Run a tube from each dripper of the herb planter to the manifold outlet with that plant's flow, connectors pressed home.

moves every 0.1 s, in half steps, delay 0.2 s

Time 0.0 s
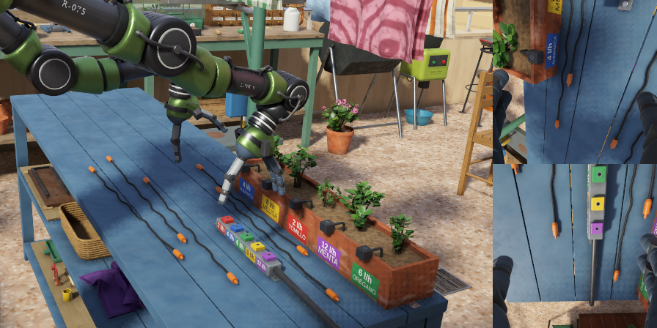C521 R512633556500600500585500552126t500425646i512574647m488574647e464546513 L479632637541588525425548454126t500575645i512426647m488426647e395577585

R494496493 L499498497
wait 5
L496498499
Re496504499
hold
hold
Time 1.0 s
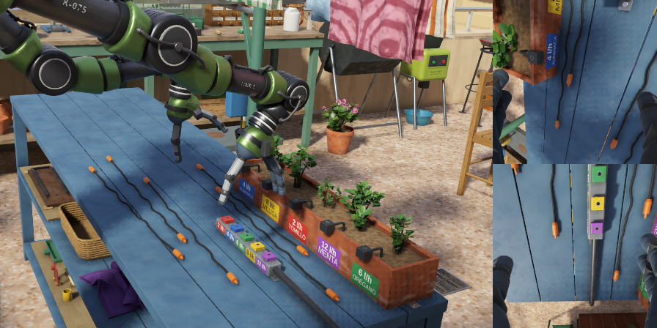C521 R512633556500600500585500552126t500425646i512574647m488574647e465545513 L479632636541588525425548454126t500575645i512426647m488426647e395577585

hold
hold
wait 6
R495496496501500498500t500501500i500499500m500499500 L499496496t500499500i500501500m500501500
R500500506505500493500t500509500i500491500m500491500 L502492484501500496500t500491500i500509500m500509500
R510504521510502484500t500512500i500488500m500488500 L506486466504502495500t500488500i500512500m500512500
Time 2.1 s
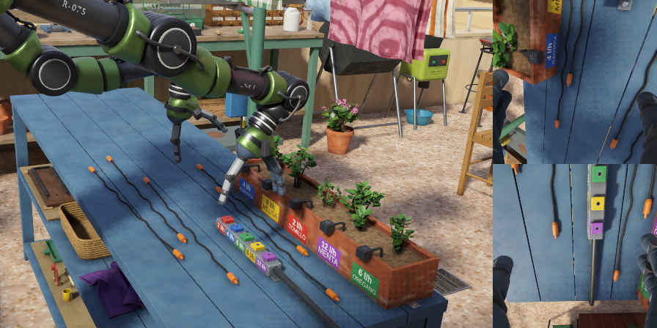C521 R512633556500600500585500552126t500425646i512573647m488573647e464546513 L479632636541588525425548454126t500575645i512426647m488426647e395577585

R519496535513502475500t500511500i500489500m500489500 L513476435506504489500t500489500i500511500m500511500
R528480546516502468500t500510499i500490499m500490499 L518464409509506486500t500489500i500511500m500511500
R529468553518502464500t500511500i500489500m500489500 L521456391511506483500t500489500i500511500m500511500
R527464555518502462500t500511500i500489500m500489500 L521452391511504483500t500489500i500511500m500511500
R519466558521502461500t500512500i500488500m500488500 L525454403508502484500t500489500i500511500m500511500
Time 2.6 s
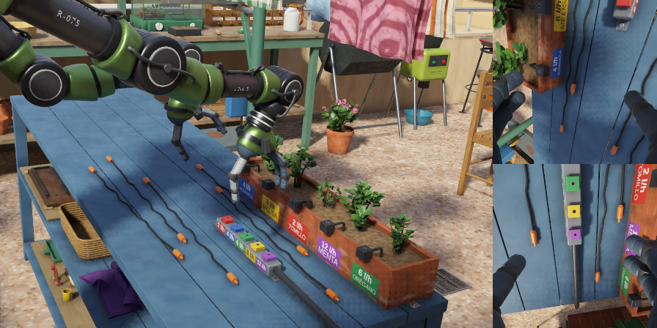C521 R518631564518598509584480550096t500443646i512556647m488556647e458556511 L482627623548583528428556459096t500557646i512444647m488444647e391583576

R508470558521500461500t500511497i500489496m500489496 L535458421507500488500t500489497i500511496m500511496
R490462552522498463500t500511492i500489491m500489491 L559468443503498497500t500489493i500511492m500511492
R470454540518496468500t500513485i500487485m500487485 L579478459500496506500t500488487i500513486m500513486
R461452526515496476500t500512487i500489488m500489488 L577486471498496512500t500488486i500512487m500512487
R464460517510496484500t500511491i500489492m500489492 L560492477498496510500t500489491i500511492m500511492
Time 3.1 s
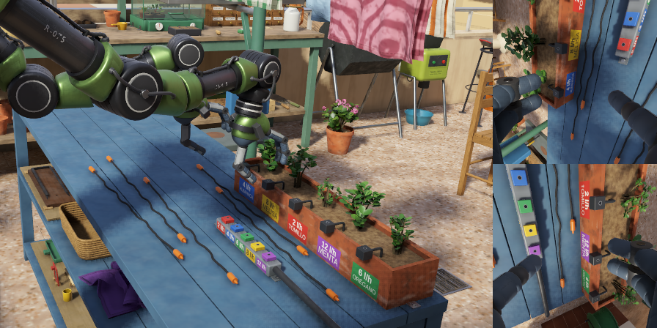C521 R519623577544587523574450545058t500461638i512536638m488536638e447569509 L493619606553579532431562461059t500539639i512463639m488463639e395582569

R476476506505498491500t500510496i500490497m500490497 L531496486498498506500t500489496i500510497m500510497
Rt500507499i500494499m500494499 Lt500491498i500506499m500506499
R480492503t500505500i500495500m500495500 L510500502t500494499i500506499m500506499
Rt500505500i500496500m500496500 Lt500497499i500502499m500502499
Rt500506497i500495498m500495498 Lt500491495i500508497m500508497
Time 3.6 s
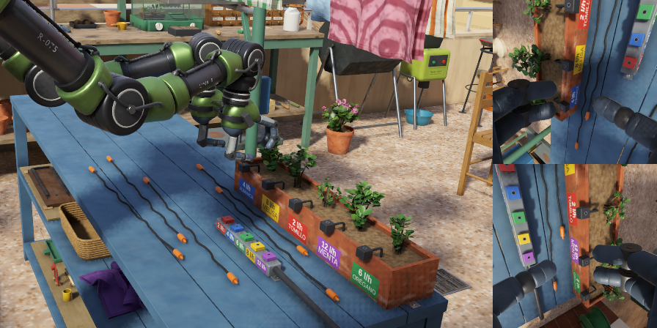C521 R516617579547584526572446543031t500475629i512524631m488524631e444572508 L500618603553579530430561462031t500524629i512476631m488476631e400578569

Rt500502500i500498500m500498500 Lt500497498i500502499m500502499
Rt500507497i500495498m500495498 Lt500491496i500507498m500507498 B501504500
Rt500499501i500501501m500501501 Lt500500502i500500501m500500501 B503511499
Ri500501501m500501501 Lt500495499i500505499m500505499 B506520498
Rt500497502 Lt500505503i500497502m500497502 B509528498
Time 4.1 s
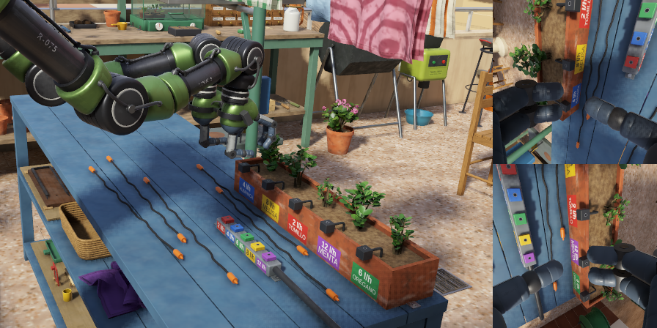C521 R516617580547584527572446543019t500482627i512518629m488518629e444572510 L500618604553579531430561463016t500516626i512483629m488483629e400578571

B511536498
B512543497
B514549496
B516554496
B517558496
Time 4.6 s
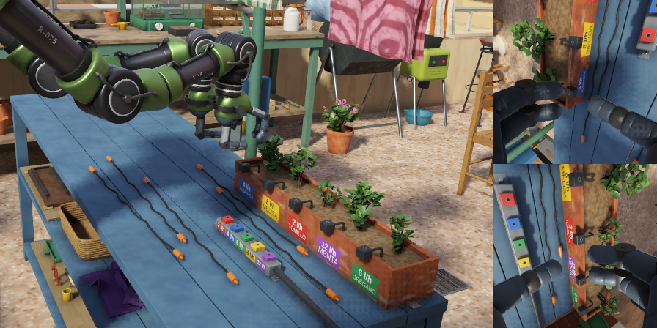C521 R511617600547584526573446542024t500479629i512520631m488520631e438572530 L495618624553579530430561464023t500520629i512480631m488480631e395578591

B518562495
B519564495
B520566495
L502496505 B520567496
B519567495
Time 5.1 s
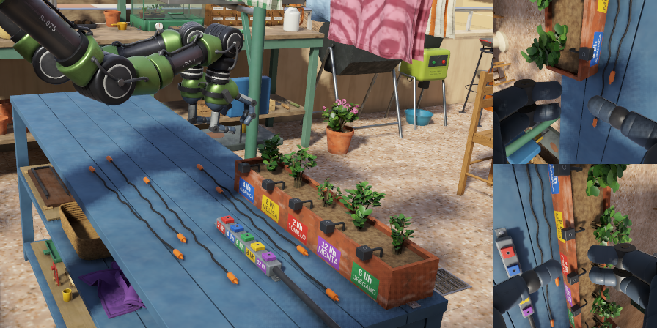C521 R504617631547584525574446541024t500479629i512520631m488520631e430572562 L489618655553579529429561465023t500521629i512480631m488480631e388578624

B519565495
B518562495
B517559496
B516555496
B515549497
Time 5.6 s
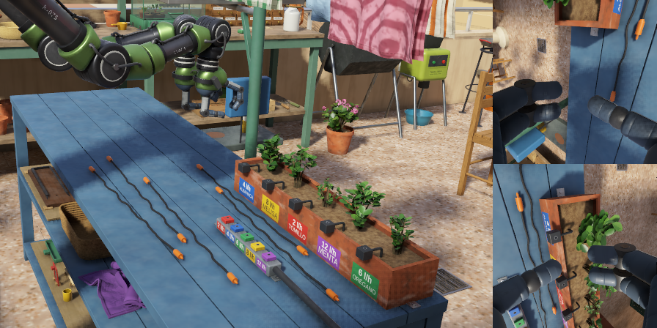C521 R496617664548584524574446540024t500479629i512520631m488520631e422572596 L482618688554579528428561466023t500521629i512480631m488480631e381578658

B513543497
B511536497
B509529497
B506522499
B503514499
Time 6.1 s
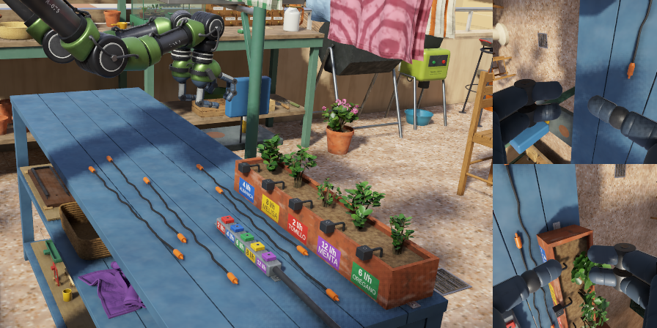C521 R493617685548584524575446539024t500479629i512520631m488520631e417572618 L478618710554579527428561467023t500521629i512480631m488480631e377578681

hold
hold
hold
hold
hold
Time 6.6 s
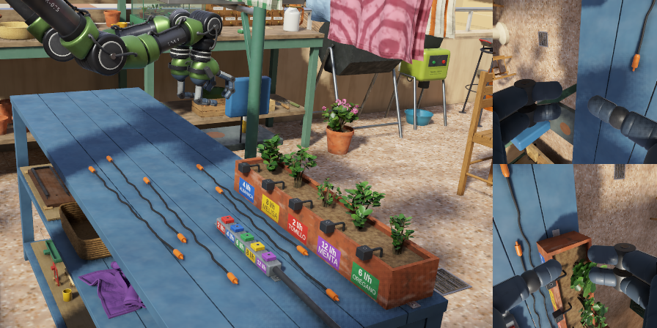C521 R492617687548584524575446539024t500479629i512520631m488520631e416572621 L478618712554579528428561467023t500521629i512480631m488480631e376578684

hold
hold
hold
hold
hold
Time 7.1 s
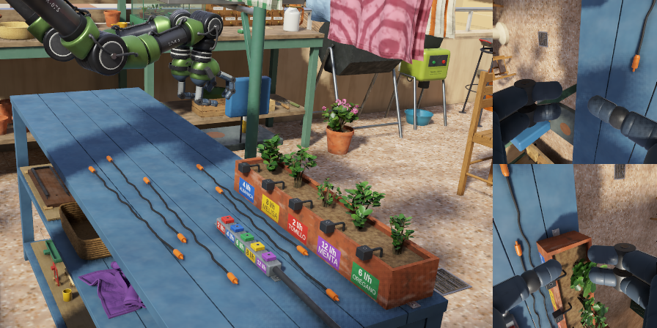C521 R492617688548584524575446539024t500479629i512520631m488520631e416572621 L478618712554579527428561467023t500521629i512480631m488480631e376578684

R491504497
R490510498 L504502501
R490518498e487528495 L503512503e526490505
R490532498e487542495 L503524503e528504506
R490544498e487556495 L503536503e528518506
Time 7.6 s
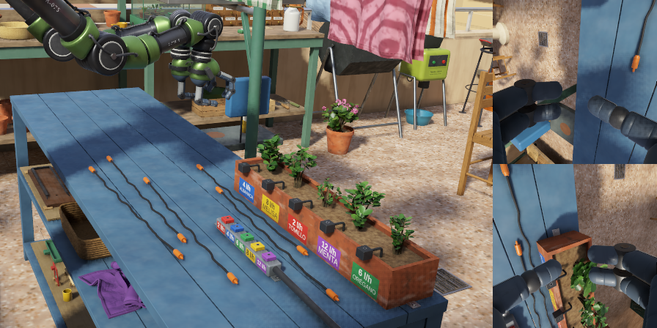C521 R492618687548584524575446539024t500479629i512520631m488520631e416573621 L478619712554579528428561467023t500521629i512480631m488480631e376578684

R492554499e487562495 L505546504e526524505
R492564499e487566495 L506556502e526528505
R490566498e487568495 L504558501e526530505
R490564498e485568494 L504556501e526530505
R490558498e487566495 L503550503e526528505
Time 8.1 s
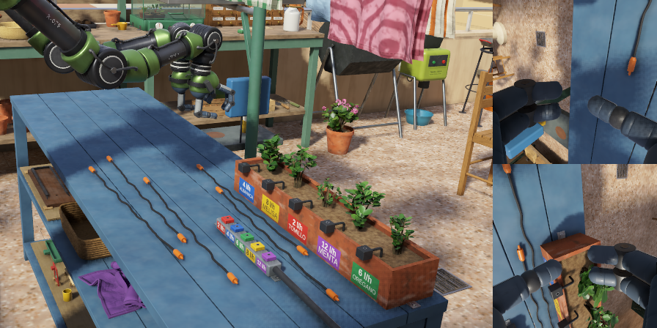C521 R492630687548584524575446539024t500479629i512520631m488520631e416583621 L478631712554579528428561467023t500521629i512480631m488480631e376589684

R490556498e487564495 L503548503e526528505
R490552498e487564495 L503544503e528526506
R490554498e487564495 L503546503e526526505
R490552498e487564495 L504544501e528526506
R490554498e487564495 L504546501e528526506
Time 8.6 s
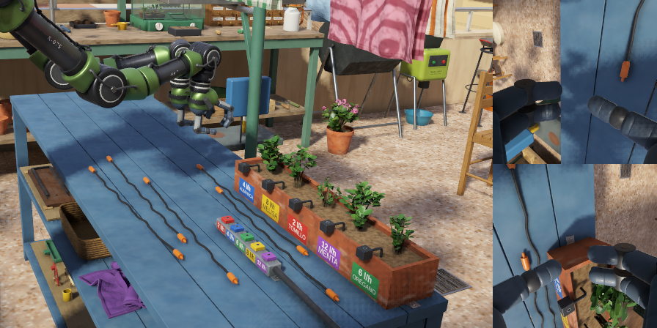C521 R492641687548584524575446539024t500479629i512520631m488520631e416595621 L478642712554579528428561467023t500521629i512480631m488480631e376600684

R492554499e487564495 L504546501e528526506
R492552499e487564495 L505544504e528526506
R492554499e487564495 L505546504e528526506
R490554498e487564495 L505546504e526526505
R490554498e487564495 L503544503e526526505
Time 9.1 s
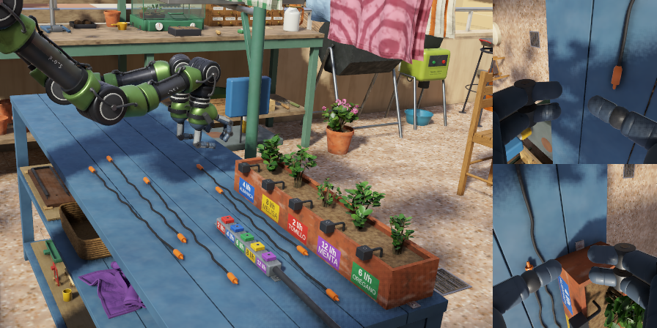C521 R492652687548584524575446539024t500479629i512520631m488520631e416606621 L478654712554579528428561467023t500521629i512480631m488480631e376612684

R490552498e487564495 L504544501e526526505
R490552498e487564495 L504544501e526526505
R492552499e487564495 L504544501e526526505
R492550499e487564495 L505542504e528526506
R492544499e489564496 L505536504e528526506
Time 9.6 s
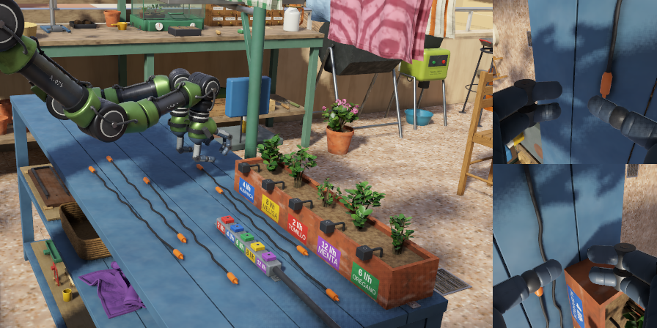C521 R492663687548584524575446539024t500479629i512520631m488520631e416617621 L478665712554579528428561467023t500521629i512480631m488480631e376623684

R490534498e489554496 L505526504e528516506
R490520498e487538495 L503512503e526500505
hold
hold
hold
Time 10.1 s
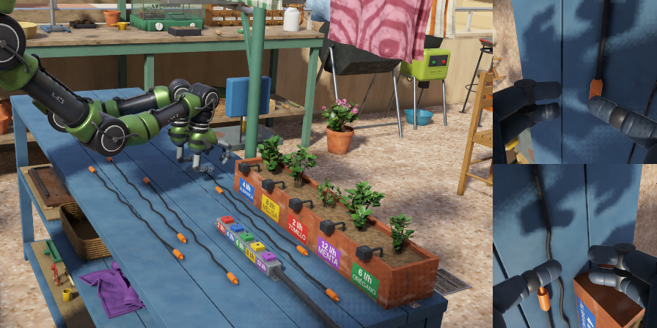C521 R492669687548584524575446539024t500479629i512520631m488520631e416624621 L478671712554579528428561467023t500521629i512480631m488480631e377630684

hold
R492506499 L505506504494490515500
L506512507490488522500
L505516508488486527500
L507518511486484531500
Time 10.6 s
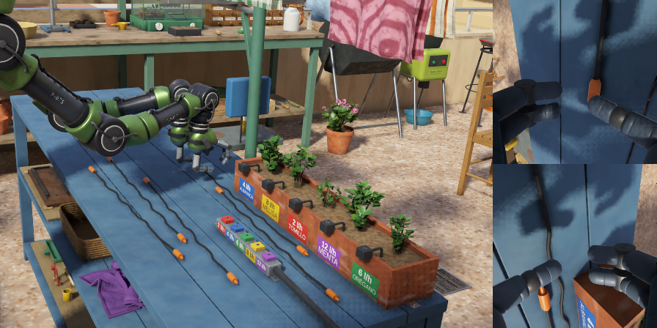C521 R492670687548584523575447539024t500479629i512520631m488520631e417624621 L478672712552581527426558466023t500521629i512480631m488480631e378629684

L505516508484486532500
L503516503481488534500
L500522500482490532500
L496528501485492529500
L492530497
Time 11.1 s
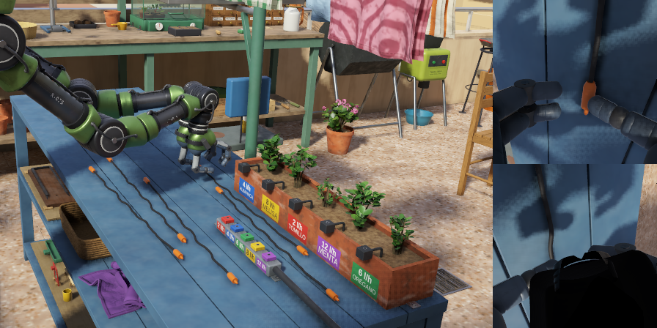C521 R491670687549584524574445539024t500479629i512520631m488520631e415626620 L479677713535591521419540457023t500521629i512480631m488480631e389616689

L492528499
L491530497
L492530499
L494530500t500503503
Lt500505505
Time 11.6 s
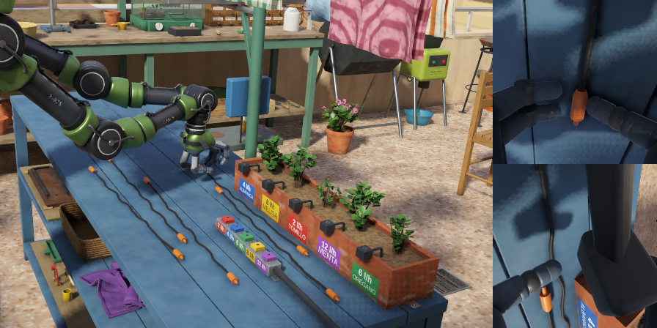C521 R491670687551582525572443539024t500479629i512520631m488520631e414626620 L478682713527595518417532454020t500517625i512480631m488480631e395605691

Lt500508507
Lt500509508
Lt500511509
Lt500504508i500504500m500504500
L496522501t500501506i500505500m500505500
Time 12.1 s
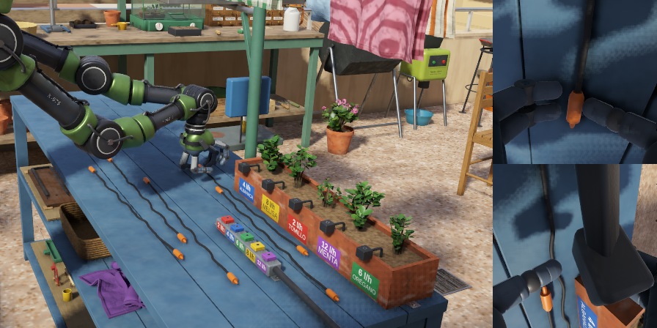C521 R491670687551582524572443540024t500479629i512520631m488520631e414626620 L478682713527595518417532454018t500515624i512480631m488480631e397603691

Lt500501505i500505500m500505500
Lt500501505i500505500m500505500
Lt500507505i500505500m500500499
Lt500506506i500501500m500501500
Lt500499501i500506496m500507496
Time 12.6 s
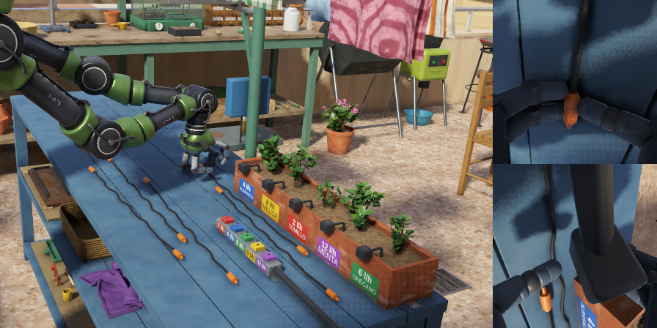C521 R491670687551582524572443539024t500479629i512520631m488520631e414626620 L478683713526595518417532454008t500510624i512486631m488484631e397603691

Lt500491496i500512493m500514493
L496514501t500485491i500517489m500519489
L497492503t500487492
L496472505500502500500i500516491
L486468520501504498500
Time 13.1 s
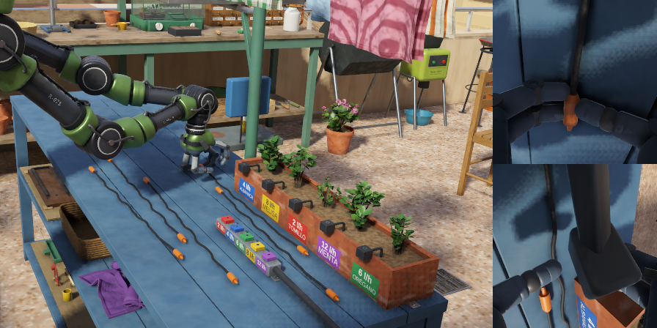C521 R491670687551582524572443540024t500479629i512520631m488520631e414626620 L479683713527595518417532454005t500508622i512487629m488486630e397603691

L473476539t500487493
L454488566503502497500
L444494588504500495500
L438496601504500495500
L434498606504500495500
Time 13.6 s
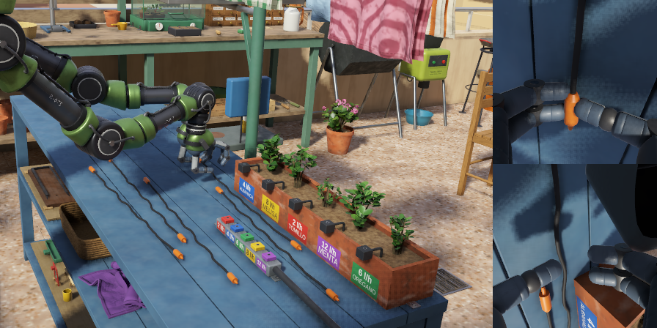C521 R491670687551582524572443540024t500479629i512520631m488520631e414627620 L473679723529594519417534456004t500508622i512487630m488486630e389614694

L434496606505500493500
L434496606
L436496604504500495500
L436496606504500495500
L436496604505500493500
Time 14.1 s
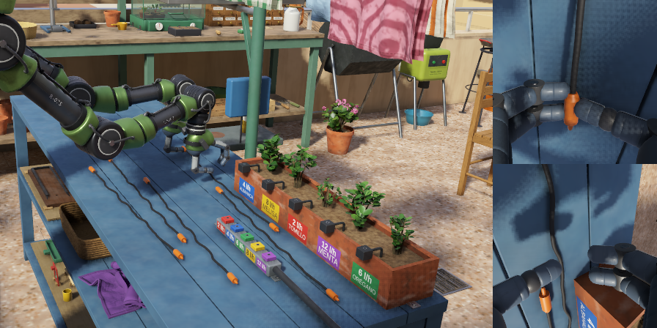C521 R491670687551582524572443540024t500479629i512520631m488520631e414627620 L459678747533592521418538457004t500508623i512487630m488486630e378622703

L436496606505500493500
L436496604504500495500
L436496604504500495500
L438496605504500495500
L436496604505500493500
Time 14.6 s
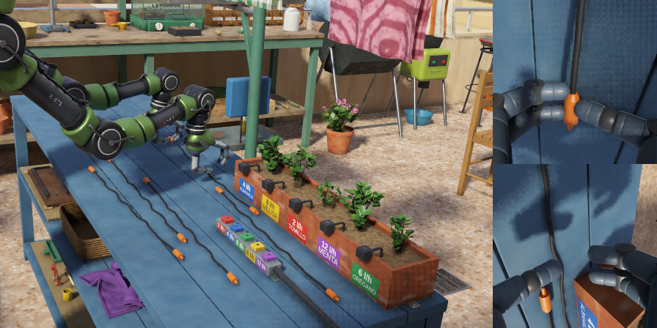C521 R491670687551582524572443540024t500479629i512520631m488520631e414627620 L446678771537590523420543458004t500508623i512487630m488486630e370624713

L436494604505500493500
L436496604
L436494604504498495500
L436494604504498495500
L436496604505500493500
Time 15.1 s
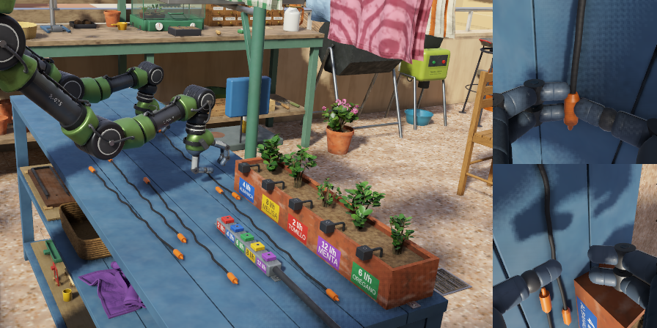C521 R491670687551582524572443540024t500479629i512520631m488520631e414627620 L432677795541588525422548459004t500508623i512487630m488486630e364620724

L439494601505500493500
L448494585
L458494563503500497500
L474496535
hold
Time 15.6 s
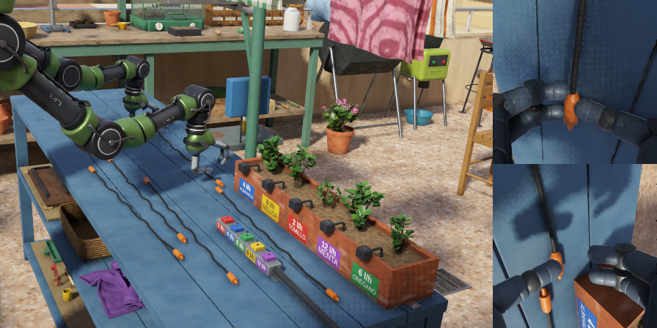C521 R491670688551582524572443540024t500479629i512520631m488520631e414627620 L420677816544586527424552460004t500508623i512487630m488486630e360611736

hold
hold
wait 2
L498496495
L496494494
hold
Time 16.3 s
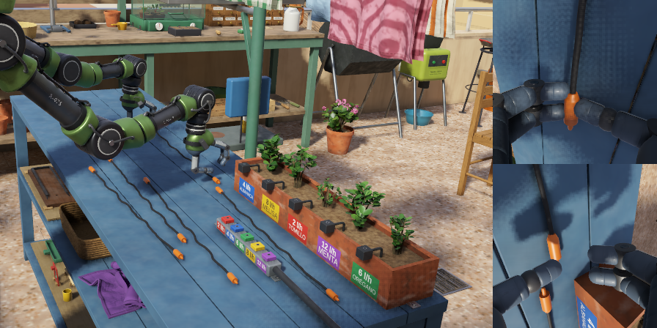C521 R491670687551582524572443540024t500479629i512520631m488520631e414627620 L419677818544585527424552460004t500508623i512487630m488486630e360610737

L498494495
hold
hold
R499510502497500509500
R498520506491500518500
R497528508487500525500
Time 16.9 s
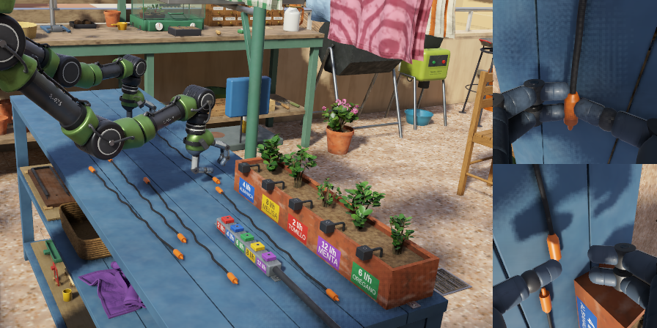C521 R491670688551583524572444540024t500479629i512520631m488520631e415626620 L419677817544585527424552460004t500508623i512487630m488486630e359611737

R498532506487500525500
R497532501491500518500
R497532497
R497530497
R497526497
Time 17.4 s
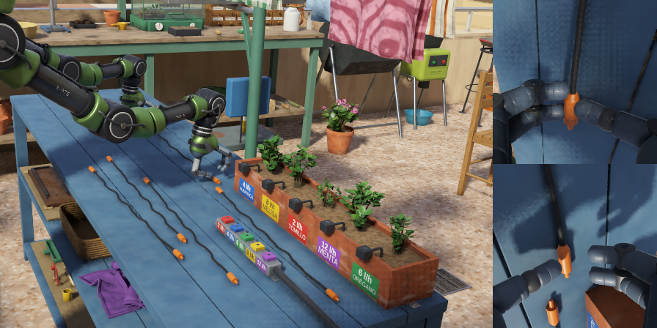C521 R491677689537591517580459544024t500479629i512520631m488520631e422615626 L419677818544585527424552460004t500508623i512487630m488486630e359611737

R499528497
R497534497t500498501
R499532497t500496503
R501528498t500493505
Rt500491508
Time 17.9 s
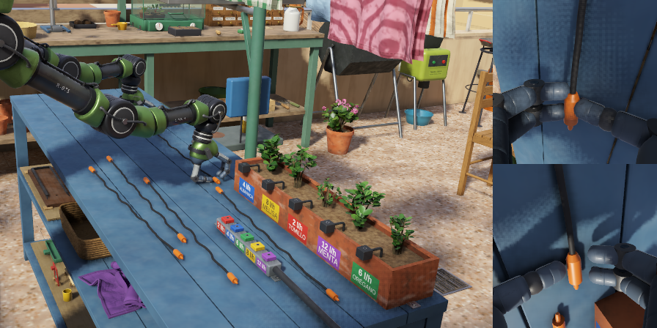C521 R490682689537591517580459544018t500485624i512520631m488520631e422614627 L418676817545585528425552461004t500508623i512487630m488486630e359610737

Rt500489509
Rt500487510
Rt500494509i500496500m500496500
Rt500497507i500495500m500495500
Rt500498506i500495500m500495500
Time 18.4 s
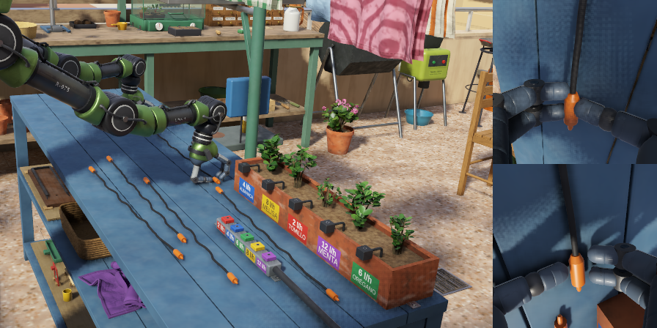C521 R490682689536592517581460544017t500486624i512519631m488519631e423613627 L418676817545585528424552461004t500508623i512487630m488486630e360610737

Rt500498506i500495500m500495500
Rt500493506i500495500m500500499
Rt500493506i500500499m500499499
Rt500500502i500494496m500492496
Rt500508497i500487492m500486492
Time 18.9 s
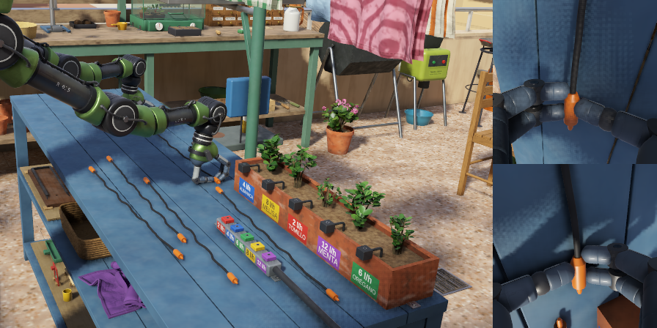C521 R490683689537592517580460544008t500491623i512514631m488517631e423613627 L418676817545585528424552460004t500508623i512487630m488486630e360610737

R501512496t500513493i500483489m500482489
R499490496i500483490m500482490
R499466496503500499500t500511495i500484491 L502494494499500497500
R498448499511504500500i500484491 L520482482495496492500
R496442501520508499500t500512494i500483490m500482490 L538466467489490483500
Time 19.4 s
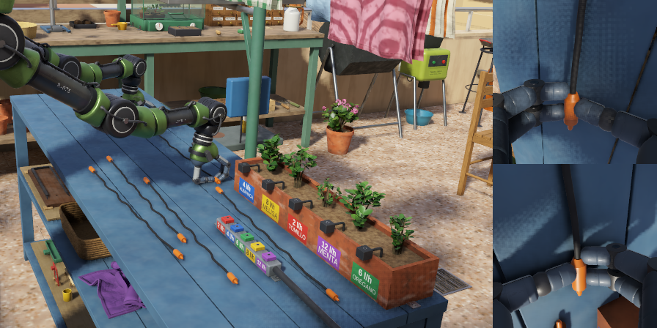C521 R490682689537591517580460544004t500492622i512513630m488514630e422615627 L419677817545585527425552460004t500508623i512487630m488486630e359611737

R492446499530512500500 L557454449483486477500
R491450497536514500500 L568452436479484471500
R488458491540516500500t500513492i500483489m500482489 L574458427478484466500
R487466489543516499500 L573464422479484465500
R482476485543516499500 L568472420479484465500
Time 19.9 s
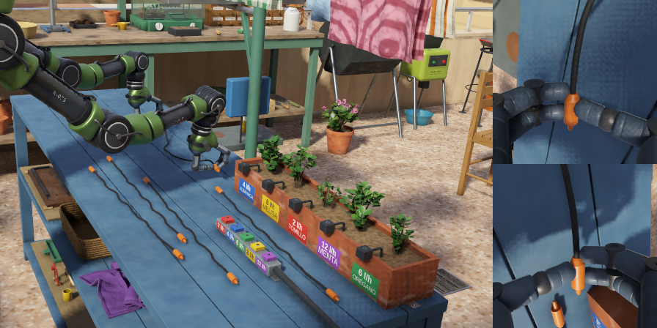C521 R489670690539586533583452527004t500492623i512512631m488514631e418625618 L431668807556579523439559447004t500508623i512487630m488486630e360614733

R481482482543516499500 L566474420479484465500
R480488478543516499500 L563478416478486466500
R484492475543516499500 L561480416478486466500
R485494471541516498500 L559480413479484465500
R486496469540516500500 L558480411479484465500
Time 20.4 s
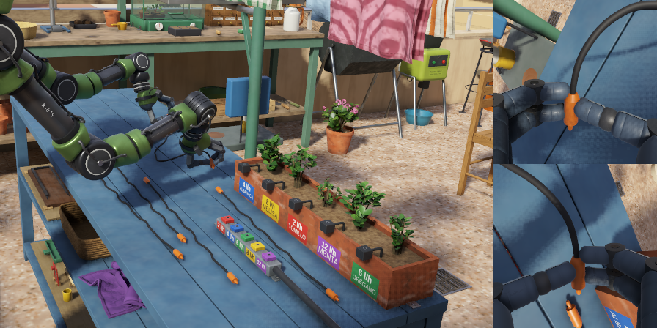C521 R486666687545571553585447500004t500492623i512512631m488514631e409638605 L446663790573566519462561431004t500508623i512487630m488486630e359624724

R486496467540516500500 L555480409479484465500
R485496467543518499500 L553480409476484466500
R485496465543518499500 L551480408476484466500
R483496464541518498500 L550478405476484466500
R484496462540518500500 L548476403478484466500
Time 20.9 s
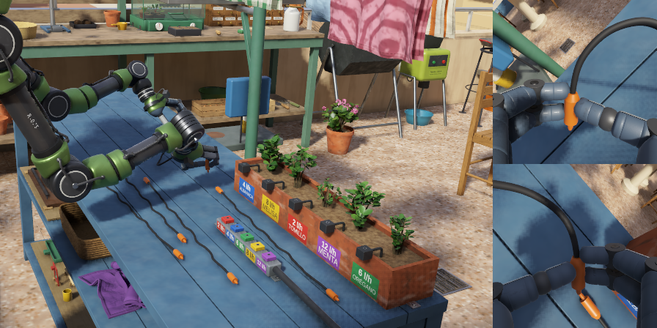C521 R483665680554552566582451472004t500492623i512512631m488514631e397647592 L459658771585549519487555418004t500508623i512487630m488486630e355634712

R482496462540518500500 L547474402478484466500
R482494462540520500500 L547472402476484466500
R482492462540520500500 L545470401476484466500
R480490461540522500500 L543468401476484466500
R478488462540522500500 L541466400476484468500
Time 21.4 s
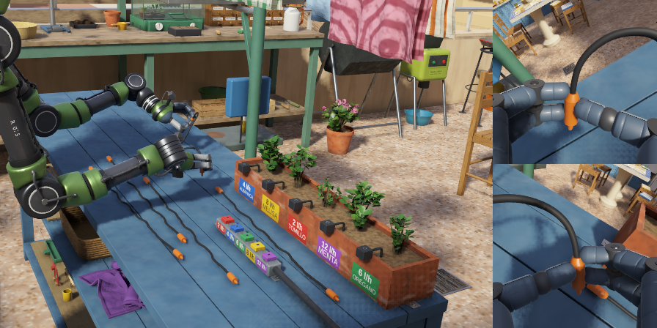C521 R480663673563531571577463448004t500492623i512512631m488514631e383652582 L470652750592531524510540409004t500508623i512487630m488486630e350642699

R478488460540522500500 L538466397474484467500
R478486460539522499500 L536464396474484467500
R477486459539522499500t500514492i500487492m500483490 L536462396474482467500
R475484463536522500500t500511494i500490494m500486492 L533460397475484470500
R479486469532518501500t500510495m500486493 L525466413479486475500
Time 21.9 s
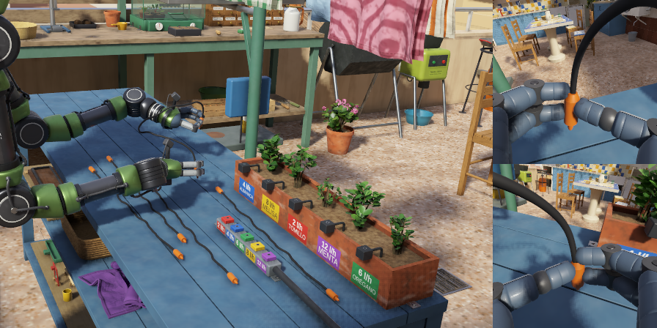C521 R476660664575511565566482427002t500492624i512509629m488513630e369654574 L479644728594513532530517406004t500508622i512487630m488486631e346647687

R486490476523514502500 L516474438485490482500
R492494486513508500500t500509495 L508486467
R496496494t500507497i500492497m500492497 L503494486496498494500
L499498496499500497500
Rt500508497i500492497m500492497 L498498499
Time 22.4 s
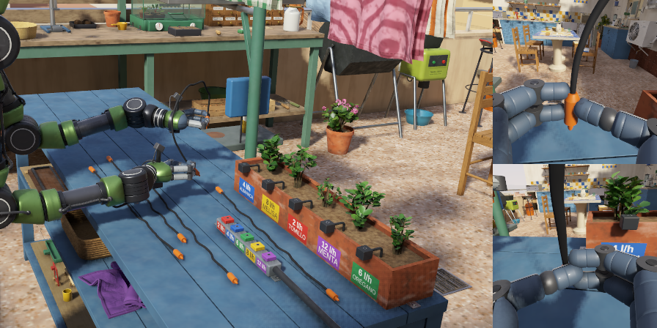C521 R473658659581502559559495419000t500498622i512503626m488503626e362653571 L483640715592505538538503407004t500508622i512487630m488486631e345648681

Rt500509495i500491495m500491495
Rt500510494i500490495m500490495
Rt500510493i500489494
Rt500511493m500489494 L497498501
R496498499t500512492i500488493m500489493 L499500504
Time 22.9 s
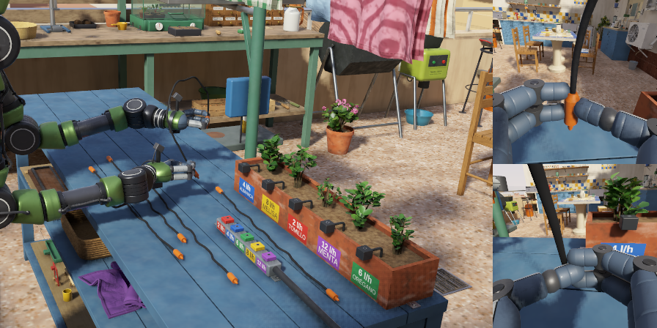C521 R473658659581502559559495419000t500499623i512502628m488502628e362653570 L483639715593505538537502407004t500508622i512487630m488486631e345649681

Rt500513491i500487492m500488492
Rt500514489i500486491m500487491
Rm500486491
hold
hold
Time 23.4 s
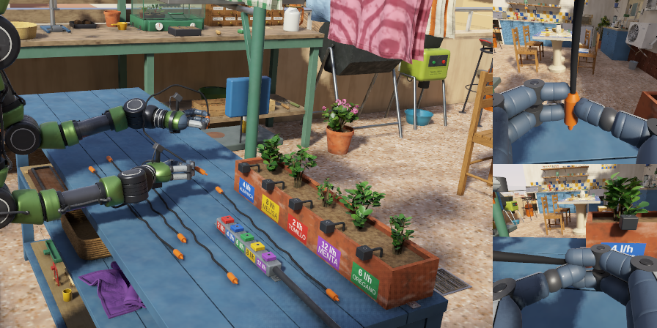C521 R473658659581502559559495419000t500501624i512500628m488501628e362653570 L483640716593505537537503407004t500508622i512487630m488486631e345648681

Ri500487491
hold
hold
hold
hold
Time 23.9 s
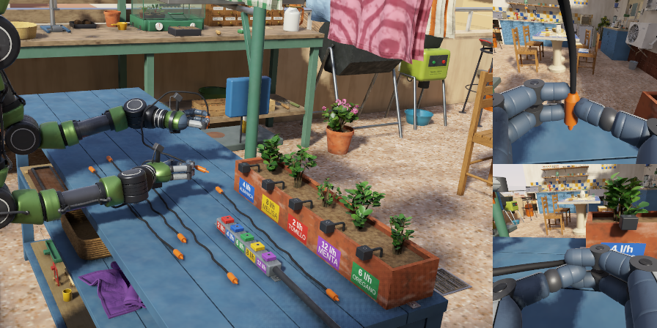C521 R473658659581502559559495419000t500501624i512500628m488500627e362653570 L483640716593505538537503407004t500508622i512487630m488486631e345648681

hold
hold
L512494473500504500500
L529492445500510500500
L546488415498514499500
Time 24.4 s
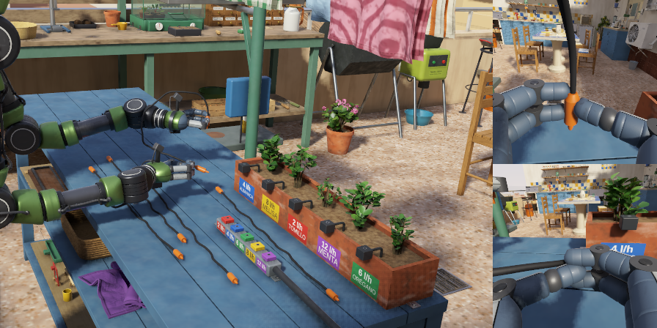C521 R473658659581502559559495419000t500501624i512500628m488500627e362653570 L484640715593505537537502407004t500508623i512487630m488486631e345648681

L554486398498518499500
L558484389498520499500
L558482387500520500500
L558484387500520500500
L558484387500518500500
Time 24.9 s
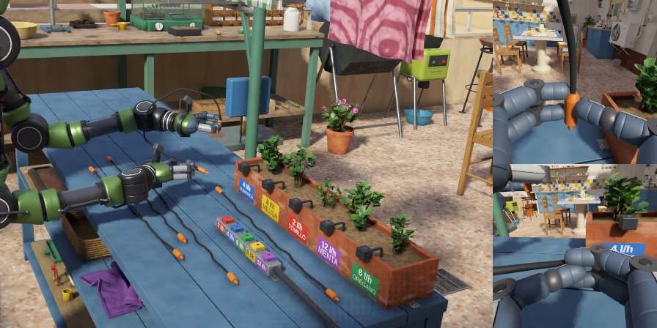C521 R473658659581502559559495419000t500501624i512500628m488500627e362653570 L496637693597505525525501403004t500508623i512487630m488486631e353645679

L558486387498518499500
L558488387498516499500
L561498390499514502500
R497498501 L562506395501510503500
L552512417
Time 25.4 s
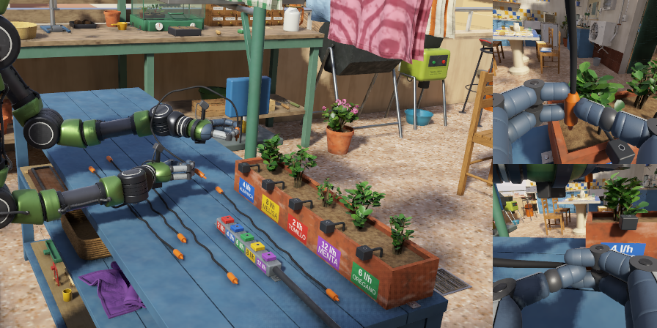C521 R473658659581502559559495419000t500501624i512500628m488500627e362653570 L510635668599505513513501401004t500508623i512487630m488486631e366639674

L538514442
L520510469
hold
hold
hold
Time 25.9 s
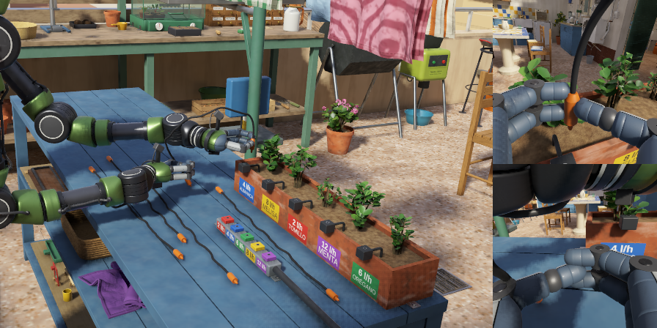C521 R473658659581502559559495419000t500501624i512500628m488500627e362653570 L518637656599506511511502401004t500508623i512487630m488486631e374634669

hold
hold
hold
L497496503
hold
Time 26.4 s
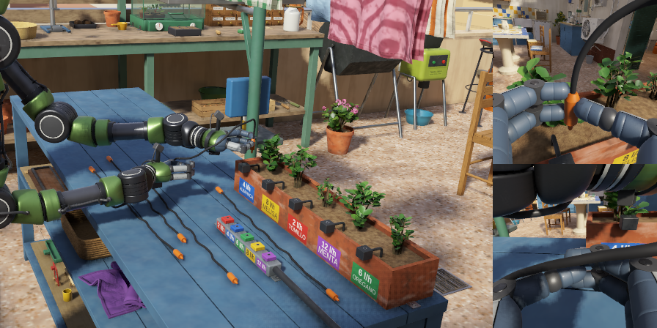C521 R473658659581502559559495419000t500501624i512500628m488500627e362653570 L518638656599506511511502401004t500508623i512487630m488486631e374633669

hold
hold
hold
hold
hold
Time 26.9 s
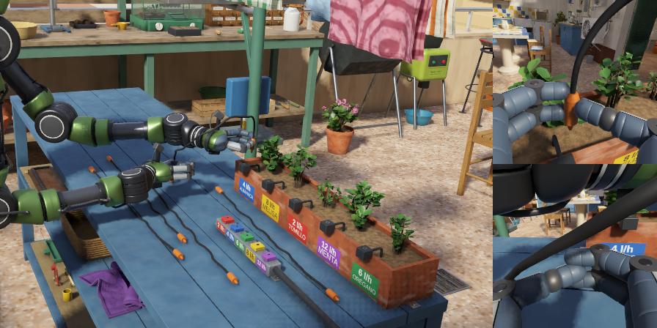C521 R473658659581502559559495419000t500501624i512500628m488500627e362653570 L518637656599506511511502401004t500508623i512487630m488486631e374634670

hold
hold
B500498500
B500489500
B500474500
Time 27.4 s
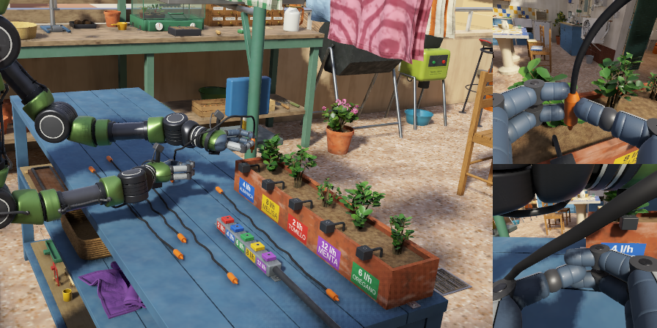C521 R473658659581502559559495419000t500501624i512500628m488500627e362653570 L518637656599506511511501401004t500508623i512487630m488486631e374634669

B500460500
B500452500
B500450500
B500454500
L493498506500500500500 B500464500
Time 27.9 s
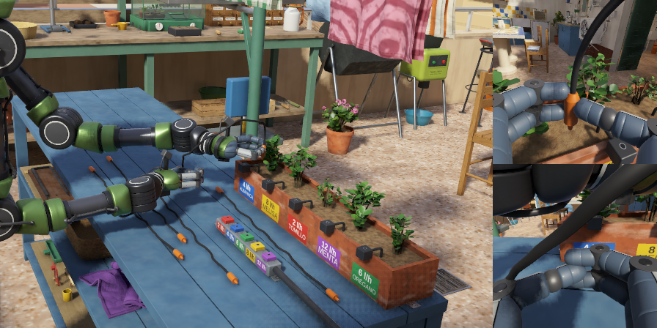C521 R483658640581502559559495419000t500501624i512500628m488500627e372653552 L528637637599506510510502401004t500508623i512487630m488486631e384633651

B500480500
hold
hold
hold
hold
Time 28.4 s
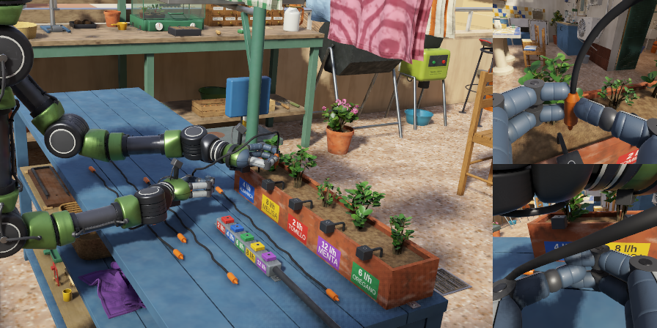C521 R487658632581502559559495419000t500501624i512500628m488500627e377653543 L532637629599506511511502401004t500508623i512487630m488486631e388634642

hold
hold
hold
hold
hold
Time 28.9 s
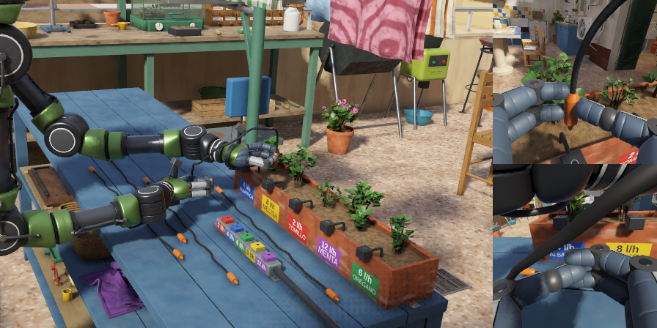C521 R487658631581502559559495419000t500501624i512500628m488500627e377653543 L532638628599506510510502401004t500508623i512487630m488486631e388634642

hold
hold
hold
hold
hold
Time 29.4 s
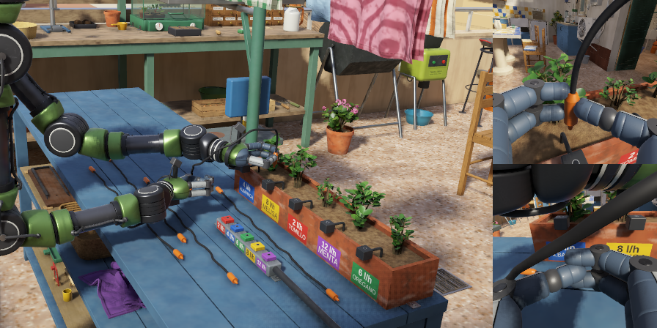C521 R487658632581502559559495419000t500501624i512500628m488500627e377653543 L532637629599506510510502401004t500508623i512487630m488486631e388634642

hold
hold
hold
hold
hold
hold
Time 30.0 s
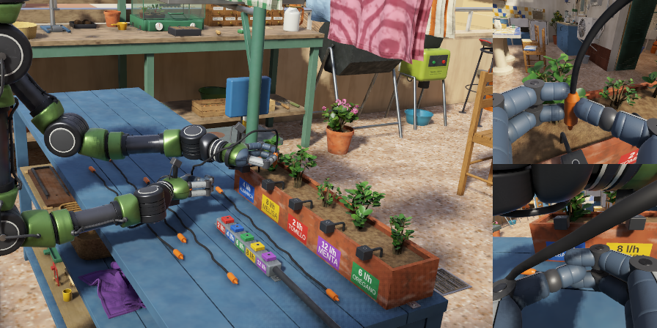C521 R487658632581502559559495419000t500501624i512500628m488500627e377653543 L532637629599506510510502401004t500508623i512487630m488486631e388634642

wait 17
L488508493501502496500
L480518491500504494500
L477528487500506494500
L480526491500506494500
L485518494
hold
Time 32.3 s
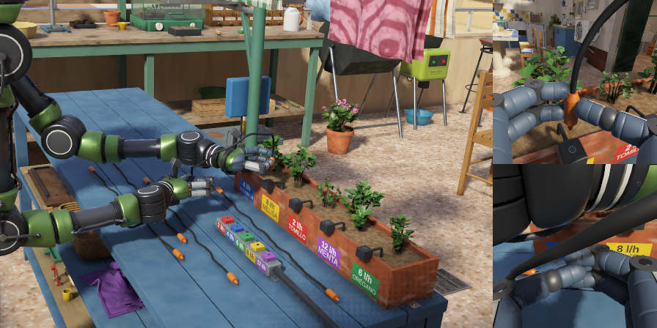C521 R487658632581502559559495419000t500501624i512500628m488500627e377653543 L529642627600503508508502400004t500508623i512487630m488486631e386635642

hold
hold
hold
hold
L498498499
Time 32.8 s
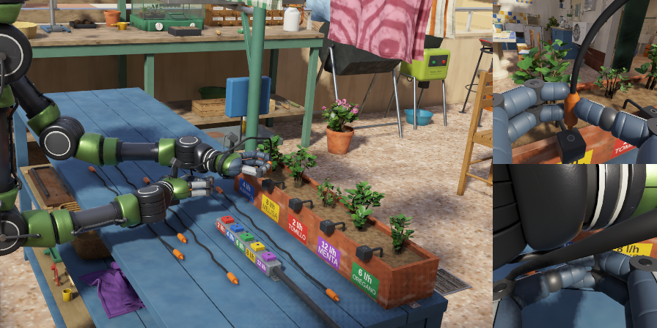C521 R487658632581502559559495419000t500501624i512500628m488500627e377653543 L528643627600502507507502400004t500508623i512487630m488486631e385636642

L499498497
hold
hold
hold
hold
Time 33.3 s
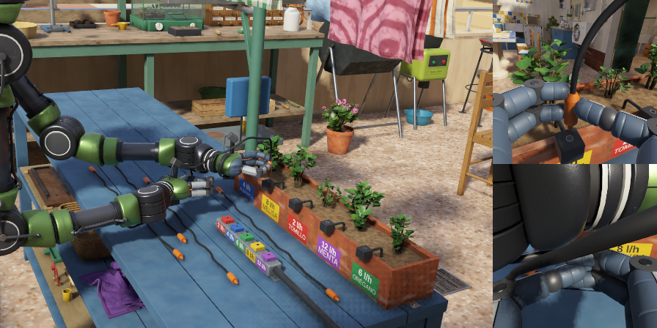C521 R487658632581502559559495419000t500501624i512500628m488500627e377653543 L529643626600502507507502400004t500508623i512487630m488486631e385636642

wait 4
L496504499
L496510499502500501500
L496510499
L497504501
hold
hold
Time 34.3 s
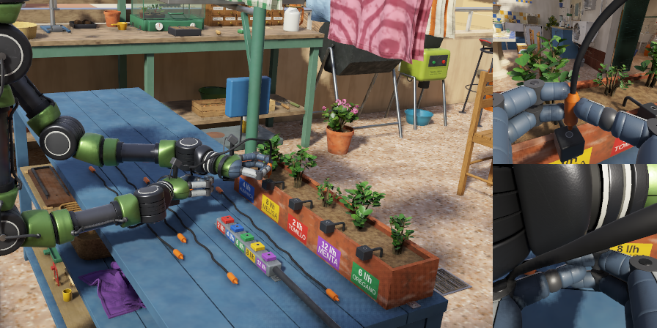C521 R487658632581502559559495419000t500501624i512500628m488500627e377653543 L528644626600502507507503400004t500508623i512487630m488486631e385636642

hold
hold
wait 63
R491498490
R482498479
R475496457
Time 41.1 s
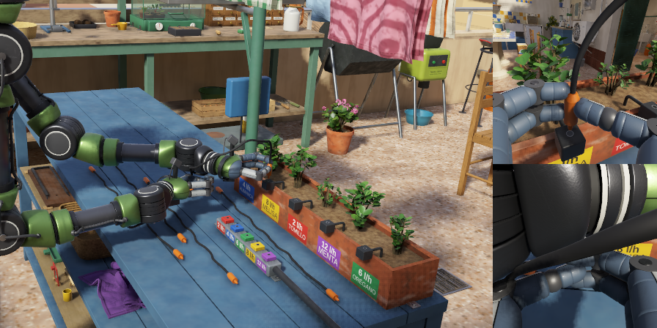C521 R487658632581502559559495419000t500501624i512500628m488500627e376653543 L529644626600502507507503400004t500508623i512487630m488486631e385636642

R475494435
R482494410
R489494390
R502492377
R513490377
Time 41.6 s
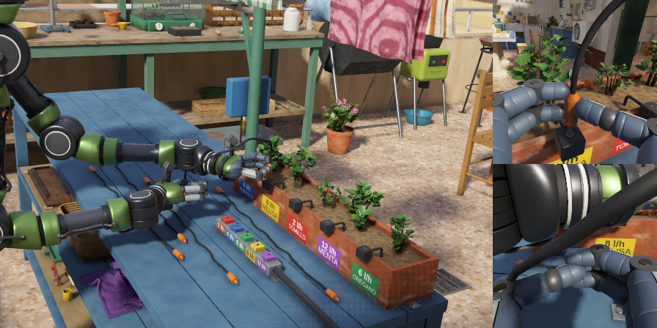C521 R483657619581502559559495419000t500501624i512500628m488500627e367652541 L528644626600502507507503400004t500508623i512487630m488486631e385636642

R520492392
R521492414
R515496448
R507498475
hold
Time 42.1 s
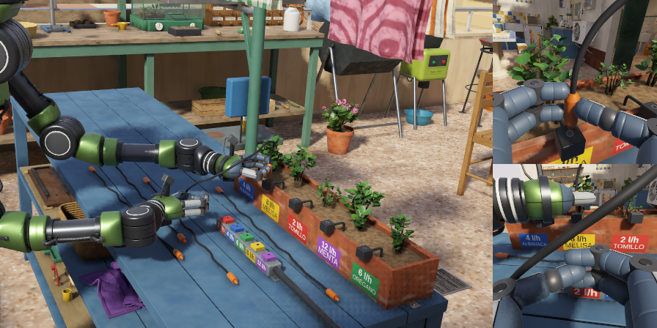C521 R486656595581502559559495420000t500501624i512500628m488500627e365652546 L529644626600502507507503400004t500508623i512487630m488486631e385636642

hold
hold
hold
hold
hold
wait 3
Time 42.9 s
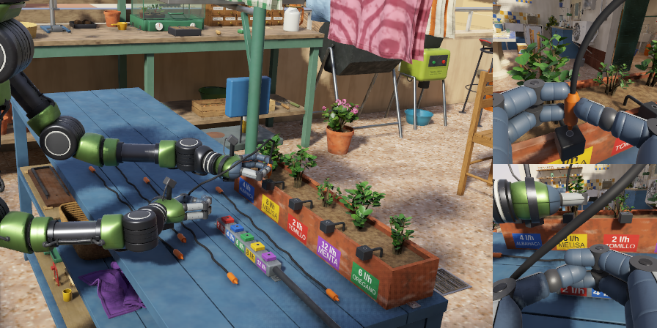C521 R487656594581502559559495419000t500501624i512500628m488500627e366652546 L529644626600502507507503400004t500508623i512487630m488486631e385636642

hold
L497500501
L497502501499500497500
L497504501
L497504501
L497508501
L497510501
L498512499
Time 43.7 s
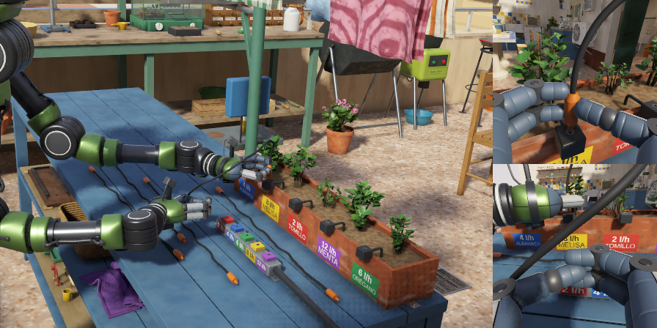C521 R487656594581502559559495419000t500501624i512500628m488500627e366652546 L529646626600501507507502400004t500508623i512487630m488486631e386636642

L498512499i500517489m500518489
hold
hold
L497508501
hold
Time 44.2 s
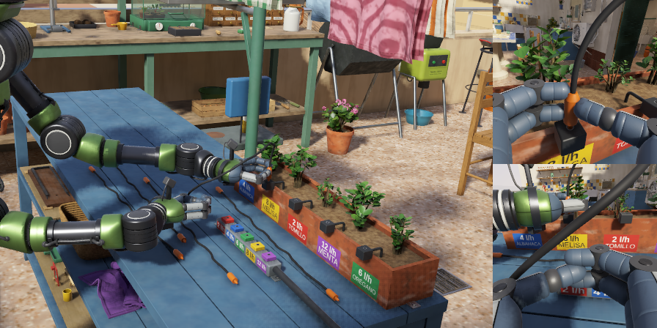C521 R487656594581502559559495419000t500501624i512500628m488500627e366652546 L529647626600501507507502400004t500508623i512487630m488486630e386635642

hold
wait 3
L496510501
L496512501
L496520501
L496526501499500502500
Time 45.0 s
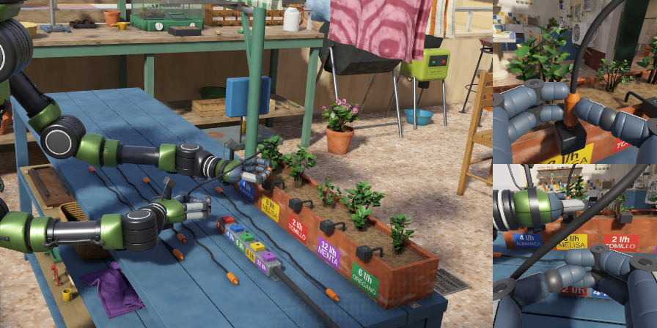C521 R487656594581502559559495419000t500501624i512500628m488500627e366652546 L529647626600501507507502400004t500508623i512487630m488486630e386635642

L496532501
L496538501
L496538501
L496528501
L496522501
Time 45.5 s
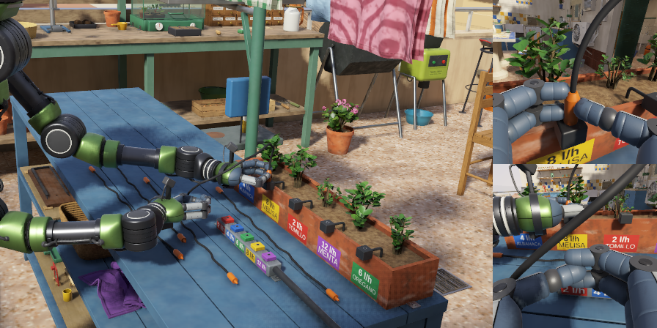C521 R486656594581502559559495419000t500501624i512500628m488500627e366652546 L529649626600501507507502400004t500508622i512487630m488486631e387634642

R502500501 L496512501
L496504501
L496498501500500500500
L496496501
hold
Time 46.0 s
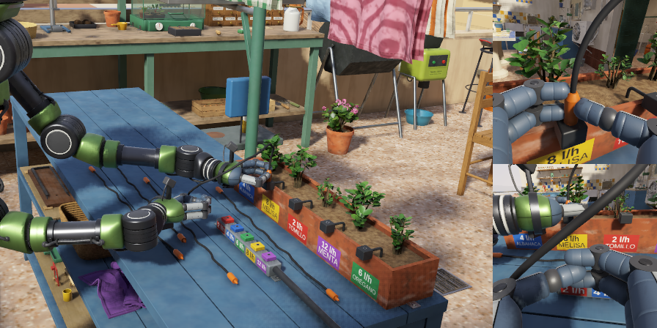C521 R487656594581502559559495419000t500501624i512500628m488500627e366652546 L529649626600502507507502400004t500508622i512487630m488486631e386635642

hold
hold
hold
hold
hold
hold
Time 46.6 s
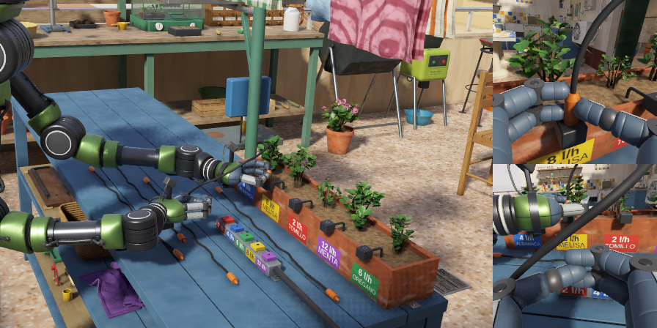C521 R487656594581502559559495419000t500501624i512500628m488500627e366652546 L529649626600501507507503400004t500508623i512487630m488486631e386635642

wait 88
Lt500487492
Lt500489494i500515491m500516490
Lt500499501i500506496m500507495
Lt500510506i500496500m500497499
Lt500513506i500493500m500495500
L497498501t500513506i500492500m500494500
Lt500507503i500495500
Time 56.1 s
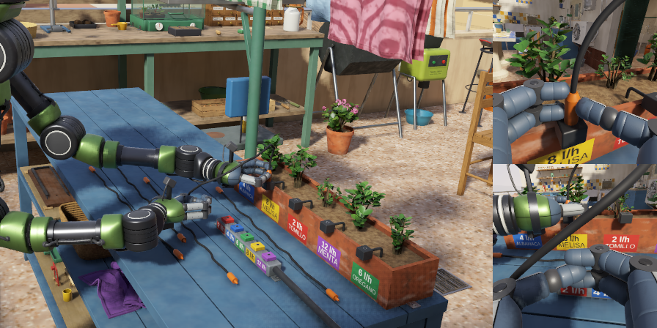C521 R487656594581502559559495419000t500501624i512500628m488500627e366652546 L528649626600501507507502400011t500513626i512486631m488484630e386636642

Lt500502501i500498500m500498500
hold
L487496500m500501500
L475494499
L454490498
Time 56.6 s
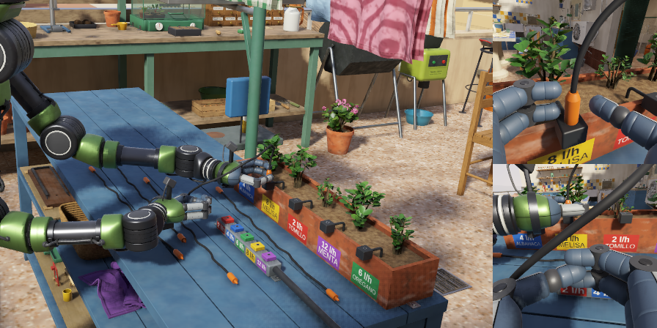C521 R487656594581502559559495419000t500501624i512500628m488500627e366652546 L528649626600501507507502400025t500522630i512480631m488480631e385636642

L437482496
L429488497504506501500
L429502502509516503500
L428520505515524506500
L424528509519530507500
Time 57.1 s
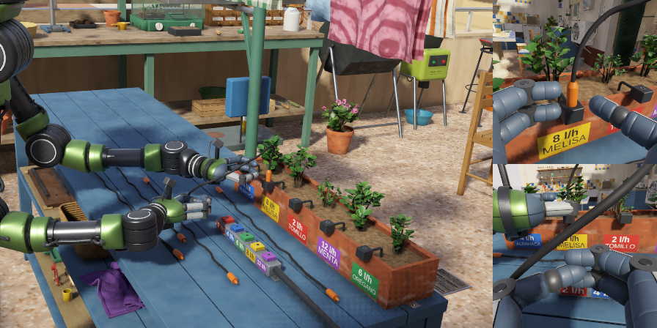C521 R487656593581502559559495419000t500501624i512500628m488500627e366652546 L516647626600502503503505400025t500522630i512480631m488480631e373643643

L420530509520534509500
L416528510519536511500
L414526509521536512500
L412526506521534512500
L412526506523534513500
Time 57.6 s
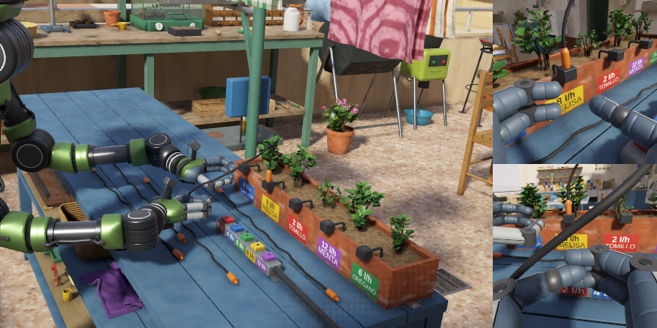C521 R487656594581502559559495419000t500501624i512500628m488500627e366652546 L499654627597511480478518404025t500522630i512480631m488480631e362648647

L412524506523534513500
L412522508523534513500
L411522506522534515500
L411520506522534515500
L411520506522534515500
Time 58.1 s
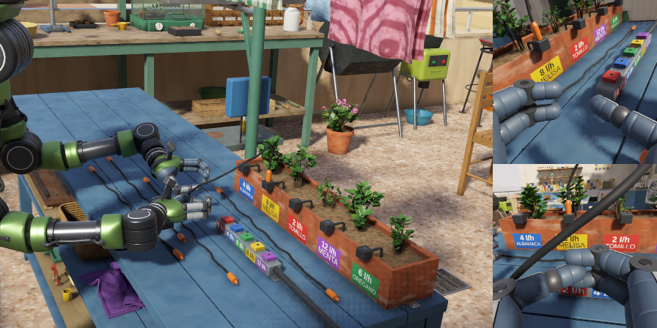C521 R487656594581502559559495419000t500501624i512500628m488500627e366652546 L479660628588525459453531417025t500522630i512480631m488480631e354650648

L416522501520534514500
L426524494520534514500
L446528480516526510500
L467532467
L492532457503506503500
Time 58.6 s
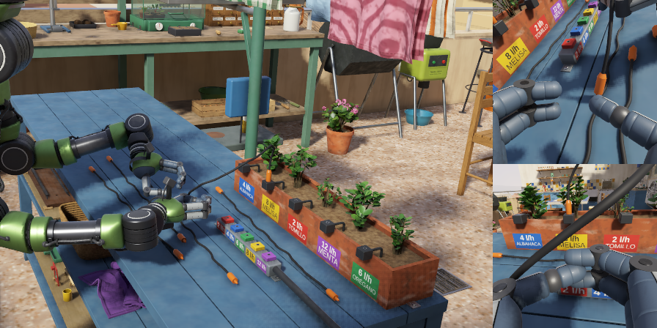C521 R487656594581502559559495419000t500501624i512500628m488500627e366652546 L462666627573541445432536436025t500522630i512480631m488480631e351651649

L509530457
L522524463
L524518470
L520512482
hold
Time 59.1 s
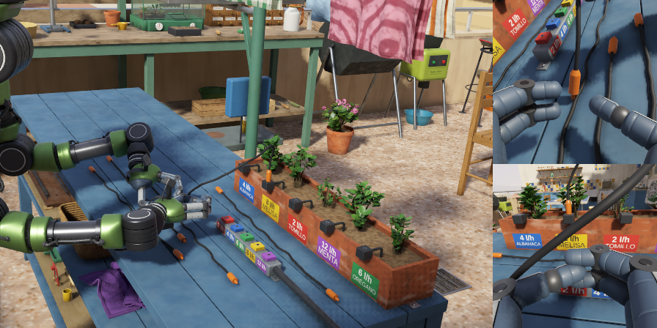C521 R487656594581502559559495419000t500501624i512500628m488500627e366652546 L464672619571543444430536439025t500522630i512480631m488480631e352651647

hold
L498498499
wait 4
L500500500
hold
hold
hold
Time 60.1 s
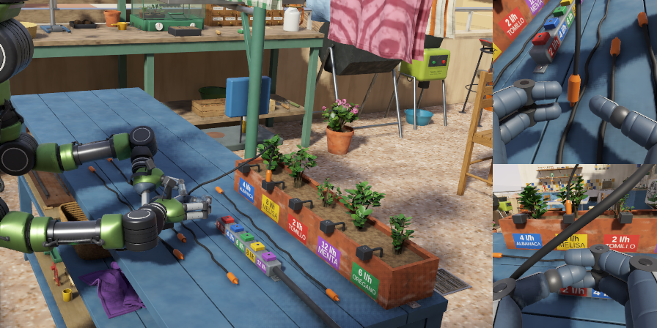C521 R487656594581502559559495419000t500501624i512500628m488500627e366652546 L465673618571543444430536439025t500522630i512480631m488480631e353651647

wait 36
L507502494499502497500
L513504488
L520508482499502497500
L522510480
L519512483
L516508487
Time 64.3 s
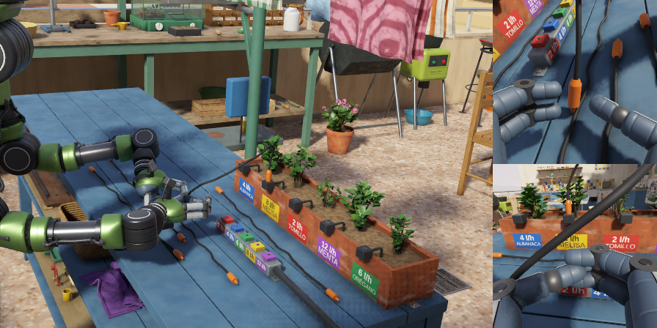C521 R487656594581502559559495419000t500501624i512500628m488500627e366652546 L468674615571541443429536439025t500522630i512480631m488480631e356650647

L510506491
L507502494
hold
hold
hold
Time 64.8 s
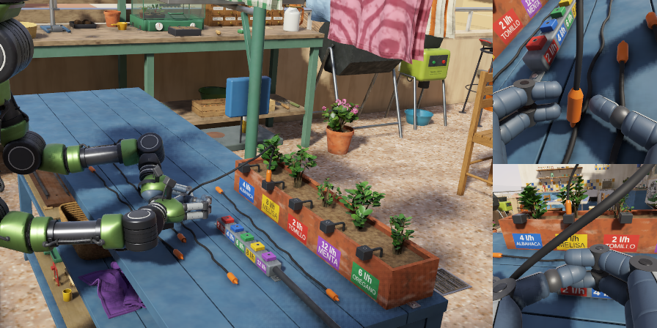C521 R487656594581502559559495419000t500501624i512500628m488500627e366652546 L471676613571541443429536439025t500522630i512480631m488480631e358649647

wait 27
Lt500494500i500505500m500505500
hold
Lt500494500i500505500m500505500
Lt500494500i500505500m500505500
Lt500494500i500505500m500505500
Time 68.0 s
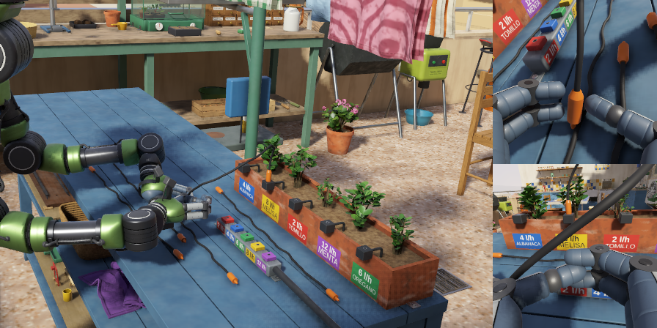C521 R487656594581502559559495419000t500501624i512500628m488500627e366652546 L471676613571541443429536439015t500516630i512484631m488485631e358649647

Lt500497500i500505500m500502500
Lt500497498i500502499m500503499
Lt500488491i500508495m500509494
Lt500480484i500514491m500516490
Lt500478482i500517489m500518488
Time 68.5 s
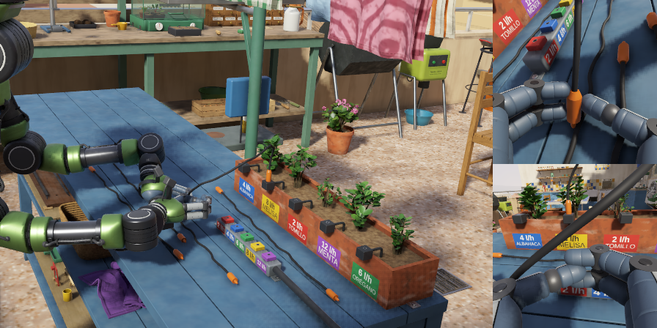C521 R487656594581502559559495419000t500501624i512500628m488500627e366652546 L471676613571541443429536439008t500512630i512487631m488487631e358649647

L498494499m500518489
L498484499
R502498494 L502470501496496499500
R512496479500502500500 L511452504491490495500
R523494461500504500500 L521442508486480491500
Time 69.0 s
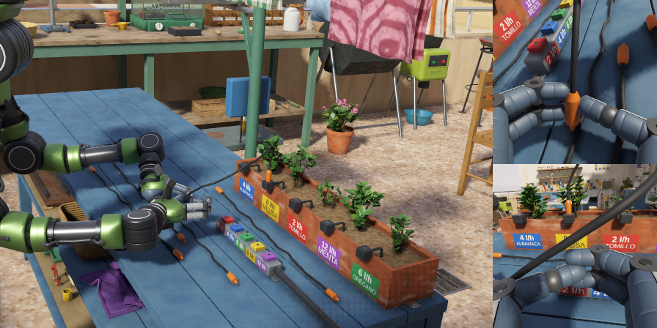C521 R487656593581502559559495419000t500501624i512500628m488500627e366652546 L471674613571541443430536439006t500510627i512487630m488487630e358649647

R533492446500504500500 L530444511483472489500
R538492437500506500500 L531454514480466486500
R540492432500506500500 L531466514478464485500
R538492431500506500500t500501501i500499500m500499500 L531474515478462485500
R539490429501506498500t500499502i500500501m500500501 L531482515478462485500
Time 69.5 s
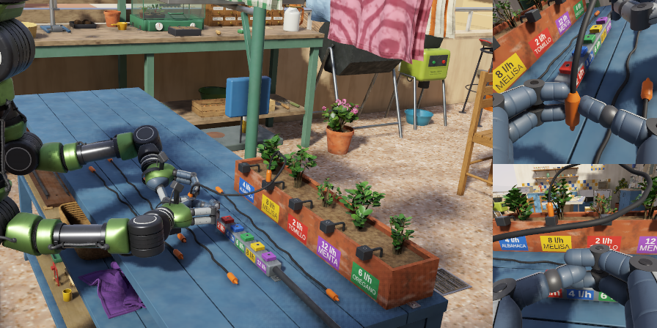C521 R494655582583502556556495417000t500501624i512500628m488500627e372653547 L478663615584528454447532422006t500510627i512487630m488487630e355650646

R539490429500506500500t500497503i500502502m500502502 L529486515478462485500
R539488427500506500500t500496503i500503501m500503501 L528488517478462485500
R538488426500506500500t500495503i500503501m500503501 L526488516480462486500
R538488426500506500500i500503501m500503501 L525486518479462488500
R538488426500506500500 L525486518479462488500
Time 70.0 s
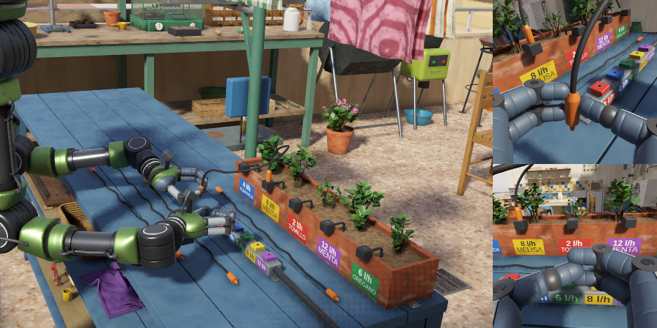C521 R503653566585502553553495415000t500499626i512503630m488503630e382654546 L485659620596513477475522406006t500510627i512487630m488487630e350652645

R538488426500506500500 L525486518479462488500
R534490431500506500500t500496502 L522486516481464489500
R524490445 L516488514484472490500
R516492463500504500500 L509492510489480494500
R507494481t500499500i500500499m500500499 L502494505
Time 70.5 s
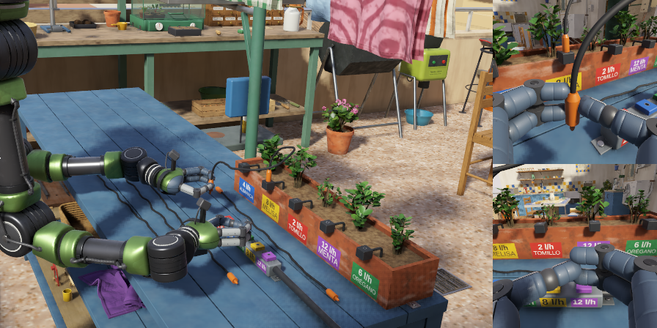C521 R511651551587502550550495413000t500496627i512505631m488505631e392653542 L491656624600504503502508400006t500510627i512487630m488487630e348652643

hold
Rt500502499i500498499m500498499
Ri500498499
Rt500500501i500499500m500499500
B500498500
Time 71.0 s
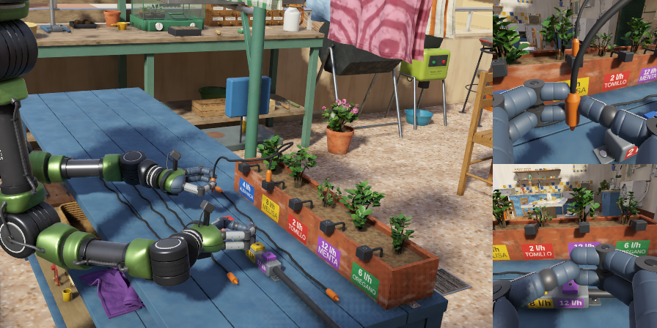C521 R512650548587502549549495413000t500496627i512504630m488505630e394653541 L492656624600503507507506400006t500510627i512487630m488487630e348652643

Rt500500501 B500491500
B500480500
Rm500499499 B500467500
Rt500501500i500498499m500498499 B500457500
B500448500
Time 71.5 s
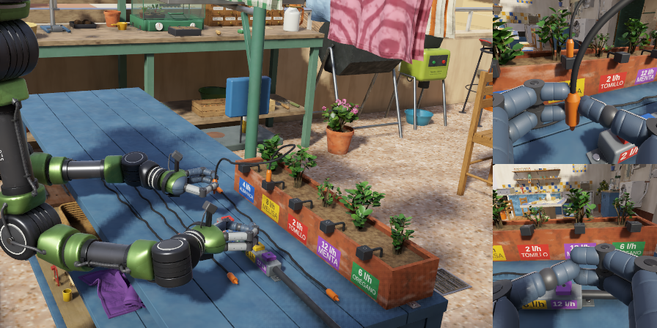C521 R516650542587502549549495413000t500496628i512505631m488505631e397653534 L495656618600502507507505400006t500510627i512487630m488487630e352652636

B500443500
B500440500
B500441500
B500443499
B500447499
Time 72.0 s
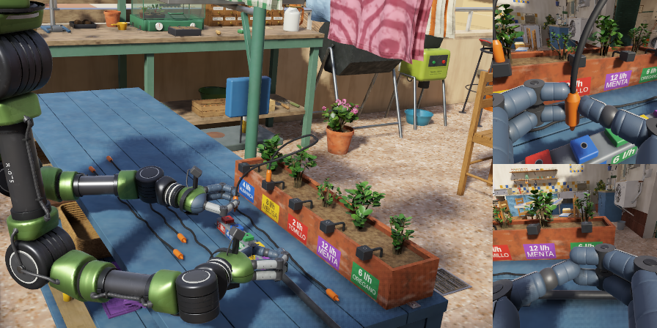C521 R531651514587502549549495413000t500496628i512504631m488504631e412653507 L510656590600503507507506400006t500510627i512487630m488487630e366652609

B500454500
B500464500
B500475500
B501486500
hold
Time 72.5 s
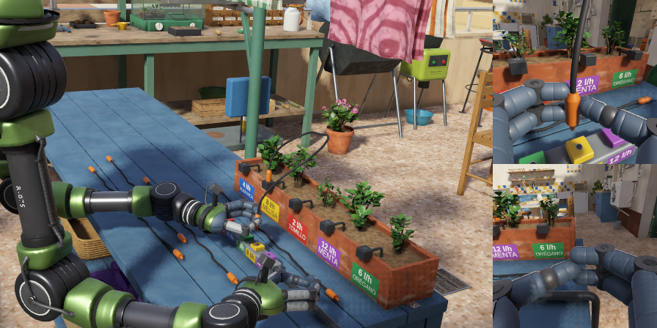C521 R541651493587502549549496413000t500496628i512504631m488504631e422653487 L521656569600503507507506400006t500510627i512487630m488487630e377652589

hold
hold
hold
hold
hold
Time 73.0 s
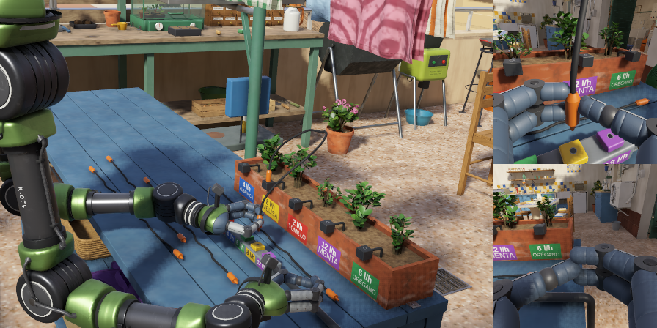C521 R542650494587502549549495413000t500496628i512504631m488504631e423653486 L521656570600502507507506400006t500510627i512487630m488487630e378652588

hold
hold
hold
hold
hold
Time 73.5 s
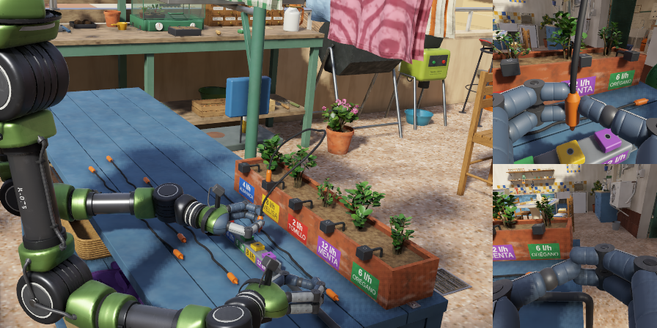C521 R542650493587502549549495413000t500496628i512504631m488504631e423653486 L521656569600503507507506400006t500510627i512487630m488487630e378652588

L498498499
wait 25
L497508501
L497518503503500499500
L497524503
L497524503503500499500
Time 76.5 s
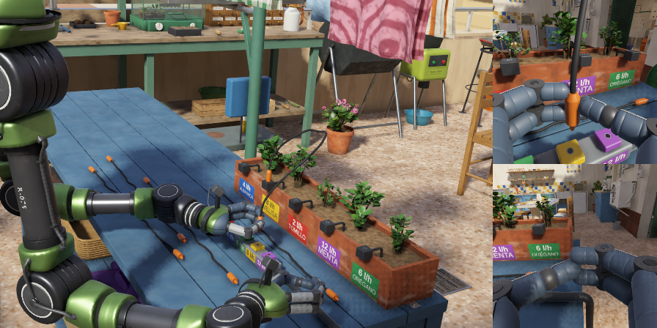C521 R542651493587502549549495413000t500496628i512504631m488504631e423653486 L521657569600502507507506400006t500510627i512487630m488487630e378652588

L497516501
L497508501
hold
hold
hold
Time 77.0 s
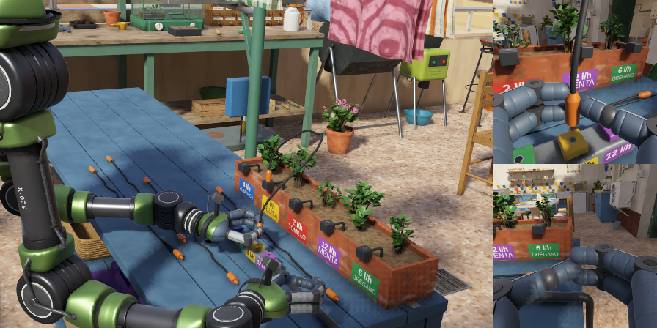C521 R542651493587502549549495413000t500496628i512504631m488504631e423653486 L521661569600502507507507401006t500510627i512487630m488487630e378652588

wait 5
L496506501
L496512501
L496516501
L497514501
L498512499
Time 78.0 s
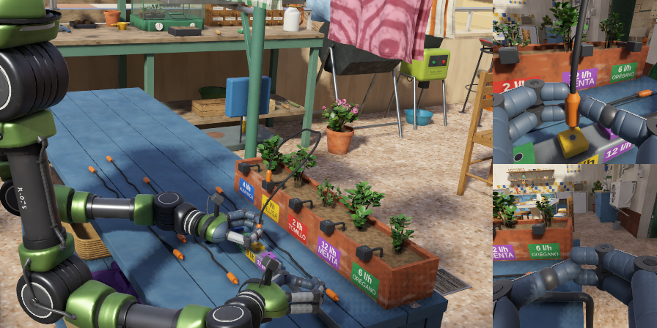C521 R542651493587502549549495413000t500496628i512504631m488504631e423653486 L521662569600502507507507401006t500510627i512487630m488487630e378652588

L498510499
L497512501
L497512501
L497512501
hold
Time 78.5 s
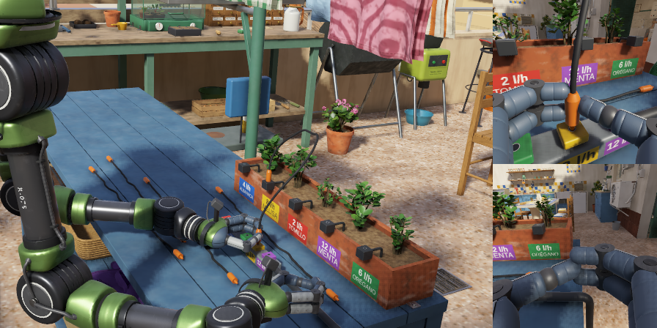C521 R542650493587502549549495413000t500496628i512504631m488504631e423653486 L521665569600502507507508401006t500510627i512487630m488487630e378652588

hold
hold
hold
hold
hold
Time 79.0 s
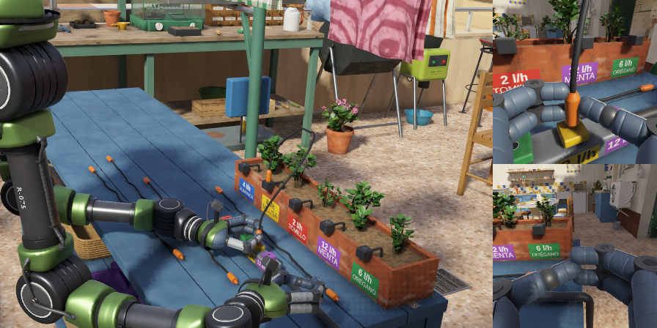C521 R542650493587502549549495413000t500496628i512504631m488504631e423653486 L521665569600502507507508401006t500510627i512487630m488487630e379652588

L496510501
L494512500
L494520500
L493528502
L493532502501500503500
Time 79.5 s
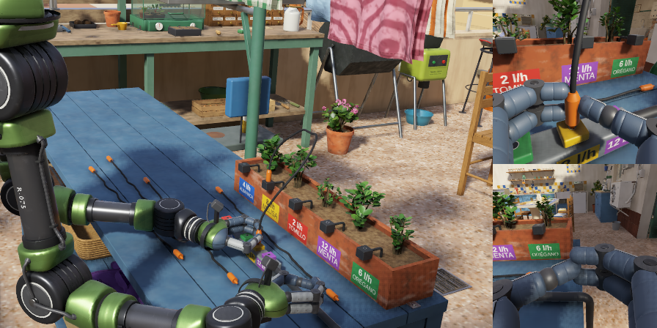C521 R542650493587502549549495413000t500496628i512504631m488504631e423653486 L521666569600501507507508401006t500510627i512487630m488487630e379652588

L493538502
hold
hold
L495520502
L496512501
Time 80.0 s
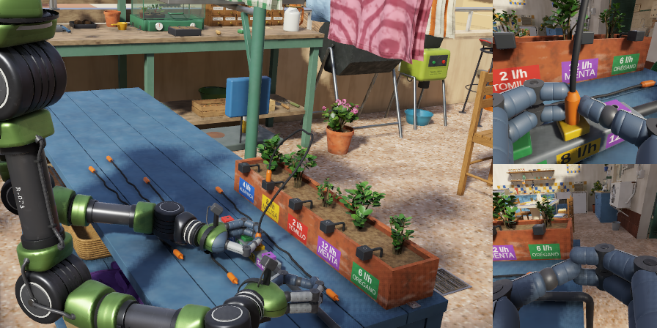C521 R541650493587501549549495413000t500496628i512504631m488504631e423653486 L521667569600501507507508401006t500510627i512487630m488487630e379651588

L496504501497500501500
L496498501
L496496501
hold
L496498501501500498500
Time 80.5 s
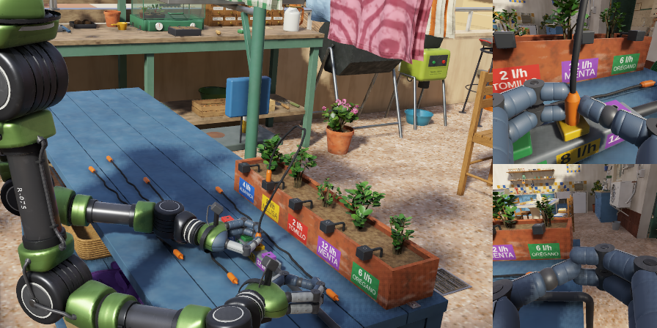C521 R542651493587502549549495413000t500496628i512504631m488504631e423653486 L521667569600502507507508401006t500510627i512487630m488487630e378652588

hold
hold
hold
hold
hold
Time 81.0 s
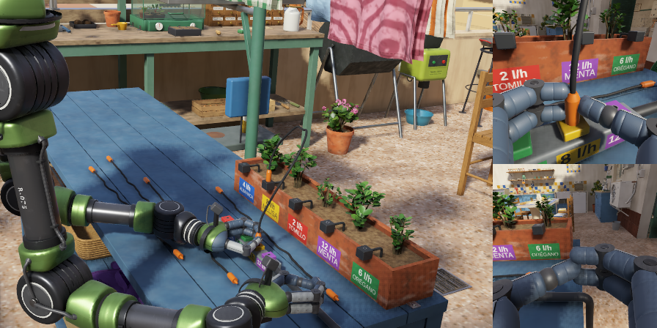C521 R542650493587502549549495413000t500496628i512504631m488504631e423653486 L521667569600502507507508401006t500510627i512487630m488487630e378652588

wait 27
Lt500482486
Lt500489493i500510495m500511494
Lt500503500i500499499m500500499
Lt500510502i500493500m500494500
Lt500511503i500492501m500493500
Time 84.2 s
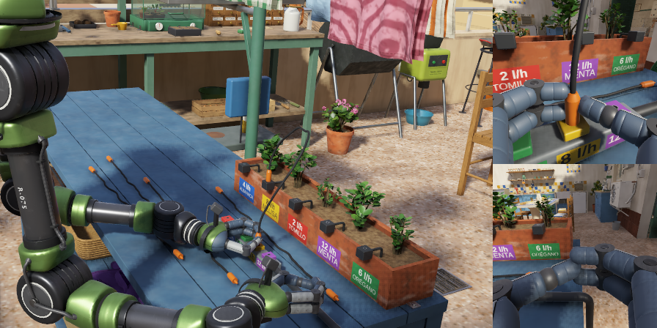C521 R542651493587502549549495413000t500496628i512504631m488504631e423653486 L521667569600502507507508401008t500511627i512487630m488486631e378652588

L497498501t500510503i500493501m500493500
Lt500504501i500497501m500497500
Lt500500499
L493496502t500499500i500501500m500501500
L481496499t500499500
L465492498
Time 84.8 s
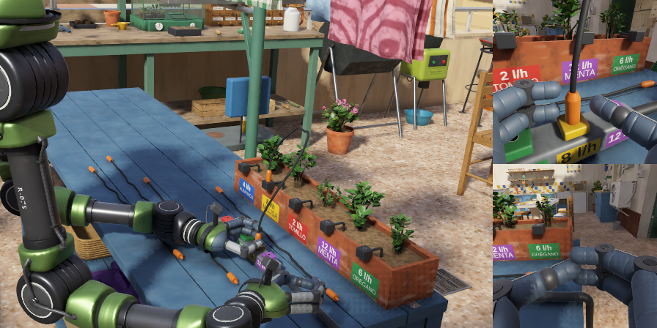C521 R542651493587502549549495413000t500496628i512504631m488504631e423653486 L521667569600502507507508401026t500522629i512479631m488479631e378652588

L444486496
L433478497
L433468497
L446464497
L467474498
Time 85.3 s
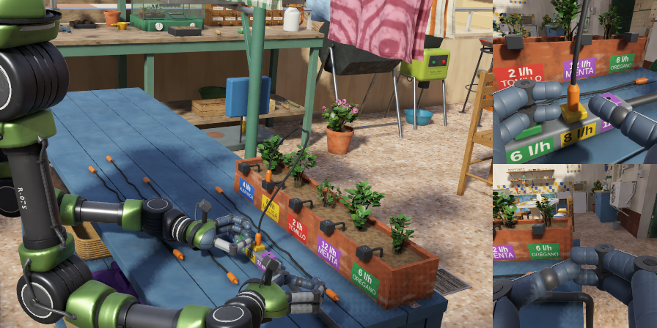C521 R542650493587502549549495413000t500496628i512504631m488504631e423653486 L511665569600502507507508401024t500521630i512480631m488480630e367653588

hold
hold
L498498499
hold
R498496499 L496496499
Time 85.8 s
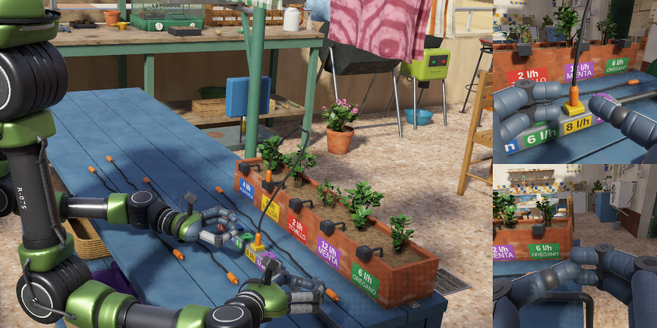C521 R542651493587502549549495413000t500496628i512504631m488504631e423653486 L506661568600502507507508401024t500521630i512480631m488480630e363654588

R498486499e500488500 L497486501e500488500
R497470501e500472500 L497470501e500472500
R497452501e500456500 L497452501e500456500
R496440501e500450500 L497440501e500450500
R496436501e500448500 L497438501e500448500
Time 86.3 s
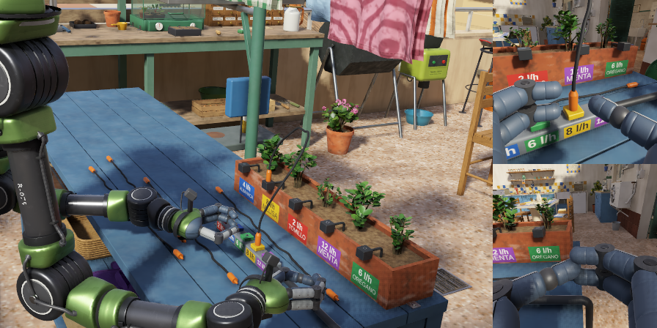C521 R542646493587502549549495413000t500496628i512504631m488504631e423649486 L506657568600502507507508401024t500521630i512480631m488480630e363650588

R497442501e500448500 L497442501e500448500
R497458501e500448500 L497458501e502448501
hold
R497490501 L498492499
hold
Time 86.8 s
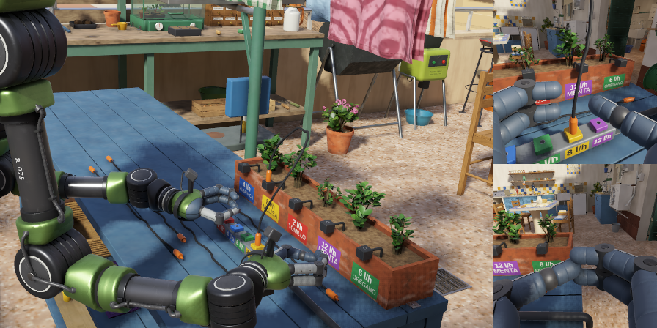C521 R542636493587502549549495413000t500496628i512504631m488504631e423638486 L506646568600502507507508401024t500521630i512480631m488480630e363639588

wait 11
L497498501
hold
hold
hold
hold
hold
hold
hold
hold
hold
hold
R499504508492496499500 L497504520505502504500
R501510520483494500500t500496501i500503500m500503500 L495512543512504507500
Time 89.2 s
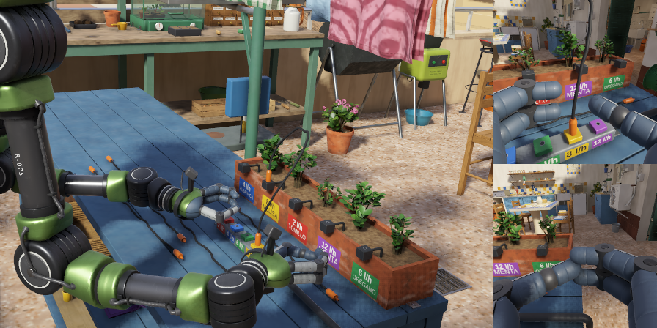C521 R542635493587502549549495413000t500496628i512504631m488504631e423638486 L506646568600502507507508401024t500521630i512480631m488480630e363639588

R504516531470490500500t500489501i500511500m500511500 L494520570521506512500
R505520540464486500500t500485501i500515500m500515500 L490526590527508519500
R505524544458482499500t500487501 L489526600530508522500
R504526546458482499500 L487526604532510524500
R504526546455482501500 L487524604532508524500
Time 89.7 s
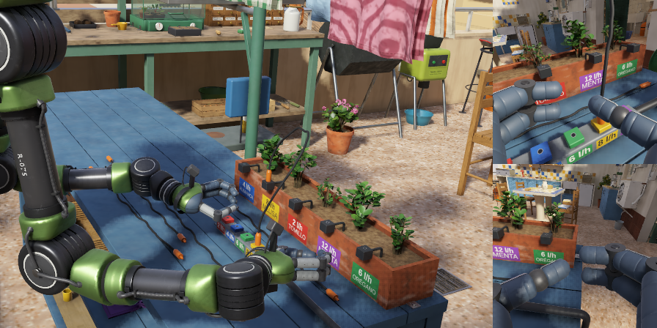C521 R543640500583512554555477420017t500482629i512517631m488517631e426637486 L505650583599511503500524403024t500521630i512480631m488480630e363639589

R504526546456484499500 L485522605533508527500
R504524546456482499500 L485518605533508527500
R504526546458482499500 L482516606535508528500
R504526546457482501500 L480514606534508529500
R502526546455482501500 L481514604534508529500
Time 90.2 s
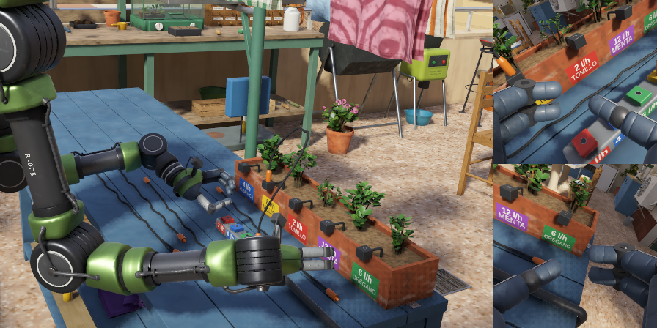C521 R544646510576530558565453440023t500479629i512520631m488520631e431637486 L502656605596529501487546412024t500521630i512480631m488480630e369638592

R502526546456484499500 L481510604532508529500
R502524546456484499500 L479510605532508529500
R502524546458482499500 L477508604531508531500
R501524545458482499500 L477506604533506531500
R498526546458482499500 L477504604533506531500
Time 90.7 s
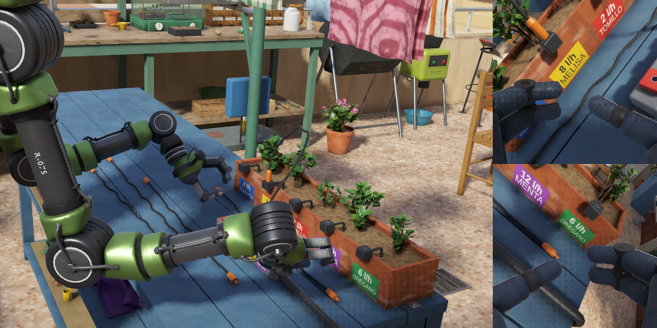C521 R545653520569549554570437467023t500479629i512520631m488520631e436636489 L497659629587549504469561427024t500521630i512480631m488480630e379636599

R501524545456484499500 L477504604533508531500
R498524546456484499500 L477502602531508533500
R498524546456484499500 L479502603531508533500
R498524546456482499500 L480502601531506533500
R496524545456482499500 L482502602531506533500
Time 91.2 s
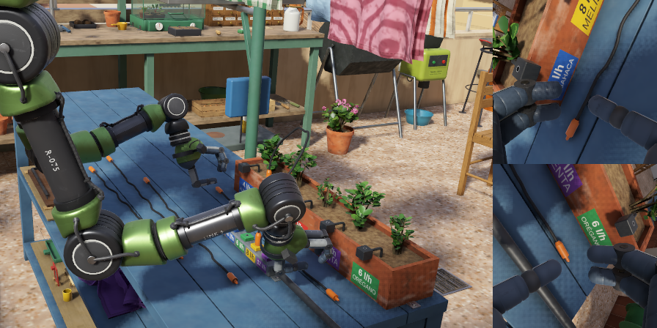C521 R545659530563565544572431498023t500479629i512520631m488520631e440634495 L493661652574566513450567445024t500521630i512480631m488480630e389632608

R496524545458482499500 L482502602530508534500
R495526543458484499500 L483500598530508534500
R494522534466488500500 L486498580524506528500
R495514526475490499500 L490498556518504520500
R495506513485494499500 L493498531511502510500
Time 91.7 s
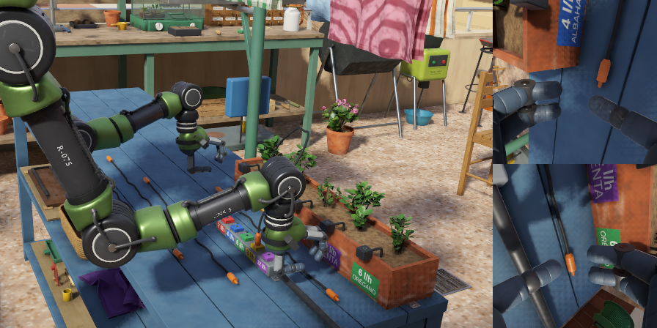C521 R545665539558576529570435529023t500479629i512520631m488520631e445632502 L489662674558578525431563463024t500521630i512480631m488480630e400625617

hold
R498500499
hold
hold
hold
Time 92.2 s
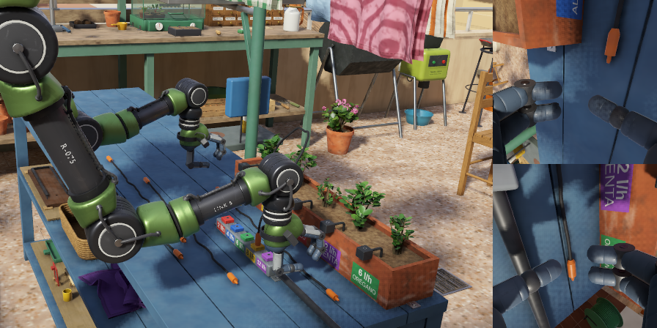C521 R545667541558578525569437535023t500479629i512520631m488520631e445632504 L488662678554579528428561467024t500521630i512480631m488480630e401624619

hold
B500496500
B500484500
B499471500
B499466500
B499474500
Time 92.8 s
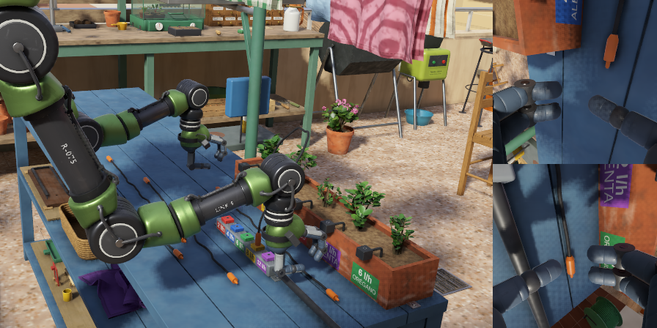C521 R547666537558578525569437536023t500479629i512520631m488520631e448631498 L490663674554579528428561466024t500521630i512480631m488480630e404624613

B500488500
hold
hold
hold
hold
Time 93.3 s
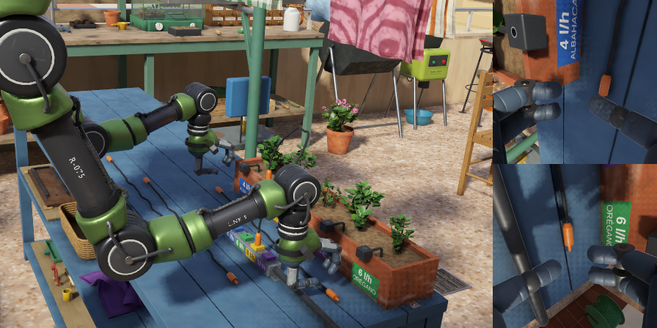C521 R550666530558578525569437535023t500479629i512520631m488520631e451632492 L494662667554579528428561467024t500521630i512480631m488480630e407624607

hold
hold
hold
hold
hold
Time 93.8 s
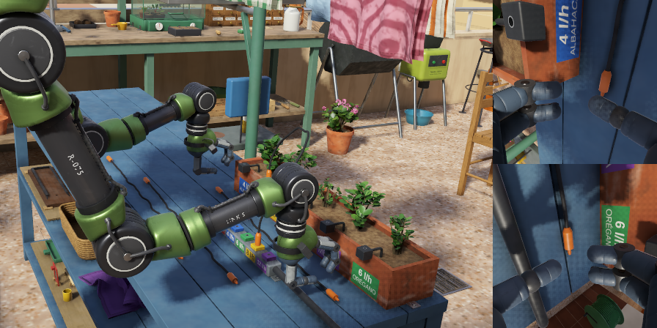C521 R551667529558578525569437535023t500479629i512520631m488520631e451632492 L494662666554579528428561467024t500521630i512480631m488480630e407624607

hold
hold
R506508502498500506500 L499512497497500508500
R512518507497500509500 L500528500495500513500
R517524511496502511500 L501540503491500520500
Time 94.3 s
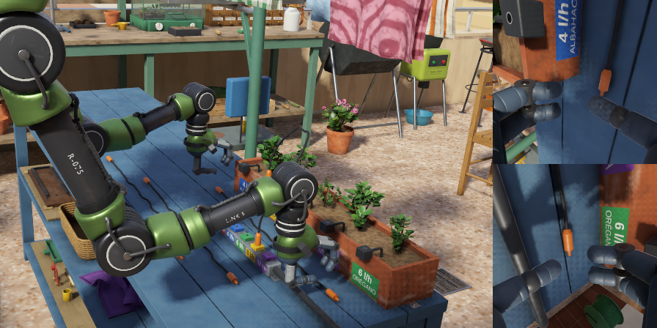C521 R551667529557578525570438535023t500479629i512520631m488520631e452631492 L494662666553580528427560467024t500521630i512480631m488480630e407623607

R517526511494502511500 L501544503490502522500
R517524511493500512500 L499544502488502526500
R516522510493500514500 L498540499488500527500
R511514506495500513500 L498524499491500520500
hold
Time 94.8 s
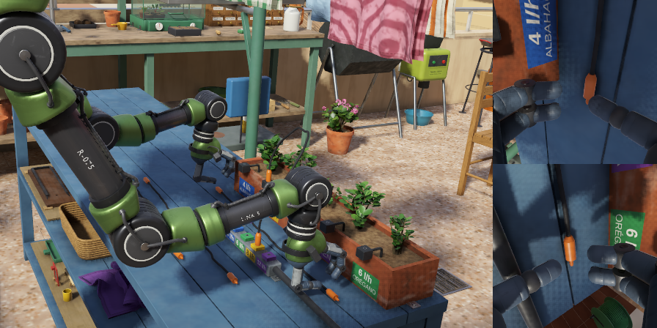C521 R555673532550584521575446538023t500479629i512520631m488520631e460627496 L494672667539590521418544463024t500521630i512480631m488480630e415616612

hold
L496498499
hold
hold
R498500499
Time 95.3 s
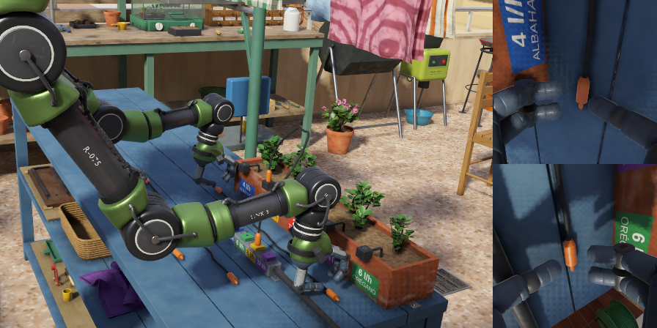C521 R555674532547586520577449538023t500479629i512520631m488520631e462625497 L494674667535592519416539462024t500521630i512480631m488480630e418614613

R504504501499500502500 L500504500499498502500
R509514505495502507500 L500512500498498506500
R512518507493502512500 L499518497497500508500
R511518506489502517500 L499520497
R509518503490500522500 L499520497
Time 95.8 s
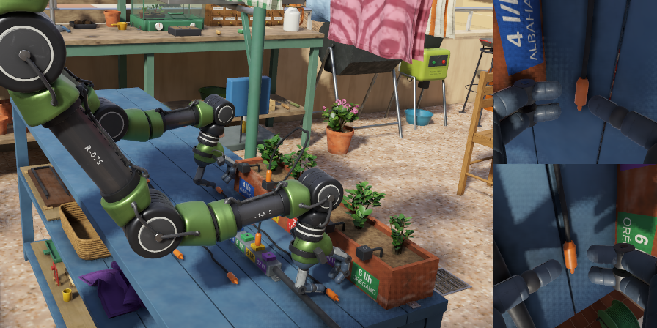C521 R557676533544588518579453538023t500479629i512520631m488520631e465623498 L494676667532593518416537461024t500521630i512480631m488480630e419612614

R508516503490500522500 L498516499
R506516502489500524500 L498514499
R502514501489500524500 L496514499
R500512500488502526500 L498512499
R498510499487502525500 L498512499
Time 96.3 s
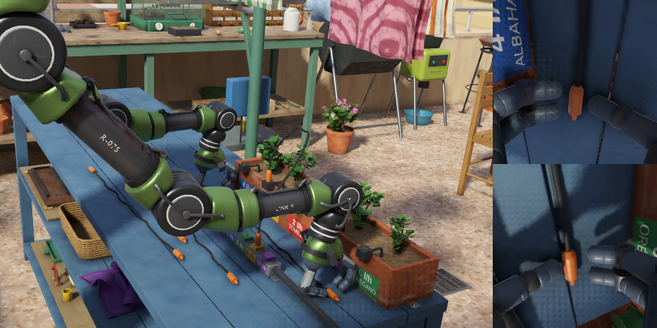C521 R558680534528595510586470542023t500479629i512520631m488520631e477613503 L494680667531593518415536461024t500521629i512480631m488480630e420611615

R498512499491500520500 L498518499
R498516499494500511500 L498528499
R496518499t500498502 L498532499t500504503
Rt500497503 L500528500t500506505
R498514499500500500500t500495504 Lt500508507
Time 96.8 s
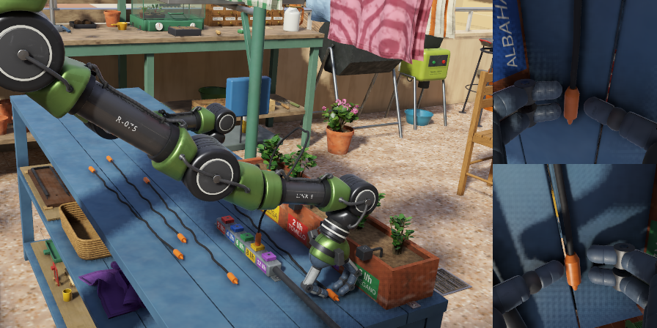C521 R558682533516599504589484542020t500482627i512520631m488520631e488599508 L493682667531593518415536461018t500515625i512480631m488480630e421610615

Lt500510508
Rt500492506 Lt500512509
Lt500513510
Rt500500504i500494500m500495500 Lt500503507i500505500m500505500
Rt500502503 L502524501t500501506
Rm500495500 Lt500501505i500505500m500505500
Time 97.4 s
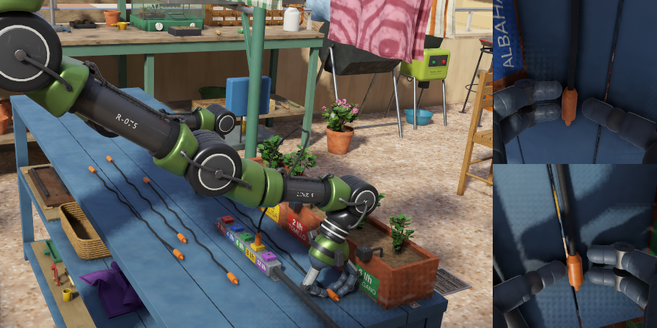C521 R558682533515599504589484542019t500483627i512519631m488520631e489598508 L493682667531593517415535461018t500515625i512480631m488480631e421610616

Rt500502503i500494500m500495500 Lt500501506i500505500m500499500
R503512503t500499503i500494500m500495500 Lt500503504i500503498m500503498
Rt500497502i500499499m500499499 Lt500496499i500509494m500510495
Rt500505498i500494496m500493496 Lt500490494i500516490m500517491
Rt500514492i500488492m500487492 Lt500488493i500517490m500518490
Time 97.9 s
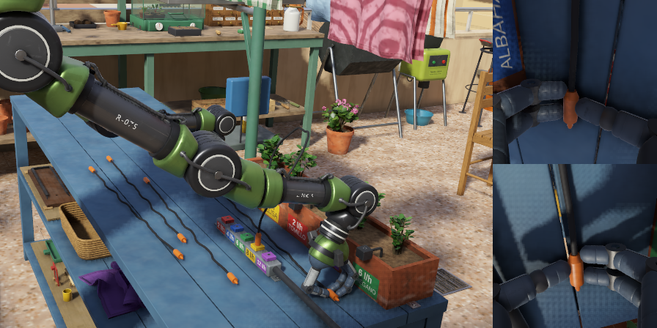C521 R558682533515599504589484542009t500487627i512512632m488514632e489598508 L493683667531593518415536461008t500509623i512485631m488484630e421610616

Rt500518487i500483489m500483489 Li500517491
hold
R500504500502500494500t500516489 L499508497
R499496502508498484500t500515491 L499498497
R497488501512498474500 L499490497
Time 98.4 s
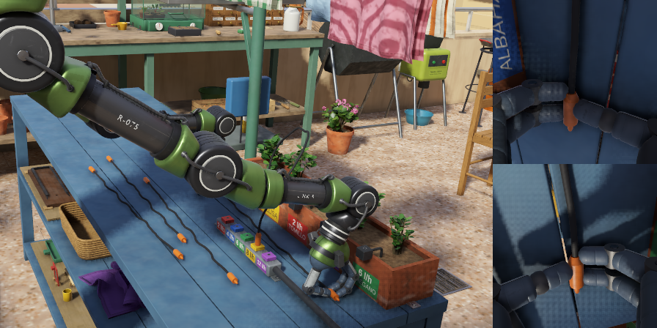C521 R558683533516599504589484542005t500490624i512512629m488512630e488600508 L494683667532593518415536462004t500507621i512486629m488486629e421610615

R496480501516498468500 L499478497
R492472497518498462500 L496468499
R480460491519498460500 L494454498502500494500
R466448483520500458500 L496446499507500488500t500487493i500517489m500517490
R454438479519500460500 L496438499510500478500
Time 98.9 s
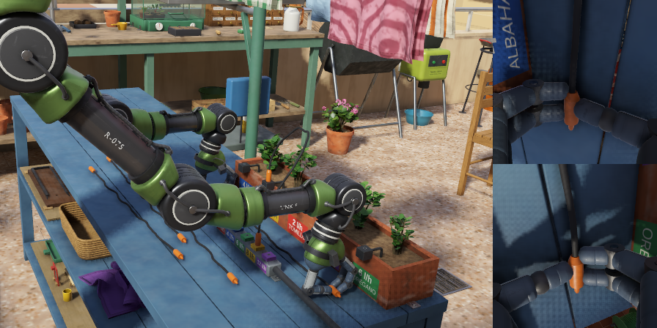C521 R559679534535593514583463541005t500490624i512512630m488513630e471619501 L494680667531593518415536461004t500508622i512487630m488486630e420612614

R453434478517500466500 L495438496512500473500
R468442488519502477500 L485454488504496472500
R487454502524506487500 L476476478493492472500
R503460514531508496500 L471490464484488469500
R511460517536510500500 L473494452476486466500
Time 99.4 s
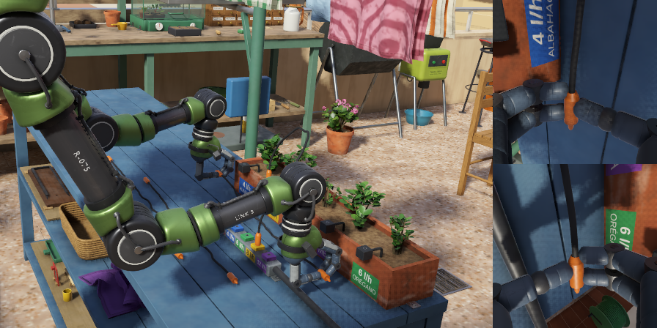C521 R551667531556579525572439533005t500490624i512512630m488512630e453630493 L493668666546586523423552463004t500507622i512487630m488486630e409622609

R514458514540512500500 L482492440475486463500
R516458510542512501500 L493488431473486463500
R517458506543512499500 L506486426473486463500
R518460504545512499500 L516484423471486462500
R518462502544512501500 L521484418471488462500
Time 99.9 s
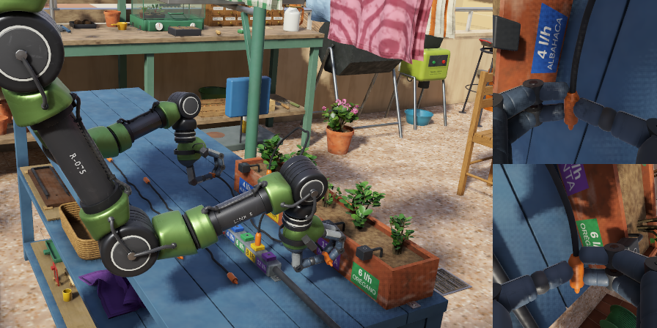C521 R554658535559569541573432509005t500490624i512512630m488513630e454631490 L490666654565574515443562446004t500507622i512487630m488486630e396630601

R518462502544512501500 L526484418471488462500
R519462505542512501500 L528482417471488464500
R520462503542514501500 L529480415471488464500
R520462503544514501500 L530478413471488464500
R521464501544514501500 L529478415471488464500
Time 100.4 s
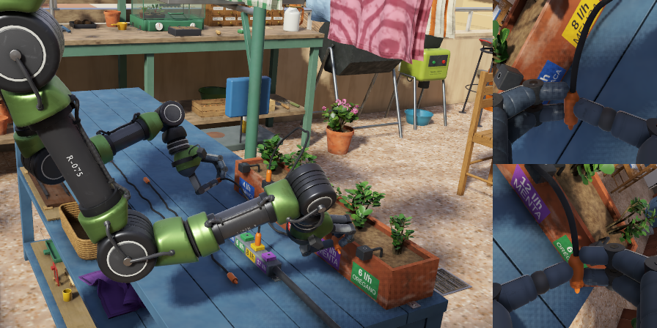C521 R559649536563554556573435480005t500490624i512512630m488513630e454631486 L496662636582556509467560428004t500507622i512487630m488486630e386635592

R521464501544512501500 L531480415471488464500
R523466502544512501500 L531480415471488464500
R525468503544512501500 L532482414469488463500
R526470503546514502500 L530482413468488465500
R526476505545514504500 L530486413468488465500
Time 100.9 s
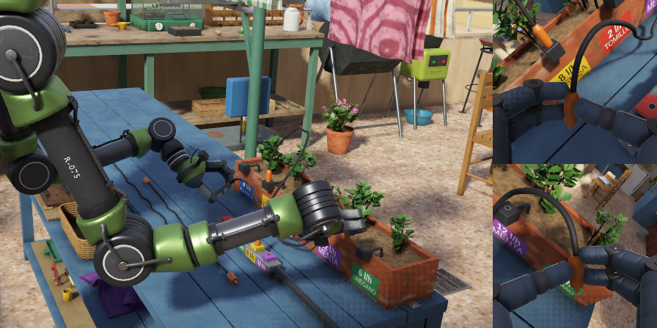C521 R564641537569535564571447453005t500490624i512512630m488513630e454631483 L503657617594534507489549413004t500507622i512487630m488486630e378638584

R526480505545514504500 L529490410469488467500
R526488505545514504500 L529496410469488467500
R526498505545514504500 L525506409469486469500
R523514506545514506500 L525518409469484474500
R521528506542514507500 L522530410470484478500
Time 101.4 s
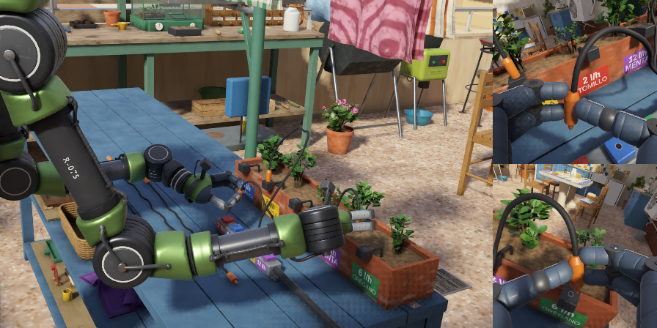C521 R571636538575514565566470431005t500490624i512512630m488513630e455631483 L511654598599512511508527404004t500507622i512487630m488486630e372638579

R515532506536514507500 L517534425475486487500
R509530503526512505500 L509530446484490492500
R502518501 L504518472491494497500
L500508487
L499500497
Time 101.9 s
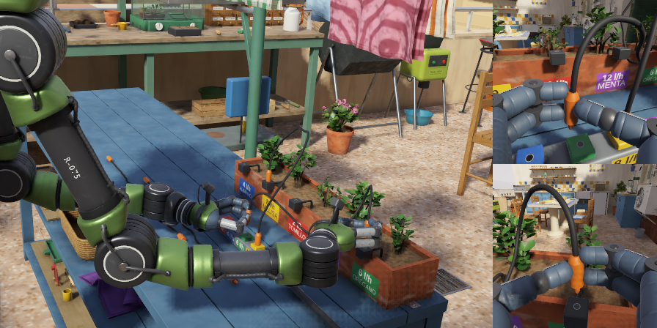C521 R575642539581501559559493420005t500490624i512512630m488513630e455631483 L515660582598502521520507402004t500507622i512487630m488486630e373638578

R497498501
hold
R497500501 L497500501
R497506501503500499500 L497506503
R498514499504498499500 L495512502499500497500
R498516499 L495514502
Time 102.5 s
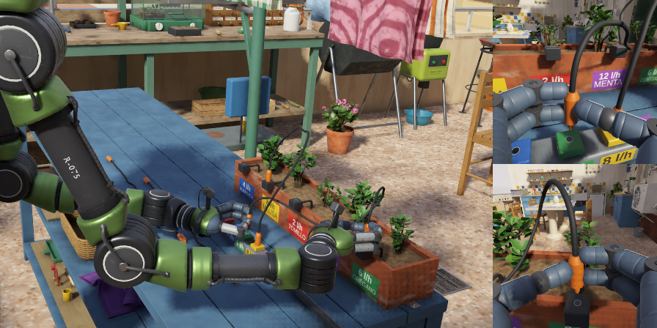C521 R575643539581500559558494419005t500490624i512512630m488512630e455631483 L515661581598502521521506402004t500507622i512487630m488486630e373638578

R498514499 L497514501
R497514501 L497514501
R497512501 L497514501
R497512501 L497512501
R498512499 L497512501
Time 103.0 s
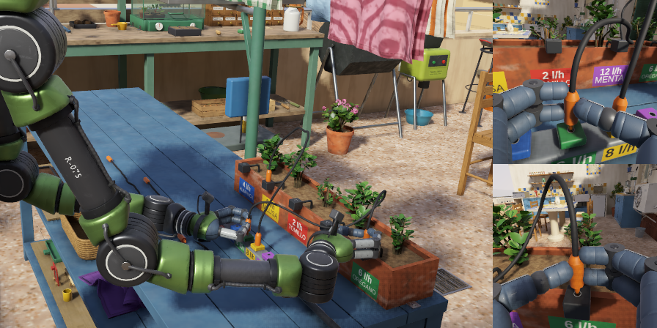C521 R575647539581499559559495419005t500490624i512512630m488513630e456630483 L515665581598501521521505402004t500507622i512487630m488486630e374638578

L497512501
hold
R499508502
hold
hold
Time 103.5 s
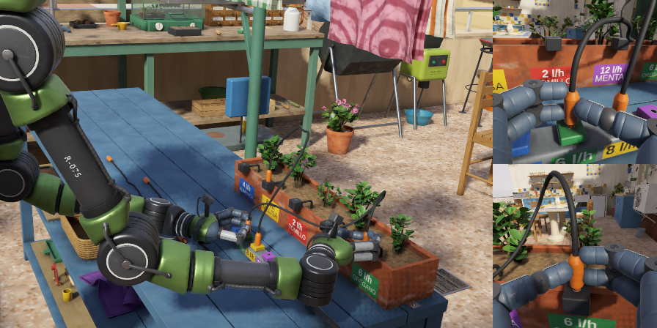C521 R575647539581499559559495420005t500490624i512512630m488512630e457630483 L515665581598501521521505402004t500507622i512486631m488486630e375638578

L497508501
hold
R497506501 L497510501
R497510501 L496512501
R497516501 L496520501499500502500
R497524501 L496528501
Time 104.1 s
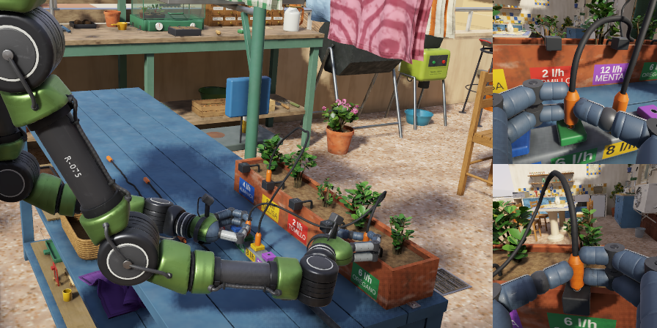C521 R575648539581499559559495419005t500490624i512512630m488513630e457630483 L515665581598501521521505402004t500507622i512486631m488486630e375638578

R496532501 L496532501
R496538499 L496538501499500504500
R497536501499500504500 L496538501
hold
R497522501 L497522501
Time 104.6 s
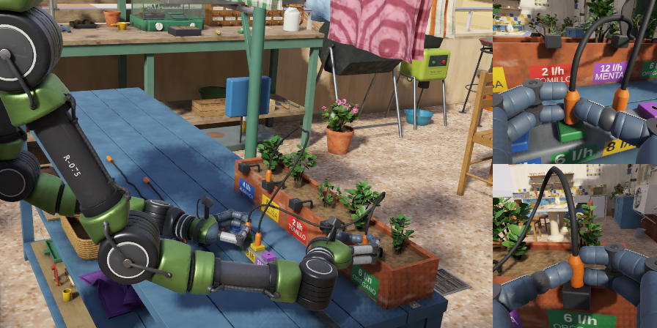C521 R575649539581498559559495420005t500490625i512512630m488513630e458629483 L515667581598501521521505402005t500507622i512486631m488486631e376638578

R497514501 L497514501499500502500
R499506502499500502500 L497506501
R499498502 L497498501498500499500
R497496501 L497496501
R497498501503500499500
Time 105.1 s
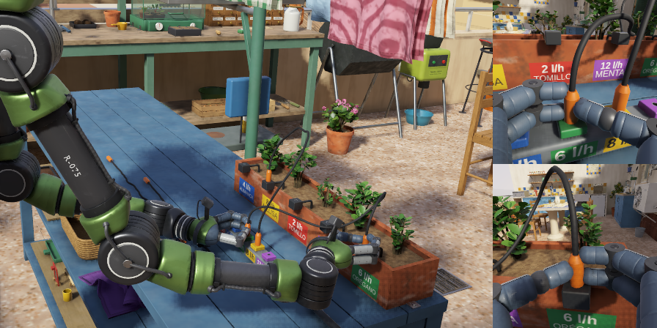C521 R575649539581500559559495420005t500490624i512512630m488513630e457630483 L515667581598502521521506402004t500507622i512486631m488486631e375638578

hold
hold
hold
Rt500516490m500483490 Li500518489m500518489
Rt500511494i500488493m500488493 Lt500492496i500513492m500514492
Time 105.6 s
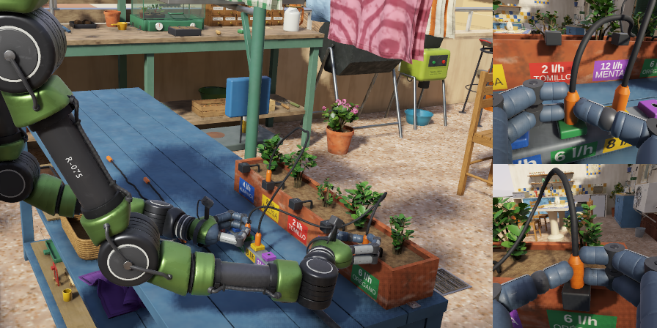C521 R575649539581499559559496419005t500490624i512512630m488513630e456630483 L515667581598502521521505402004t500507622i512487631m488486631e374638578

Rt500500501i500498497m500498497 Lt500503503i500503497m500504497
Rt500491504i500507500m500506500 Lt500512506i500495499m500496499
Rt500489504i500508500m500507500 Lt500513507i500493500m500494500
Rt500488505i500508501m500507501 Lt500513506i500493500m500494500
R498498499t500495502i500504500m500504501 Lt500506502i500496500m500496500
Ri500501500m500501500 Lt500501500i500499500m500499500
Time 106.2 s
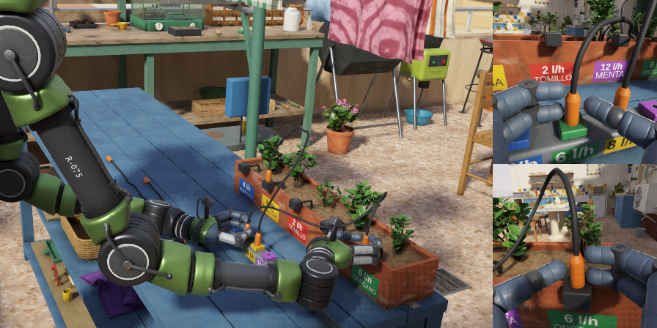C521 R575649539581499559559496419022t500480629i512519631m488519630e457630483 L515667581598502521521505402022t500520629i512481630m488481631e374638578

R496496499 L496500501
R488496493t500501500m500499500 L484498496
R474494484 L470496495
R457488472 L450488490
R445482463 L436480487
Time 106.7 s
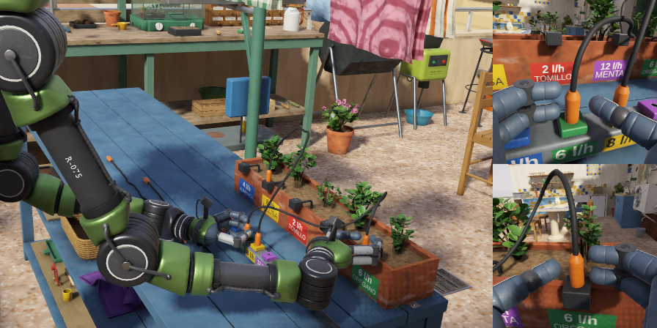C521 R574649538581499559559495419025t500479630i512520631m488520630e455631483 L513667581598502521521505402025t500522629i512480630m488480630e372638578

R444470460 L433470486
R451464465 L440466489
R468472478 L460472492
R484484490
hold
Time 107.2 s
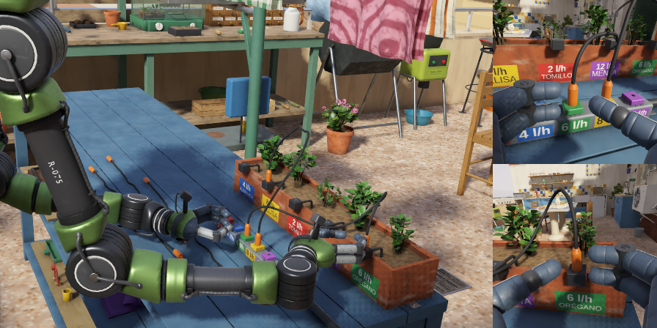C521 R563643530581499559559495419024t500479630i512520631m488520631e443635480 L500661578598502521521505402025t500521629i512480630m488480630e359638576

hold
hold
hold
R496490501e500492500 L496490501e502492501
R496476501e500478500 L497476501e502478501
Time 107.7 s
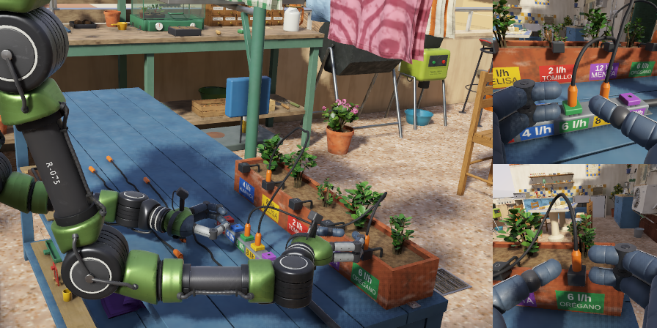C521 R563643530581499559559495419024t500479630i512520631m488520631e442635480 L500661578598502521521505402025t500521629i512480630m488480630e358638576

R497458501e500462500 L498458499e502462501
R498444499e500452500 L498444499e500452500
R498438499e500448500 L498438499e500448500
R498440499e500448500 L497440501e500448500
R497444501e500448500 L497444501e500448500
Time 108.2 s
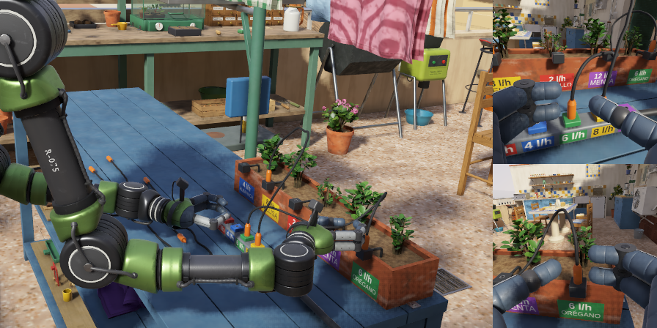C521 R563634530581499559559496419024t500479630i512520631m488520631e442628480 L500652578598502521521505402025t500521629i512480630m488480630e358631576

R497446501e500448500 L497446501e502448501
R497446501e500448500 L498448499e502448501
R498452499e500448500 L498454499e504448501
R498466499e502454501 L498466499e504454499
hold
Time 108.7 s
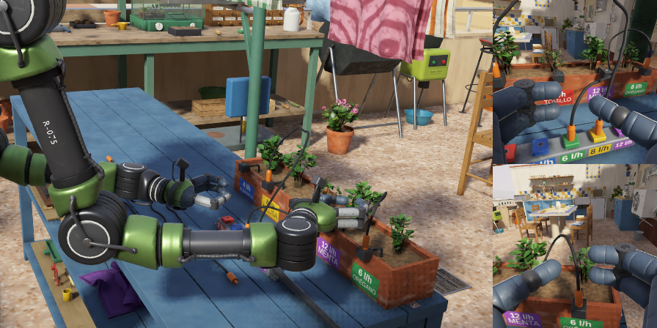C521 R563622530581499559559495419024t500479630i512520631m488520631e442616480 L500640578598502521521505402025t500521629i512480630m488480630e358619576

hold
hold
hold
hold
hold
R489506502492498499500 L490508516506502502500
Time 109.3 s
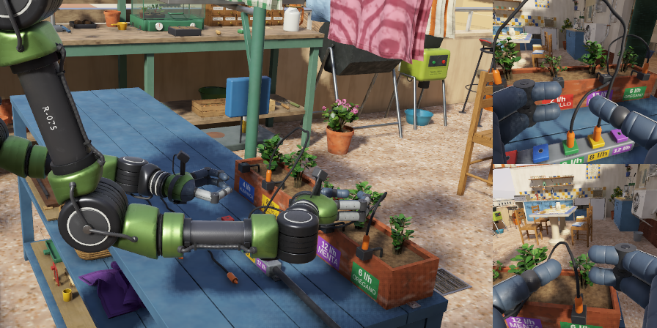C521 R563621530581499559559495419024t500479630i512520631m488520631e442613480 L500638578598502521521505402025t500521629i512480630m488480630e358616576

R479514505483494500500 L482518532512506507500
R468526507472490500500 L470532553520510514500
R461534509464486500500 L463540567525512520500
R454540509460484500500 L458544579527514525500
R454542509458484499500 L457542582527514525500
R454542509458484499500 L457540582528514527500
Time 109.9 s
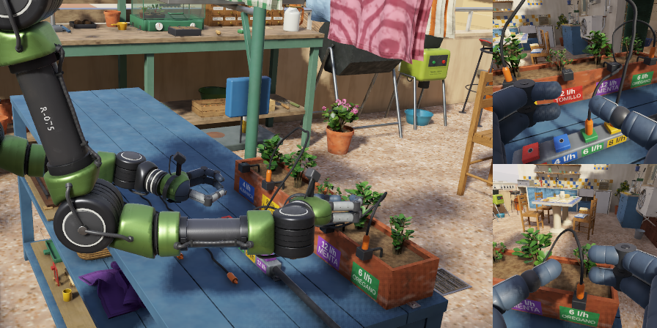C521 R558626531577509563564482425024t500479630i512520631m488520631e439614480 L495644587599508515514518403025t500521629i512480630m488480630e356616574

R454542509458484499500 L455538582528512529500
R454540509460484500500 L455534582529512530500
R454540509460484500500 L453532581529512532500
R453538506457484501500 L453528581529514532500
R453538506457484501500 L453526583528514534500
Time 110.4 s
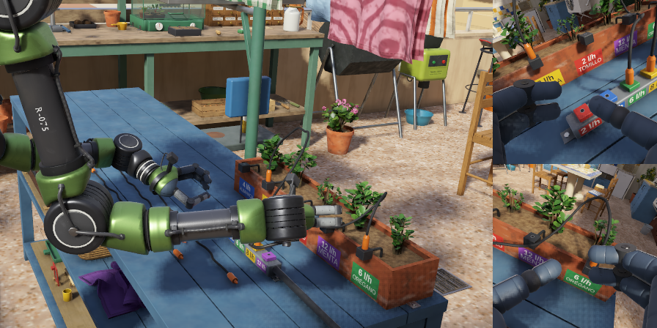C521 R548636533569530566572460443024t500479630i512520631m488520631e435615481 L486653605596526508497540408025t500521629i512480630m488480630e360616573

R453538506457484501500 L453524583528514534500
R453538506460484500500 L451522580526512533500
R453536506460484500500 L451520580526512533500
R453536506460484500500 L451518580526514533500
R454536504459484502500 L451514580528514534500
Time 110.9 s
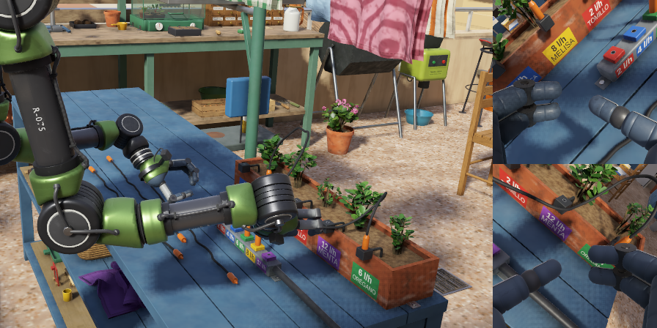C521 R538645535561550561578446467024t500479630i512520631m488520631e432615482 L475660623588547506476555420025t500521629i512480630m488480631e366616578

R454534504459484502500 L451514580526514535500
R452534504460484500500 L450512578526512535500
R452534504460484500500 L450510578526512535500
R450534503460484500500 L448508577526512535500
R450534503460486500500 L448508577525514537500
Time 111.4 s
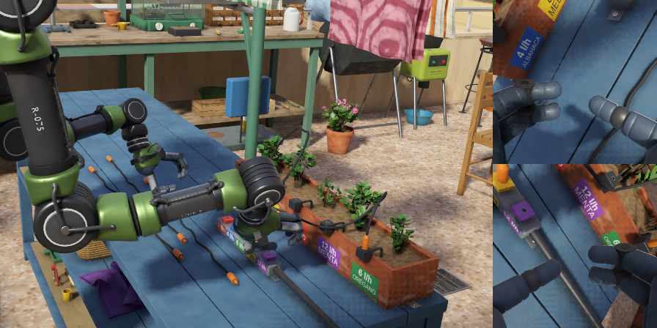C521 R527654536554568550580440495024t500479630i512520631m488520631e429616483 L464664641574566509454560435025t500521629i512480630m488480631e373616585

R450534503460486500500 L448506577525514537500
R451532501461484501500 L448504577525512537500
R451532501461484501500 L447504574525512537500
R451530499461484501500 L450502571523512536500
R460524498468488501500 L458500557519510530500
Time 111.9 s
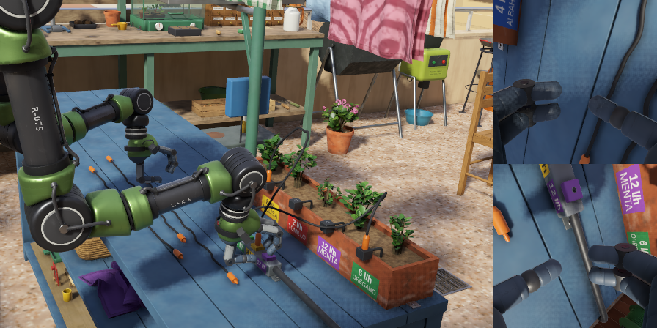C521 R517662536549581533579443522024t500479630i512520631m488520631e426616484 L453666658556582516432556452025t500521629i512480630m488480631e378614592

R471516498477492500500 L468498541513506522500
R482510498487496500500 L481498523
L492498510504500506500
hold
hold
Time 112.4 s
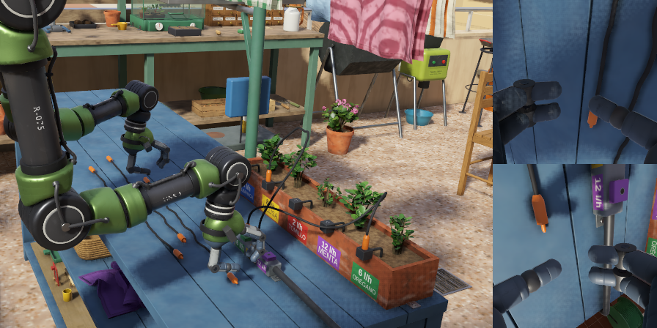C521 R510666536547586520577449538024t500479630i512520631m488520631e425616484 L445667669542588522420547462025t500521629i512480630m488480631e381613596

hold
hold
hold
L499498496
hold
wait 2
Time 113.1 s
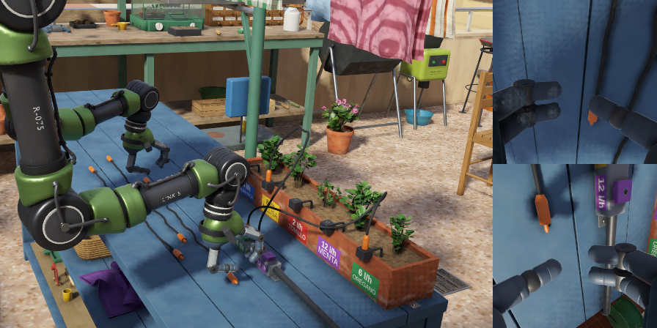C521 R510667536547586520577449538024t500479630i512520631m488520631e425616484 L445667669541588523420547462025t500521629i512480630m488480631e381613596

B500501500
L498500499 B500509500
B500522500
B500531500
B500529500
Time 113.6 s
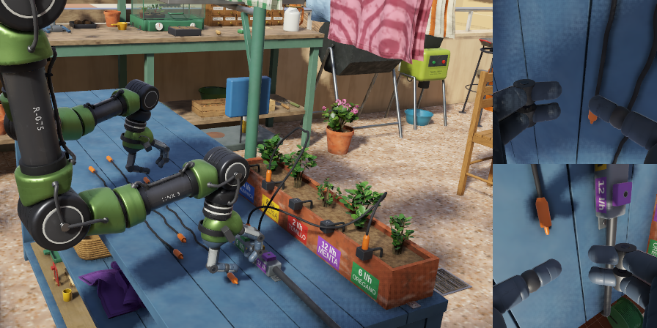C521 R508667538547586521577449538024t500479630i512520631m488520631e423616488 L444666671541588523420547463025t500521629i512480630m488480631e379613600

R495496507 B500517500
hold
hold
hold
hold
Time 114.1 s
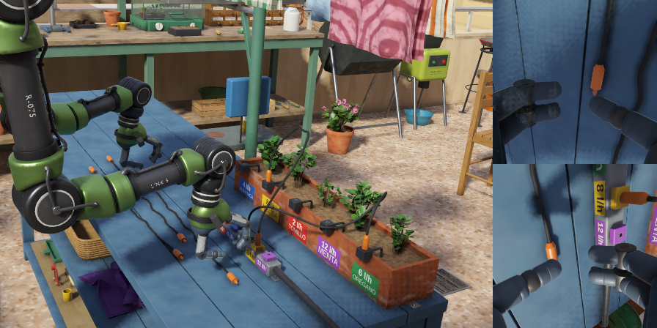C521 R504666547547586520577449539024t500479630i512520631m488520631e419616495 L439667680541588523420547462025t500521629i512480630m488480631e375613607

hold
hold
hold
hold
hold
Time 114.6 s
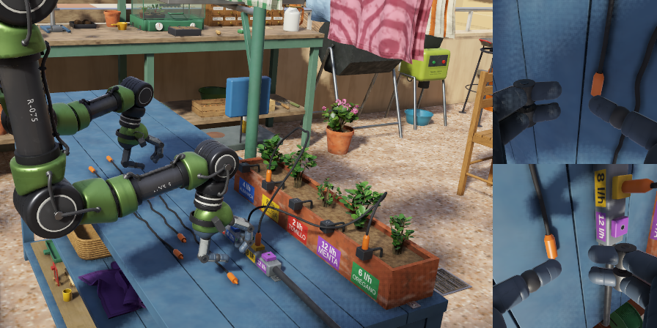C521 R504666547547586520577449538024t500479630i512520631m488520631e419616495 L439667680541588523420547462025t500521629i512480630m488480631e376613607

hold
hold
hold
R497512501499500504500 L497512501496500505500
R497528501495500509500 L496526499493500512500
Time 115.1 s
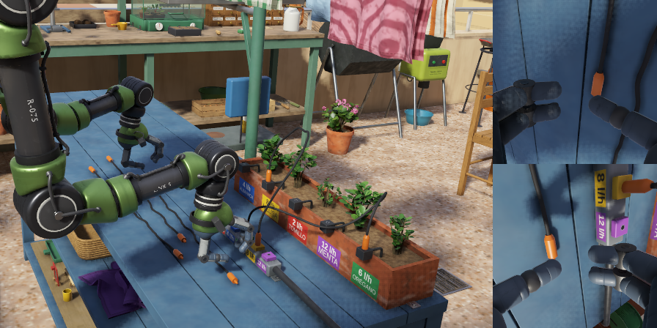C521 R504666546547586520577449538024t500479630i512520631m488520631e419616495 L439667679541588523420547462025t500521629i512480630m488480631e376613607

R498538499493500512500 L496536499491500520500
R498538499493500514500 L499536497490500522500
R499526497496500511500 L499526497
hold
L496502499499500502500
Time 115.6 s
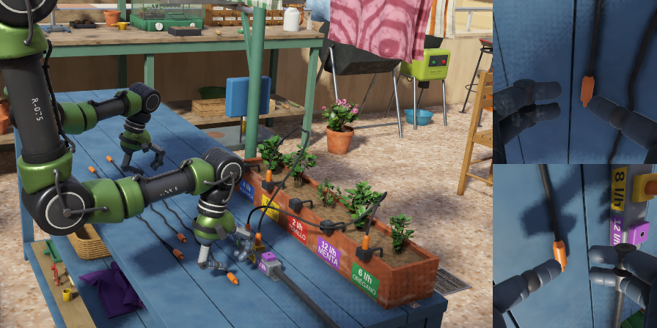C521 R504674546540590516581457540024t500479630i512520631m488520631e423615498 L439674679530594517415534460025t500521629i512480630m488480631e380611611

hold
hold
R498508499499500502500 L500506500499500504500
R500518500499498504500 L500516500497500508500
R500528500 L500526500496500511500
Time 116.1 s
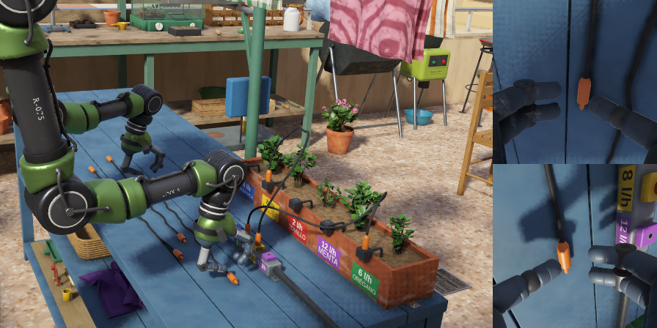C521 R504674546539591516581458540024t500479630i512520631m488520631e423615498 L439674679529594517415533460025t500521629i512480630m488480631e381611612

R498532499 L498530499494500511500
R497530497 L498530499495500509500
R497528497 L499528497
R499530497 L499526497
R501536498t500498501 L501526498
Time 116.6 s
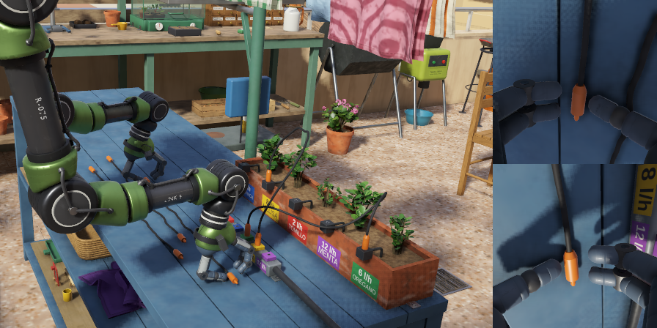C521 R503680546537591516582460541022t500481629i512520631m488520631e424615498 L438681679522597513413525458024t500521629i512480630m488480631e385609616

R502532501 L503524499
Rt500492506 Lt500504504
Rt500489508 Lt500506506
Rt500487510 Lt500507507
Rt500485511 Lt500508508
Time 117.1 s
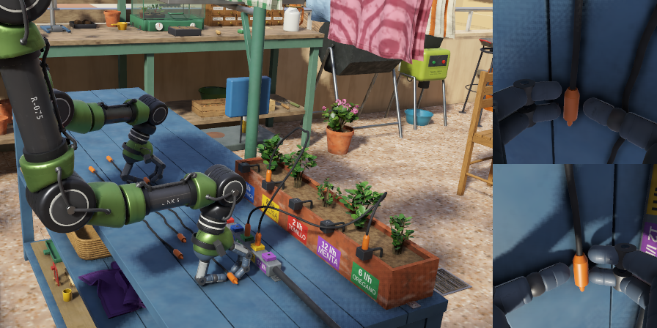C521 R502682546537592516582460541016t500487623i512520631m488520631e425615499 L437682679522597513413525458020t500516625i512480630m488480631e385608616

Rt500492510i500496500m500496500 Lt500503506i500504500m500504500
Rt500497507i500495500m500495500 Lt500500505i500505500m500505500
Rt500498506i500495500m500495500 Lt500500504m500505500
Rt500498506i500495500m500501500 Lt500500504i500505500m500505500
R506520502t500498506i500500501 Lt500500505i500505500m500505500
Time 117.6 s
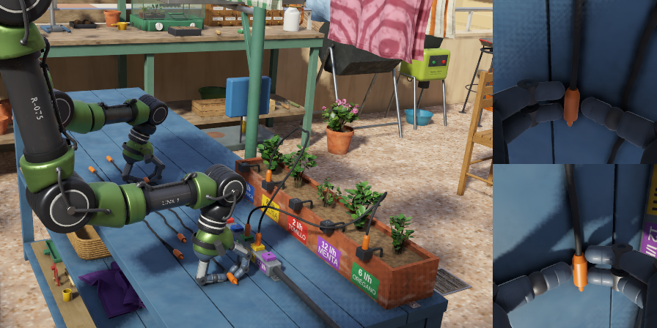C521 R503683546537592516582460541010t500490623i512516631m488517631e425615499 L438682679522597513413525458011t500512625i512484630m488484631e385608616

Rt500499503i500494497m500493497 Lt500506505i500502500m500499500
Rt500505498i500487493m500485493 Lt500498501i500505497m500506497
Rt500510494i500482489m500480489 Lt500491495i500512493m500513492
R504510501t500511494i500482489m500481489 L504510499t500485490i500517490m500518489
R502488501i500483491m500481490 L503490499
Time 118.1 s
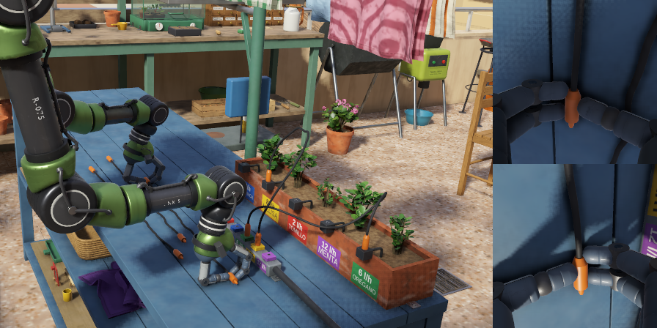C521 R503683546537591516581459541004t500494621i512515629m488516630e425615499 L438683679522597513413525459007t500510624i512486630m488486630e385608616

R501466498500502500500t500510495 L505470498501500498500i500516491m500517490
R495452492509504499500t500511494i500483490 L519456494499496491500t500486492
R483448481520508497500 L536450490497492480500
R472452473531512496500 L550452484494486470500
R465454472537514497500 L561452484492484465500
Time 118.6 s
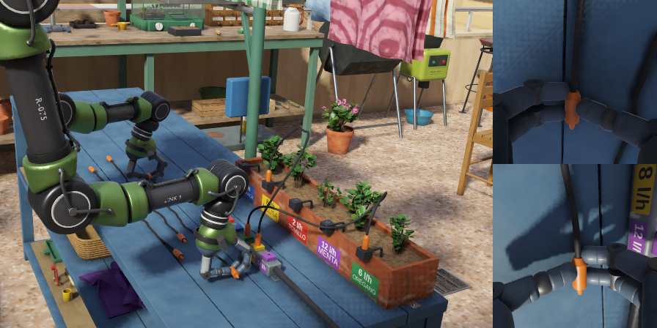C521 R503677546538590519582457538004t500493622i512514630m488515631e422616496 L442678679526596513415529457005t500509623i512487630m488487630e385609615

R460456481542514496500 L565456485488482462500
R458460493544514495500 L564462489487480459500
R456464505544512495500 L560466492487480459500
R453468517544512495500 L557468491487480461500
R453470530544512495500 L554468492487480461500
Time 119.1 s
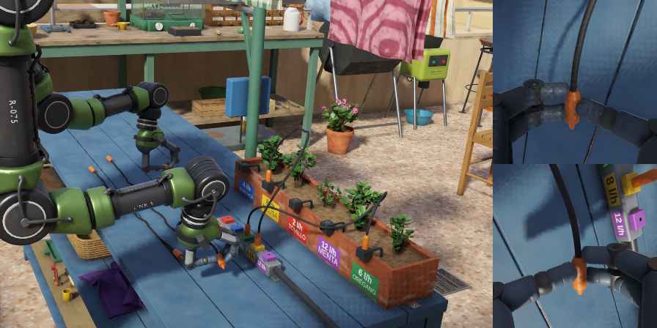C521 R495668543544580542584447514004t500493622i512514630m488515631e406616488 L456668676550586511433547443005t500509624i512487630m488487630e383609615

R456472539544512495500 L552470491487480461500
R459476547544512495500 L552472491487480459500
R464478553544512497500 L552472491487480459500
R466480558544512497500 L552470491487480461500
R469480561544512497500 L552470491487480461500
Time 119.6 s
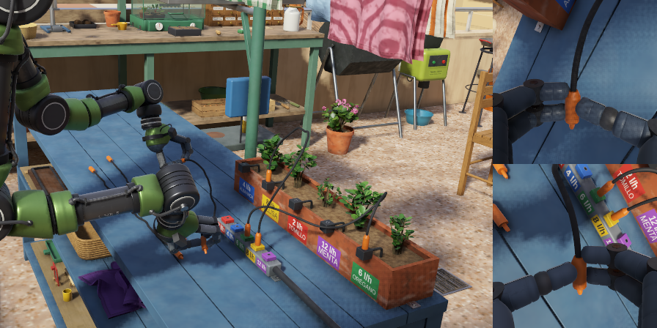C521 R486661553551561560582444488004t500493622i512514630m488515631e393614482 L469661675571569513458557429005t500509624i512487630m488487630e381610613

R472482564544512497500 L550470491487480461500
R476482566544512497500 L548470490487480461500
R480482565544510497500 L548468490484478462500
R485484565541510498500 L549468488484478462500
R490486567541512498500 L549468488484478462500
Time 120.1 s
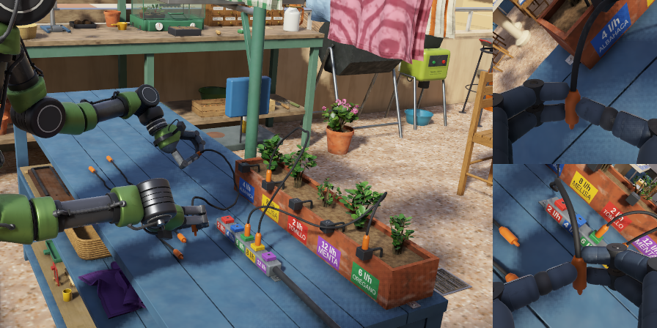C521 R480657567558538571578450463004t500493622i512514630m488515631e389612476 L481654673586548519487556418005t500509624i512487630m488487630e380611611

R499488568539514499500 L547470487486478463500
R508492567539516499500 L547468487486478463500
R515492565536516500500 L548466486484478462500
R521494565533516502500 L547466483484478462500
R526498563531518503500 L547468481483478464500
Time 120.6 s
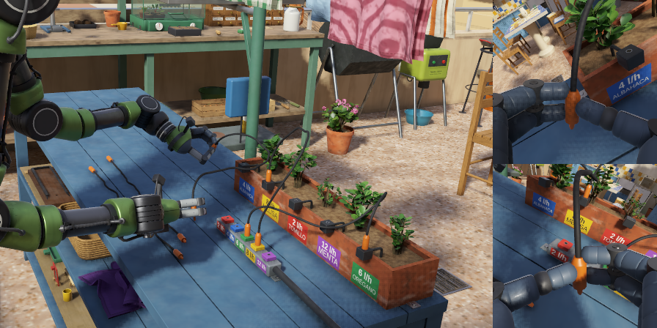C521 R481654582567516573573464441004t500493622i512514630m488515631e395614475 L492647671592526530516546412005t500509624i512487630m488487630e379612608

R534502559528520504500 L546470479483478464500
R542504554526522505500 L547472477483476466500
R555510541523524506500 L546478472482476468500
R564516530521526508500 L548484469481476470500
R576526513518526509500 L547496460480476473500
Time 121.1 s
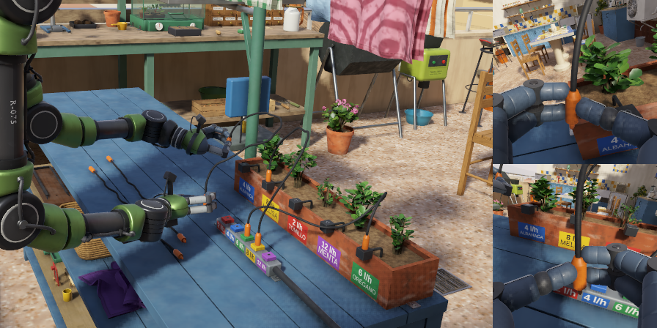C521 R490654595577504563563480425004t500493622i512514630m488515631e407616484 L503640667590507544541527413005t500509624i512487630m488487630e380613604

R582530498516526510500 L545506453480476478500
R572528488514522509500 L536514454482480485500
R554520486511518506500 L525516462486486491500
R529512489 L513510477
R513504494502506501500
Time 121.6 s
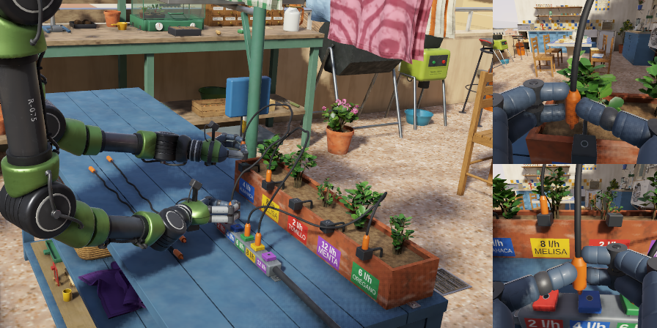C521 R506660595587502549549493413004t500493622i512514630m488515631e416616495 L512642659582501558557507418005t500509624i512487630m488487630e384612601

hold
hold
L498498499
hold
hold
hold
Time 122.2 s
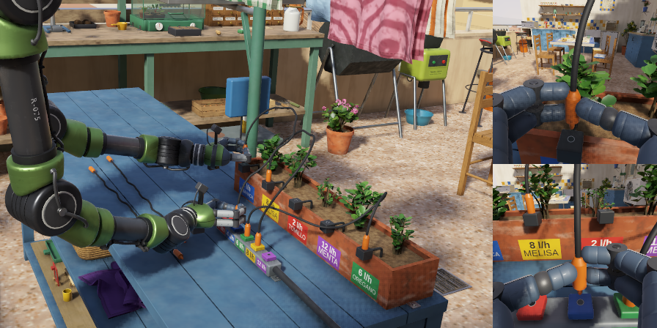C521 R508661595588502547547494412004t500493622i512514630m488515631e417616496 L513643658581501558558506419005t500509624i512487630m488487630e385612601

L498496499
hold
hold
hold
R498506499503500499500 L498508499499500497500
R499514497505500498500 L496516499
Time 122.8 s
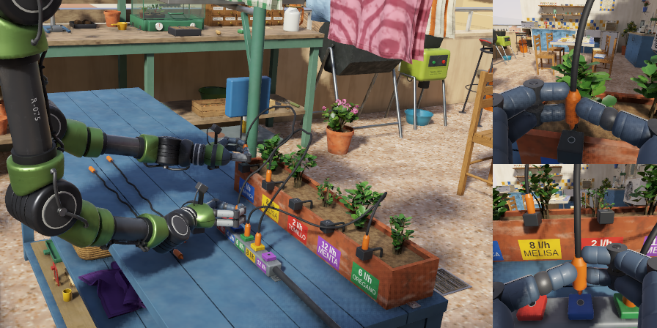C521 R508661595588502547547494412004t500493622i512514630m488515631e417616496 L513642658581501558558506419005t500509624i512487630m488487630e385612601

R501516498 L496520499
R501514498 L498516499501498498500
R498512499 L499514497
R498514499 L499512497
R498514499 L497514497
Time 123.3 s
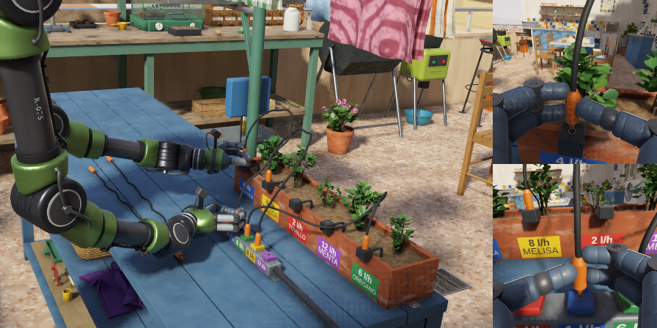C521 R508664595588501547547495412004t500493622i512514630m488515631e419616498 L512646658581500559559505419005t500509624i512487630m488487630e386611602

R499512497 L498512499
R497510497
L498508499
hold
hold
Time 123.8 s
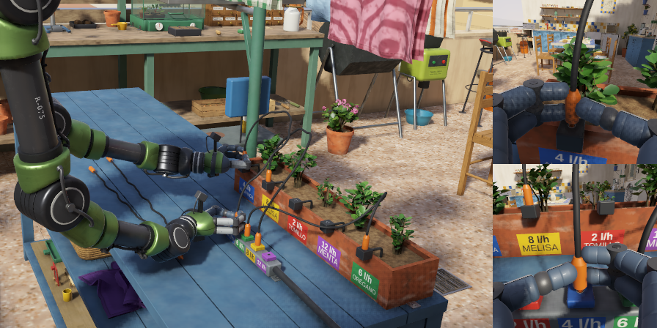C521 R508665595588500547547496412004t500493622i512514630m488515631e420615500 L512647658581499559559505419005t500509624i512487630m488487630e388611602

hold
hold
R499508497 L496508499
R499512497 L496512499
R497518497 L496520499
R497526497 L496526499
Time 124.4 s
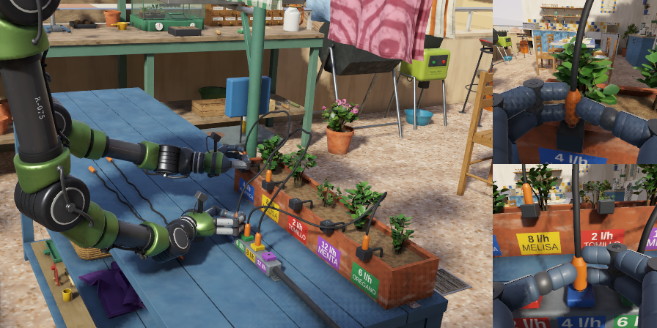C521 R508666595588500547547496412004t500493622i512514631m488515631e420615500 L512648658581499559559505419005t500509624i512487630m488487630e388611602

R497532497 L498532499497500501500
R497536497499500504500 L496538499497500503500
R499530497
hold
R498522495t500512493i500482489m500481488 L496520499t500485490i500517489m500518489
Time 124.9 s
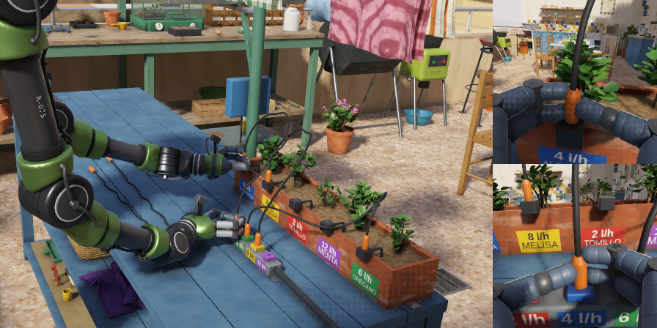C521 R508667595588499547547496412004t500493622i512514631m488515631e422615502 L512650657581499559559505419005t500509624i512487630m488486630e390610604

R498514495 L498512499499500502500
R499506497499502502500 L498504499
R499498497 L498496499
hold
R499498497
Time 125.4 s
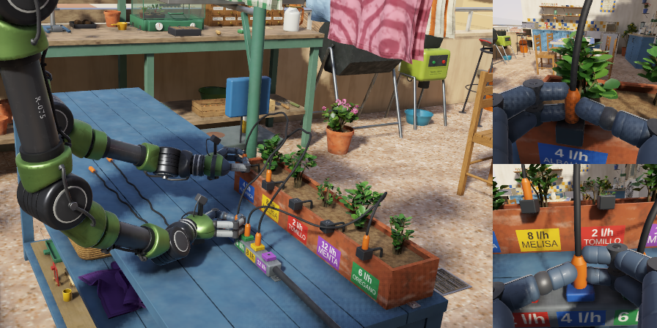C521 R508667595588501547547496412004t500493622i512514631m488515631e421615500 L512649657581500559559505419005t500509624i512487630m488486630e388611603

L496496499501500498500
hold
Lt500488493i500515491m500516491
Lt500491496i500512493m500513493
Lt500490495i500513493m500514492
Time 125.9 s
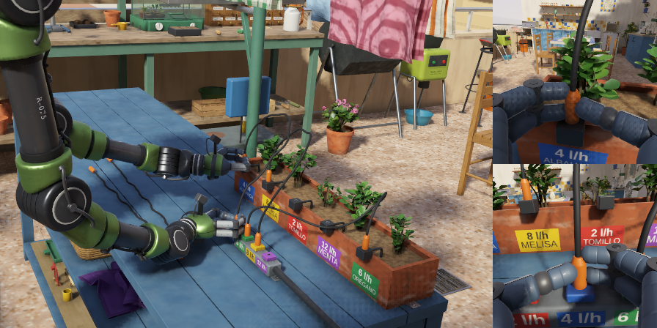C521 R508667595588501547547496412004t500493622i512514631m488515631e420616500 L512649658581500559559505419005t500509624i512487630m488487630e388611602

Rt500508497i500487492m500486492 Lt500494497i500509494m500510494
Rt500497503i500497497m500496497 Lt500503502i500501498m500501498
Rt500487506i500505499m500504499 Lt500510505i500494500m500495500
Rt500486506i500506499m500505499 Lt500511505i500493500m500494500
Rt500486506i500507500m500505499 Lt500511504i500493501m500494500
Rt500494502i500504500m500503500 Lt500505501i500497500
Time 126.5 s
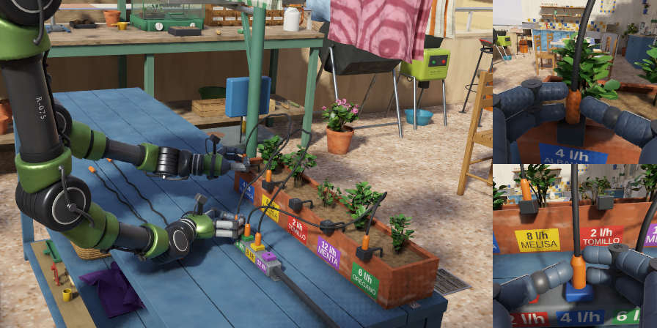C521 R508667594588501547547496412017t500484627i512517630m488518630e420615500 L512649658581499559559505419017t500517629i512483630m488483631e388611602

R498498499t500499501i500501501 Lt500501500m500499500
R497498497
R486496491i500499500m500501501 L488498491
R473496486 L475494480
R456490475 L458488470
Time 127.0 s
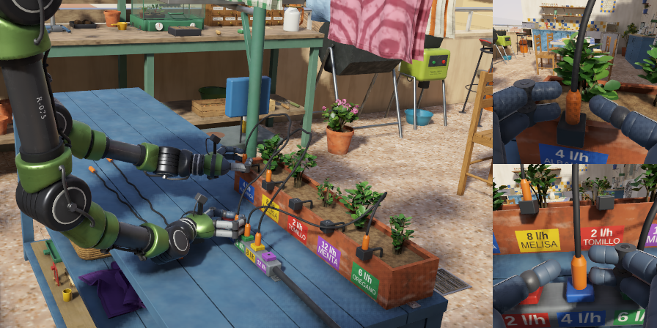C521 R507667594588501547547496412024t500479630i512520631m488520630e420616499 L512649657581500559559505419025t500522630i512480630m488480631e387611602

R443478470501498498500 L445484463
R440454467500494494500 L445494482505504504500
R445430469497490490500m500499500 L448510509509510510500
R453416472495488485500 L451526535512514515500
R456416473491486484500 L449538547515518518500
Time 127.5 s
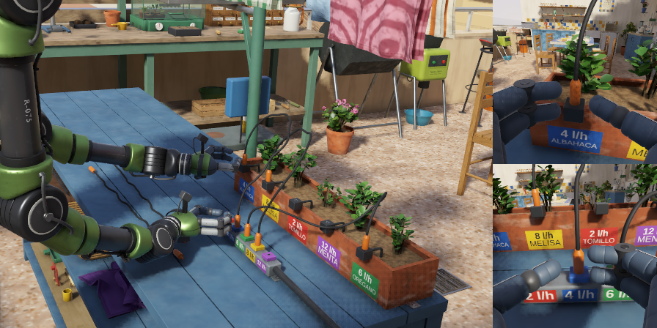C521 R496660588587499549549494413024t500479630i512520630m488520631e409616488 L502648653582500557557508418025t500522630i512480630m488480631e376614597

R458432480487482484500 L442542553515520523500
R460452487483480487500 L437538556516520525500
R465474496478478490500 L432536558517520530500
R468490499475478493500 L429534561516522531500
R473504505472476496500 L427532565517524534500
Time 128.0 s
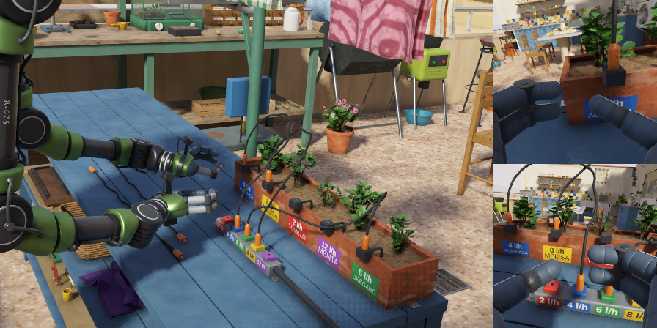C521 R487647585579497561559480422024t500479630i512520630m488520631e400615477 L490656664589509545541526413025t500522630i512480630m488480631e374614601

R478512509467476497500 L425530566517524536500
R480518514464476500500 L423528565516522538500
R482522515461476501500 L421526565515522540500
R482522515461478501500 L422520563515522540500
R484524515459478502500 L420518560515522540500
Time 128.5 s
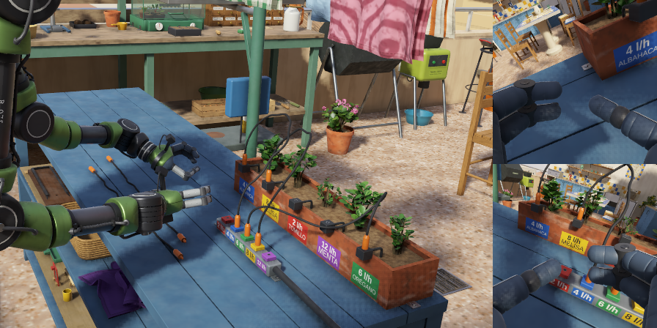C521 R482649588567512573571462441024t500479630i512520630m488520631e398614477 L473664678591528531515545412025t500522630i512480630m488480631e374613609

R485524518459480502500 L419516560513522539500
R485524518456480503500 L419514558513522539500
R485522518456482503500 L420510556513522539500
R486522514456482503500 L421508554515522540500
R486522514456484503500 L421506554513522539500
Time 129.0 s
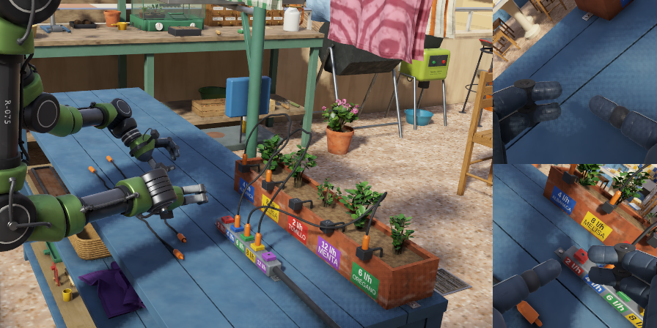C521 R478655592555537575579449467024t500479630i512520630m488520631e403616481 L455668691584551520486555418025t500522630i512480630m488480631e375610619

R488522510454484502500 L421506552513522541500
R488522509454486502500 L422504550513520541500
R489524507454486502500 L421504548513520539500
R490524505454486504500 L421504546512520538500
R489526502454486504500 L420502545512520538500
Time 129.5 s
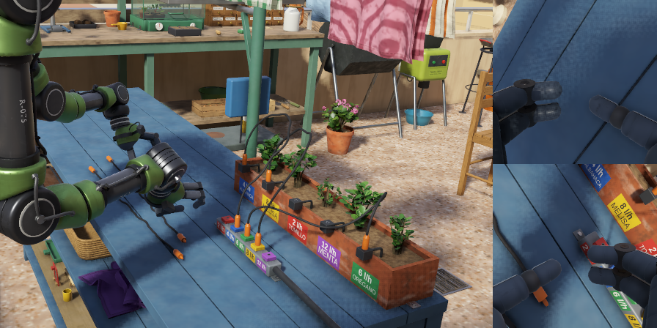C521 R475661595546561564583444495024t500479630i512520630m488520631e411616490 L438671703568572513457554428025t500522630i512480630m488480631e376605629

R490526498454488502500 L421500546512520538500
R491528495454488502500 L420500543513520539500
R492526493454490502500 L421502541511520540500
R493524491454490502500 L420502539511518540500
R493524489452490502500 L420504539512518538500
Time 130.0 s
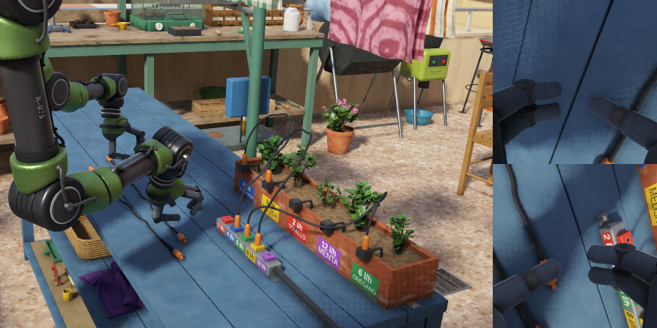C521 R473668594539581543583449522024t500479630i512520630m488520631e419615501 L420672713546588511432544441025t500522630i512480630m488480631e377601637

R493522489454490502500 L422506538512518538500
R493518489463490503500 L434506529510516531500
R493512489471494502500 L452502521508512524500
L471500509505508515500
hold
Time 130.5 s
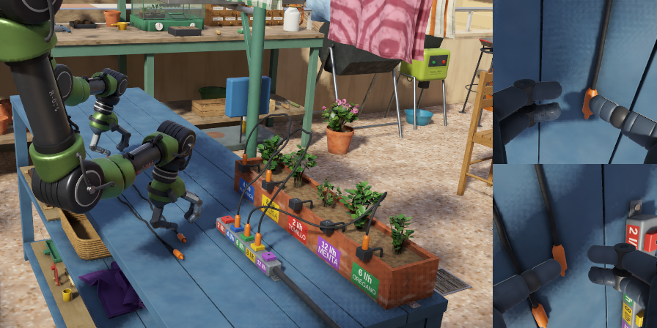C521 R472673592535592519581460542024t500479630i512520630m488520631e424613513 L404674721525596514416528453025t500522630i512480630m488480631e378597641

R499500496497500501500
hold
hold
hold
hold
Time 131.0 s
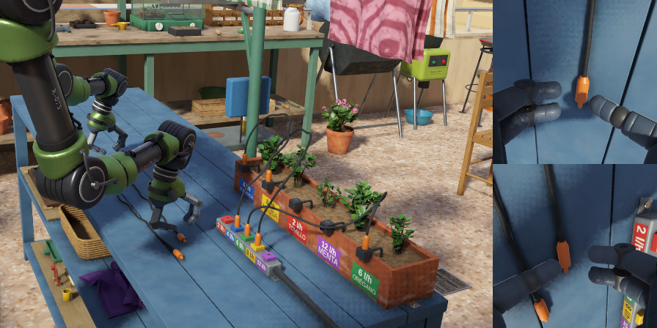C521 R472673591535593516581462544024t500479630i512520630m488520631e425612515 L402674722522597514414526455025t500522630i512480630m488480631e378597641

hold
hold
L499498496
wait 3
R499510497495500507500 L501506498
R499520497493498514500 L501516496
R499530497491500518500 L501526498
R501532496492500516500 L501530498
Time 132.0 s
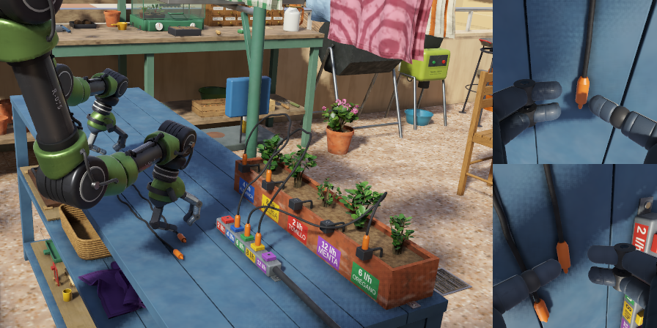C521 R472674591533593514582464544024t500479630i512520630m488520631e426611516 L402675722522597514414526455025t500522630i512480630m488480631e378597642

R499530497 L501530498
R499528496 L499526497
R499526497 L499524497
R499526497500500500500 L498524495
R501524498 L501524496
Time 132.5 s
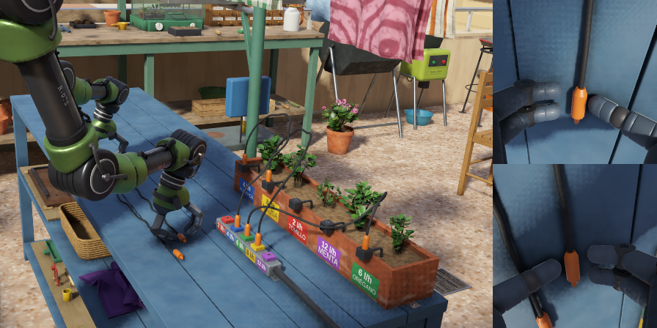C521 R471681591524596510585474546023t500480629i512520630m488520631e429610520 L402681722522597514414526455023t500520628i512480630m488480631e379595644

Lt500504504
Rt500494505 Lt500506505
Rt500492507 L504516499t500508507
Rt500491508 Lt500509507
Rt500497506i500496500m500496500 Lt500503506i500504500m500504500
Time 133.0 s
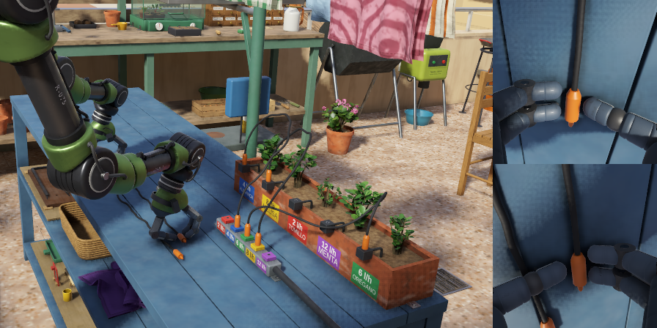C521 R471682591524597511585474546019t500484625i512520630m488520631e429609521 L402682722521597514414526455019t500516625i512480630m488480631e379594646

Rt500499505i500495500m500495500 Lt500500505i500505500m500505500
Rt500500504i500495500m500495500 Lt500500504m500505500
Rt500500504i500495500m500495500 Lt500500504i500505500m500505500
Rt500500505i500495500m500498500 Lt500505505i500505501m500501500
Rt500494505i500495500m500500499 Li500505500
Rt500502501i500494497m500493496 Lt500498501i500505497m500507497
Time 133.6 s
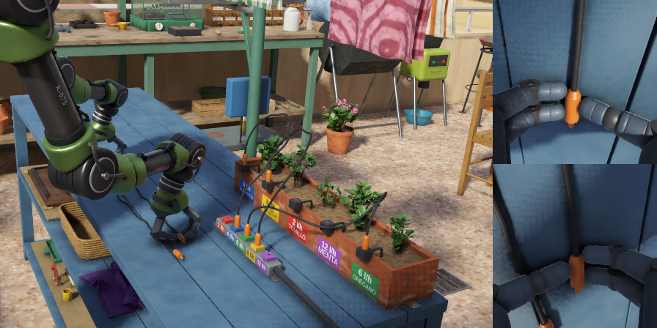C521 R471683591524597510585474546009t500489625i512514631m488515631e430609521 L402683722521597514414526455009t500511625i512485631m488485631e379594646

Rt500509495i500488492m500486492 Lt500490494i500511492m500514492
R504508499t500516489i500484489m500482489 L503510497t500484489i500516489m500518489
R503490499t500515490i500483489m500482489 L503490497t500485491i500515490
R504468501503500497500i500484491m500482490 L507468494499500497500i500515491
R510452512512504496500t500513492i500484490 L523454483496496492500
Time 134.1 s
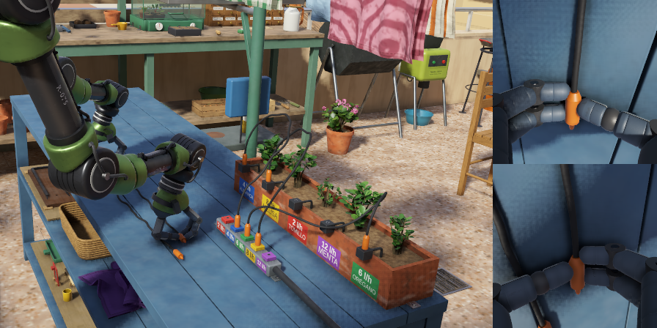C521 R471683591524597510585474546005t500491623i512512629m488513630e430610520 L402683722522597514414526455005t500509622i512488629m488487630e379594645

R518448526521508495500 L544448467492492482500i500516490
R529446538532512495500 L568450448486488474500
R539442546540514495500 L583452437482486468500
R544440548544516495500 L589460430479486465500
R547438547544516495500 L591468427480486463500
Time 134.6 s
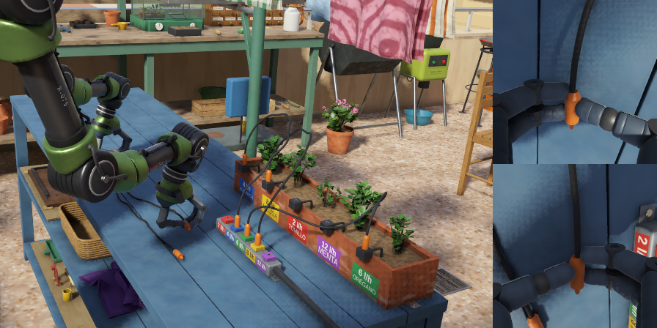C521 R475673597528594522586466538004t500491623i512512630m488513631e429610518 L411674716531594510420532449005t500509623i512487630m488487630e379599639

R549438541544516495500 L588478422480486463500
R550438538544518495500 L586484416480486463500
R550440531544518495500 L583490413480486463500
R554442526544518495500 L582492411480486463500
R556444521544518495500 L581494413480486461500
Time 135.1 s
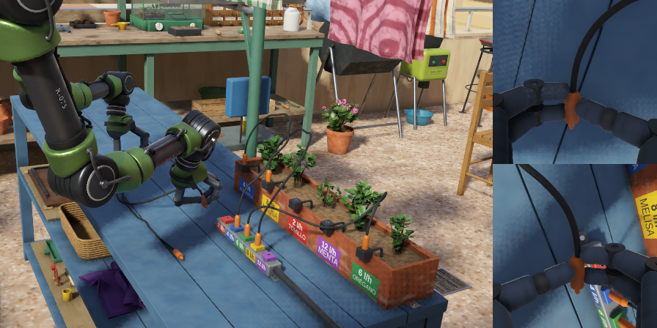C521 R486660608535581547588454513004t500491623i512512630m488513631e430611514 L432668700555584501437543435005t500509623i512487630m488487630e378604630

R560448516544518495500 L582494411480486461500
R562450510544518495500 L580496410480486463500
R562450506544518495500 L579496406480484463500
R563452502544520495500 L577494405480484463500
R565454498543520494500 L576494402479484465500
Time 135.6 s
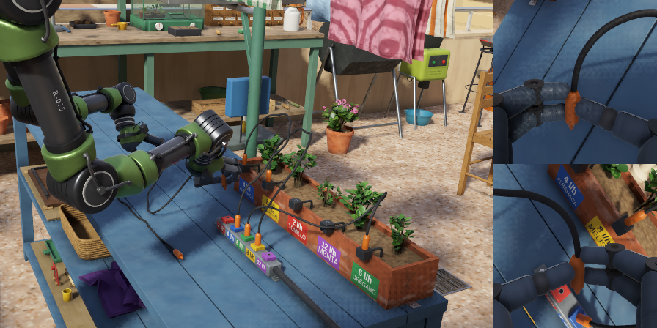C521 R500647613545561565586452485004t500491623i512512630m488513631e431612510 L450667680576565497457547423005t500509623i512487630m488487630e376610618

R564456494543520494500 L576492402479484465500
R565460490543520494500 L575492400479484465500
R568466484542522496500 L576490398479484465500
R569470481542524496500 L575490395479484465500
R568476476542524496500 L573488393479482465500
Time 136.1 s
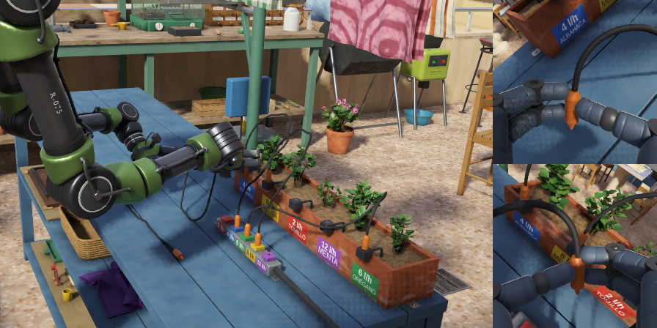C521 R514637613558536573580458458004t500491623i512512630m488513631e431613507 L468665659590543499480542412005t500509623i512487630m488487630e372614605

R567482474542526496500 L572486390476482466500
R566492471539526497500 L571486388476482468500
R565500468537528499500 L572486386476482468500
R559510466534530500500 L571486383477482470500
R555520467532530501500 L567488382478482473500
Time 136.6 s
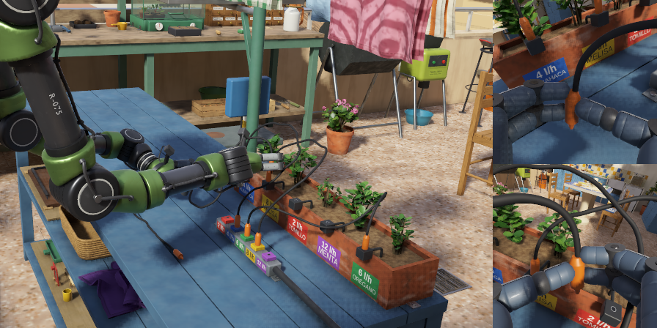C521 R530633607572513569569473433004t500491623i512512630m488513631e433612506 L485662636598519507501528404005t500509623i512487630m488486630e369616595

R548532469527530501500 L565492381479484477500
R541540470522530504500 L560496383479484482500
R530540475518524504500 L547500402483488487500
R520532482511518504500 L531504426488492491500
R509516488506510502500 L518504457495496496500
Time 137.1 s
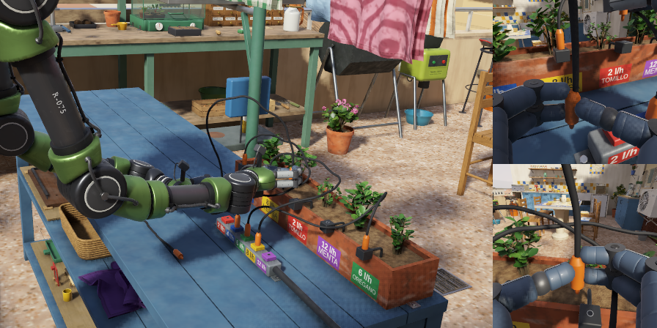C521 R542639600585501552552491415004t500491622i512512630m488513631e436611508 L500659611598504518518510402005t500509623i512487630m488487630e370616591

R502506494
R498500499500502500500
hold
hold
L498498499
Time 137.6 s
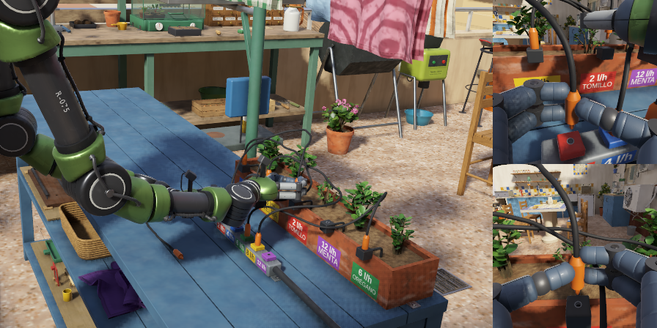C521 R544642598588500547547494412004t500491622i512512630m488513631e437611509 L503660604598502521521506402005t500509623i512487630m488487630e371616591

hold
hold
R496498499
L497498501
hold
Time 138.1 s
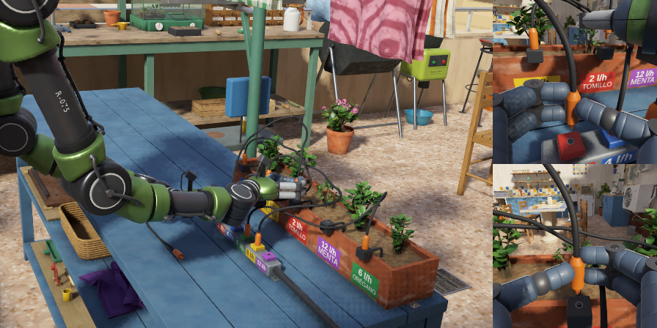C521 R544642599588500547547494412004t500491622i512512630m488513631e437611509 L503660604598502521521506402005t500509623i512487630m488487630e371616591

hold
hold
hold
hold
R499506497501500498500 L497508497497500501500
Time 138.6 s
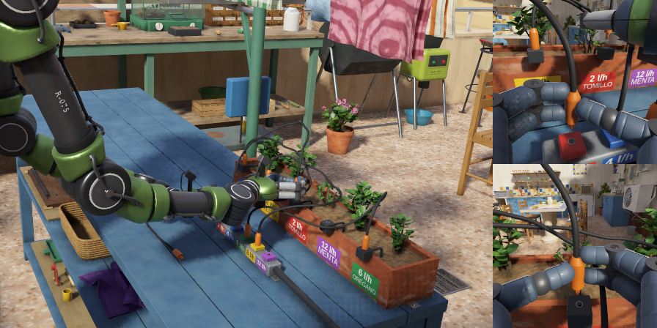C521 R544642599588500547547494412004t500491622i512512630m488513631e437611509 L503660604598502521521506402005t500509623i512487630m488487630e371616591

R499516497499500497500 L497518497
R499518497 L496522499
R499516497 L498518499
R499514497 L498514499
R498514499 L498512499
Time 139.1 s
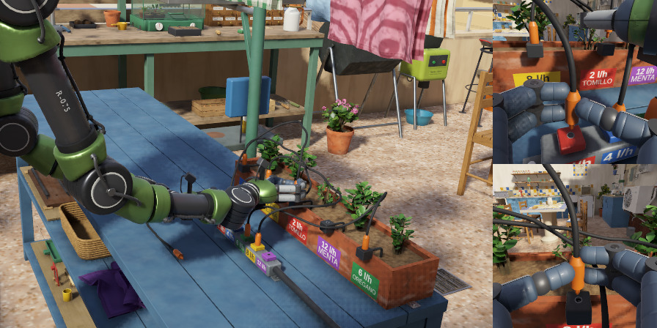C521 R544645598588500547547493412004t500491622i512512630m488513631e438610510 L502663604598503521521505402005t500509623i512487630m488487630e373615591

R498512499 L498512499
R498512499 L498514499
hold
hold
R498508499
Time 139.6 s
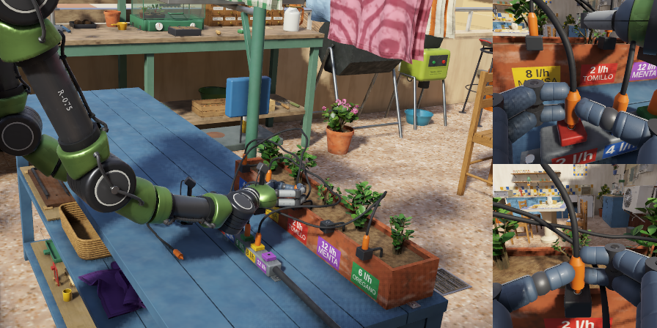C521 R544647598588499547547493412004t500491622i512512630m488513631e440610511 L503665604598502521521505402005t500509623i512487630m488486630e375615592

hold
hold
hold
hold
R497508497 L496510499
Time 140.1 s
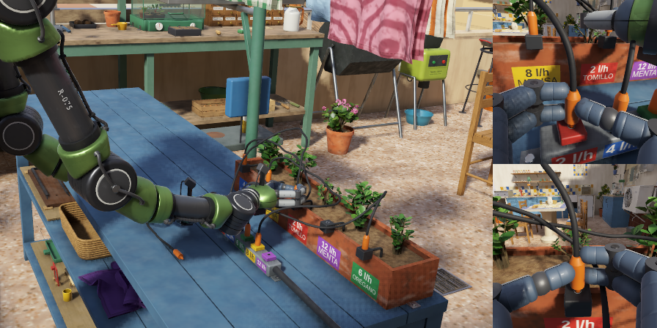C521 R544647598588499547547493412004t500491622i512512630m488513631e440609511 L503665604598503521521505402005t500509623i512487630m488486630e375615592

R497512497 L496514499
R497520497 L494520498499500502500
R496524499 L494526498
R495532496 L494532498
R495536496 L494538500499500504500
R497536497 L494538500
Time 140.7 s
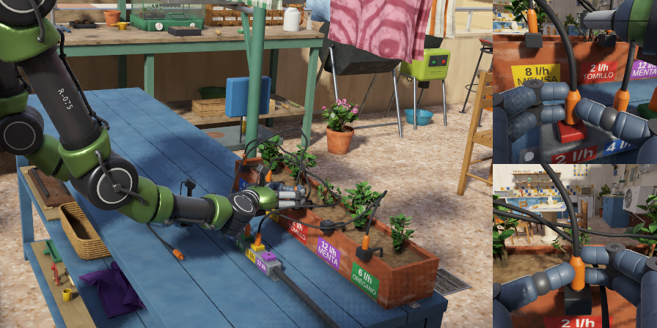C521 R544648598588499547547493412004t500492622i512512630m488513631e441609512 L503666604598502521521505402005t500509623i512487630m488486630e377614592

L496528501
R497520497 L496520499i500518489m500518489
R497512497 L496512499
R497504497 L498504499497500501500
R497498497 L498498499
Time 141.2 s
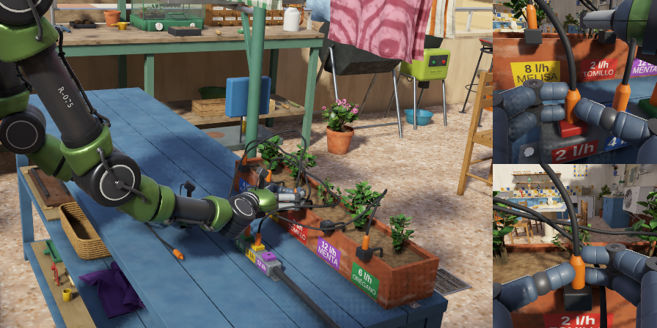C521 R544649598588499547547493412004t500492622i512513631m488513631e442609512 L502668604598503521520505402005t500508623i512487630m488486631e377615592

R497496497 L498496499
L498496499501500498500
hold
hold
R497498497501500498500
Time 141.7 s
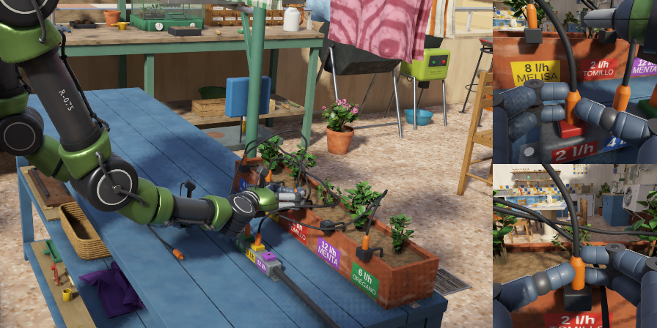C521 R544649598588500547547493412004t500492622i512512631m488513631e440610511 L502667604598504521520505402005t500508623i512487630m488486631e375615592

L498498499
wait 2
Rt500513493i500483489m500482488 Li500517490m500518489
Rt500508497i500488493m500487492 Lt500492496i500512493m500513492
Rt500497503i500499497m500498496 Lt500503503i500501498m500502497
Rt500489506i500507499m500506499 Lt500511506i500494500m500495499
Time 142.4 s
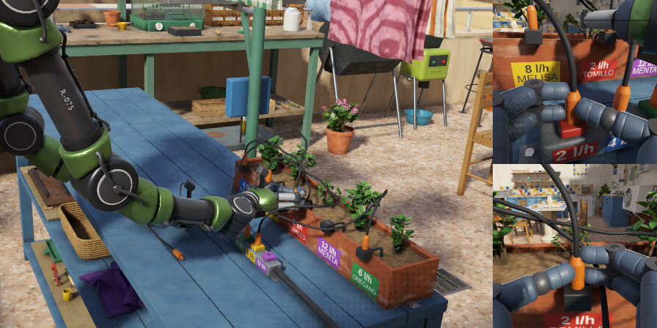C521 R544649598588499547547493412004t500491623i512512631m488513631e440610511 L502667604598503521520505402005t500509623i512487630m488487631e375615592

R498498499t500487506i500508499m500507499 Lt500512506i500493500m500493499
Rt500488506i500508501m500507500 Lt500512505i500493500m500494500
Rt500495502i500503501m500505500 Lt500505502i500497501
Rt500499500m500504500 Lt500501500i500499500m500499500
R494498498t500501499 L494498498
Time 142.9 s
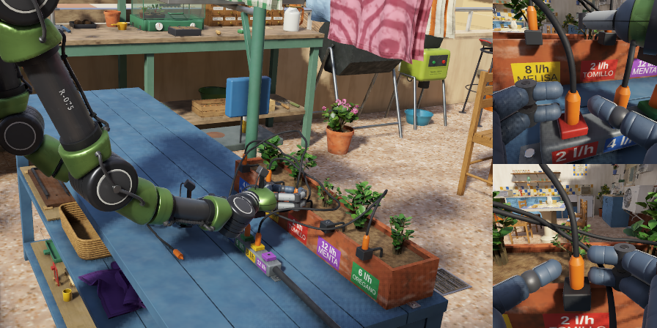C521 R544649598588499547547493412026t500478630i512521630m488520630e440609511 L502667604598503520520505402026t500522630i512480631m488480630e376615592

R484496492 L482498496
R471494485t500501500m500500501 L469494493t500499500
R454486475 L449488488
R441480470m500499500 L437482492
R445470471499496497500m500498500 L435490521505502504500
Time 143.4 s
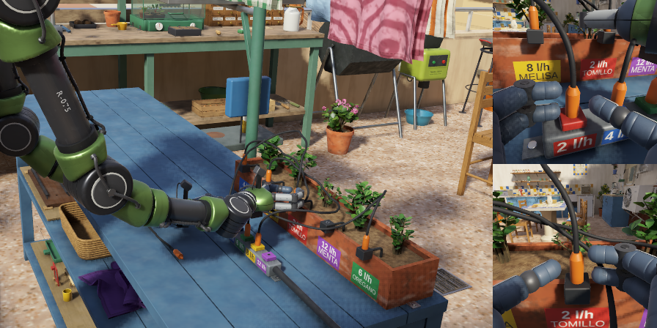C521 R540648596588500547547493412025t500479629i512520631m488522631e435612508 L498666603598503520520505402024t500521630i512480631m488480630e370616590

R454464481496490494500 L442500560512502509500
R459458485490486492500 L444510590518504515500
R455458488486482493500m500499500 L440516606520506520500
R446462484479478494500 L430514609525510526500
R439470482474476495500 L423510606527510531500
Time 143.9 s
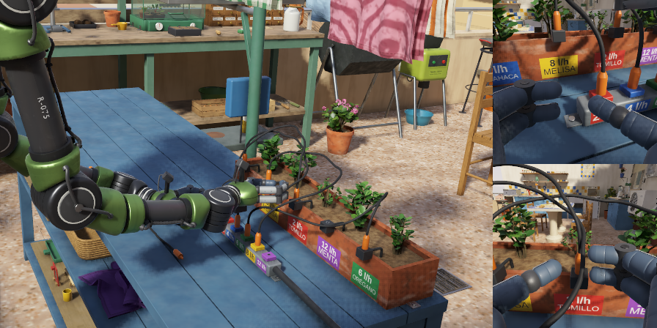C521 R529641592584499554553487416024t500479629i512520631m488520631e424615499 L485667616598509518517515403024t500521630i512480631m488480630e360616588

R431482479468476495500 L419504600528512534500
R429494478463476495500 L416502595527512536500
R429506478461478496500 L417500587525512537500
R432516477460478498500 L421500582525512537500
R434524478458480499500 L422498578525512537500
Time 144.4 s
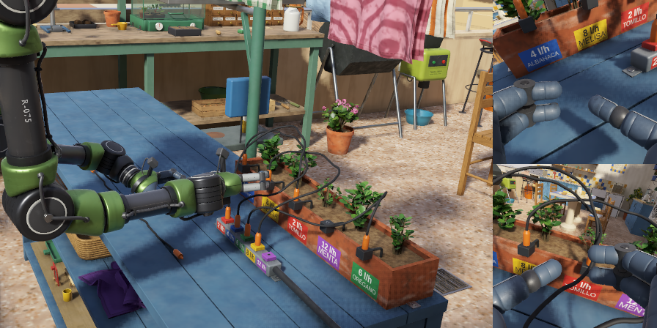C521 R514638588574511567566467433024t500479629i512520631m488520631e414616491 L467669637595530513501536407024t500521630i512480631m488480630e359616587

R436528477458480499500 L422498574523512536500
R438528477458482499500 L423498572523514536500
R441530476458482499500 L424498568522514534500
R442530477457482501500 L424498568522514534500
R442532477457482501500 L425500566522514534500
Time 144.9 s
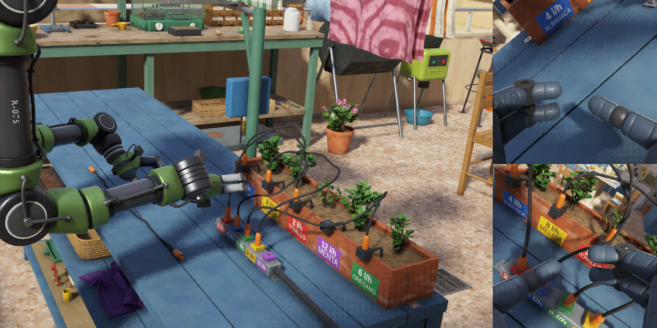C521 R500644584564533570574448457024t500479629i512520631m488520631e407616487 L450670654585552511481550415024t500521630i512480631m488480630e361616590

R442534477457482501500 L423500565521514535500
R444534477457482501500 L423500565519514535500
R447534476457482501500 L423500564519514535500
R447536476457482501500 L423500564518514532500
R449536477457482501500 L424500562517514534500
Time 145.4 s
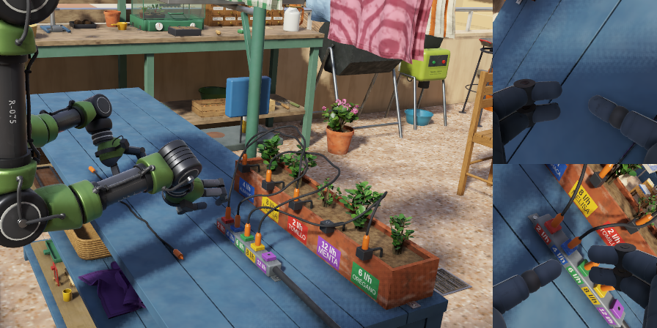C521 R488652579554556563578439486024t500479629i512520631m488520631e406616485 L432671669570570512459554426024t500521630i512480631m488480630e364616597

R451536476457484501500 L424502562517514534500
R455536477457484501500 L422502561517514534500
R457538478456484503500 L420502560515514533500
R460540481456484503500 L419502558513514535500
R464542482454484502500 L420502556512514536500
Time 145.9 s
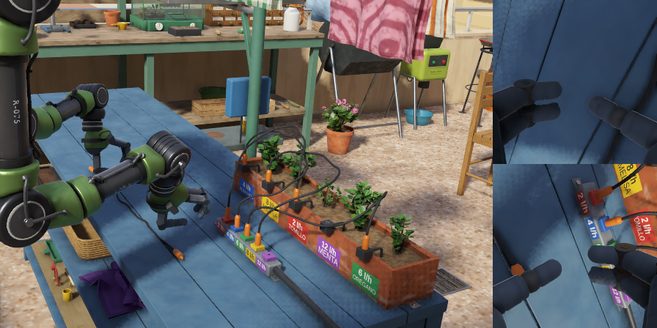C521 R477661574546574548579441516024t500479629i512520631m488520631e408616486 L414672683552584515439550438024t500521630i512480631m488480630e366615604

R473544488455484501500 L421506554512514536500
R481546493457484501500 L421506552510514536500
R489540496465488502500 L436506541509510529500
R494528498474492501500 L453504530505508521500
R499514497 L474504514504504512500
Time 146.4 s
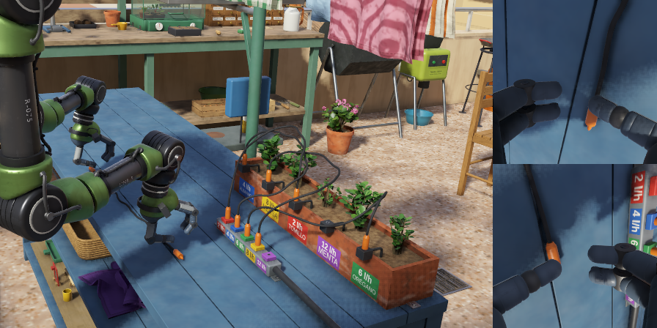C521 R471671571541587527576451543024t500479629i512520631m488520631e413616492 L397673695531593518422536449024t500521630i512480631m488480630e367613611

R499506497
L496498499501500503500
hold
hold
hold
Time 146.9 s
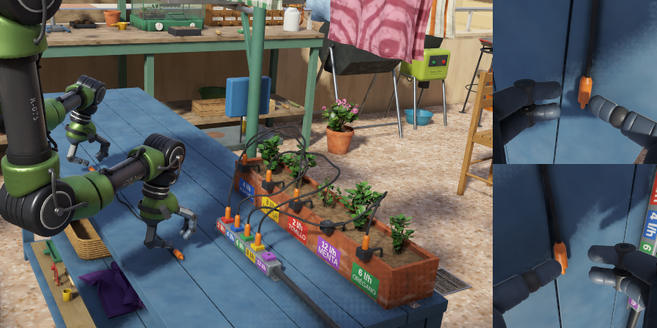C521 R471673571540589522575454547024t500479629i512520631m488520631e415616495 L393674697526595519419532451024t500521630i512480631m488480630e367613612

hold
L501498496
R499500496
hold
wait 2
R498510499495500507500 L499508497497500508500
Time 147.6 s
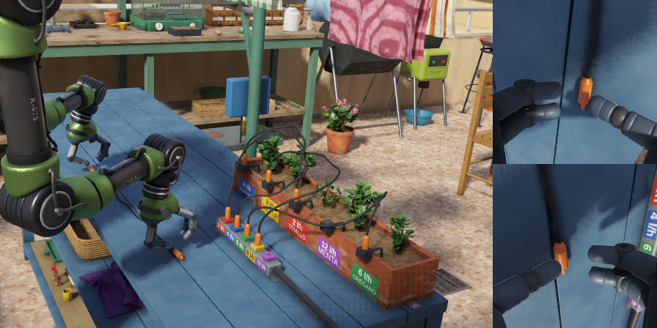C521 R471673571540589522575454547024t500479629i512520631m488520631e414616495 L394674697526595519419532451024t500521630i512480631m488480630e368613612

R498520499492500510500 L499518497493500512500
R499528497 L499528497
R499532497498500506500 L499532497
R499532497 L499530497
R499528497 L499526496
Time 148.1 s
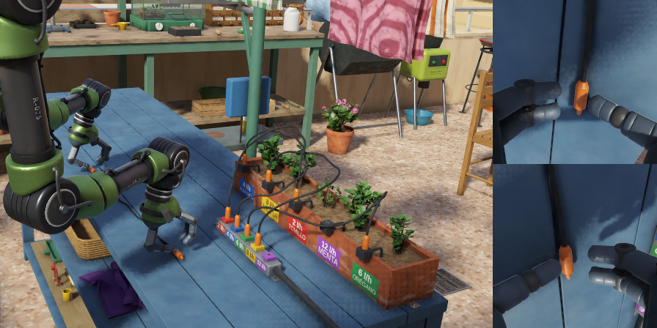C521 R471678571536591519577459549024t500479629i512520631m488520631e416616497 L394679697521597516417526450024t500521630i512480631m488480630e369612615

R499530497 L499524497
R499534497 L501526498
R503532499t500496503 L503524499t500503502
Rt500492506 Lt500505504
Rt500489509 Lt500507506
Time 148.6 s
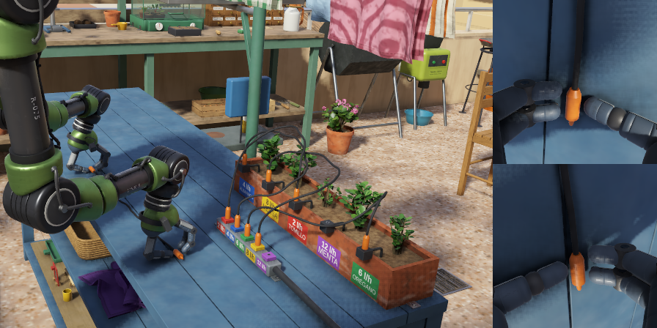C521 R470682570535592519578460549016t500487623i512520631m488520631e417616498 L393682696521596516417526450019t500516625i512480631m488480630e369611616

Rt500487510 Lt500509507
Rt500485511 Lt500510508
R506520502499500497500t500492510i500496500m500496500 Lt500504507i500504500m500504500
Rt500496508i500495500m500495500 L506518500t500501505i500505500
Rt500498507i500495500m500495500 Lt500500504i500505500m500504500
Rt500498506i500495500m500500499 Lt500500504i500505500m500504500
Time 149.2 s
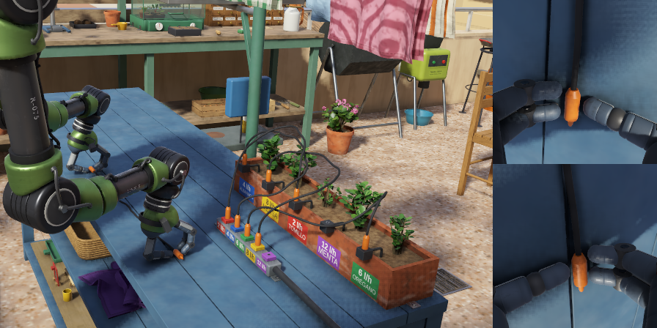C521 R470682570535592519578461549014t500488623i512518631m488518631e417616498 L393682696521597516417526450017t500515626i512482631m488481630e369611616

Rt500493507i500498500m500501500 Lt500500504i500505500m500504500
Rt500499503i500494497m500493497 Lt500505504i500500499m500500501
Rt500506498i500487493m500485493 Lt500498500i500506496m500506497
Rt500512493i500482489m500481489 Lt500491495i500513493m500512493
R506510500m500481490 L504510499t500485491i500517490m500517490
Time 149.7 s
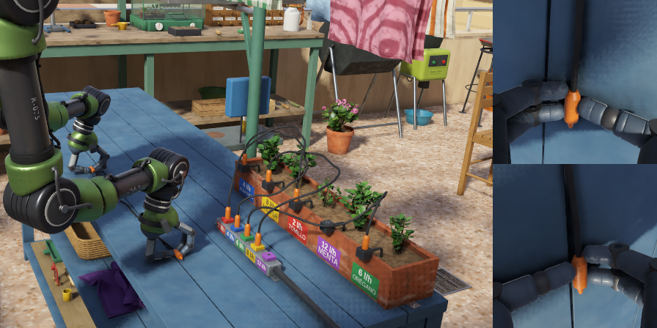C521 R470683570535592519578460549006t500492622i512515631m488516630e417616498 L393683696521596516417526450009t500511624i512485631m488484631e369612616

R504488499t500511495m500482490 L503490499t500487492i500516491
R503466499500500500500 L506470496t500486492i500516491
R500456494506502500500t500512494i500483490 L529458489500500494500m500516491
R493456485513506500500 L557454478501498485500i500517490
R492460476521508501500 L583458464501498475500
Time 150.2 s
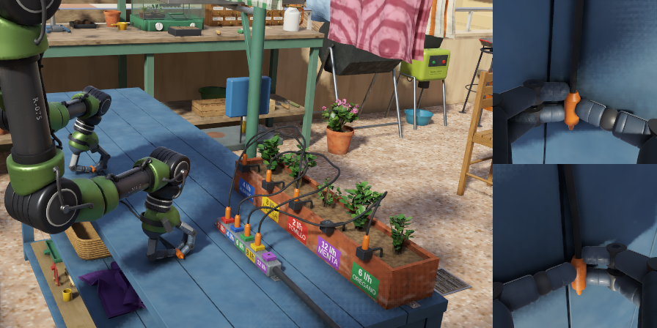C521 R471680571535592519578460549004t500493622i512513630m488514630e416616497 L394681697521596516417526450005t500508623i512487630m488486630e369612615

R494458476525510503500 L600460454498496470500
R499460478527512501500 L609464446497496467500t500489495i500515492m500515492
R506462483527512501500 L614468444495496466500t500490495i500514492m500514492
R513464488527514501500 L614470439493496468500t500488493i500516491m500516491
R519464490527514501500 L613470435491496467500t500485490i500518489m500518489
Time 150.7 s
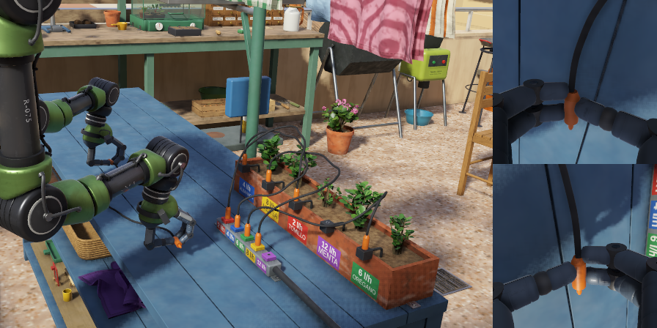C521 R470671567536588531581454536004t500493622i512513631m488515631e410616488 L414672688539591516425541448005t500509624i512487630m488486630e370613609

R524466492527514501500 L608470431488496468500
R526466493527512501500 L607468428486496469500t500485491
R527468495527512501500 L604468425485496471500
R529468496527512501500 L604468425482494472500
R531468496527514501500 L603466423482496472500
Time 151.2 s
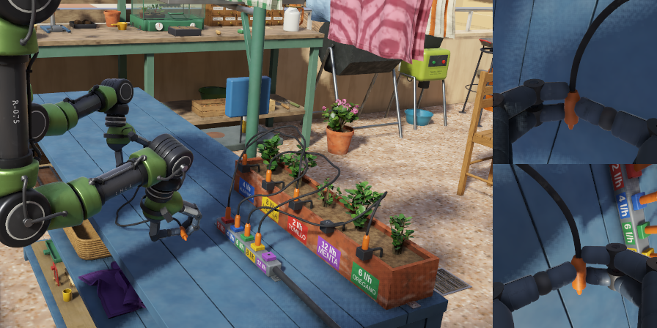C521 R475663566539581545584450518004t500493622i512513631m488515631e406616485 L439665674558581511438553442005t500508624i512487631m488486631e371614605

R533468497527514501500 L603464423482496472500
R535470498527512501500 L599464421482496474500
R536470496527512501500 L597462421482496474500
R536470496528512500500 L598462419479496475500
R536470496528514500500 L598460419479496475500
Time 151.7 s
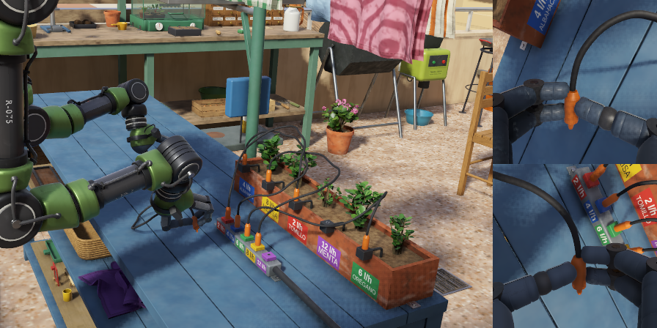C521 R483656566542571556586449499004t500493622i512513631m488515631e404616485 L462658657572569504451555433005t500508624i512487631m488486631e373614602

R537470499528514500500 L596460418479494475500
R537470499527512501500 L594458417479494475500
R537470497527512501500 L592458417481494476500
R537470497527512501500 L592456417481496476500
R536470494527512501500 L593456415479496475500
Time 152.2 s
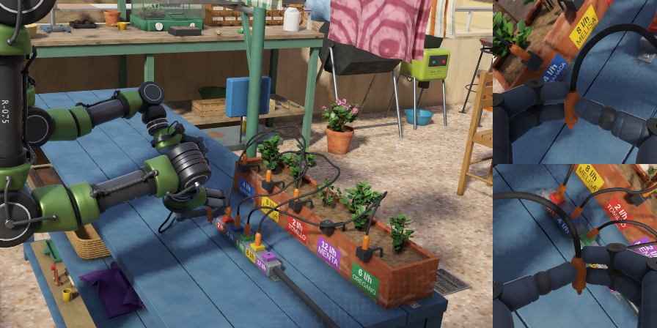C521 R491650566548559565586452481004t500493622i512513631m488515631e403616486 L484649639583555498464552423005t500508624i512487631m488486631e377614600

R536470494528512500500 L591454414479496477500
R536470494528512500500 L590452416479494477500
R538470495528512500500 L589452415479494477500
R538472495527512501500 L589452413479494477500
R538470495527512501500 L587452413479494477500
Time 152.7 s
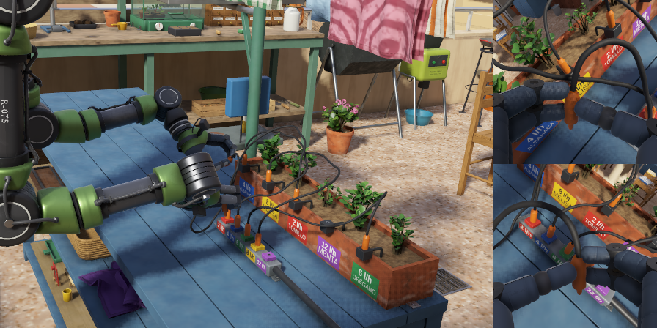C521 R500643565553545572583458464004t500493622i512513631m488515631e404616487 L505639620592540494475544414005t500508624i512487631m488486631e382613599

R538470495527512501500 L587450413480494478500
R538470495528512500500 L587450415480492480500
R537470492528514500500 L587448415480492480500
R537470492527514501500 L585448412478492479500
R539468493527512501500 L585448412478492479500
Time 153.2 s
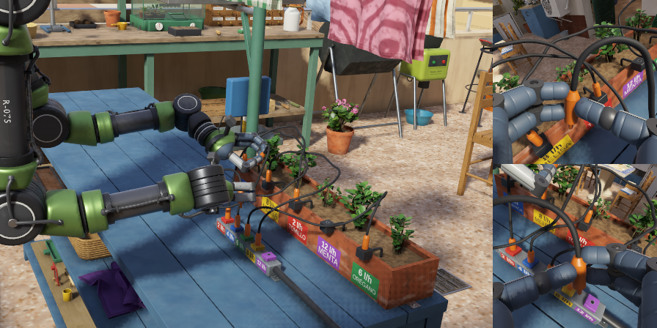C521 R509636564560530574580468449004t500493622i512513631m488515631e407616489 L525628601597524494486533407005t500508624i512487631m488486631e392610596

R539468493527512501500 L585446412479490482500
R539468493528512500500 L585446412479490482500
R539466493530512500500 L584444411480488484500
R539466491530512500500 L579442412480488484500
R538466490527512501500 L576442415481488487500
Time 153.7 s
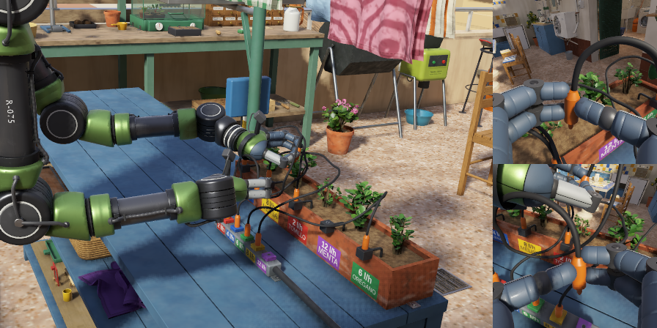C521 R518629562567515573575481436004t500493622i512513631m488515631e410616490 L545616582600509499497519402005t500508624i512487631m488486631e405605591

R531472492523510500500 L560450428484490490500
R521480495517508500500 L543462447488492493500
R511488500 L520480469
R504492501504502499500t500513493m500481489 L505490487
hold
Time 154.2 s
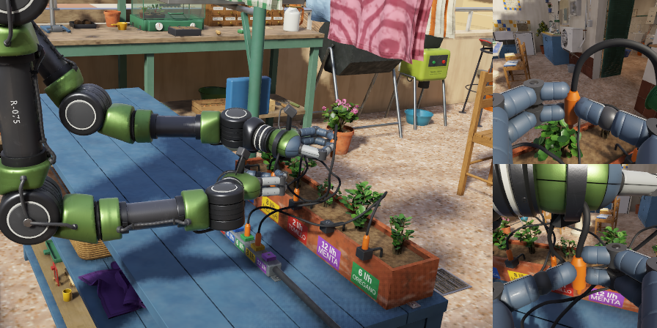C521 R525623560572503570570494428004t500493622i512513631m488514631e413616490 L560606567600501506505507400005t500508624i512487631m488486631e417597585

hold
hold
hold
hold
hold
R497504501e502506501 L496504501e503504499
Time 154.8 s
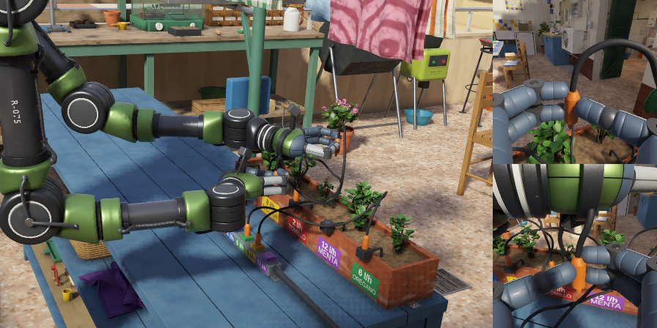C521 R526623560572502569569495428004t500493623i512513631m488514631e413616490 L560605566600501506506506400005t500508624i512487631m488486631e417597585

R497516501e502518501 L496514501e503516499
R497532501e502534501 L497530501e503532499
R497544501e502546501 L497544501e503544499
R497556501e502552501 L497558501e503550499
R497562501e502552501 L497562501e503550499
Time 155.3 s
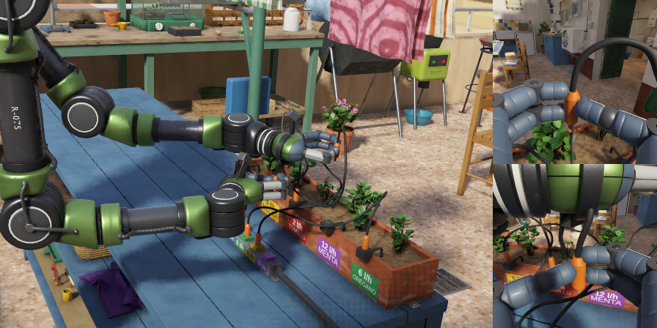C521 R526628560572502569569495428004t500493623i512513631m488514631e413621490 L560610566600501506506506400005t500508624i512487631m488486631e417602585

R497558501e502552501 L496558501e503550499
R497552501e502550501 L496550501e503550499
R497548501e502550501 L496548501e501550498
R497548501e502550501 L496548501e503550499
R497548501e502550501 L497548501e503550499
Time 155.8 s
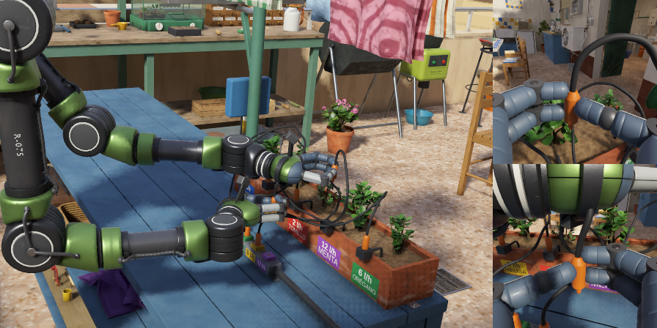C521 R526641560572502569569495428004t500493623i512513631m488514631e413632490 L560623566600501506506506400005t500508624i512487631m488486631e417613585

R497548501e502552501 L498548499e503550499
R497548501e502552501 L498548499e503550499
R497548501e502552501 L496548501e501552498
R497550501e502552501 L496548501e500550500
R497548501e502552501 L496548501e500550500
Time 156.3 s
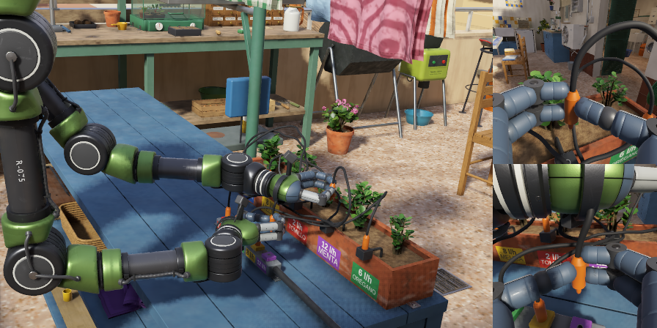C521 R526652560572502569569495428004t500493623i512513631m488514631e413644490 L560634566600501506506506400005t500508624i512487631m488486631e417624585

R497542501e502552501 L497540501e501550498
R499528502e502544501 L497528501e501544498
R499514502
hold
hold
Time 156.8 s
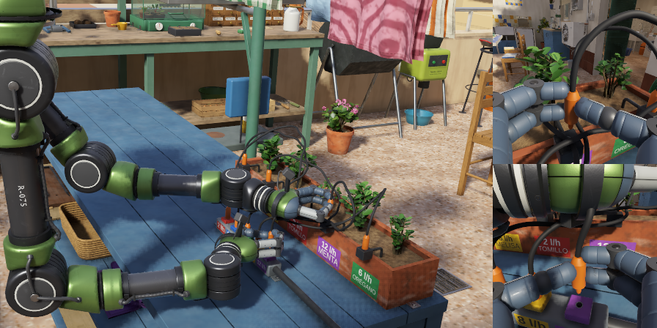C521 R526660560572502569569495428004t500493623i512513631m488514631e413654490 L560643566600501506506506400005t500508624i512487631m488486631e417634585

L496500501
hold
hold
R496506501496502501500 L503500497497498497500
R494514500 L508502496495496496500
R494516500 L508508496
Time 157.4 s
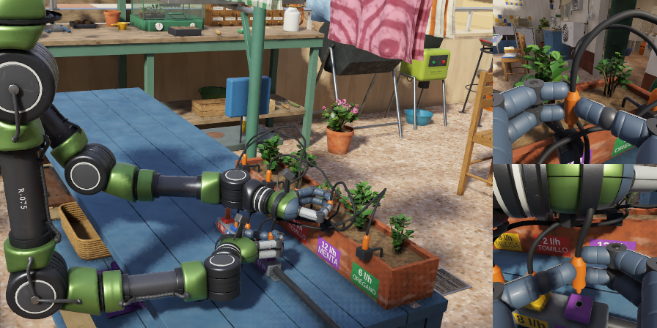C521 R526661560572502569569495428004t500493623i512513631m488514631e413654490 L560643566600501506506506400005t500508624i512487631m488486631e417634585

R496516499498500499500 L503516499
R498514499 L498516499
R497512501 L496514501
R497512501 L490512503
R499514502 L485510507
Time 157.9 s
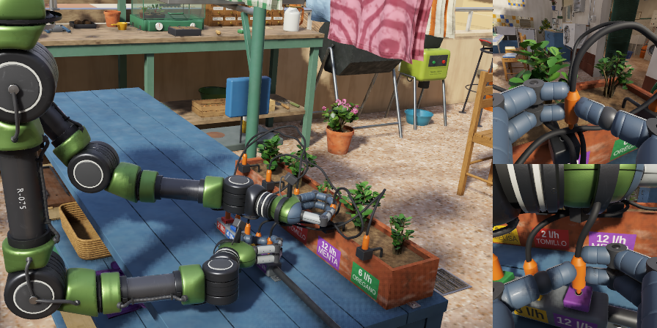C521 R525664560573503569569493428004t500493623i512513631m488514631e413654490 L562645565600500507507504400005t500508624i512487631m488486631e419633584

L479510511
L476510514
L474502514499500497500
R497508501t500514491i500482489m500481488 L474498512
L478500507
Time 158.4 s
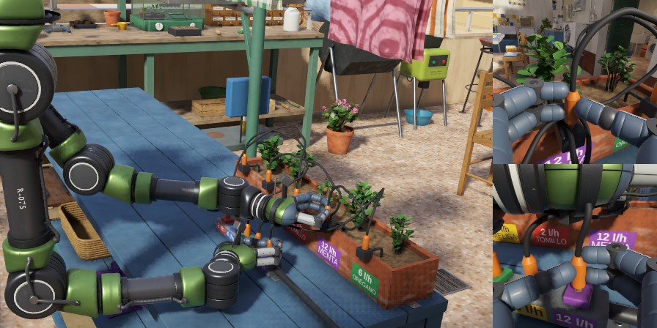C521 R525665560573503569569493428004t500493623i512514631m488514631e413654490 L558646567600500507507503400005t500508624i512487631m488486631e415636585

hold
L503494499
L515490495
L520486492
L521488490
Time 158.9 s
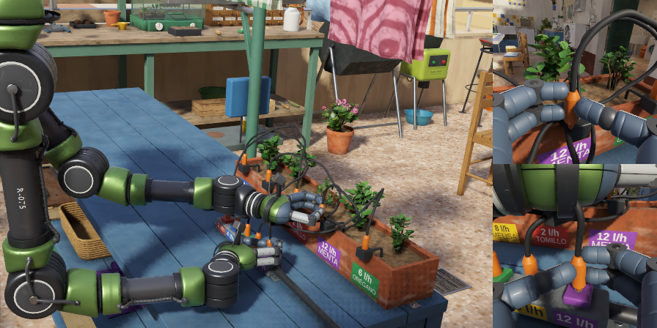C521 R525665560573503569569493428004t500493623i512514631m488514631e413654490 L557646568600500507507503400005t500508624i512487631m488486631e414637585

hold
hold
L500498500
hold
hold
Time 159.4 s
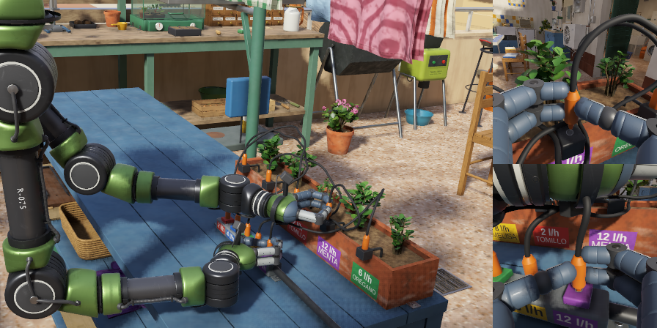C521 R525665560573503569569493428004t500493623i512514631m488514631e413654490 L560644566600499507507503400005t500508624i512487631m488486631e417634585

hold
hold
L499498504
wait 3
L498504499
L499508497502500501500
L499510497
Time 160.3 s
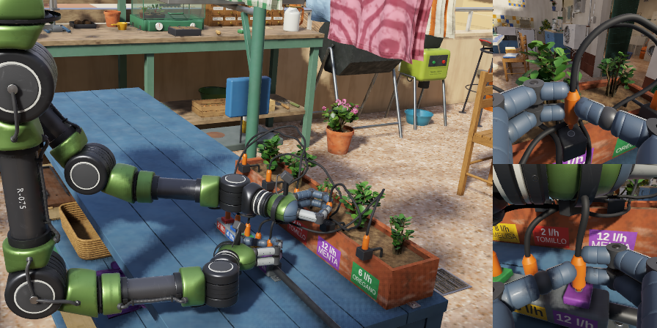C521 R525665560573503569569493428004t500493623i512514631m488514631e413654490 L560644567600499507507503400005t500508624i512487631m488486631e417634585

L498508499
L498508499
L497510501
L497512501
L497514501
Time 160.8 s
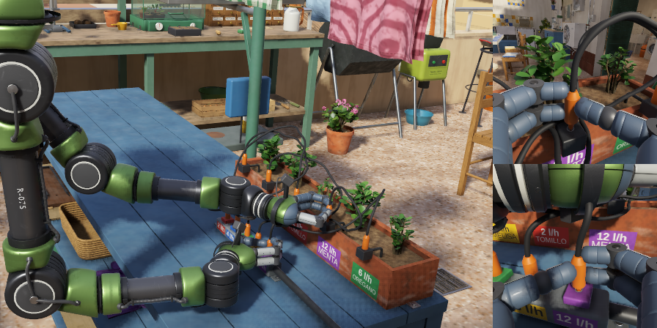C521 R525665560573503569569493428004t500493623i512514631m488514631e413654490 L560647567600500507507504400005t500508624i512487631m488486631e418634585

hold
hold
hold
R498510499 L497512501
R496514499 L496514501
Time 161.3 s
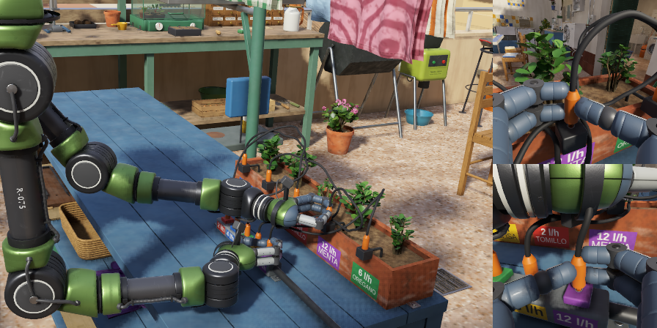C521 R525665560573503569569493428004t500493623i512513631m488514631e413654490 L560647567600500507507504400005t500508624i512487631m488486631e418634585

R496520499499500502500 L496522501
R496526499 L496526501
R496534499 L496534501
R498538499497500503500 L496540501
R498538499 L496540501
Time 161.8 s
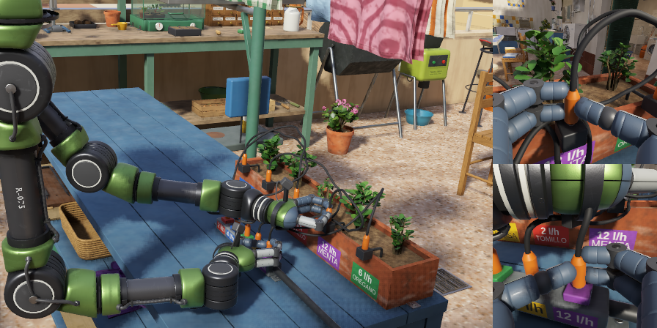C521 R525666560573502569569493428004t500493623i512514631m488514632e414654491 L560648567600499507507504400005t500508624i512487631m488486631e419633585

R498536499498500506500 L497536501
R498522499 L496528501
R498514499 L497518501
R498506499 L497510501
R498498499501500503500 L497504501
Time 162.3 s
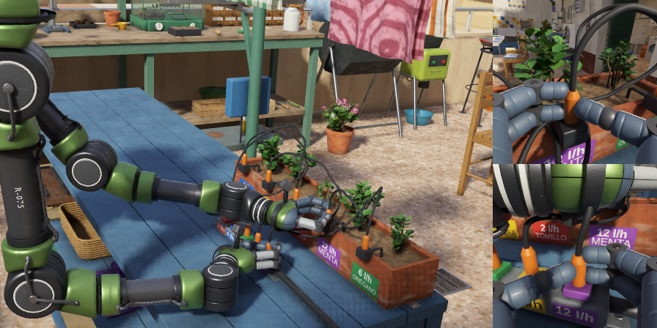C521 R525667560573504569569492428004t500493624i512514631m488514632e414654491 L560649567600499507507505400005t500508624i512487631m488486631e419633585

R498498499502500501500 L497502501
hold
hold
hold
Lt500488492i500517489m500516490
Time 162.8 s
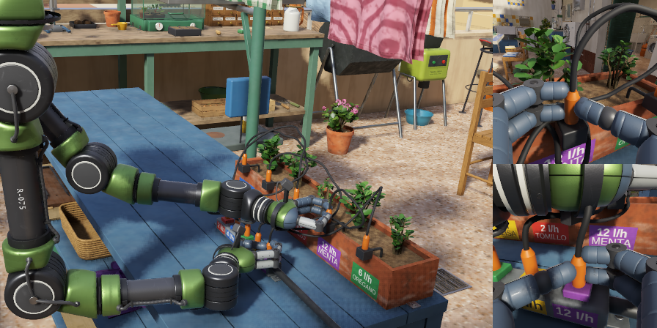C521 R525667560573504569569493428004t500493624i512513631m488514632e413654490 L560649567600500507507504400005t500508624i512487631m488486631e418634585

Lt500497499i500508495m500508495
Lt500508504i500497498m500498498
Lt500512506i500493500m500494500
Lt500513506i500493500m500494500
Lm500494500
Lt500503501i500498500m500495501
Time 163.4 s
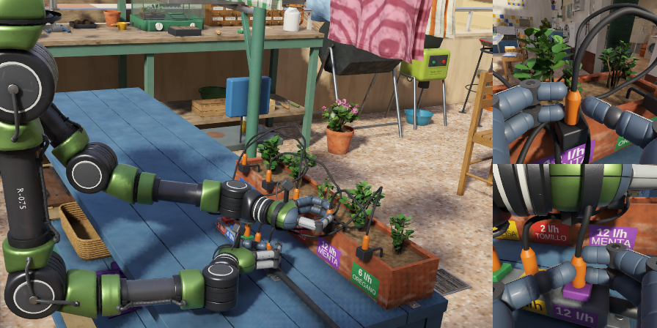C521 R525667560573504569569493428004t500493624i512513631m488514632e413654490 L560649567600500507507504400020t500519629i512482631m488482630e418634585

Lt500500499
Lt500499499m500501500
L496496501501500498500
L496494501
hold
hold
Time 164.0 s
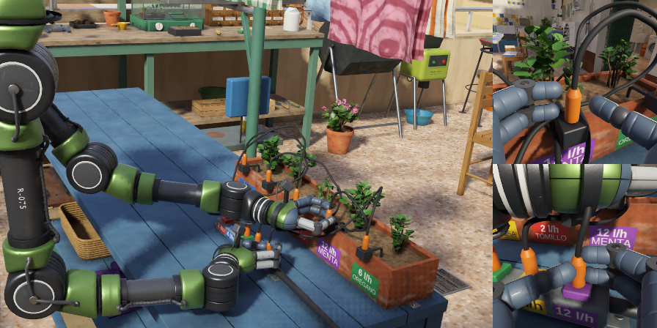C521 R525667560573504569569493428004t500493624i512513631m488514632e413654490 L560649567600500507507504400025t500522629i512480631m488479631e418634585

L496498499
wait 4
L494498500
hold
hold
hold
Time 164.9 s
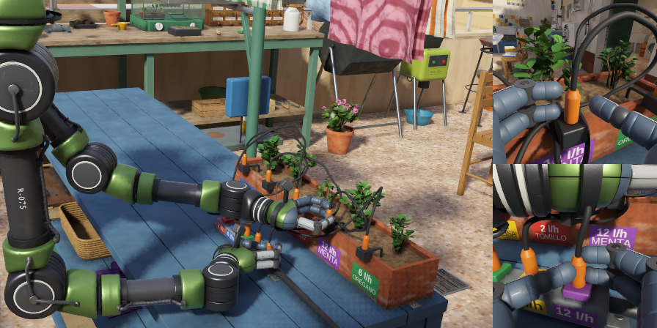C521 R525667560573504569569493428004t500493624i512513631m488514632e413654490 L560649567600500506506504400025t500522629i512480631m488480630e417634585

Lt500496500i500504500m500504500
Lt500495500i500505500m500505500
Lt500495500i500505500m500505500
Lt500495500i500505500m500505500
Lt500495500i500505500m500501500
Lt500495500i500501500m500499500
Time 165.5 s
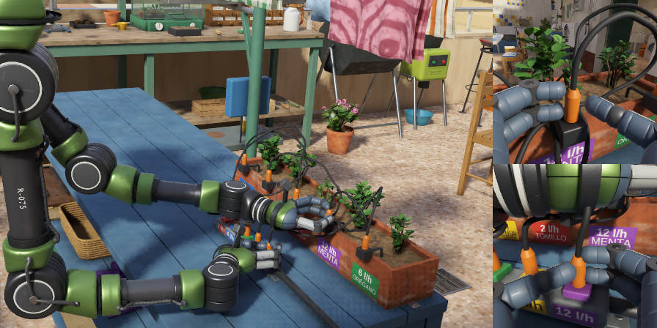C521 R525667560573504569569493428004t500493624i512513631m488514632e413654490 L560649567600500506506504400015t500517629i512484631m488484631e417634585

Lt500495500i500499500
Lt500496497i500504498m500505498
Lt500489491i500512494m500512494
Lt500482484i500518489m500518490
Lt500481484i500518489m500518490
R497500501 L496500499t500481485m500518490
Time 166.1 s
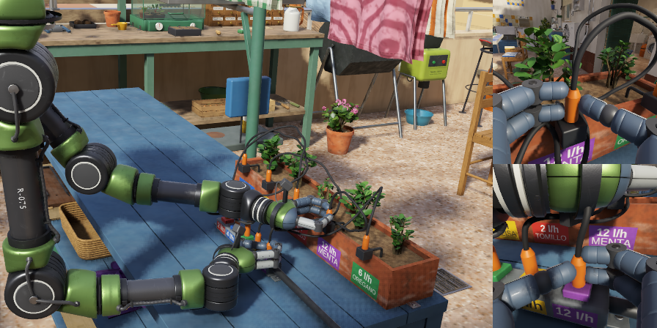C521 R525667560573504569569493428004t500493624i512513631m488514632e413654490 L560649567600500506506504400007t500511628i512487630m488486630e417634585

R497504501 L496504499
L496512501
R498508499 L496520501500498500500
L496528501499498502500
R498510499 L494536500
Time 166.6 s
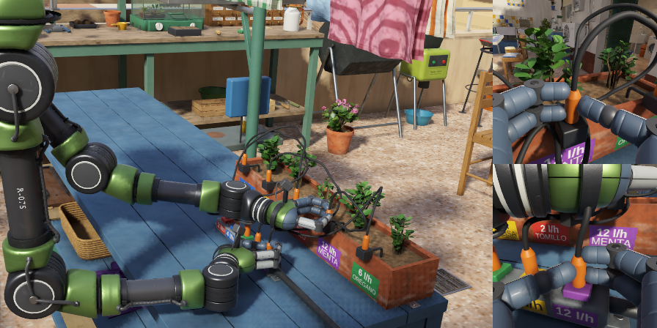C521 R525667560573504569569493428004t500493624i512513631m488514632e413654490 L560649567600500507507505400006t500510627i512488630m488486630e418634585

hold
L494532500499500502500
R498508499 L494524500
R498504499 L496514501
R498502499 L496504501500500500500
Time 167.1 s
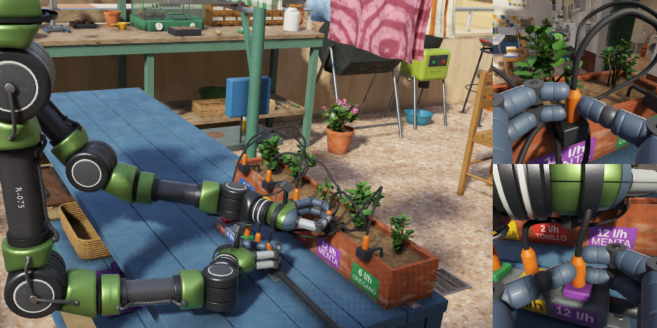C521 R525667560573503569569493428004t500493624i512513631m488514632e414654491 L560650567600500507507505400006t500510627i512487630m488486630e419633585

R498498499 L496496501501500498500
L496494499
hold
hold
hold
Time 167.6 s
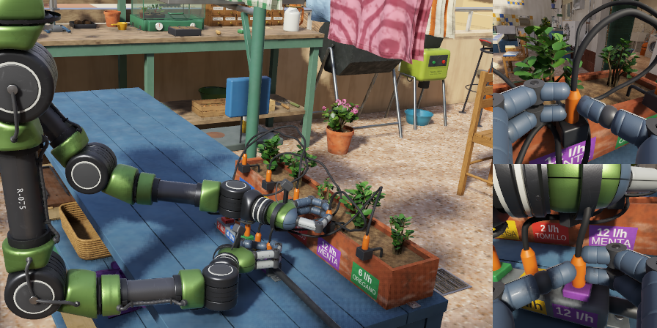C521 R525667560573504569569493428004t500493624i512513631m488514632e413654490 L560649567600501507507505400006t500510627i512487630m488487630e418634585

R497498501t500512493i500483490m500482489 Lt500484488i500516491m500515491
Rt500503499i500492495m500491494 Lt500494495i500507496m500507496
Rt500491505i500503499m500502498 Lt500506501i500497500m500497500
Rt500487506i500506500m500505499 Lt500511503i500493501m500494501
Rt500486506i500507500m500506499 Lt500511503i500492501m500493501
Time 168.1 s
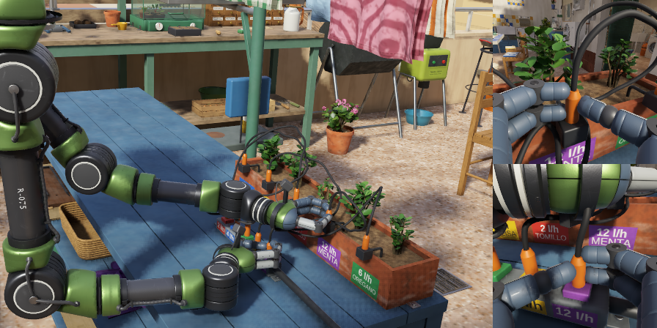C521 R525667560573504569569493428007t500491624i512514631m488515632e413654490 L560649567600500507507505400009t500512627i512487630m488486630e417634585

Ri500505500m500505499
Rt500497501i500502500m500502500 Lt500502500i500498500m500498500
hold
R493498495t500501499m500499500 L489498502m500501500
R482496485 L475496499
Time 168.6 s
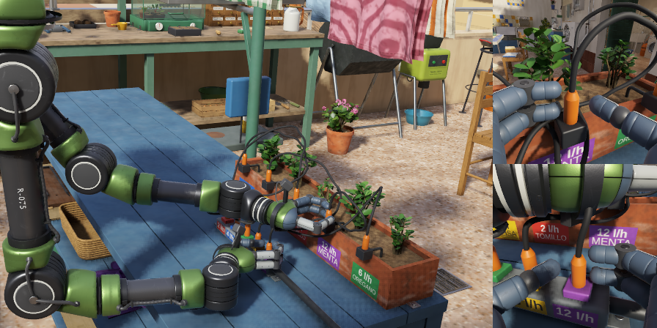C521 R525667560573504569569493428025t500478630i512520631m488521631e413654490 L560649566600500507507505400025t500522629i512480631m488479631e417634585

R468490471 L456490499
R455484460 L437482496
R453466455 L428472505499500497500
R462442458503500499500 L428460523495502496500
R471420462 L427452543495504496500
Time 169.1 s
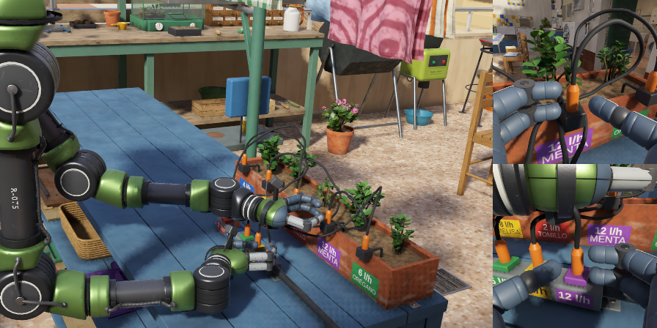C521 R519664554573504569569493428024t500479629i512520631m488520630e405654489 L551647566600500506506505400024t500521629i512480631m488480631e408641585

R478410460504502501500 L421448558495504496500
R482414457504502501500 L412450566495504496500
R485424454504504501500 L404456569494504498500
R490438452502504501500 L400466570496504499500
R493452450501504503500 L399476572497504501500
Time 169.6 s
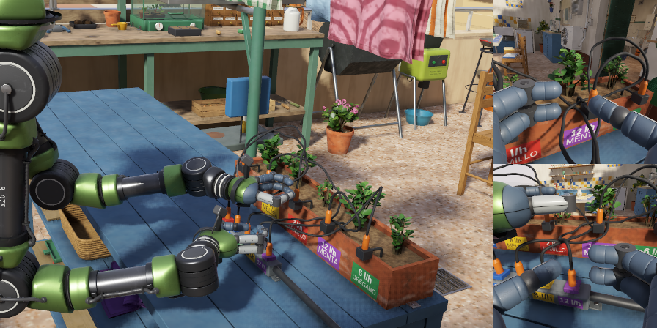C521 R514647544573503568568496427024t500479629i512520631m488520630e399653490 L533636578600499503503501400024t500521629i512480631m488480631e391648589

R497464450501506503500 L397484571
R499474451501506504500 L397490571499500504500
R501480449499506504500 L396494568499500504500
R501484449499506504500 L396498568499500504500
R504486448499506504500 L396500568501500504500
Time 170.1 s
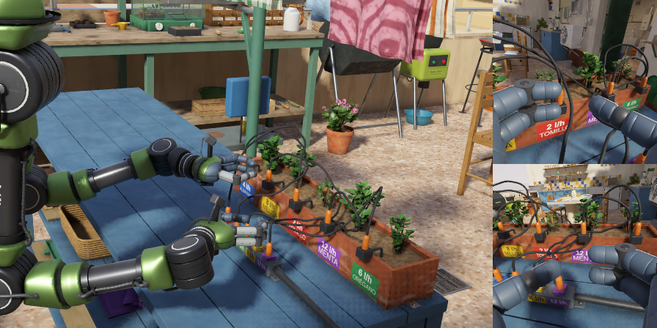C521 R514639533576505565565498424024t500479629i512520631m488520630e399653491 L511633593600501502502499400024t500521629i512480631m488480631e373653591

R504488448499506504500 L394502568500498506500
R504488448499506504500 L394502568500498506500
R504490448498506506500 L393502565500496506500
R505492446496508505500 L394502563500496506500
R505492446496508505500 L392502563500496506500
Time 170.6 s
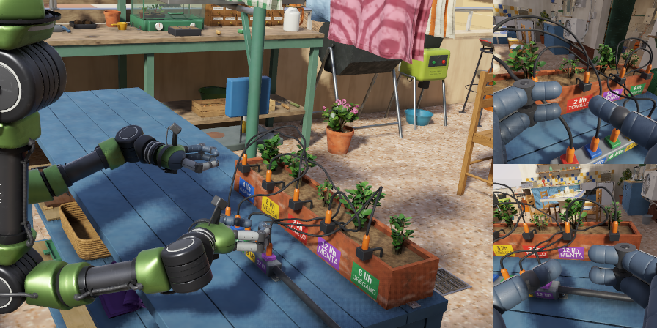C521 R515637522578508562562499422024t500479629i512520631m488520630e401653493 L488634608600506502502499400024t500521629i512480631m488480631e358654587

R505492446499508504500 L392502563500496506500
R503492446499506504500 L391502560500494506500
R503492446498506506500 L389502557500494506500
R504492444496506505500 L389502557502494507500
R503492450496506505500 L400502551502494507500
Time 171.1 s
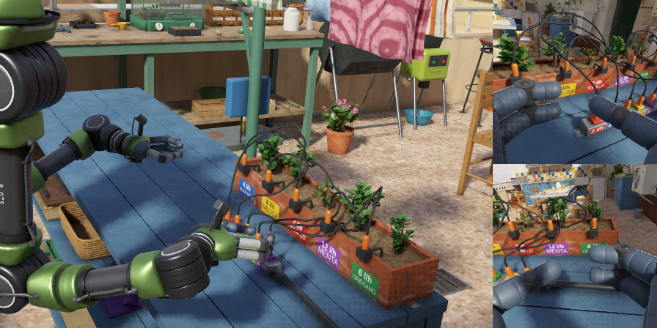C521 R516635510581512557558499419024t500479629i512520631m488520630e404653493 L464634622599511506506499400024t500521629i512480631m488480631e350653577

R502492460499506504500 L422500539501494504500
R500494477 L449500524
R498498489 L474500512499498502500
hold
hold
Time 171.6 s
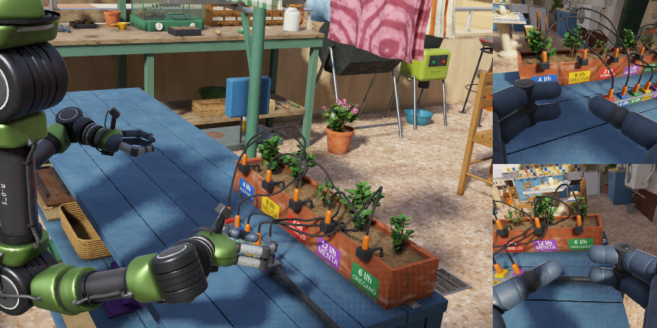C521 R517634502582515555555500417024t500479629i512520631m488520630e407654492 L448634629599515509509500400024t500521629i512480631m488480631e350652571

R498498499
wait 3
R497498501 L499500502
hold
L500500500
hold
hold
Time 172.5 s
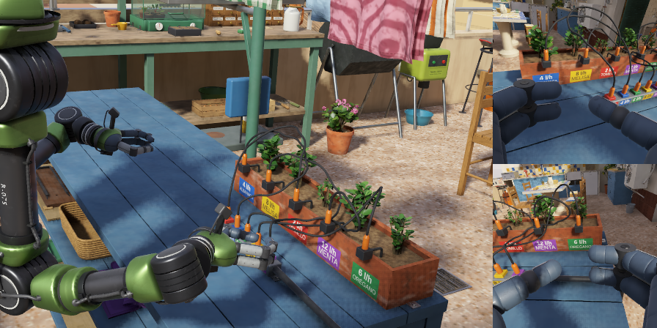C521 R517634502582515555555500417024t500479629i512520631m488520630e407654492 L449635630598515509509500400024t500521629i512480631m488480631e350652571

hold
hold
hold
hold
hold
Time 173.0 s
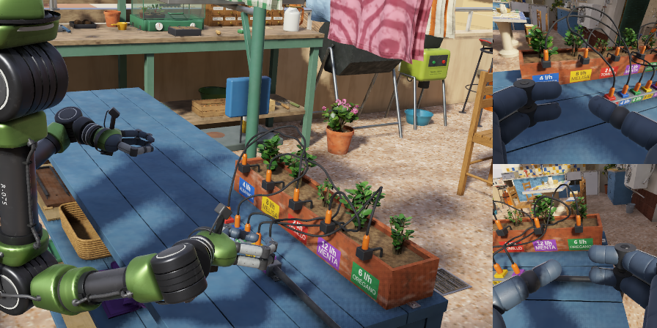C521 R517634502582515555555500417024t500479629i512520631m488520630e407654492 L449635630598515509509500400024t500521629i512480631m488480631e350652571

hold
hold
hold
hold
hold
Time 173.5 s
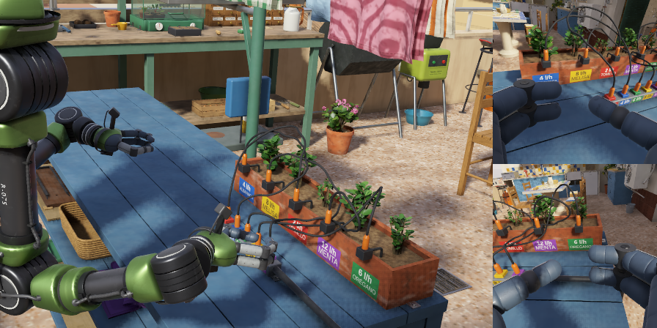C521 R517634502582515555555500417024t500479629i512520631m488520630e407654492 L449635630598515509509500400024t500521629i512480631m488480631e350652571

done
